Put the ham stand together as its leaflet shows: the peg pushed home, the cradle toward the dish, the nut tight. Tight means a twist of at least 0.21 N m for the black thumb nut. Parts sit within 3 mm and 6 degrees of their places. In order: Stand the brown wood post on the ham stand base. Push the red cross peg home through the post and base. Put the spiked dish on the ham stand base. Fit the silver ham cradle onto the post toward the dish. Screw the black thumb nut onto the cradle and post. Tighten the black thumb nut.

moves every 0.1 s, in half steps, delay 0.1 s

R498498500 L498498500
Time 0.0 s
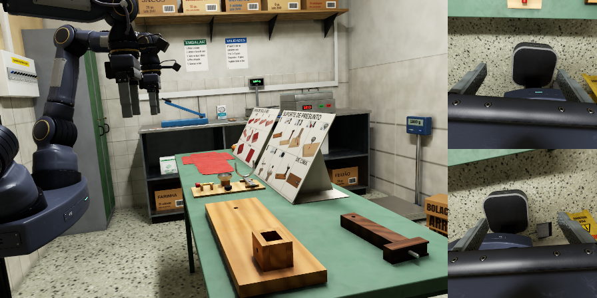C509 R445507439500600500511500401110e376441403 L440510530500600500511500401110e366440552

B501498500
B505492501
B509484502
B514476503
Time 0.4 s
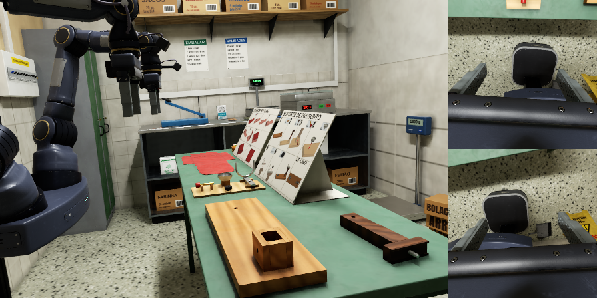C509 R447507436500600500512500401110e378441400 L442510527500600500512500401110e368440549

B518469504
B523461505
L500500496 B526456505
B529451506
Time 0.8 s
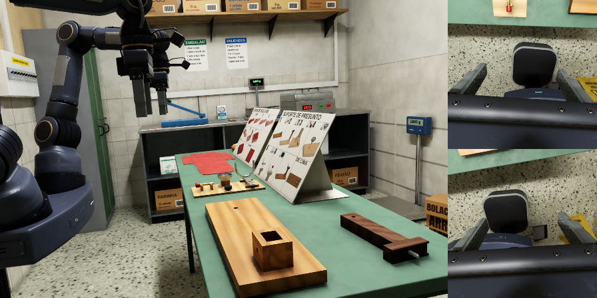C509 R459507423500600500513500401110e391441386 L453510513500600500513500401110e378440535

B531447507
B534443507
B535441507
B536439507
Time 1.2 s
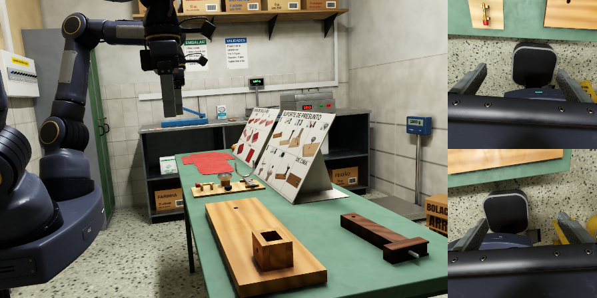C509 R478507403500600500515500401110e409441365 L469510494500600500515500401110e394440513

B535440508
B534442507
B533444507
B532446507
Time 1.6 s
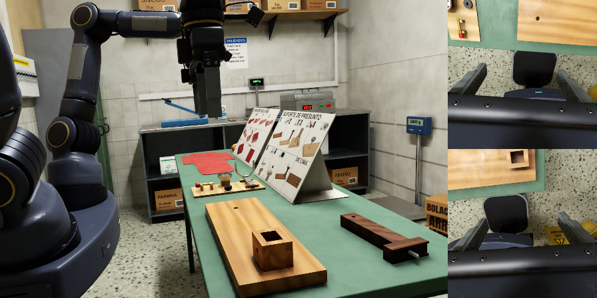C509 R497507382500600500517500402110e430441343 L486510473500600500517500402110e411440491

B528452506
B525457505
B522462505
B517471504
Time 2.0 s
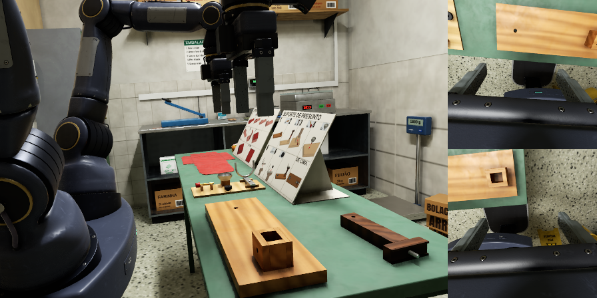C509 R512507367500600500519500402110e445441326 L500510457500600500519500402110e424440474

B513478502
B509485501
B505493501
hold
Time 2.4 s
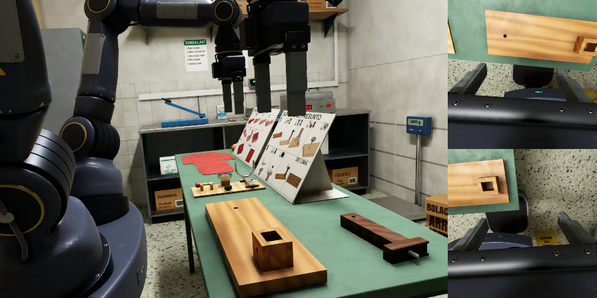C509 R518507361500600500520500402110e451441321 L505510451500600500520500402110e429440469

hold
hold
hold
hold
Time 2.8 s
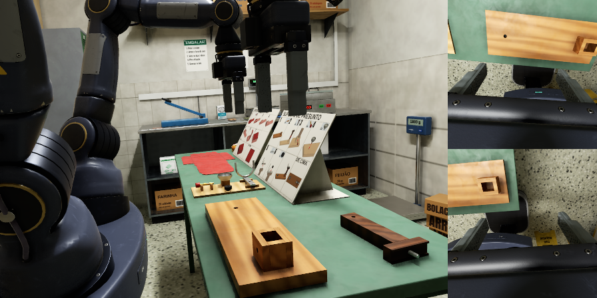C509 R518507362500600500520500402110e451441321 L505510452500600500520500402110e429440469

R498506500e500506500 L498506500e500506500
R496518500e500520500 L498520500e500520500
R496534500e500534500 L498534500e500534500
R498546500e502542500 L498546500e502542500
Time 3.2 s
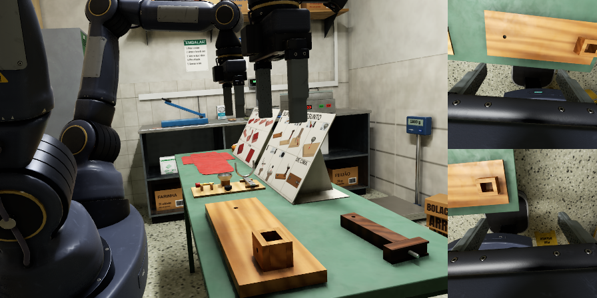C509 R518511362500600500520500402110e451445321 L505515452500600500520500402110e429444469

R498548500e502542500 L498548500e502542500
R498544500e502542500 L498544500e500542500
R498540500e502542500 L496540500e500542500
R498542500e502542500 L496540500e500542500
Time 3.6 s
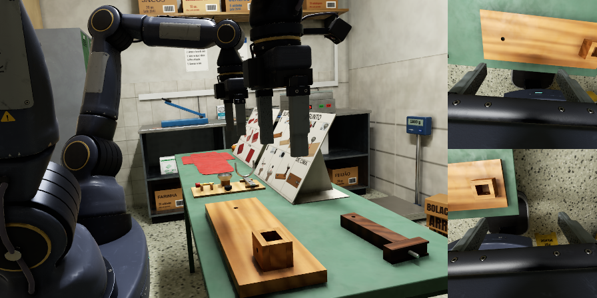C509 R518522362500600500520500402110e451455321 L505525452500600500520500402110e429454469

R498540500e500540502 L498540500e500540500
R498534500e500540502 L498534500e500540500
R498522500e500538500 L498524500e500538500
hold
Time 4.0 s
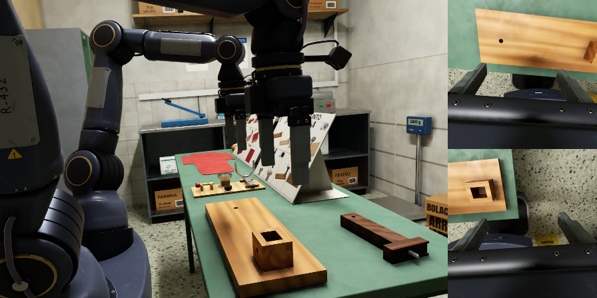C509 R518529362500600500520500402110e451463321 L505533452500600500520500402110e429462469

hold
L498498500
hold
hold
R518514520500506502465
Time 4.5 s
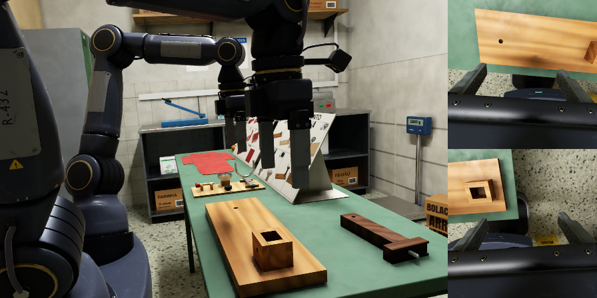C509 R518529362500600500520500402110e451464321 L505533452500600500520500402110e429463469

R537526541500514506500
R551536557498530514500
R557538565500544520500
R561538571502550522500
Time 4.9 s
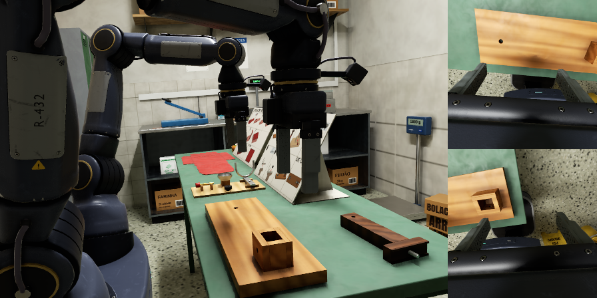C509 R526535371492600500503500400090e470468329 L505533452500600500520500402110e429463469

R563538573504552522500
R562536575506552520500
R562534575508552520500
R564534577512554520500
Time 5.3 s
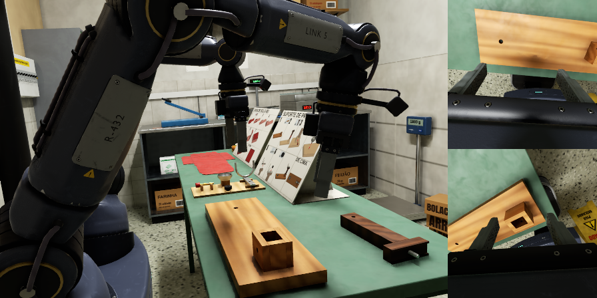C509 R540543387477597508465500406075e490479342 L505533452500600500520500402110e429463469

R568534579514554520500
R568534577516554518500
R568534577518552516500
R570532577518554514500
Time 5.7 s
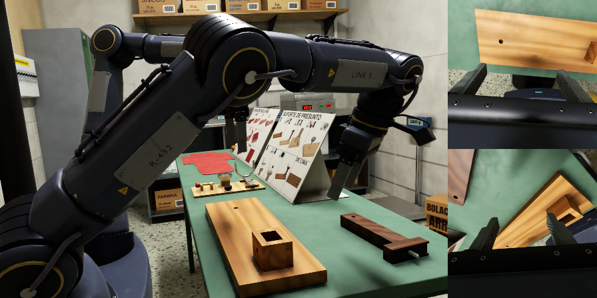C509 R555551405469591529431499428075e505495354 L505533452500600500520500402110e429463469

R570534577520554512500
R569542573522552508500
R563550565522548506500
R547554547516534504500
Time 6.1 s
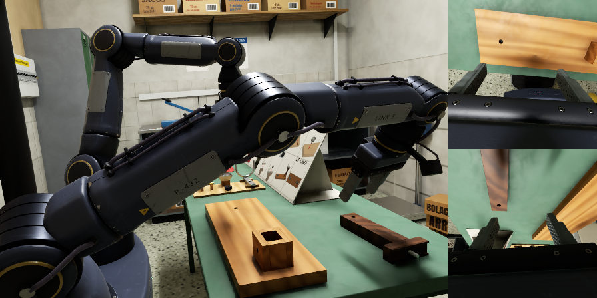C509 R570560421477583551409499459075e512511360 L505533452500600500520500402110e429463469

R527552527510520500500
R512530510
R504508502
hold
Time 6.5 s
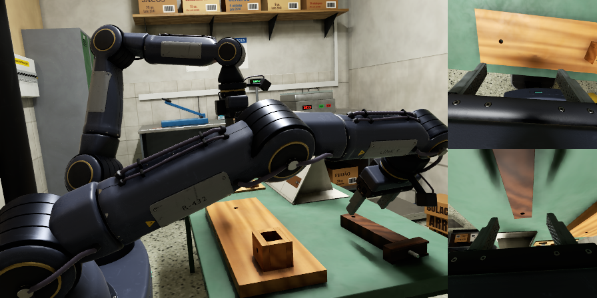C509 R576569427482579559404500472075e514516361 L505533452500600500520500402110e429463469

R498498498500500500500
hold
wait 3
R496498500
R494498498
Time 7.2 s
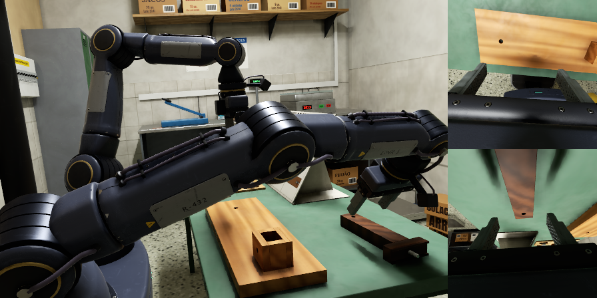C509 R576569427483579559404500472075e514516361 L505533452500600500520500402110e429463469

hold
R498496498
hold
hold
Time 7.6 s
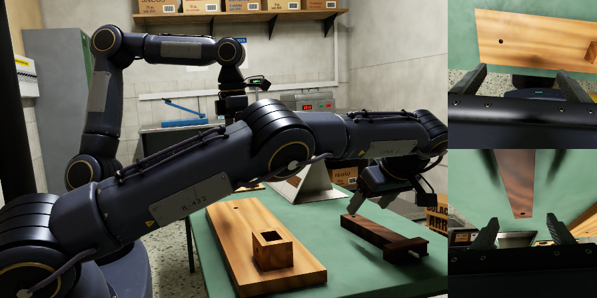C509 R576569426483579559404500472075e514515361 L505533452500600500520500402110e429463469

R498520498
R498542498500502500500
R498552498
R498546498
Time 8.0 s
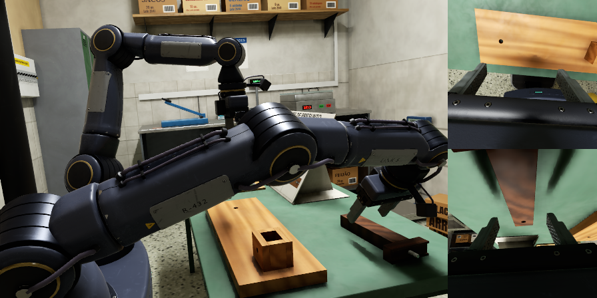C509 R576576426483579559404500472075e515517360 L505533452500600500520500402110e429463469

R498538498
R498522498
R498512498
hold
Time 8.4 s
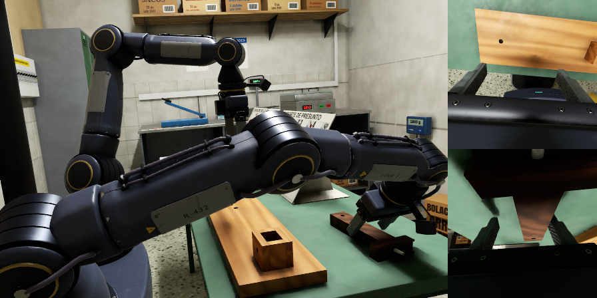C509 R575582426483579559404500472075e515520359 L505533452500600500520500402110e429463469

hold
hold
R504482488
R506466476
R509456468
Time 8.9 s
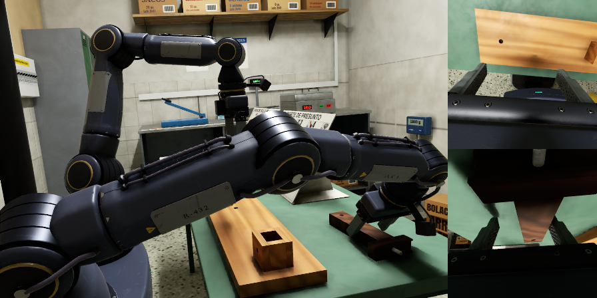C509 R576580425483579559404500472075e515519358 L505533452500600500520500402110e429463469

R503456474
R486456504
R465460535
R461484547
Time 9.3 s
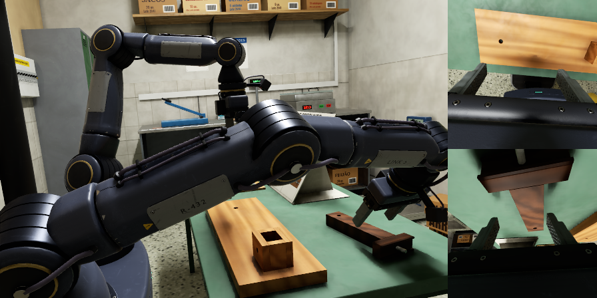C509 R575571423483579559404500473075e513512357 L505533452500600500520500402110e429463469

R469512537
R484534520
R494542506
R498546500
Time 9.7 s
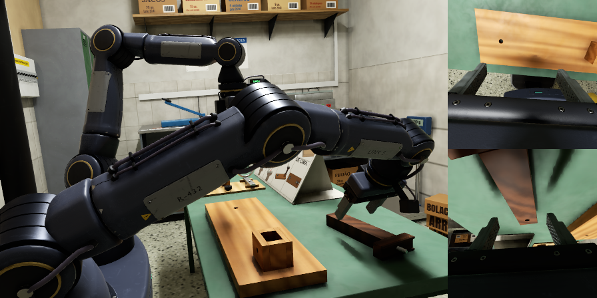C509 R570575430483579559404500472075e513511359 L505533452500600500520500402110e429463469

R498542498
R496528498
hold
R498498500
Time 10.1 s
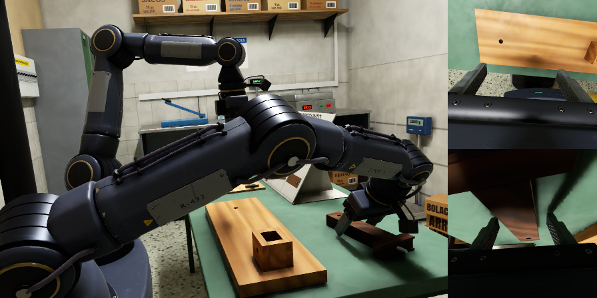C509 R570583430483579559404500472075e514514358 L505533452500600500520500402110e429463469

hold
R498498500500500498460 L498498500500500500460
R498498500500500498460 L498498500500500500460
R498498498500500500460 L498500498500500500460
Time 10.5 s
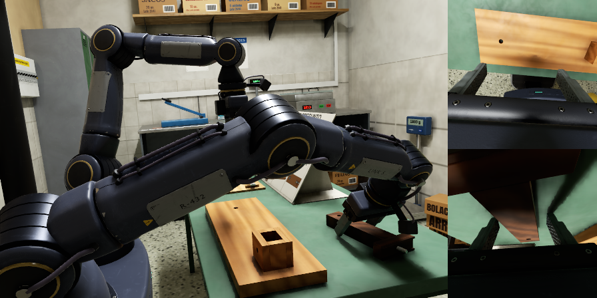C509 R570582430484579559404501472075e514513358 L505533452500600500520500402107e429463469

L498500498500500500460
R498498500500500500460 L498498498500500500460
R498498500500500500460 L498498500500500500474
R498498500500500500460
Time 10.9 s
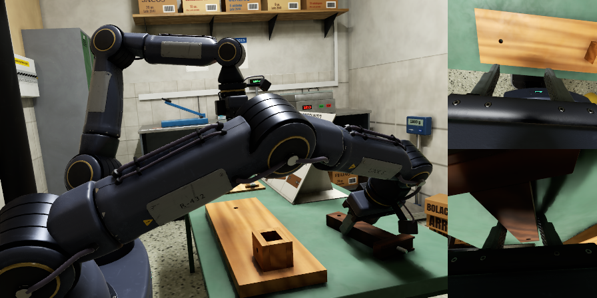C509 R570582430483579559404500472040e514514359 L505533452500600500520500402063e429463469

R500498498500500500490
R498494498500500500490 L496500504
R498476498498500500490 L485510526500500498500
R494454494496496498500 L471522553502500494500
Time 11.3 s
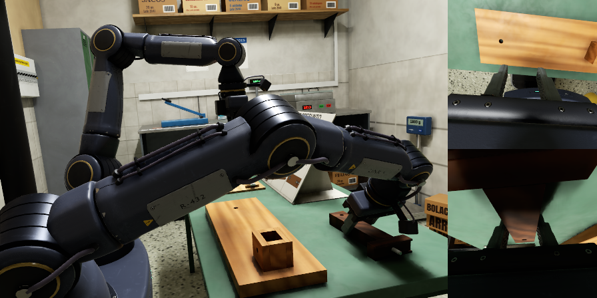C509 R570582430483579559404500472040e513513359 L505533453500600500519500402045e428463469

R480434476482482492500 L460528577502500490500
R469428453468468487500 L454532589502500488500
R461430439458458481500e468444513 L452532595502500486500
R457440429454452475500e460434509 L452532595504500484500
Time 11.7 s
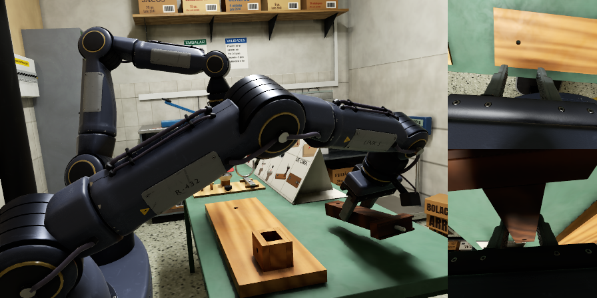C509 R566569423481589542410501457040e508502361 L496540470507600501519500402045e413463473

R456448425457450471500 L454528591504500486500
R456448423457448465500 L452528595504500486500
R453450427459450461500 L452528593504500486500
R449452433463450459500 L452528591502500486500
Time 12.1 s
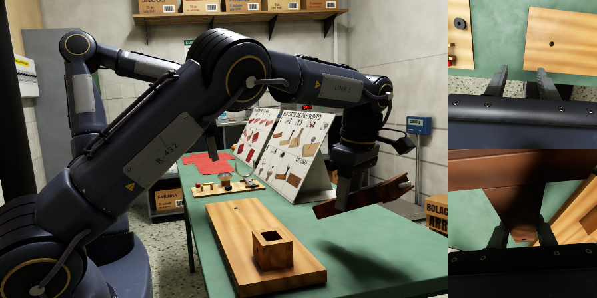C509 R557558408495600507432502427040e494483359 L486547491518598503519500402045e402464473

R443452441469448455500 L452528595502500484500
R439454451473450453500 L454526593504500484500
R433454461477450450500 L454528593504500484500
R429458473483450448500 L454530593504500486500
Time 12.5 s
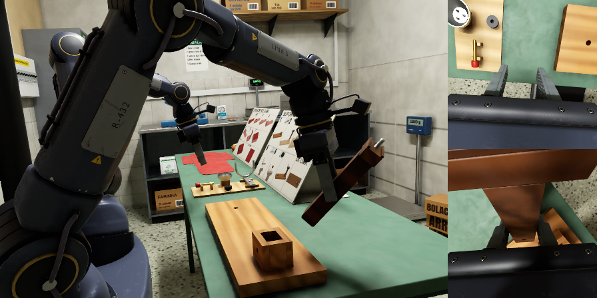C509 R544548396530595489464501407040e470466348 L476553512529596505519499402045e399464471

R426462485489452448500 L458538589504500486500
R422468492493450448500 L462546583504500486500
R418484496497454452500 L477552562504500490500
R418502496501460456500 L489552542
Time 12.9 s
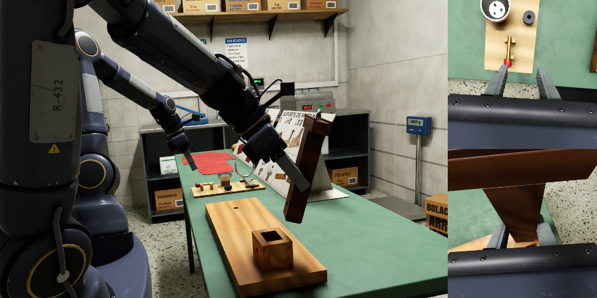C509 R528541393567575501501501400040e450461331 L468562530539592507519499402045e411464474

R444524497503474472500 L498534518502502498500
R472538499500486488500
R490528500
hold
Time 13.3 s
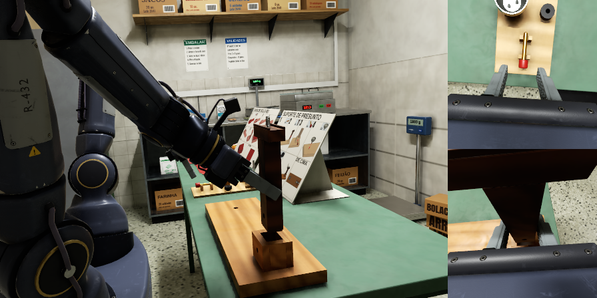C509 R518546393577562514519500402040e448461329 L467568534540591507518500402045e417464476

hold
R500498498502500498500
hold
hold
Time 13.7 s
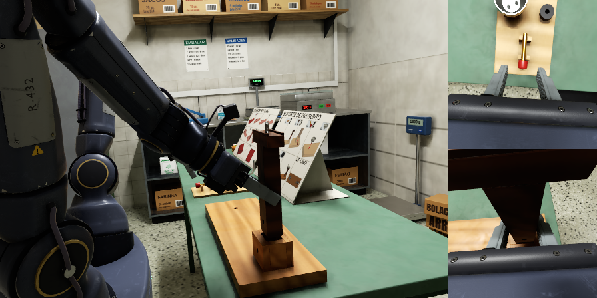C509 R518547393577561515518501402040e448461329 L467568534540591507518500402045e417464476

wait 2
L498498498
L498496498
hold
L498498498
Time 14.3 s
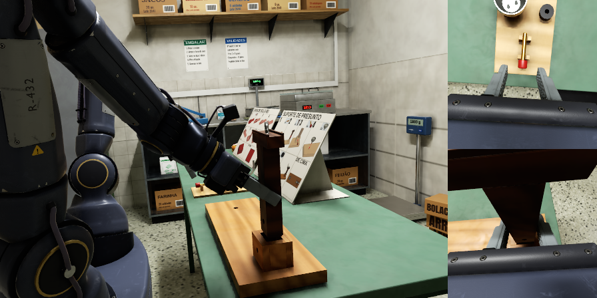C509 R518547393578561515518501402040e448461329 L467568534540591507518500402045e417464476

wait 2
R496498496 L502516498
R494500496498500500500 L504534498500498500500
R494506498 L506540498
R496512498 L506538500
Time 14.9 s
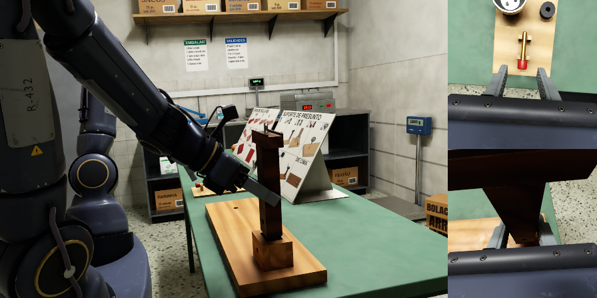C509 R518547393577562514518500402040e448461329 L468573534540591508519500402045e423465478

R498520498 L506530500
R498528498 L504520498
R498534498
R498538498 L498500498
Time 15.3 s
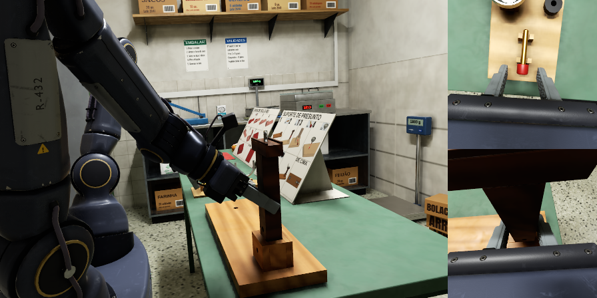C509 R518552393578561514519500402040e452461334 L469579534540591508519500402045e427467480

R498532498
R496526498
R496518498
R498512498
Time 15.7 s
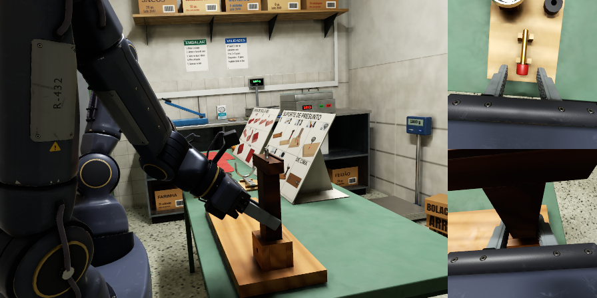C509 R518559393578561514518500402040e456461340 L469579534540591508519500402045e427467480

hold
hold
hold
R498500498500500500540 L498498500500500500460
L498498500500500500460
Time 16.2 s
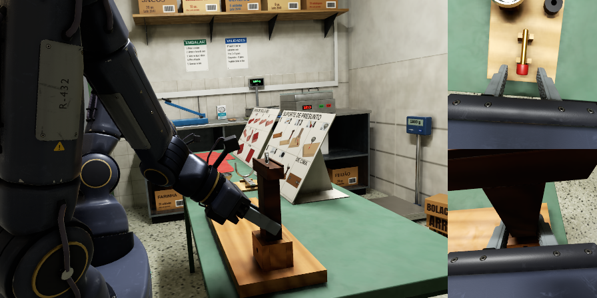C509 R518560393578561514518500402040e457461341 L469579534540591508519500402045e427467480

L498498498500500500460
L500498498500500500463
hold
hold
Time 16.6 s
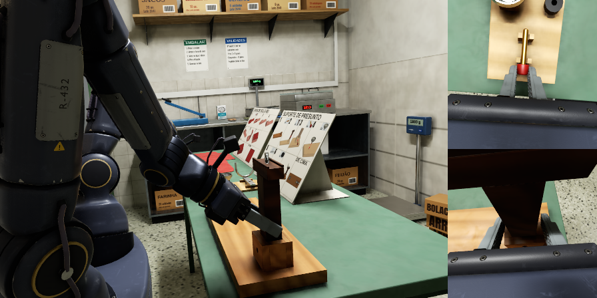C509 R518561393578562514518500402071e457461341 L469579534540591507519500402016e427467480

L498498498
hold
R490492496 L498488498
R474480493 L498468498
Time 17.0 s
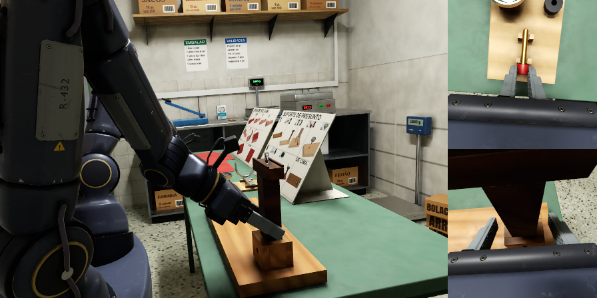C509 R517560393577562514518499402080e456461340 L469578534540591507519500402016e427467480

R462470491 L502452484
R458466489 L511448458
R456456485500494502500 L519458432
R448438477500484504500 L524472410
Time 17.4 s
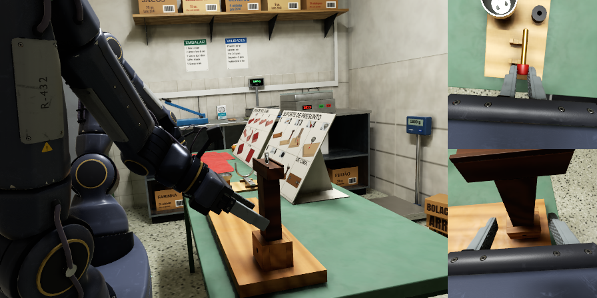C509 R509553391577562515520499402080e447461328 L472569526540591508519500402016e413464474

R445424469500476506500 L526484399
R447418467498470508500 L528492401
R449418467496466510500e433586361 L528496405
R449416463496462510500e459600373 L528500403
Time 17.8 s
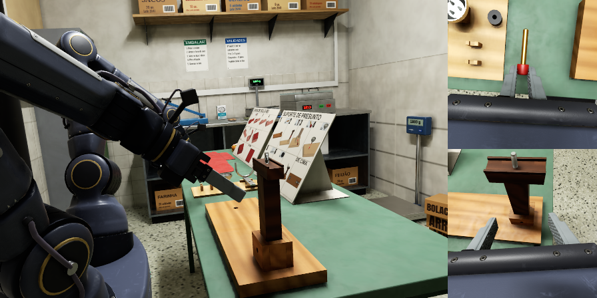C509 R497536384569566530540500408080e429475296 L478567505540591508519500402016e400464472

R451416455494460510500e482604392 L526504397
R457420441494460510500e498602410 L526506395
R471434427492462510500e509594428 L522504396
R492452410492460510500e515592440 L520504394
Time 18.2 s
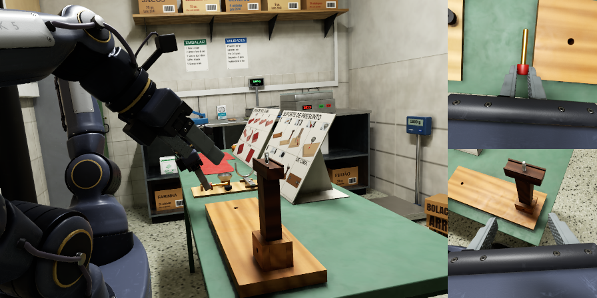C509 R488519372553572545565500424080e428497276 L484568483540591508519500402016e400464472

R504468396492460510500e519586452 L518506392
R510474394490462508500e525570464 L514506392
R506470398490466506500e524552476 L510506390
R498466418492478504500e514528488 L506506394
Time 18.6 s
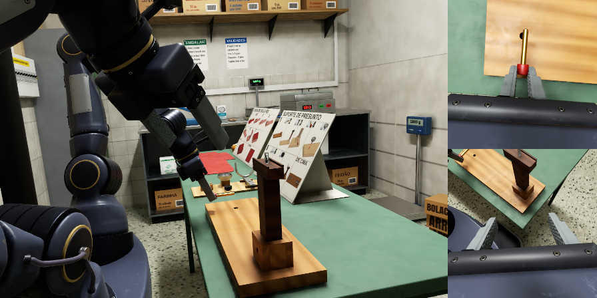C509 R489512350534577554584500446080e432513267 L487569459540591508519501402016e408464473

R493468442494488502500 L502508394
R497482472496496502500 L498508394
L496506394
R500498500 L494504396
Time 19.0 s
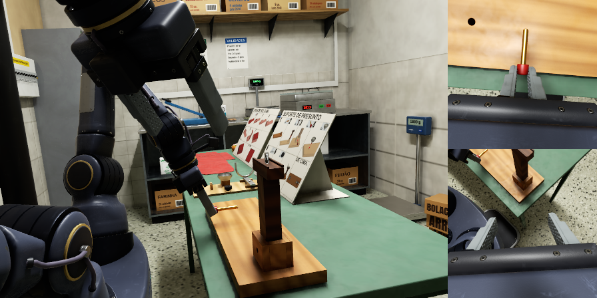C509 R488508342530579554588500452080e433515267 L487571436540591508519501402016e424463470

L492506396
L490506396e563498435
L490506394
L492504394
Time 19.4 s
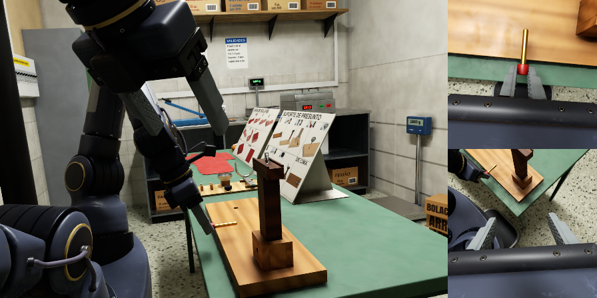C509 R488508342530579554587500451080e433514267 L486572413540591508519500402016e438462457

L498504394
L508506396
L520506412
L535502447
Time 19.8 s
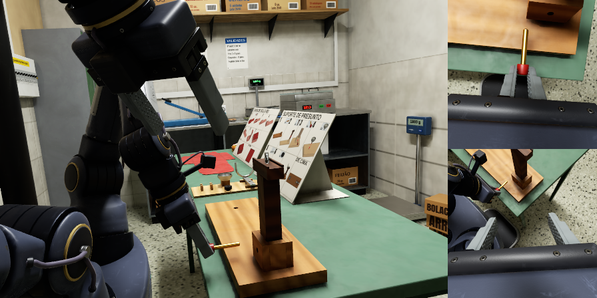C509 R488508342530579554587500451080e433514267 L487573390540591508519500402016e449465440

L538500483
L522498498
L506498502
hold
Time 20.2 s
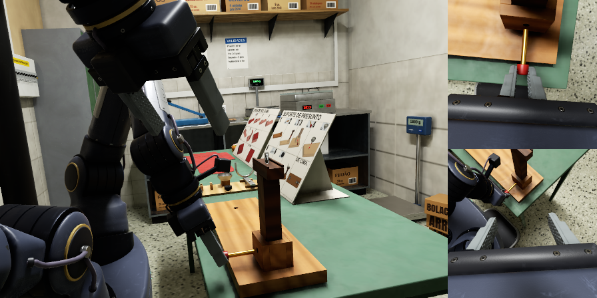C509 R488508342530579554587500451080e433514267 L493573388540591508519500402016e452467438

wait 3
R498500504 L498500504
hold
R500498504
L498498502
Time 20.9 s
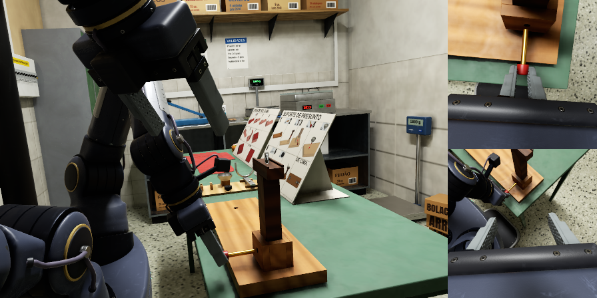C509 R488508342530579554587500451080e433514267 L493574388540591508519500402016e451467438

hold
hold
L500498500
L502498500
L506498502
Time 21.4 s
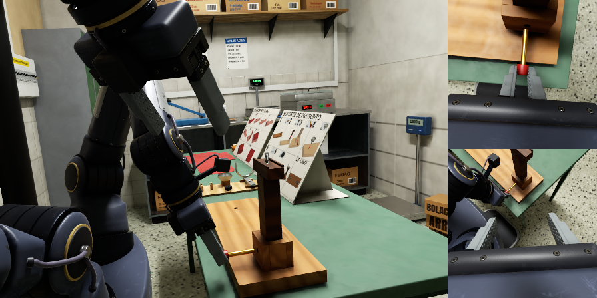C509 R488508342530579554587500451080e433514267 L493573388540591508519500402016e452467438

L510498504
L514498504
L518500504
L526500507
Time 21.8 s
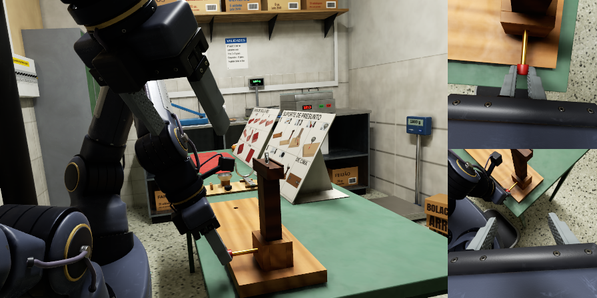C509 R488508342530579554587500451080e433514267 L496573389540592508519500402016e453467439

L530498509
L532498509
L532498507
L528500507
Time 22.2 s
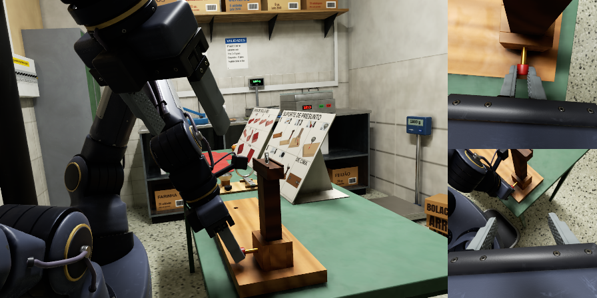C509 R488508342530579554587500451080e433514267 L502573390540592508519500402016e456469440

L520498504
L512498504
L506498504
L502498502
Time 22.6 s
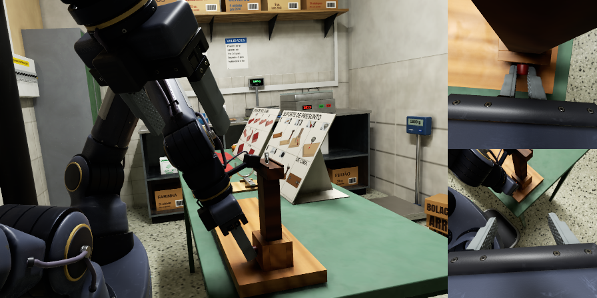C509 R488508342530579554587500451080e433514267 L507573391540592508519500402016e457469440

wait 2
L502498502500500498540
L502498502500500498540
L502498502500500500540
L500498502500500500540
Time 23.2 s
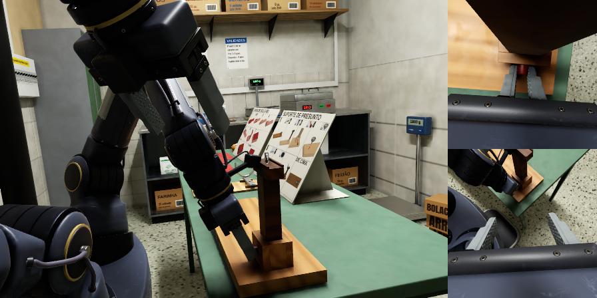C509 R488508342530579554587500451080e433514267 L507573391540591508519500402029e457469440

L498500500500500500540
L498500500500500498537
hold
hold
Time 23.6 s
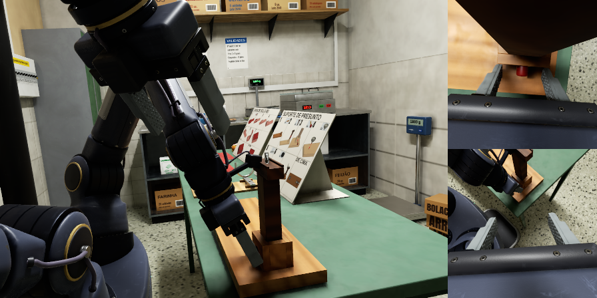C509 R488508342530579554587500451080e433514267 L507573391540591508519500402076e457469440

L498498502
hold
L494492502
L488474500
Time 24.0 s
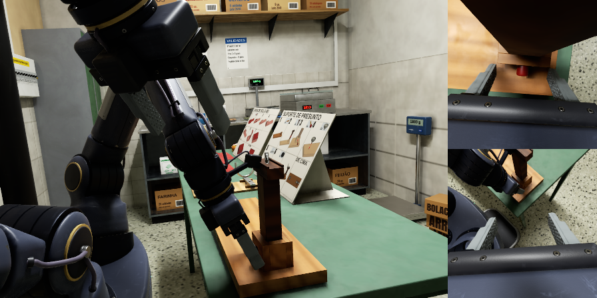C509 R488508342530579554587500451080e433514267 L507573391540591508519500402080e456469440

L478458510500500502500
L469452539
L465458571500500504500
L464468593498500506500
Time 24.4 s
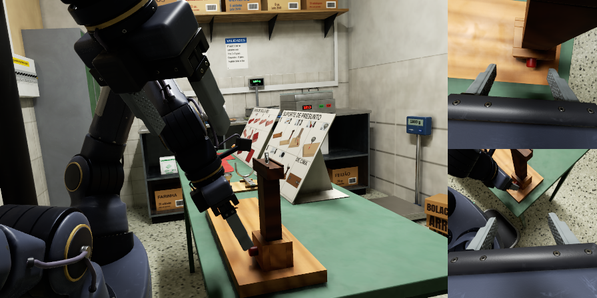C509 R488508342530579554587500451080e433514267 L501564398539592508519500402080e447465450

L468478605498500508500
L470486609500500508500
L470492611500500508500
L472494611498500510500
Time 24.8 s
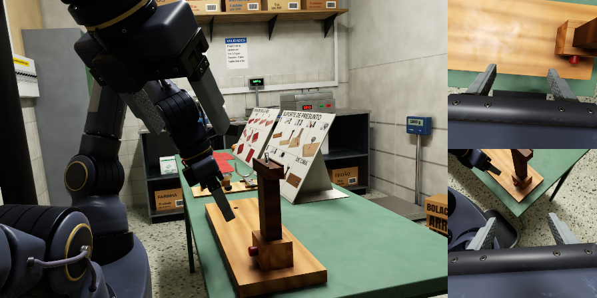C509 R488508342530579554587500451080e433514267 L494560421534594506518500402080e431462466

L474496611500500510500
L476496614500500510500
L480496610500500510500
L484496612500498510500
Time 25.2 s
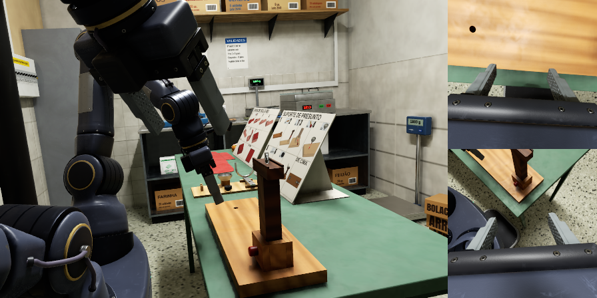C509 R488508342530579554587500451080e433514267 L489560445527596505518500402080e414463473

L488496612500500508500
L490496610500500508500
L492496614500500510500
L496496616500500510500
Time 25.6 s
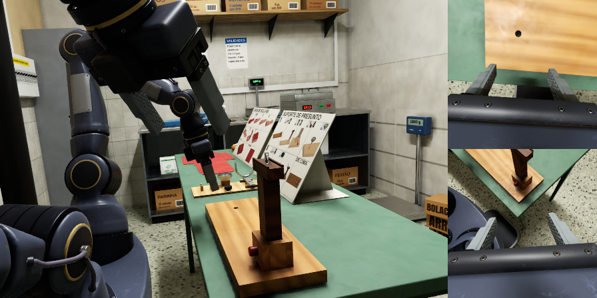C509 R488508342530579554587500451080e433514267 L487559469520598504519500402080e407464473

L502496614500500510500
L504496614500500510500
L506496612500500508500
L510496612500500508500
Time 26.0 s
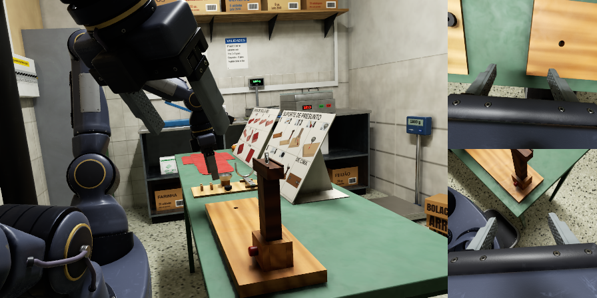C509 R488508342530579554587500451080e433514267 L488558493514599502519500402080e413464474

L512498612500500510500
L514498612500500510500
L516498612500500508500
L516502608500500508500
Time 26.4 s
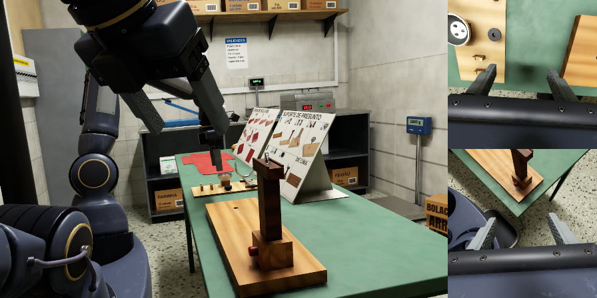C509 R488508342530579554587500451080e433514267 L491558517507600501519500402080e426466480

L516506610500500508500
L516512608500500508500
L514522598500500506500
L510534576
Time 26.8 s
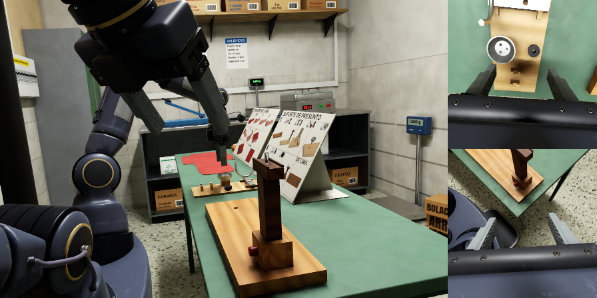C509 R488508342530579554587500451080e433514267 L494561540500600500518500402080e441475489

L507534548
L502518520
hold
hold
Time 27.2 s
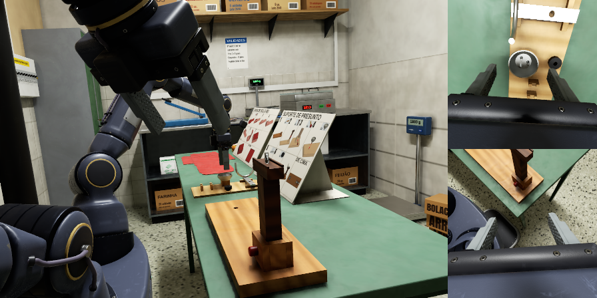C509 R488508343530579554587500451080e433514267 L495565547500600500518500402080e445480493

hold
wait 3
L500498498
hold
hold
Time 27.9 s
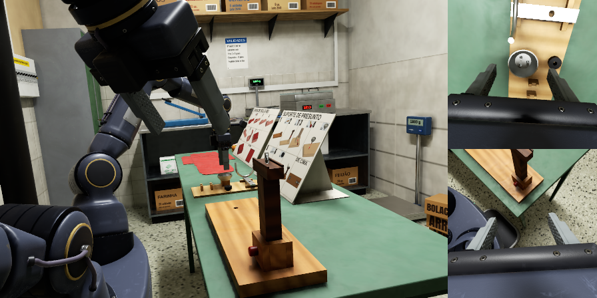C509 R488508343530579554587500451080e433514267 L496565546501600500518500402080e445480493

hold
L498514500
L498530500
L496540498498498502500
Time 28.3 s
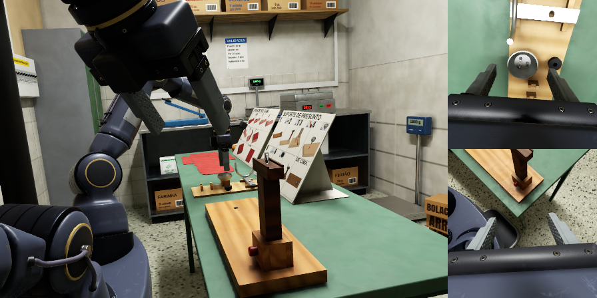C509 R488508343530579554587500451080e433514267 L496568546501600500518500402080e445480494

L496538498
L498526500500500500500
L498516500
hold
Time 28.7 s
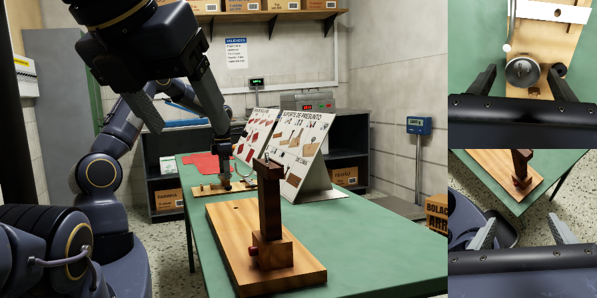C509 R488508343530579554587500451080e433514267 L495575546500600500519500402080e447482495

hold
hold
L498500500500500500460
L498500500500500500460
L498498500500500500460
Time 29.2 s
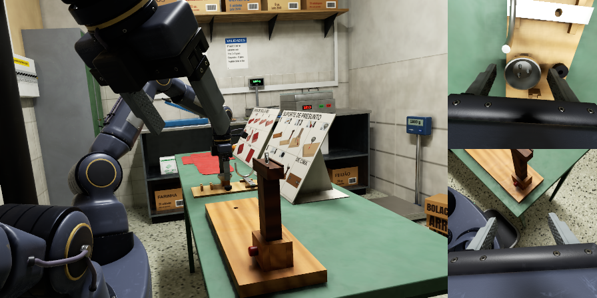C509 R488508343530579554587500451080e433514267 L495575546500600500519500402080e447483495

hold
L500498500500500500460
L500498500500500500460
L498498498500500498490
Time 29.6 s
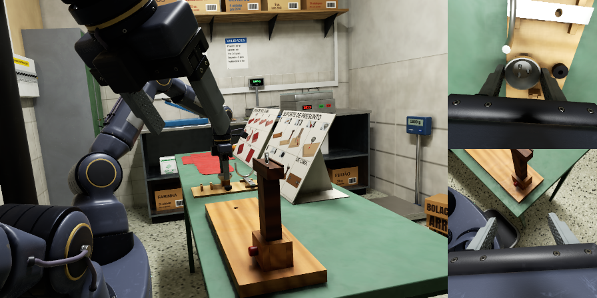C509 R488508343530579554587500451080e433514267 L495575546499600500519500402055e447483495

L498498498500500498490
L498488500500500500490
L498470500
L498454498
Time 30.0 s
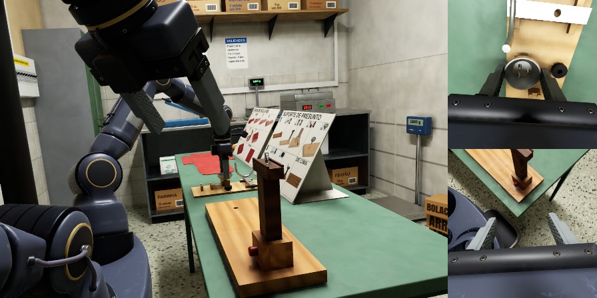C509 R488508343530579554587500451080e433514267 L495572546500600500519500402055e446482494

L498446494
L501444474
L503450440
L506464414
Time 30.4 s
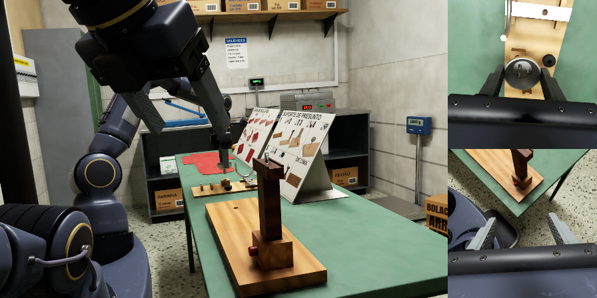C509 R488508343530579554587500451080e433514267 L496562540500600500519500402055e442476489

L506480402
L508490396
L508496398
L506498398
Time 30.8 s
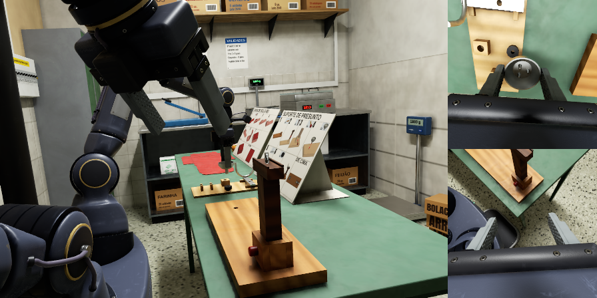C509 R488508342530579554587500451080e433514267 L498559518500600500519500402055e436469482

L508498396
L508498394
L508498398
L506498396
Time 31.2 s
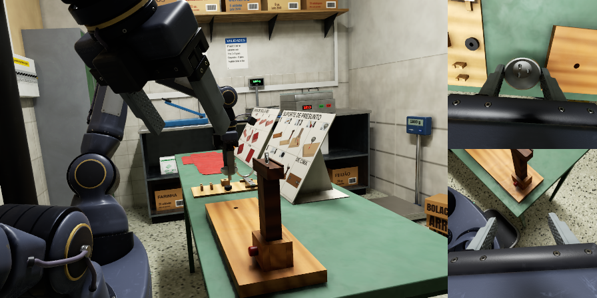C509 R488508342530579554587500451080e433514267 L500559496500600500519500402055e432466477

L506500396
L508512398
L508528408
L503540426
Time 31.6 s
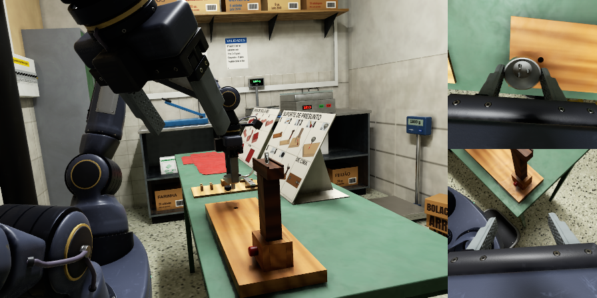C509 R488508342530579554587500451080e433514267 L502562474500600500519500402055e434465473

L501546460
L500536488
L498516500
L498502500
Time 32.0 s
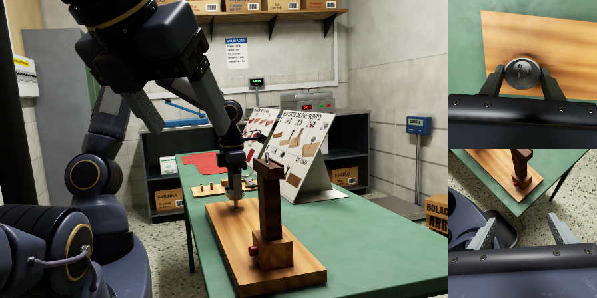C509 R488508342530579554587500451080e433514267 L502569469500600500519500402055e438466473

hold
hold
L496500502
L496502500
L496506500
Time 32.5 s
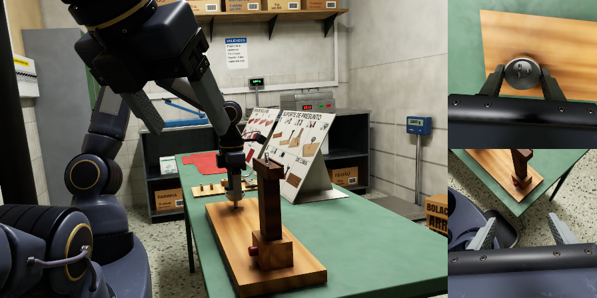C509 R488508342530579554587500451080e433514267 L502570469500600500519500402055e438466473

L498512500
L498516502
L498520502
L498518500
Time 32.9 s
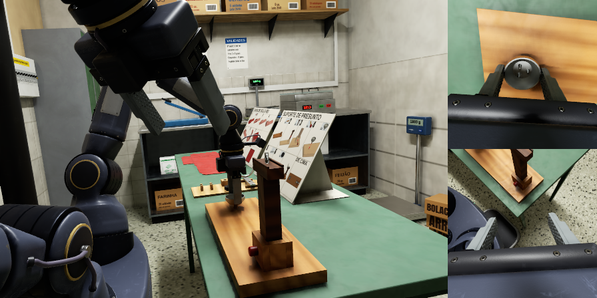C509 R488508342530579554587500451080e433514267 L502573469500600500519500402055e440467473

L498516500
L498510500
hold
L498500500
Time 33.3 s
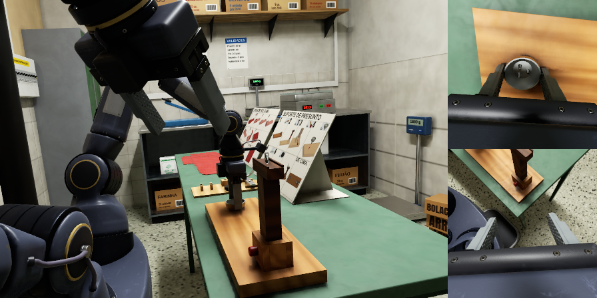C509 R488508342530579554587500451080e433514267 L502576468500600500519500402055e442467473

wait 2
L498500502500500500540
L498500502500500500540
L498500500500500500540
L498500500500500500540
L498500500500500500540
L498500502500500500532
hold
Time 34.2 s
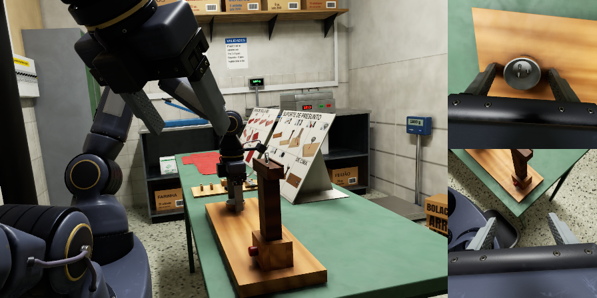C509 R488508342530579554587500451080e433514267 L502576468500600500519500402095e442468473

hold
hold
hold
L500488500
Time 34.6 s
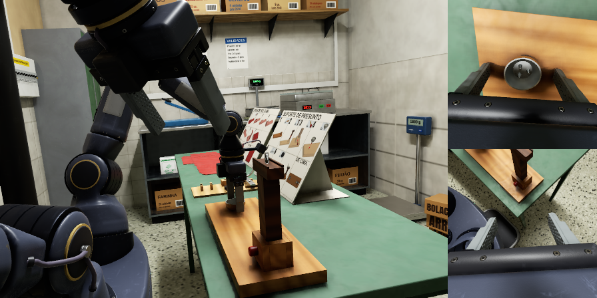C509 R488508342530579554587500451080e433514267 L502576469500600500519500402100e442468473

L500470500
L500452512500494498500
L503440534500486498500
L507442560500472500500
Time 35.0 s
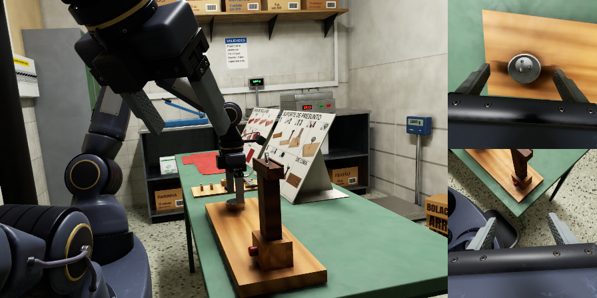C509 R488508342530579554587500451080e433514267 L503567472500600500524500403100e437466473

L510454584500456500500
L512468594500448500500
L514476602500446500500
L516482600500446500500
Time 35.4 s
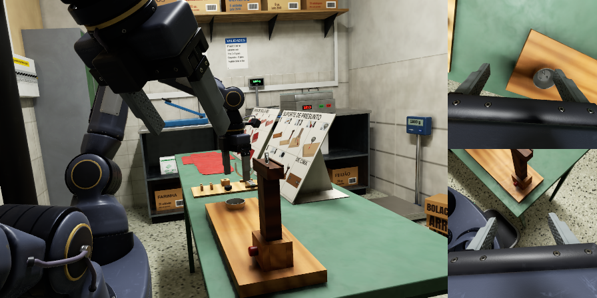C509 R488508342530579554587500451080e433514267 L506559491500600500556499417100e437467475

L516484604500444500500
L514484602500446500500
L514482604502444500500
L514482604502444500500
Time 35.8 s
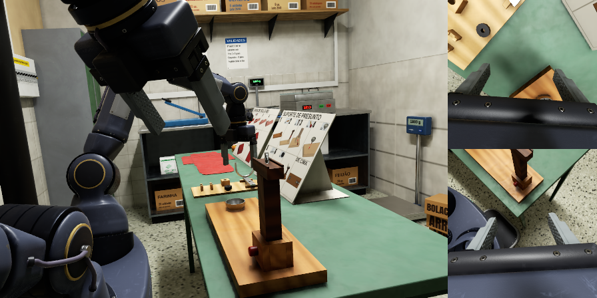C509 R488508342530579554587500451080e433514267 L509556513500600500585500448100e444471479

L514484602500446500500
L514484600500446500500
L514486602502446500500
L514492602502448500500
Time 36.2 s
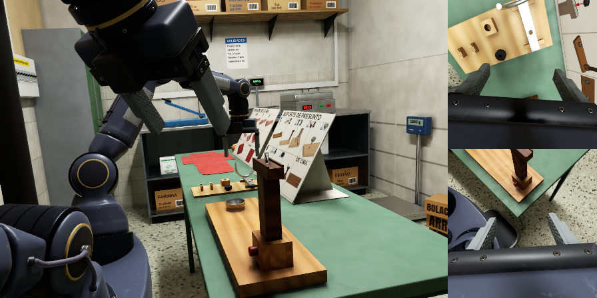C509 R488508342530579554587500451080e433514267 L513552535500600500599500486100e454480485

L514500604502448500500
L510514588502458498500
L507532562500474498500
L503532532500488498500
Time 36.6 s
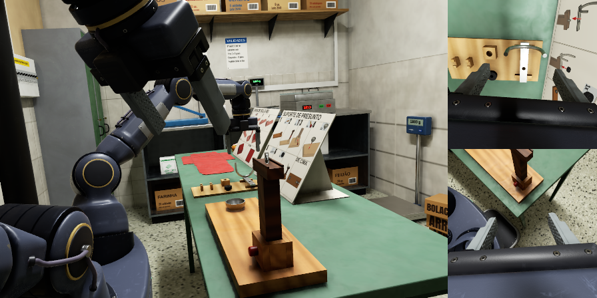C509 R488508343530579554587500451080e433514267 L515556554500600499599500517100e463495496

L502516512
L500500502502500500500
hold
hold
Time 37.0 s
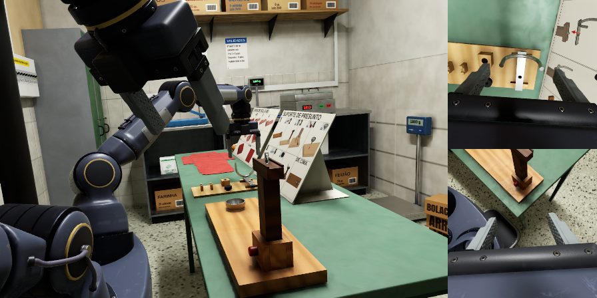C509 R488508343530579554587500451080e433514267 L515558555500600500598500519100e464497497

L498518498
L496538496
L496546498
L498544500
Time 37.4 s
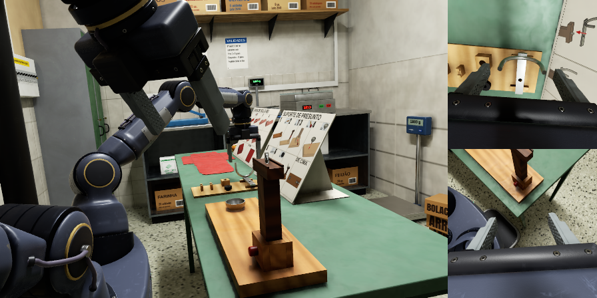C509 R488508343530579554587500451080e433514267 L515565555500600500598500518100e464497497

L498534500
L498522498
L498508498
hold
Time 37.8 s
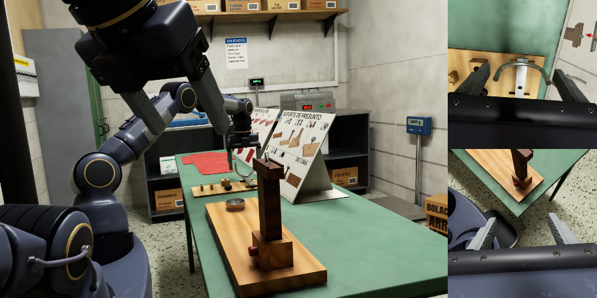C509 R488508343530579554587500451080e433514267 L515570555500600500598500518100e465498497

hold
hold
L500498500500500500460
L498498500500500500460
L498500500500500500460
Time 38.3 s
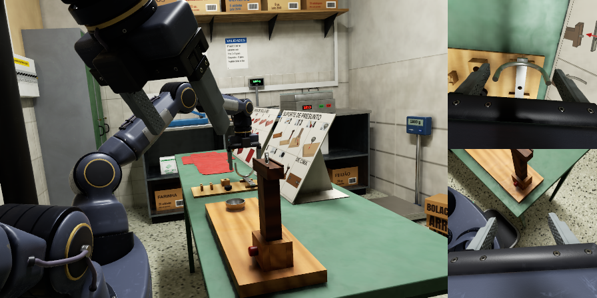C509 R488508343530579554587500451080e433514267 L515570555500600500598500518100e465498497

hold
L498500500500500500460
L498498500500500500460
L498498500500500500490
L498498500500500500490
L498486498500500500490
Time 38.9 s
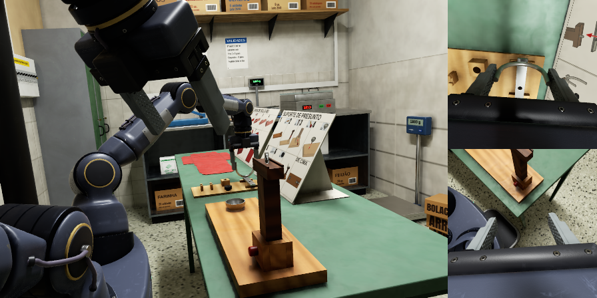C509 R488508343530579554587500451080e433514267 L515570555499600500598500518079e465498497

L500464494
L505444474
L509432444
L512432420
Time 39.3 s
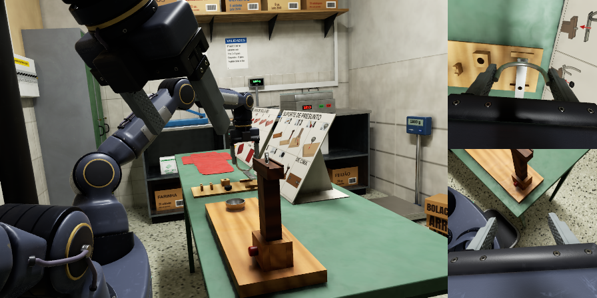C509 R488508343530579554587500451080e433514267 L517560549499600500598500518079e463492493

L516438406
L518446400500500500500
L518452396
L516456398
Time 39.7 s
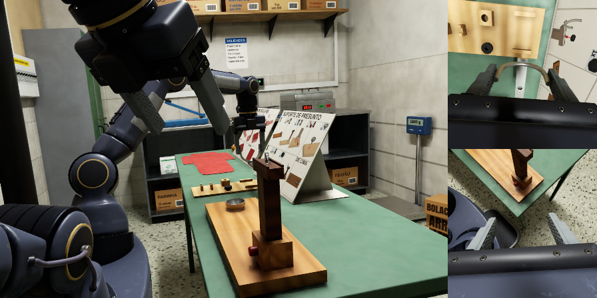C509 R488508342530579554587500451080e433514267 L521549528500600501598500518079e459480481

L516458396
L516460396
L514460398
L512458394
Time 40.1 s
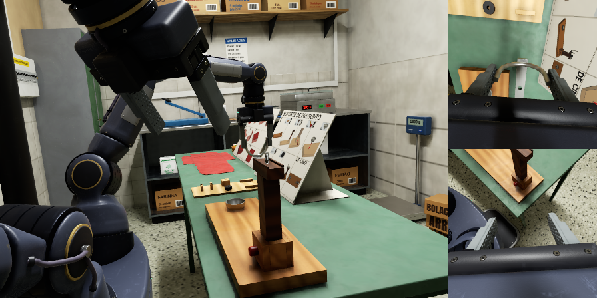C509 R488508342530579554587500451080e433514267 L524540506500600501598500518079e454473472

L508460396
L504458394
L500458394
L496458394
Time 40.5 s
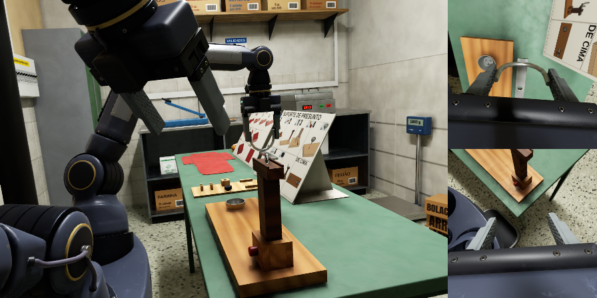C509 R488508342530579554587500451080e433514267 L526532483500600501598500518079e450468464

L494460398
L492460398
L488460398
L484460398
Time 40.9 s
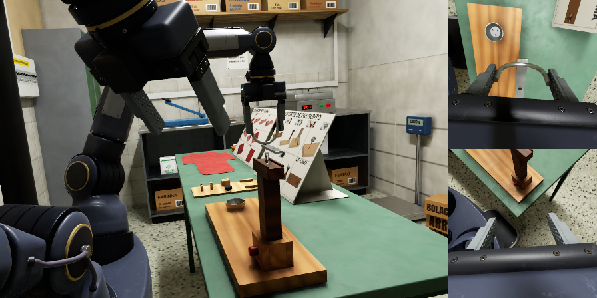C509 R488508342530579554587500451080e433514267 L525523460500600501598500518079e446465458

L482460398
L478460398
L476462397
L476464397
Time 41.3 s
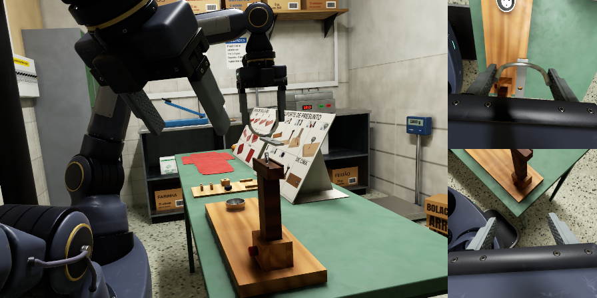C509 R488508342530579554587500451080e433514267 L521515438500600501598500518079e444463451

L476466397
L474472397
L474482397
L480502416
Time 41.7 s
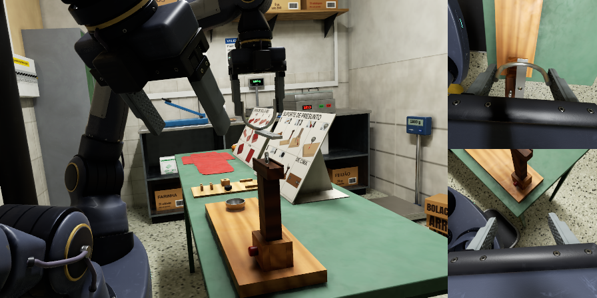C509 R488508342530579554587500451080e433514267 L516509415500600501598500518079e444463443

L487526448
L492530478
L494514494
hold
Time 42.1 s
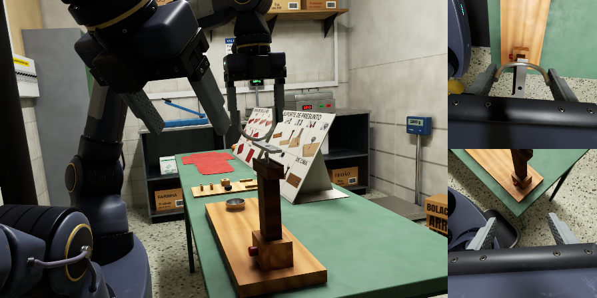C509 R488508342530579554587500451080e433514267 L514514407499600501598500518079e444463440

hold
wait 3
L498498504
hold
L498498504
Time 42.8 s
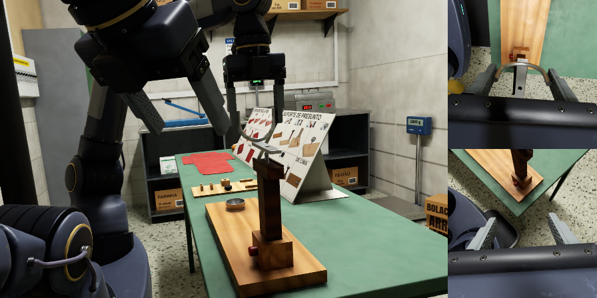C509 R488508342530579554587500451080e433514267 L514514407499600501598500518079e444463440

hold
hold
L496500502
L494502502
L494506502
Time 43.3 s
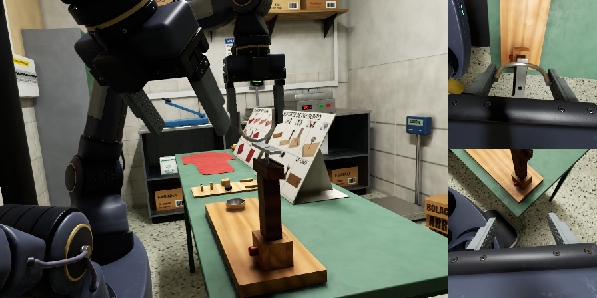C509 R488508342530579554587500451080e433514267 L514515407499600501598500518079e443463440

L496510502
L498514502498500500500
L498516502
L498516500
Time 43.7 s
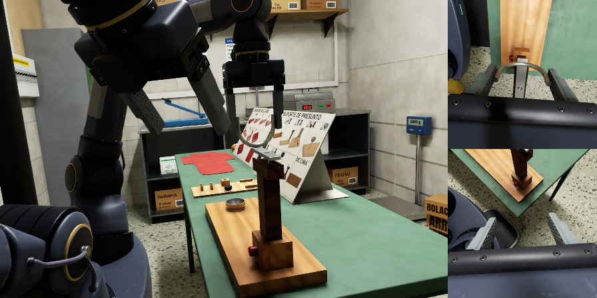C509 R488508342530579554587500451080e433514267 L514518408499600500598501518079e443463441

L496514500
L498508502
L498502502
hold
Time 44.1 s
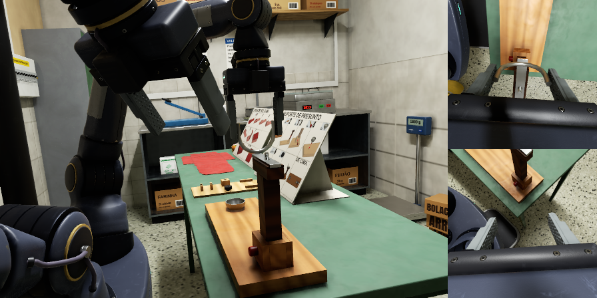C509 R488508342530579554587500451080e433514267 L514520407499600500598501518079e443463441

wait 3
L496500502500500500514
L498500502500500500512
hold
L498500502
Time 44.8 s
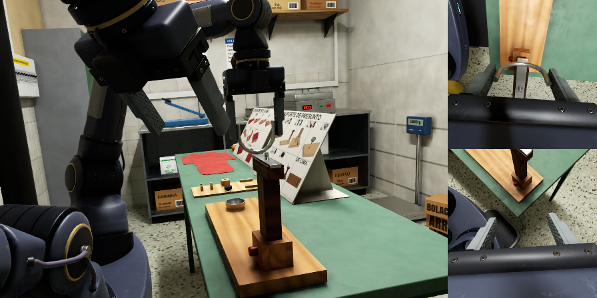C509 R488508342530579554587500451080e433514267 L514521407500600500598500518092e443463441

hold
hold
L498488502
L498468502
L498452504
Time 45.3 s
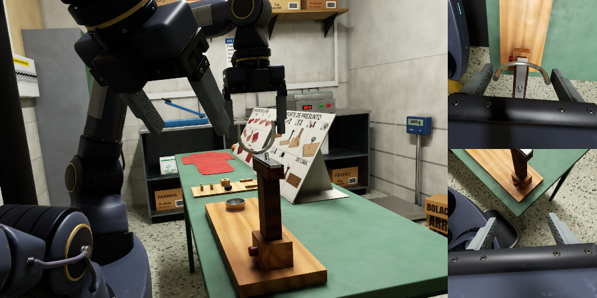C509 R488508342530579554587500451080e433514267 L514518407499600500598501518091e443463441

L498446506
L499460530
L505482570
L510508602500502500500
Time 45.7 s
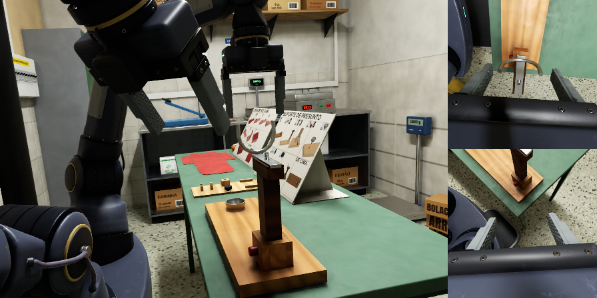C509 R488508342530579554587500451080e433514267 L514510414500600500598500518091e443463444

L510526610
L510538606500502500500
L510544604
L508546606500502500500
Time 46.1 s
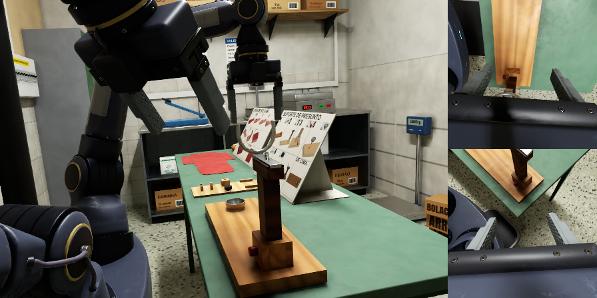C509 R488508342530579554587500451080e433514267 L517517437499600500599501517091e441463453

L504548606
L500548602500502498500
L496548604
L492546602502502500500
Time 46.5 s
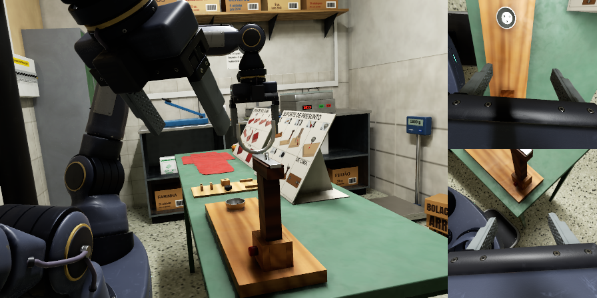C509 R488508342530579554587500451080e433514267 L518528460500600500599500515091e440463460

L488548602502502500500
L484548600500502500500
L478548602500502500500
L476548602500502498500
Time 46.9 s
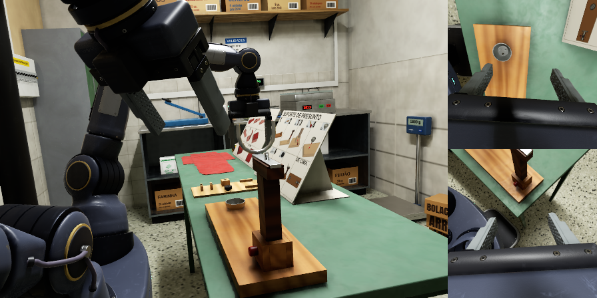C509 R488508342530579554587500451080e433514267 L515539481499600500599501514091e440465466

L472548599500502498500
L468546595500502500500
L464548595
L462550595502502500500
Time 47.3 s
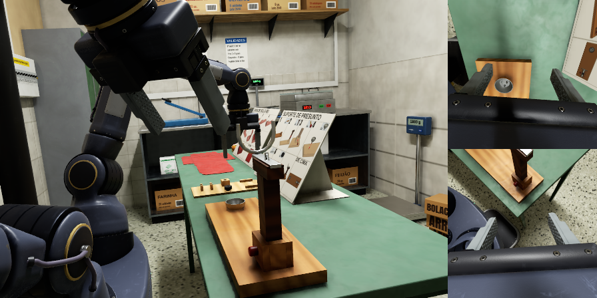C509 R488508342530579554587500451080e433514267 L508550503500600500599501512091e441467471

L462552595
L464554591500502498500
L464560587
L469564573500502500500
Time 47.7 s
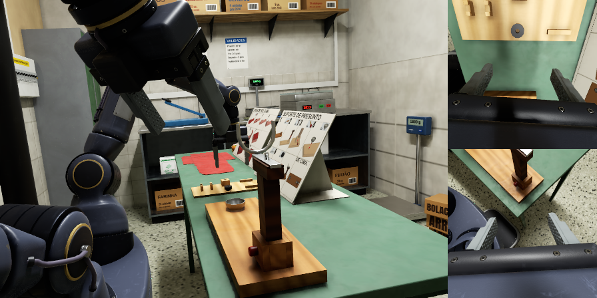C509 R488508342530579554587500451080e433514267 L500562523500600500599500511091e445471478

L479562550
L487548530
L494520512
hold
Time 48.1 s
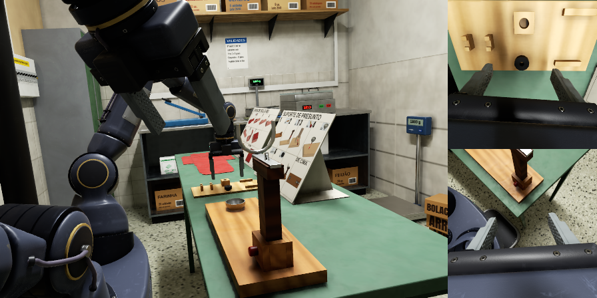C509 R488508343530579554587500451080e433514267 L498572530500600499599500510091e449475483

L498498498
hold
L498508498502500500460
L498522498502500500460
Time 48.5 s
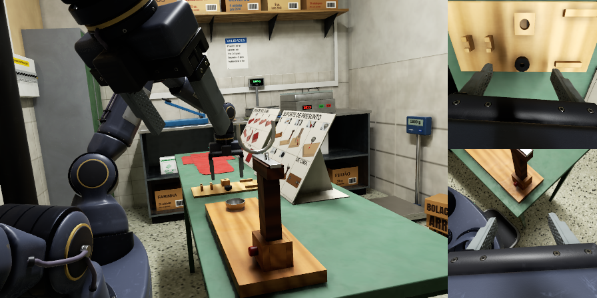C509 R488508342530579554587500451080e433514267 L498573530500600500599500510091e449475483

L498534498500500500460
L498538500500500500460
L498532500500500498470
L498522498
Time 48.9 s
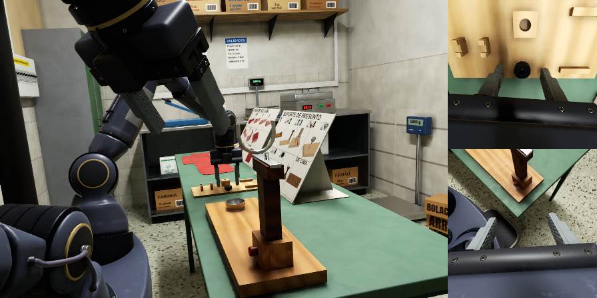C509 R488508343530579554587500451080e433514267 L498580530500600500599500510051e452477484

L498512500
hold
hold
hold
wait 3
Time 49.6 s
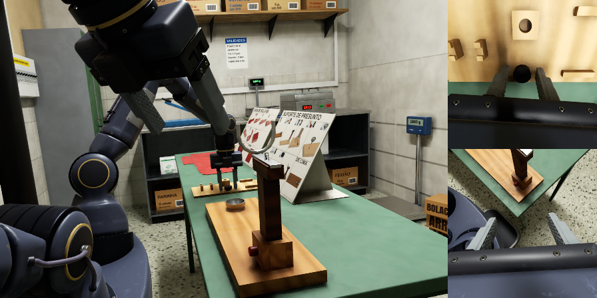C509 R488508342530579554587500451080e433514267 L498582530500600500599500510042e452478484

hold
L498498498
L498498496
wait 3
L498500500500500500460
L498500500500500500460
L498498500500500500460
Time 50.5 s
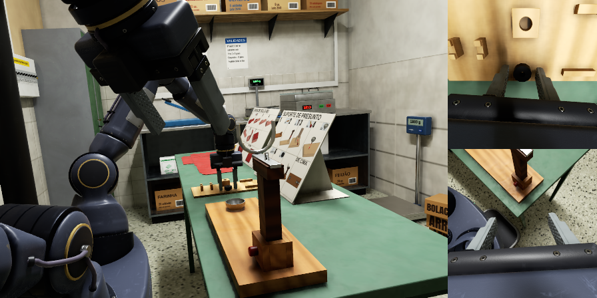C509 R488508342530579554587500451080e433514267 L498582529500600500599500510042e452478484

L498498500
L498498500500500500464
hold
L498486500
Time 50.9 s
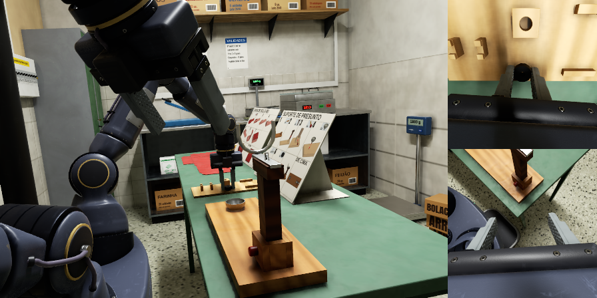C509 R488508342530579554587500451080e433514267 L498582529500600500599500510026e452477484

L498462500
L500432492500498500500
L500408480500496500500
L503398466500494500500
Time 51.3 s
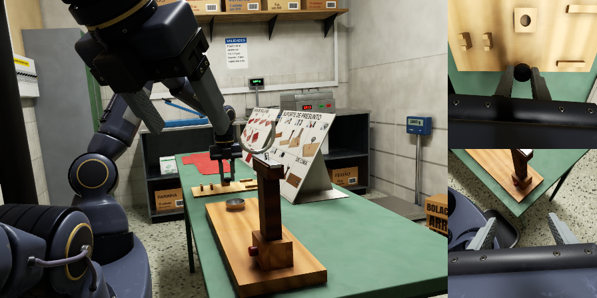C509 R488508343530579554587500451080e433514267 L498569527500600501599500512026e447473481

L505400456500490500500
L507406446500490502500
L507412438500490502500
L507416432498488500500
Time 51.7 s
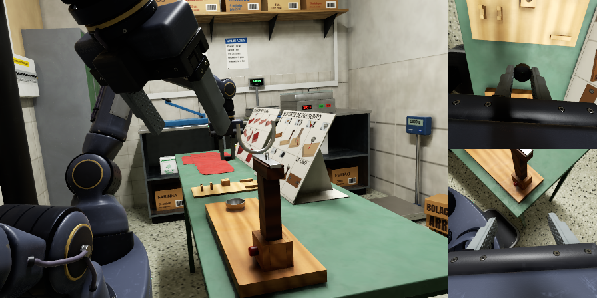C509 R488508342530579554587500451080e433514267 L500548516500600501598500519026e437466474

L507420428498488500500
L508424424500490500500
L510424418500490500500
L510428418498488500500
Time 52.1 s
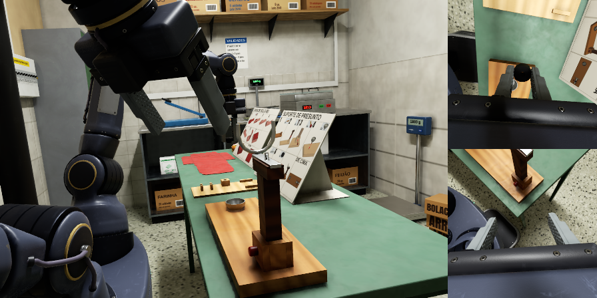C509 R488508342530579554587500451080e433514267 L502531499500600501596499527026e429463470

L510432418498488500500
L510434414500488500500
L510440412500490500500
L512442408498490500500
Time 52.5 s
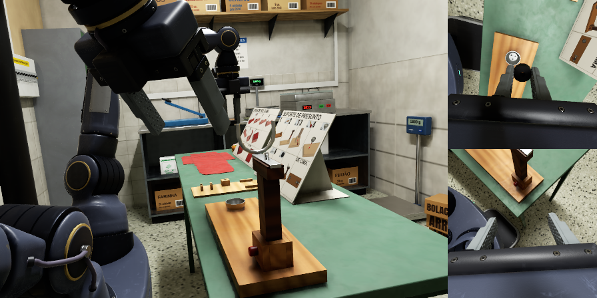C509 R488508342530579554587500451080e433514267 L504516480500600501593499536026e427462468

L512446408498490500500
L512448404500488500500
L512454400500488500500
L512460398498490500500
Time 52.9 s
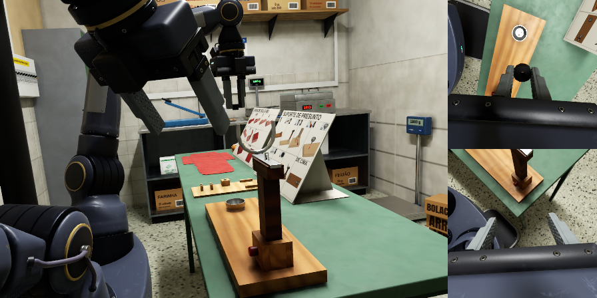C509 R488508342530579554587500451080e433514267 L507505459500600501590499544026e430462463

L512466398498490500500
L512472398500488500500
L512478396500488500500
L512486394500488500500
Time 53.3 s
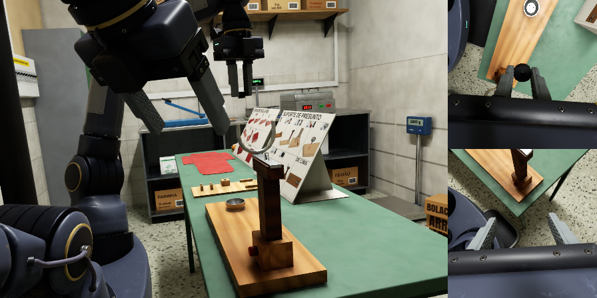C509 R488508342530579554587500451080e433514267 L511499436500600501586500551026e437462454

L512494396498490500500
L514502394498490500500
L514510394498488500500
L512524398500488500500
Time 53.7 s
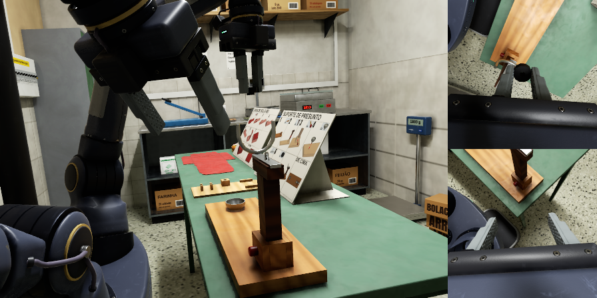C509 R488508342530579554587500451080e433514267 L514499413500600500581500558026e445464441

L510538404500490498500
L510558418498492498500
L505578438498494500500
L503584462498494500500
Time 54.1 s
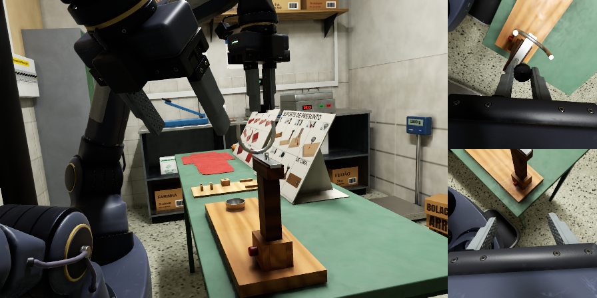C509 R488508342530579554587500451080e433514267 L517512395500600500577500564026e449466432

L500572484
L498548496
L498522502
L498504502
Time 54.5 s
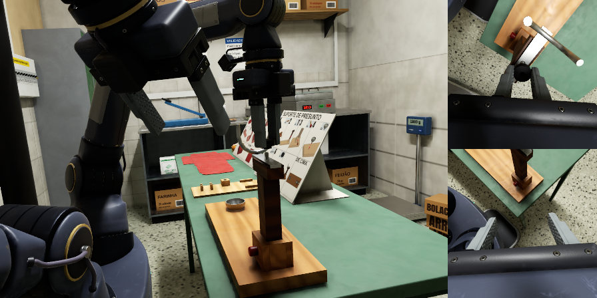C509 R488508342530579554587500451080e433514267 L517523392500600500576500565026e449466431

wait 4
L498498504
hold
hold
hold
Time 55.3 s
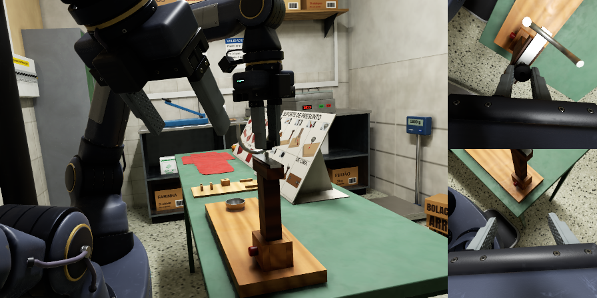C509 R488508342530579554587500451080e433514267 L517523392500600500576500565026e449466431

L496500502
L494502502
L494506502
L496510502
L498512502
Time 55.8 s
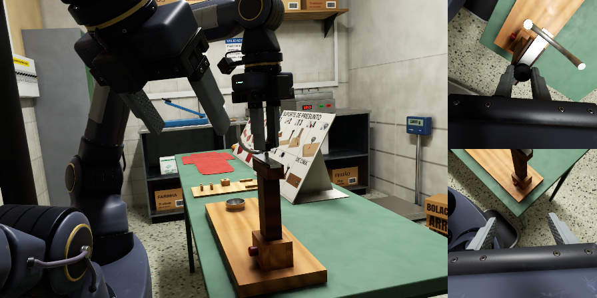C509 R488508342530579554587500451080e433514267 L516525392500600500576500565026e448466432

L498512502
L498508500
L498504500
L498502502
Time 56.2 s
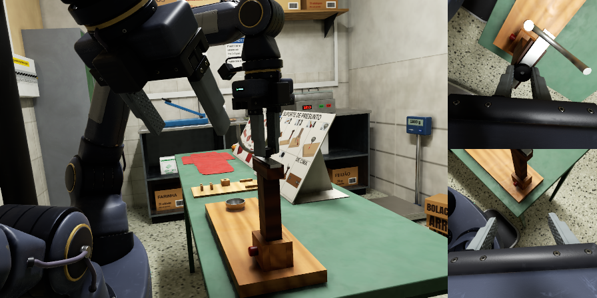C509 R488508342530579554587500451080e433514267 L516527392500600500576500565026e448466432

hold
hold
L498502502500548500500
L498502502500596500500
L498502502500612500500
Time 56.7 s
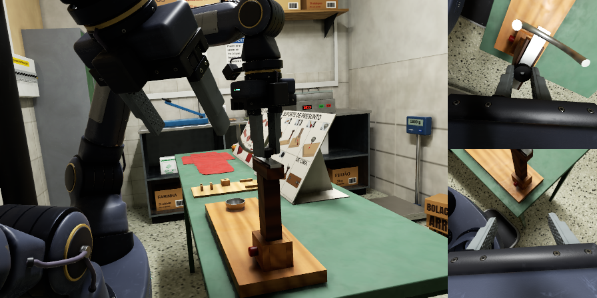C509 R488508342530579554587500451080e433514267 L516527392500600500593500536026e450466433

L498502502500616500500
L498502502500618500500
L498502502500616500500
L498502502500614500500
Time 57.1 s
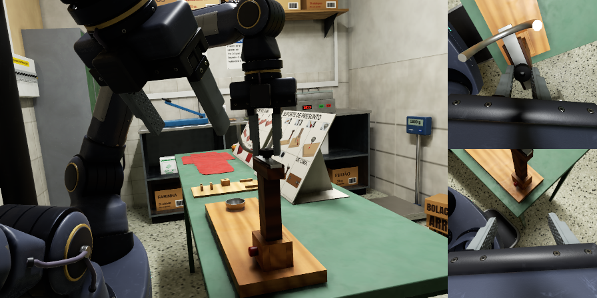C509 R488508342530579554587500451080e433514267 L516527392500600500588500452026e452467438

L498502502500616500500
L498502502500618500500
L498502502500618500500
L498502502500618500500
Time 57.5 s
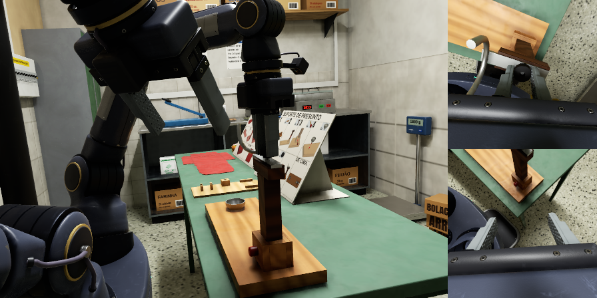C509 R488508342530579554587500451080e433514267 L516527392500600500521500402026e455468442

L498502502500614500500
L498502502500618500500
L498502502500616500500
L498502502500618500500e522514520
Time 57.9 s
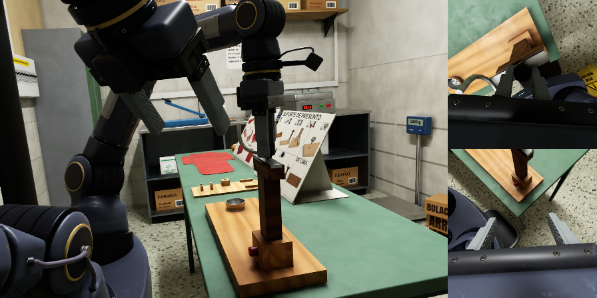C509 R488508342530579554587500451080e433514267 L516527392500600500441500419026e458470445

L498502500500618500500
L498502500500614500500
L498502500500618500500
L498502502500618500500
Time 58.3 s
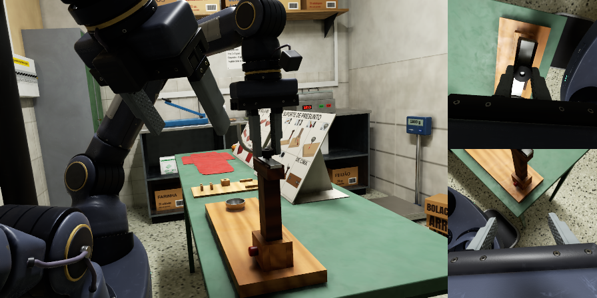C509 R488508342530579554587500451080e433514267 L516527392500600500400500494026e463473449

L498502502500614500500
L498502502500616500500
L498502500500618500500
L498502500500616500500
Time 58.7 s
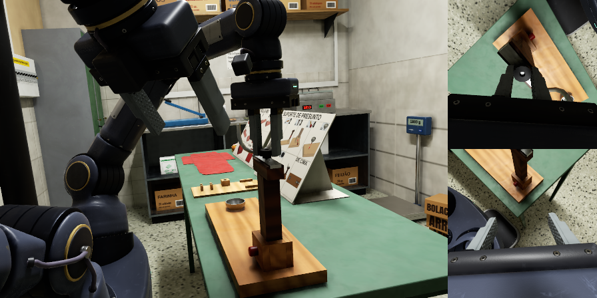C509 R488508342530579554587500451080e433514267 L517527392500600500430500571026e466476452

L496502502498618500500
L496502502498616500500e524520516
L496502502500614500500
L498502500500614500500
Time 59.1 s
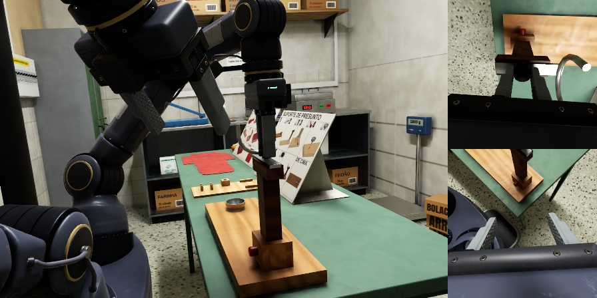C509 R488508342530579554587500451080e433514267 L516527392500600500508500600026e470479455

L498502502500608500500
L498502502500572500500
hold
hold
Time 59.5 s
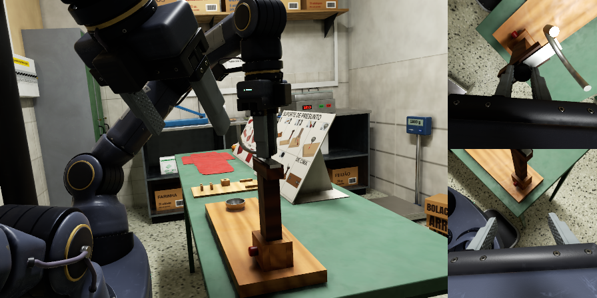C509 R488508342530579554587500451080e433514267 L516527392500600500557500582026e473482456

hold
L498502502500500500515
L498502502500500500512
hold
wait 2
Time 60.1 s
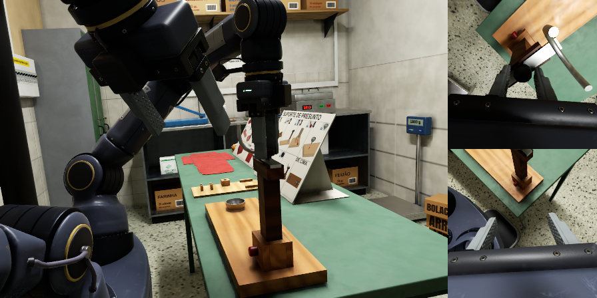C509 R488508342530579554587500451080e433514267 L517528392500600500557500582038e473482456

hold
L496498502500476500500
L498498502500430500500
L498498502500398500500
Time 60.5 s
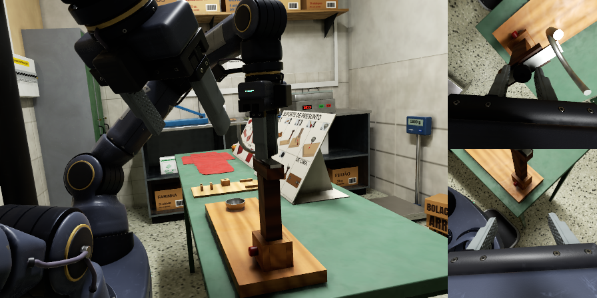C509 R488508342530579554587500451080e433514267 L517528392500600500536500593038e472481455

L498498502500388500500
L496498500500388498500
L496498500500386498500e484486492
L498498502500388500500
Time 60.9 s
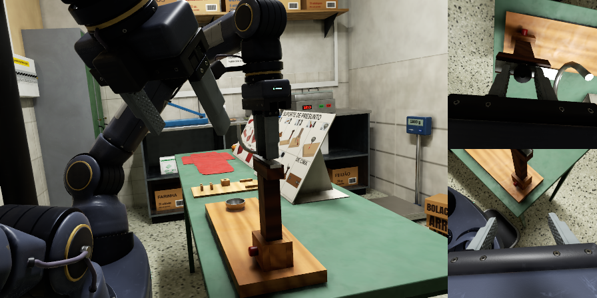C509 R488508342530579554587500451080e433514267 L516528392500600500455500589038e468477453

L498498502500386500500
L498498502500386500500
L496498502500388500500
L498498502500388500500
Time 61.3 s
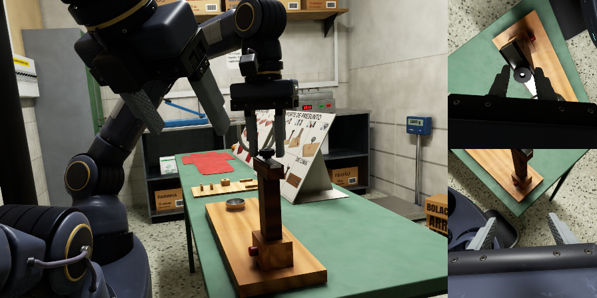C509 R488508342530579554587500451080e433514267 L516527392500600500403500524038e464474450

L498498502500388498500
L498498502500386498500
L498500502500388500500
L498500502500388500500
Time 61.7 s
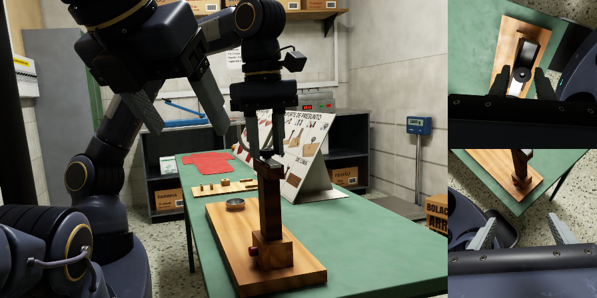C509 R488508342530579554587500451080e433514267 L517528392500600500418500443038e460471447

L498498502500390500500
L496498502500386500500
L498498500500386500500
L498498500500388500500
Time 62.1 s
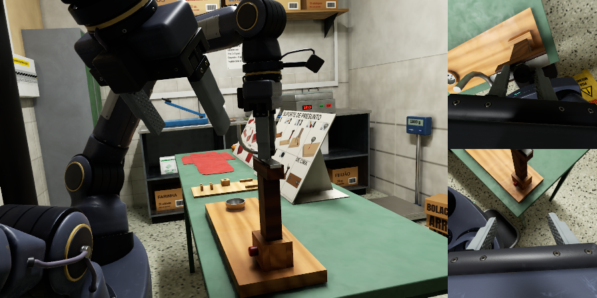C509 R488508342530579554587500451080e433514267 L516527392500600500487500401038e457469443

L498498502500386498500
L498498502500388498500
L496498502500388500500
L498500502498390500500
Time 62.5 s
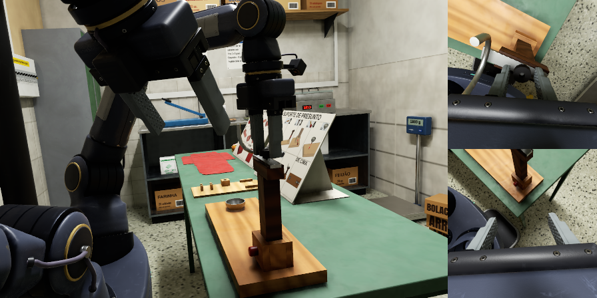C509 R488508342530579554587500451080e433514267 L516527392500600500566501425038e454468439

L498500502500388500500e490496488
L498498502500388500500
L498498502500388498500
L496498502500412498500
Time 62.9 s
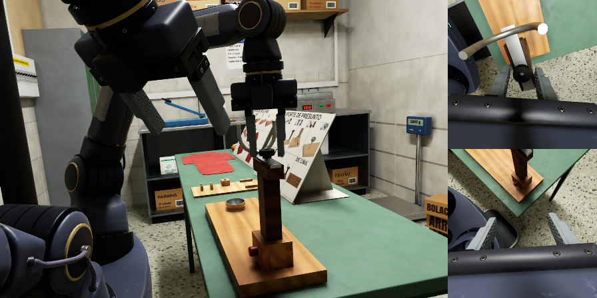C509 R488508342530579554587500451080e433514267 L517527392500600500600500499038e451467436

L496498500500456500500
hold
hold
hold
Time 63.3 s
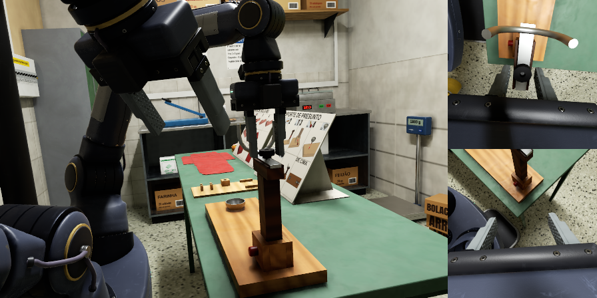C509 R488508342530579554587500451080e433514267 L516527392500600500598500518038e450467435

L498498502500500500462
hold
hold
L498500502
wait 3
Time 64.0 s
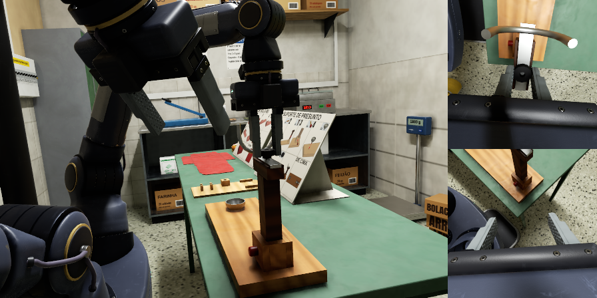C509 R488508342530579554587500451080e433514267 L516527392500600500598500518026e451467435

hold
L498500502500526500500
L498500502500570500500
L498500502500602500500
L498500502498612500500
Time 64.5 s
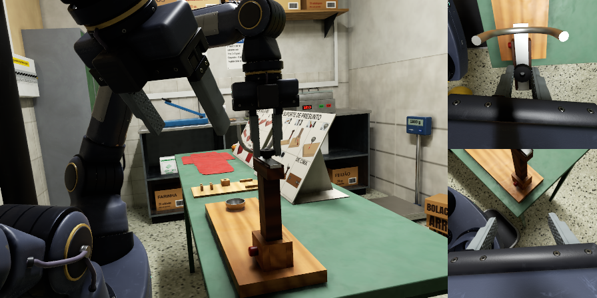C509 R488508342530579554587500451080e433514267 L516527392500600500599500485026e452467437

L498500502498614500500
L498500502500612500500
L498500502500612500500
L498500502500612500500
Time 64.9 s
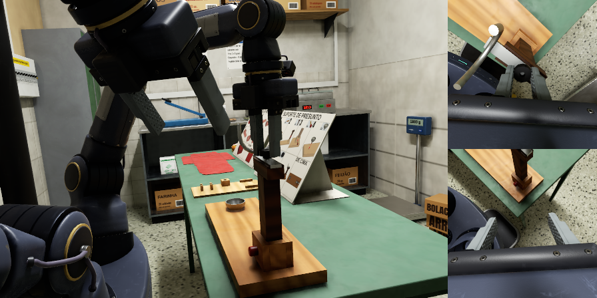C509 R488508342530579554587500451080e433514267 L516527392500600500554500416026e455468441

L498500502500614500500
L498500502500614500500
L498500502500610500500
L498500500500612500500
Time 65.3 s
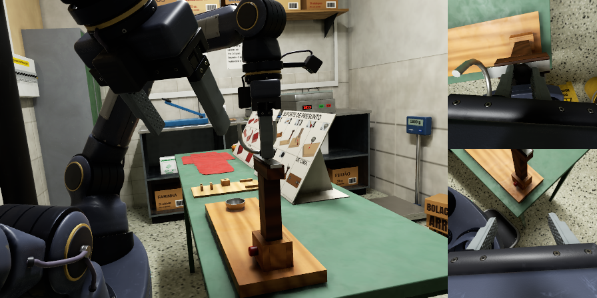C509 R488508342530579554587500451080e433514267 L516527392500600500472500404026e458470445

L498500500500612500500
L498500502500612500500
L498500502500612500500
L498500502500614500500
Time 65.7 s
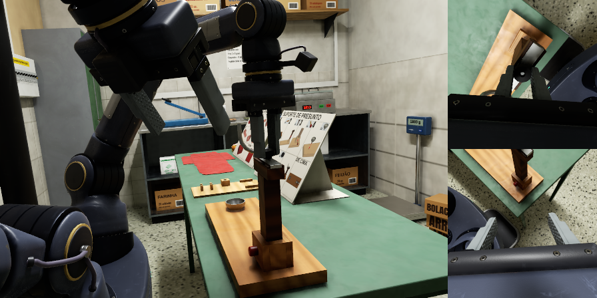C509 R488508342530579554587500451080e433514267 L517527392500600500410500456026e461472448

L498500500500614500500e522516518
L498500500500612500500
L498500502500614500500
L496500502500614500500
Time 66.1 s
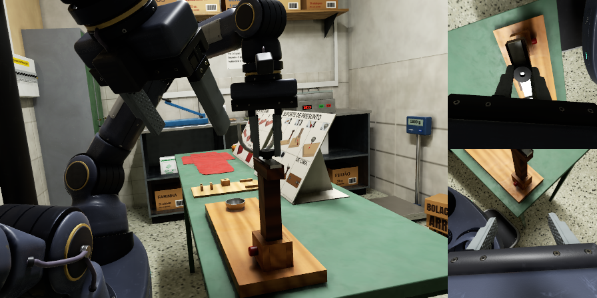C509 R488508342530579554587500451080e433514267 L517527392500600500408500539026e465475451

L496500502500610500500
L496500502500614500500
L498500502500616500500
L498500500500616500500
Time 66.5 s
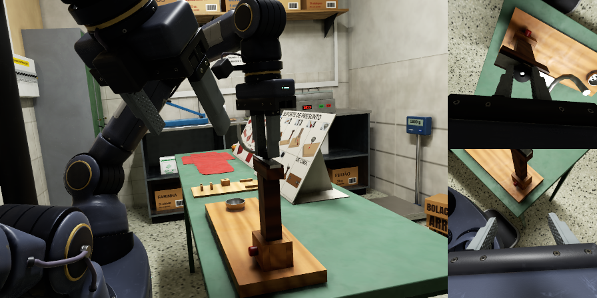C509 R488508342530579554587500451080e433514267 L516527392500600500468500595026e469478454

L498500500500614502500
L496500502500612500500
L498500502500588500500e518520510
L498500502500542500500
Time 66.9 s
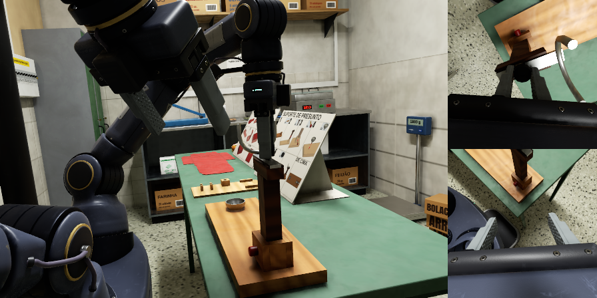C509 R488508342530579554587500451080e433514267 L516528392500600500548500588026e473482456

hold
hold
hold
hold
L498500502500500500514
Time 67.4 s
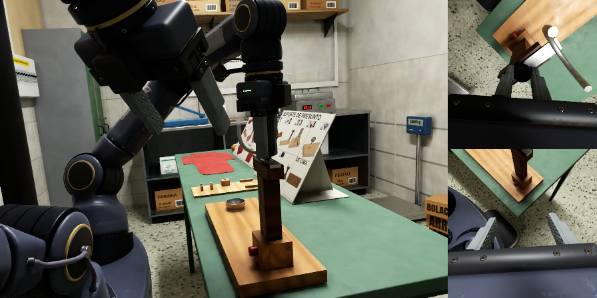C509 R488508342530579554587500451080e433514267 L517528392500600500557500582026e473482456

L498500502500500500512
hold
hold
hold
hold
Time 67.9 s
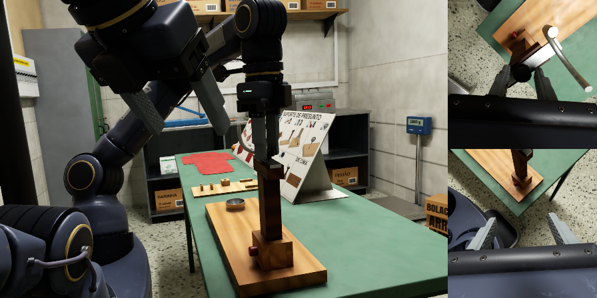C509 R488508342530579554587500451080e433514267 L517528392500600500557500582038e473482456

L496498500500474500500
L496498500500430500500
L498498502500398500500
L498498504500388500500
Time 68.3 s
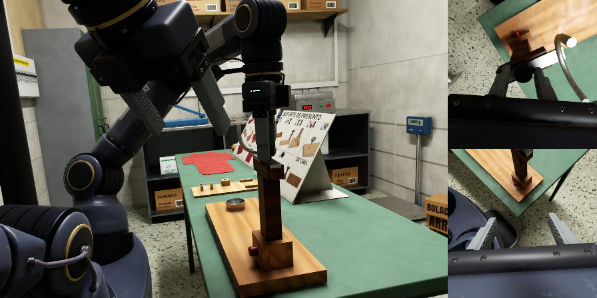C509 R488508342530579554587500451080e433514267 L516528392500600500516500599038e471480455

L498498502500388498500
L498498502500388498500
L496498502500386500500
L498498502500388500500
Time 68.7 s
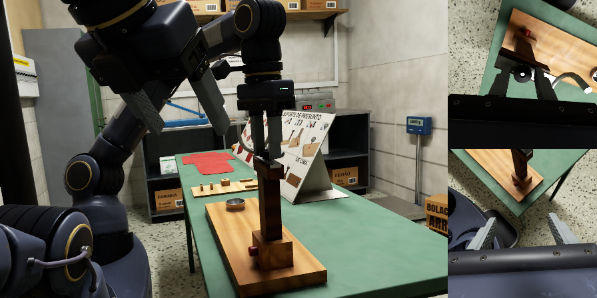C509 R488508342530579554587500451080e433514267 L516528392500600500437500578038e466476453

L498498502500386500500
L498498500500388500500
L498498500500388500500e488490490
L498498502500386500500
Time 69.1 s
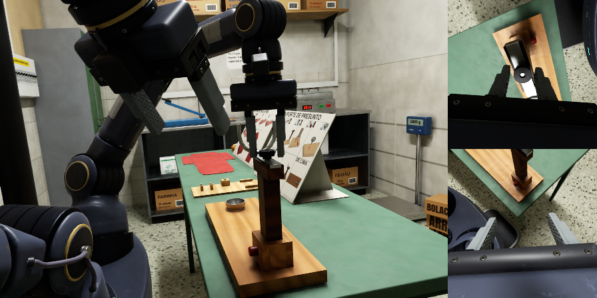C509 R488508342530579554587500451080e433514267 L517528392500600500400500503038e463473450

L498500504500388500500
L496500502500388500500
L496498500500386500500
L498498502500386500500
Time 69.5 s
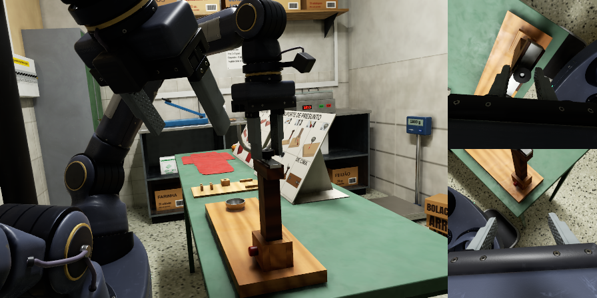C509 R488508342530579554587500451080e433514267 L516528392500600500431500428038e460471446

L498498502500388500500
L498498502500390500500
L498498502500386498500
L498498502500386498500
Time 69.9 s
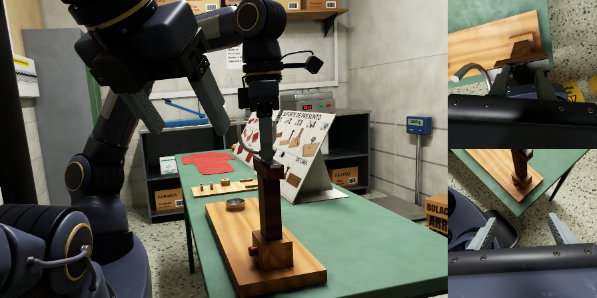C509 R488508342530579554587500451080e433514267 L517528392500600500508500400038e456469443

L496498502500386500500
L498498502500386500500
L498500502500386500500
L498500500500388500500
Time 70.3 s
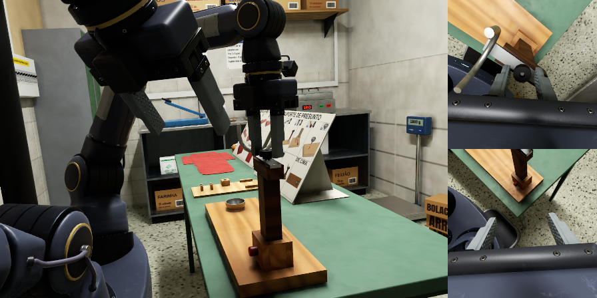C509 R488508342530579554587500451080e433514267 L516528392500600500580500440038e453467438

L498498500500386500500
L498498502500390498500
L498500502500412498500
L496498502500458500500
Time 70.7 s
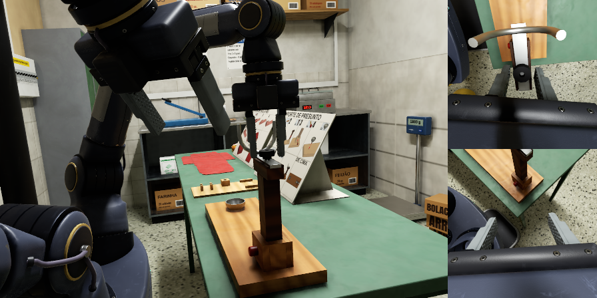C509 R488508342530579554587500451080e433514267 L517528392500600500599500514038e450466434

hold
hold
hold
L498500502500500500462
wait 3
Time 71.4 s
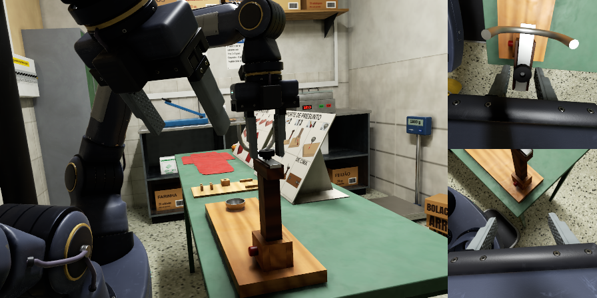C509 R488508342530579554587500451080e433514267 L516528392499600500598500518038e450466434

hold
hold
L498498502498526498500
L498498502498570498500
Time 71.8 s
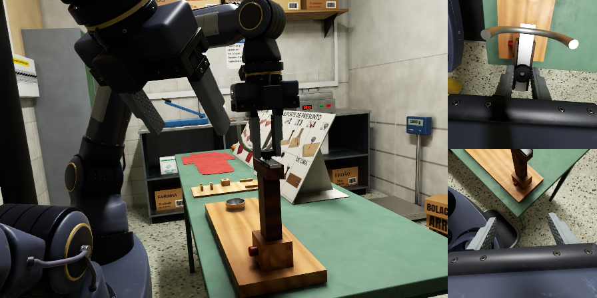C509 R488508342530579554587500451080e433514267 L516528392500600500599500516026e450466435

L498498502500600500500
L498498500500610500500e520508522
L498498502500614500500
L498498502500612500500
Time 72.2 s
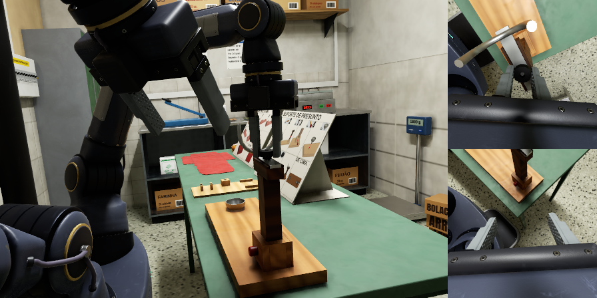C509 R488508342530579554587500451080e433514267 L516528392500600500583500445026e454468439

L498498502500610500500
L498498502500612500500
L498498502500612500500
L498498500500614500500
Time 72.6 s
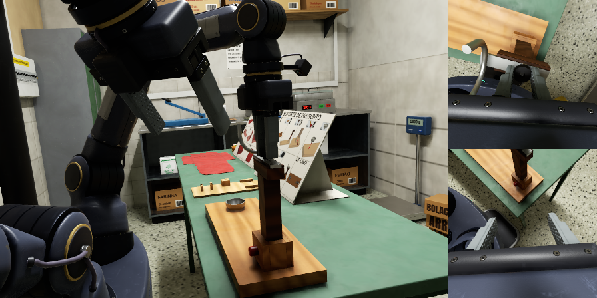C509 R488508342530579554587500451080e433514267 L516528392500600500515500401026e457469443

L498498500500614500500
L498498502500612500500
L498498502498612500500
L496498502498614500500
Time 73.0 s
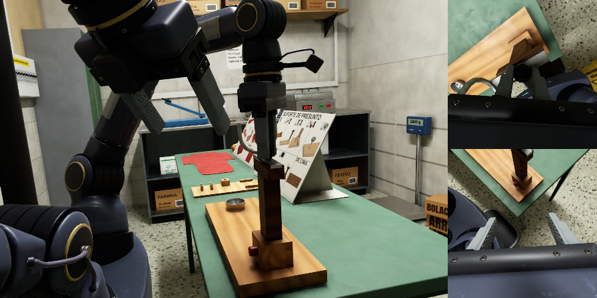C509 R488508342530579554587500451080e433514267 L517528392500600500436500423026e460471446

L496498502500614500500
L496498500500616500500
L498498500500612500500
L498498500500612500500
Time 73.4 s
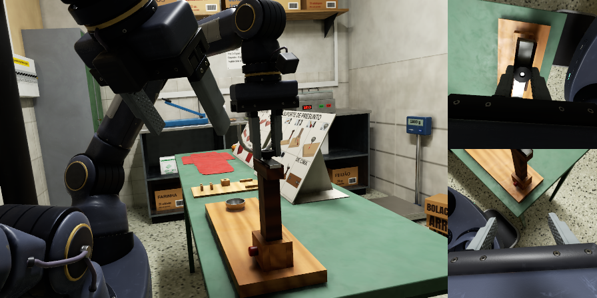C509 R488508342530579554587500451080e433514267 L516528392500600501400500498026e463473450

L498498502498612500500
L498498502498614500500e522518518
L498498502500612500500
L498498500500612500500
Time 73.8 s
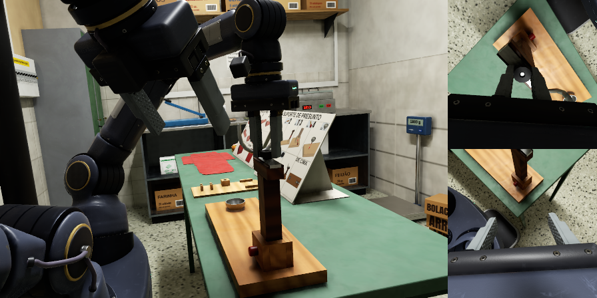C509 R488508342530579554587500451080e433514267 L517528392500600500432500573025e467476453

L496498502500614500500
L496498502500614500500
L498498502500614500500
L498498502500614502500
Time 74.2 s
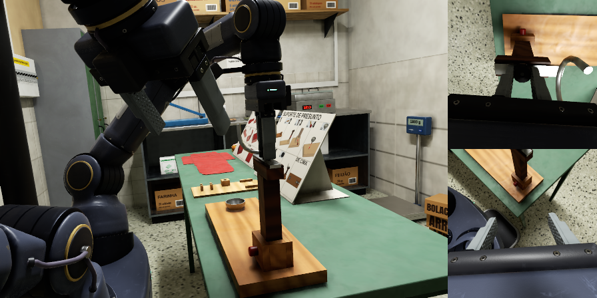C509 R488508342530579554587500451080e433514267 L516528392500600500509500600025e471480455

L498498502500588502500
L496498502500542500500
hold
hold
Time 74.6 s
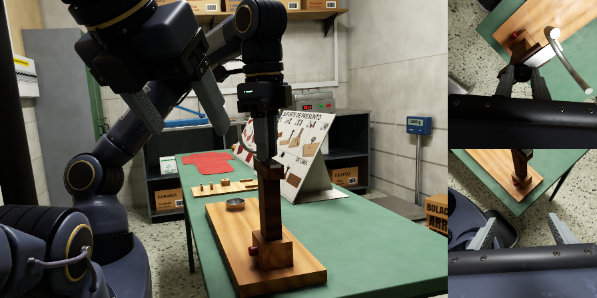C509 R488508342530579554587500451080e433514267 L516528392500600500557500582025e473482456

hold
L498498502500500500515
L498498502500500500512
hold
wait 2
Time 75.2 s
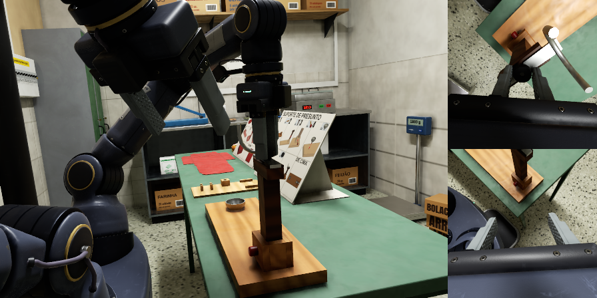C509 R488508342530579554587500451080e433514267 L516528392500600500557500582037e473482456

hold
L498500500500474500500
L498500500500428500500e494492494
L496498502500398500500
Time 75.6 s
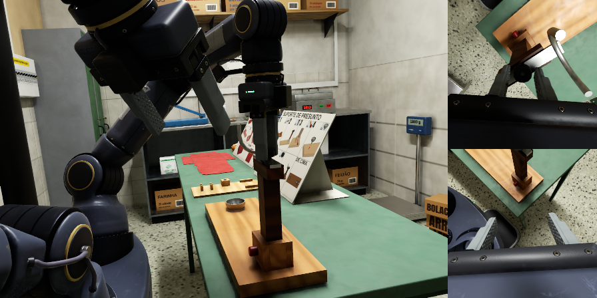C509 R488508342530579554587500451080e433514267 L517528392500600500536500593037e472481456

L498498502500386500500
L498498502500384500500
L498498502500386500500
L496498502500386500500
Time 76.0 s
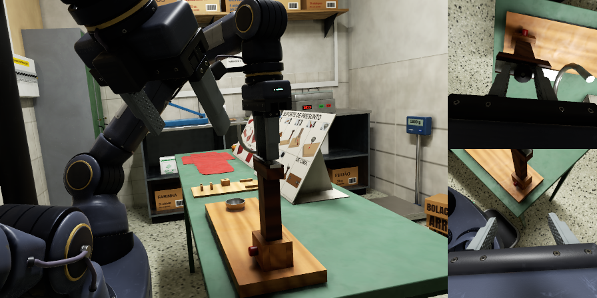C509 R488508342530579554587500451080e433514267 L517528392500600500453500588037e468477453

L498498502500386500500
L498498502500386500500
L498498500500388498500
L498498502502386500500e486490488
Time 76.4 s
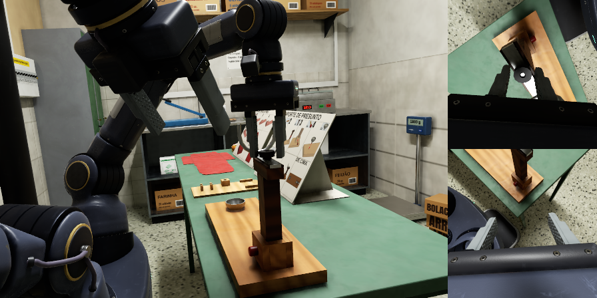C509 R488508342530579554587500451080e433514267 L517528392500600500402500522037e463473450

L498498502500388500500
L498500502500388500500
L496500502500386500500
L496498502500384500500
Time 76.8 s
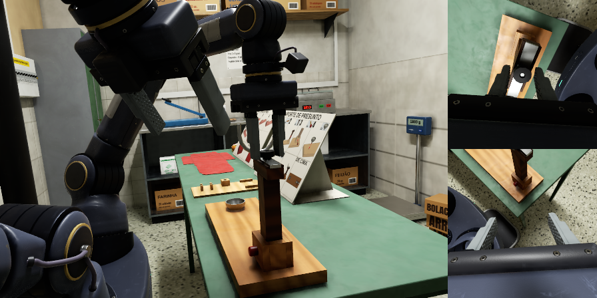C509 R488508342530579554587500451080e433514267 L516528392500600500419500441037e460471447

L498498502500384500500
L498498502500386500500
L498498502500388500500
L498498502500384500500
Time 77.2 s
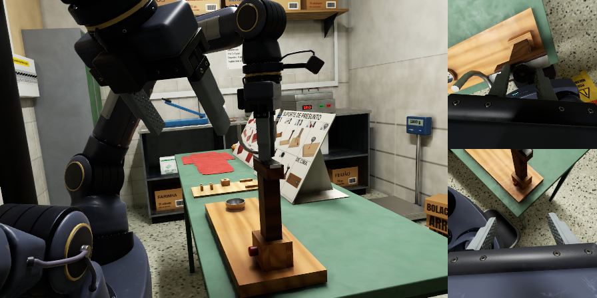C509 R488508342530579554587500451080e433514267 L516528392500600500491500400037e457469443

L498498500500384498500
L498498500500388498500
L496500502500386500500
L498500502500410500500
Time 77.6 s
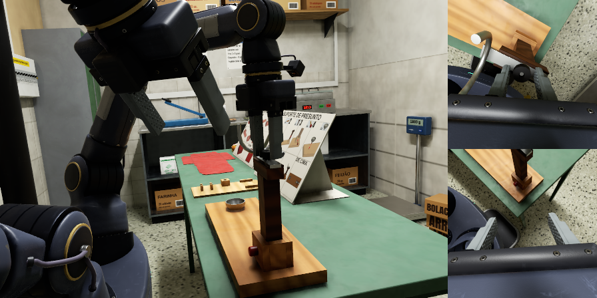C509 R488508342530579554587500451080e433514267 L516528392500600500570500428037e454467439

L498498502500456500500
L498498502
hold
hold
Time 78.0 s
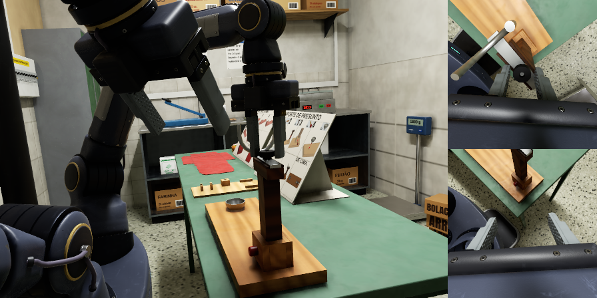C509 R488508342530579554587500451080e433514267 L517528392500600500582501443037e453467438

L498498502500500500463
hold
hold
hold
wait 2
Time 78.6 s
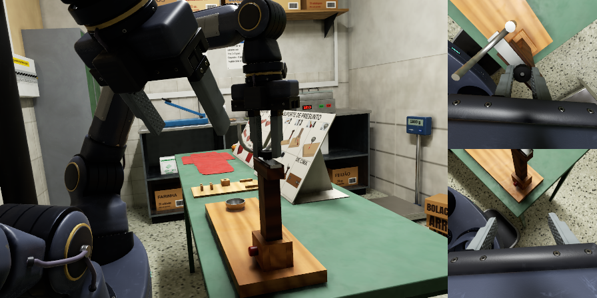C509 R488508342530579554587500451080e433514267 L517528392500600500583501444026e453467438

L496500502500526500500
L496500502498572500500
L498500502498604500500
L498500500500614500500
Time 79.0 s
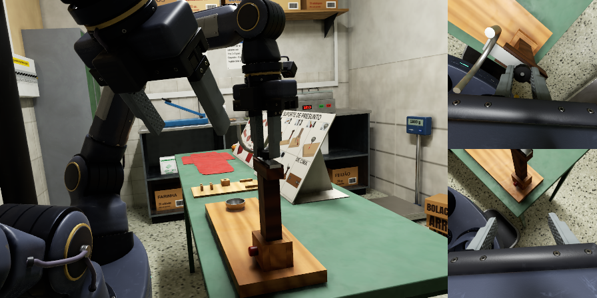C509 R488508342530579554587500451080e433514267 L516528393500600500549500413025e454468441

L498500500500614500500e520512520
L498500502500616500500
L498500502498616500500
L498500502498614500500
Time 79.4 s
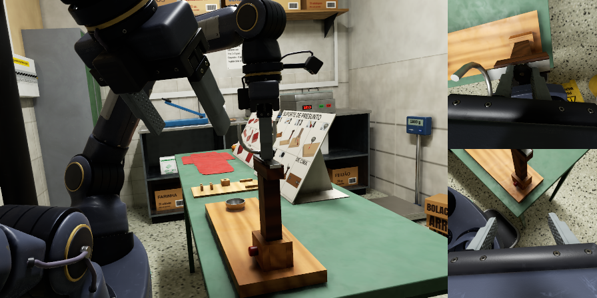C509 R488508342530579554587500451080e433514267 L516528392500600500466500406025e458470445

L498500500500614500500
L498500500500614500500
L498500502500616500500
L498500502498614500500
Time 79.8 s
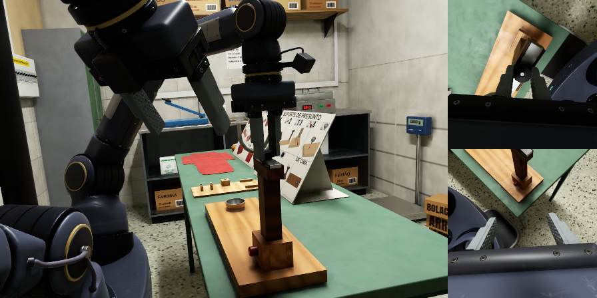C509 R488508342530579554587500451080e433514267 L516528392500600500407500464025e461472448

L498500502498614500500
L498500500500616500500
L498500500500616500500
L498500502500614500500
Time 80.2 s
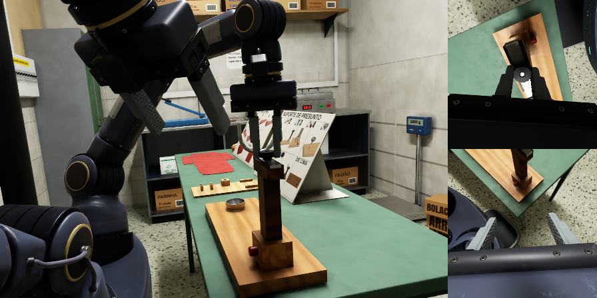C509 R488508342530579554587500451080e433514267 L517528392500600500412500547025e465475451

L496500502500614500500
L496500502500616500500e524520516
L498500502500616500500
L498500502500614502500
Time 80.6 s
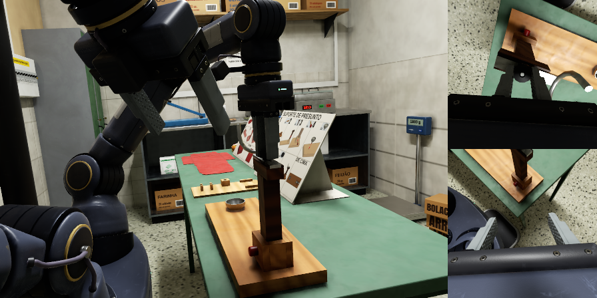C509 R488508342530579554587500451080e433514267 L517528392500600500477500597025e469478455

L498500502500614500500
L498500502500614500500
L498500502500588500500
L498500502500542500500
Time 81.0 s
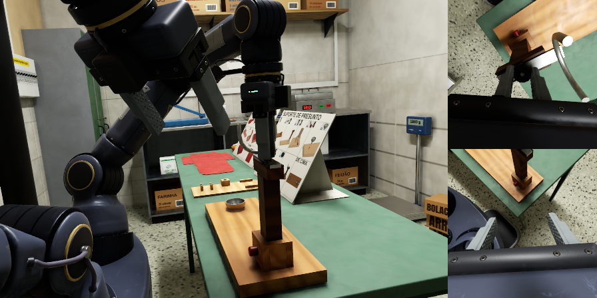C509 R488508342530579554587500451080e433514267 L517528392500600500552500585025e473482456

hold
hold
L498500500500500500514
L498500500500500500513
hold
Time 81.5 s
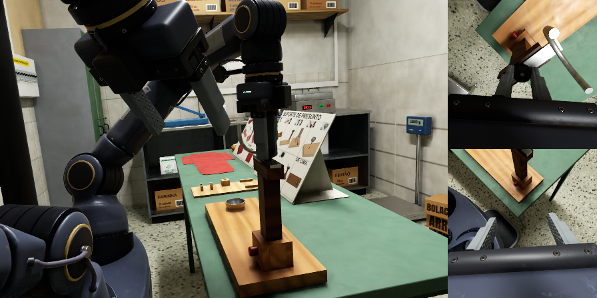C509 R488508342530579554587500451080e433514267 L517528392500600500557500582025e473482456

hold
L496498502
hold
L498498502500492500500
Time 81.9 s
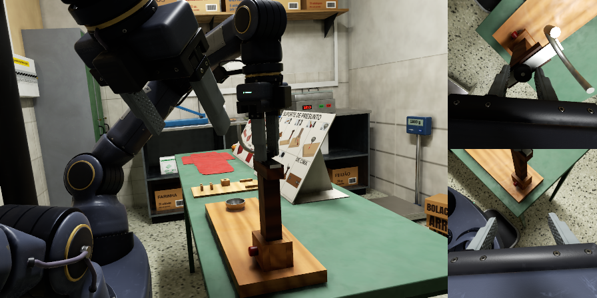C509 R488508342530579554587500451080e433514267 L516528392500600500557500582038e473482456

L498498502500452500500
L498498502500410500500
L496498502500390500500
L498498502500386500500
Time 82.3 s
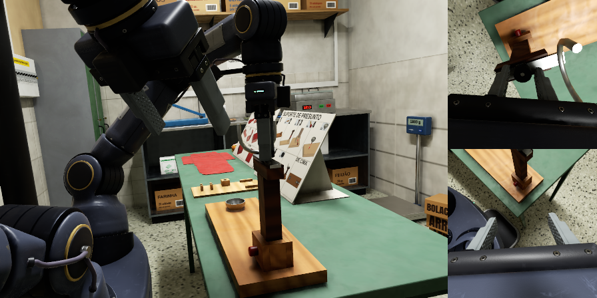C509 R488508342530579554587500451080e433514267 L516528392500600500504500600038e470479455

L498498502500388500500e486486492
L498498502500386500500
L498500502500384500500
L496498500500384498500
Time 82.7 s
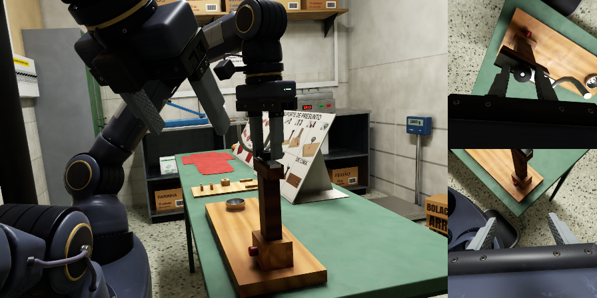C509 R488508342530579554587500451080e433514267 L517528392500600500427500568038e467476453

L496498502500388500500
L498498502500386500500
L500498502500386500500
L498498502500386500500
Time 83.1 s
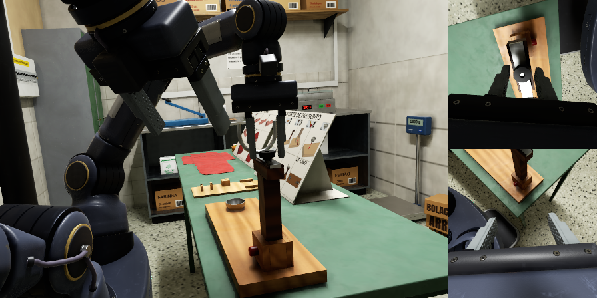C509 R488508342530579554587500451080e433514267 L517528392500600500400500491038e462472449

L498500502500386500500
L496498502500386500500
L496498502500384500500
L498498502500384500500
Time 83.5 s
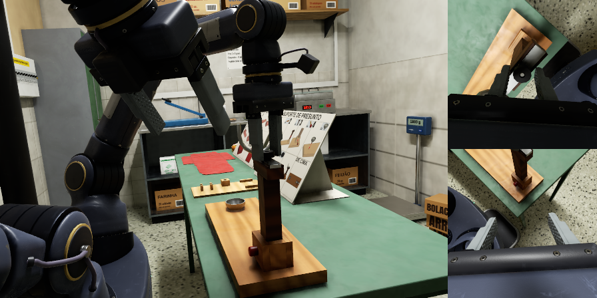C509 R488508342530579554587500451080e433514267 L516528392500600500442500418038e459470446

L498500500500386500500
L498498500500388500500e490496486
L498498502500388500500
L498498504500386500500
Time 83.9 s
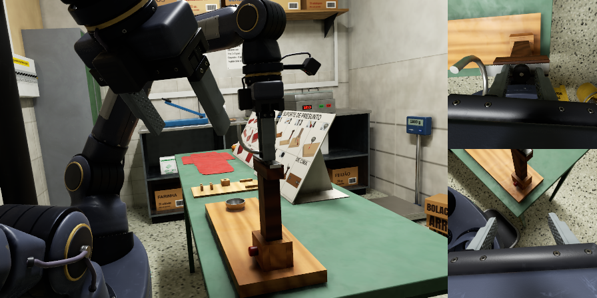C509 R488508342530579554587500451080e433514267 L517528392500600500524500403038e456469442

L496500502500386500500
L496500500500396500500
L498498500500432498500
hold
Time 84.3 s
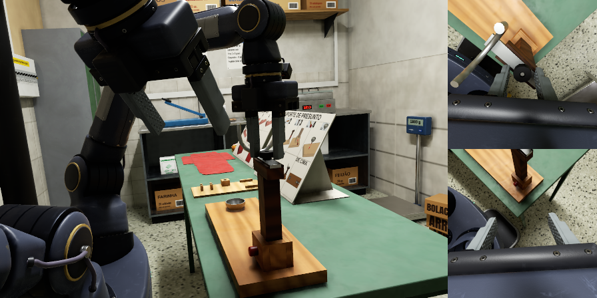C509 R488508342530579554587500451080e433514267 L516528392500600500581500442038e453467439

L498498504500496500500
hold
L498500502500500500462
hold
hold
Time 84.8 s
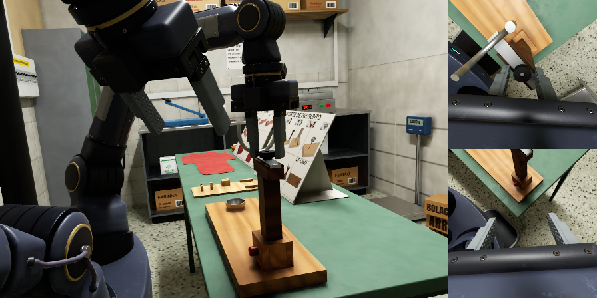C509 R488508342530579554587500451080e433514267 L516528392500600500583500444038e453467439

hold
hold
hold
L498498502500508500500
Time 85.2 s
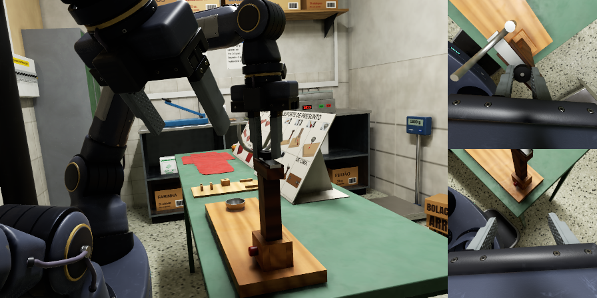C509 R488508342530579554587500451080e433514267 L516528392500600500582500443025e453467439

L498498502500546500500
L498498502500586500500
L498498502500604500500
L498498502500608500500
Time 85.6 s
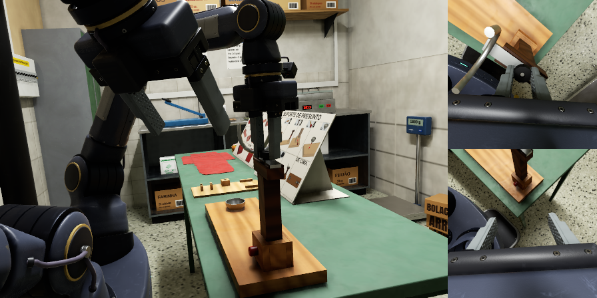C509 R488508342530579554587500451080e433514267 L516528392500600500551500414025e455468441

L498498500500608500500
L498498500500610500500
L498498502500608500500
L498498502500608500500
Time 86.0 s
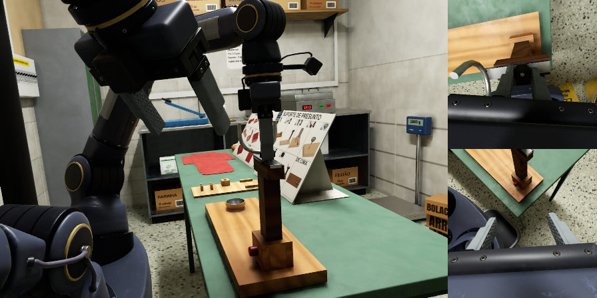C509 R488508342530579554587500451080e433514267 L517528392500600500472500404025e458470445

L496498502500608500500
L496498502500610500500
L498498502500610500500
L498498502500608500500
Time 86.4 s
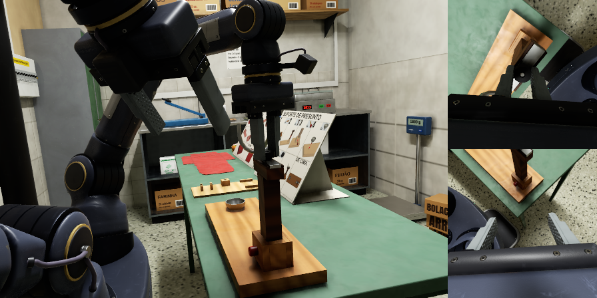C509 R488508342530579554587500451080e433514267 L516528392500600500411500455025e461472448

L498498502500608500500e522516516
L498498502500610500500
L498498500500608500500
L498498500500606500500
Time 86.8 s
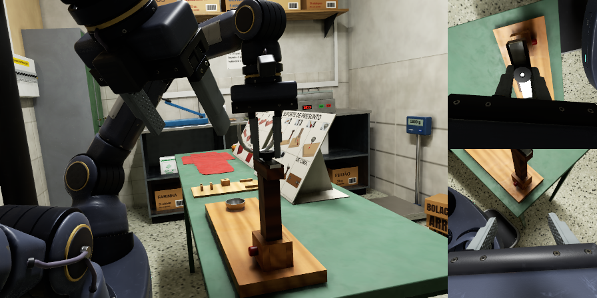C509 R488508342530579554587500451080e433514267 L517528392500600500406500533025e465475451

L496498502500598500500
L496498502500588500500
L498498502500572500500
L498498502500562500500
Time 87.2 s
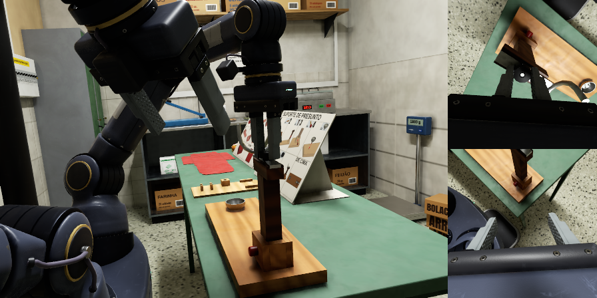C509 R488508342530579554587500451080e433514267 L516528392500600500449500586025e468477453

L498498502500550500500
L498498500500540500500
L496498500500524500500
hold
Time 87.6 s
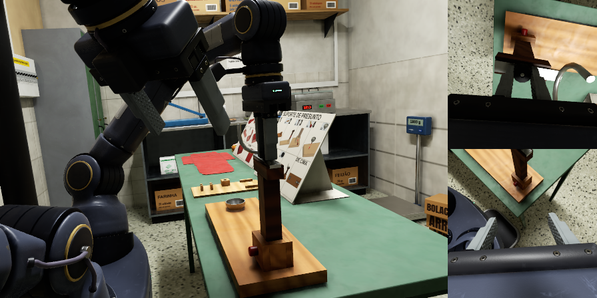C509 R488508342530579554587500451080e433514267 L517528392500600500480500598025e469478454

hold
L498498502498502500525
hold
hold
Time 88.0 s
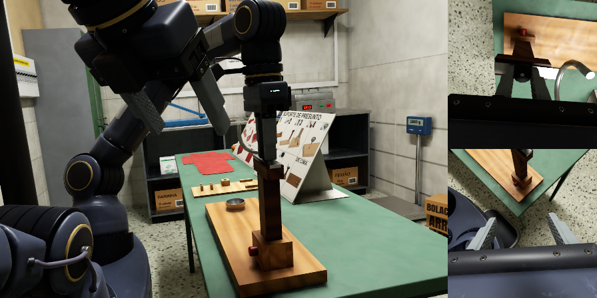C509 R488508342530579554587500451080e433514267 L517528393500600500481500598025e469478454

L498498500500502500500
hold
hold
hold
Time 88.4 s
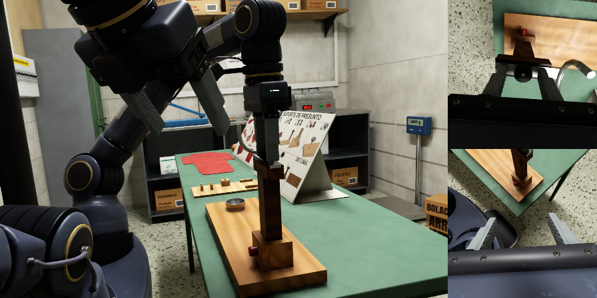C509 R488508342530579554587500451080e433514267 L517528392500600500482500598050e469478454

hold
L496496502
L496480502
L494460500
L480448494
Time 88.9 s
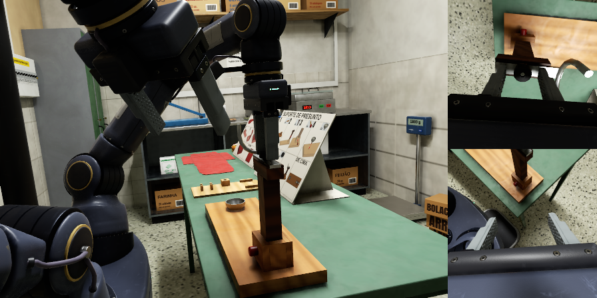C509 R488508342530579554587500451080e433514267 L516525392500600500482500598050e468478453

L458444483
L433462471
L415480460
L421488464
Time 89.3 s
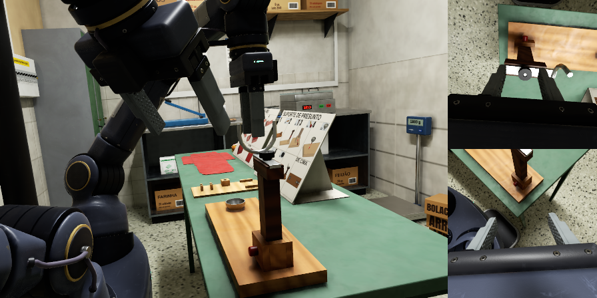C509 R488508342530579554587500451080e433514267 L506516387500600500482500598050e463473451

L439488473
L466492485
hold
hold
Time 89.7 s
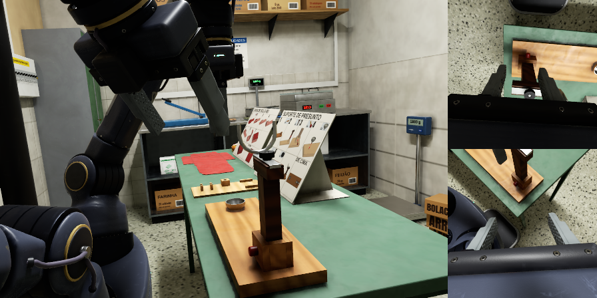C509 R488508342530579554587500451080e433514267 L495515382500600500482500598050e460471450

hold
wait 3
L496498502
hold
hold
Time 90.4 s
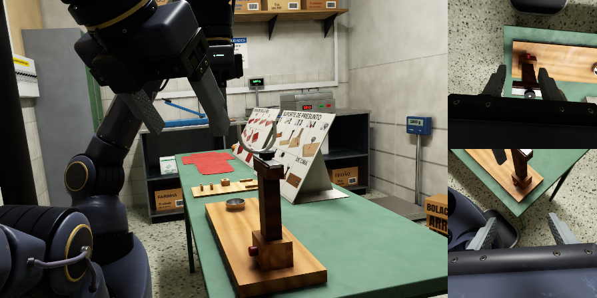C509 R488508342530579554587500451080e433514267 L495515382500600500482500598050e460471450

hold
hold
hold
hold
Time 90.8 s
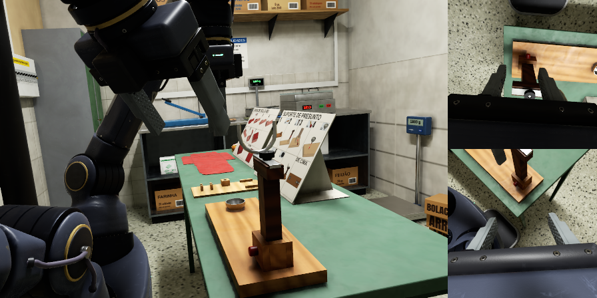C509 R488508342530579554587500451080e433514267 L495514382500600500482500598050e460471450

hold
hold
hold
hold
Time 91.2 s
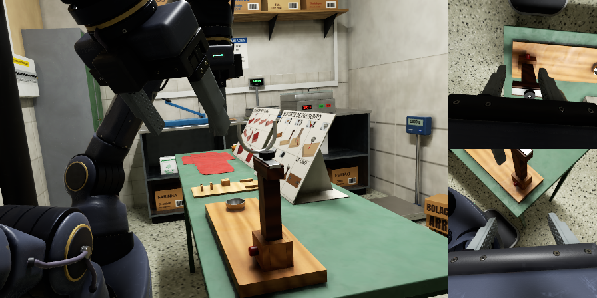C509 R488508342530579554587500451080e433514267 L495514382500600500482500598050e460471450

done
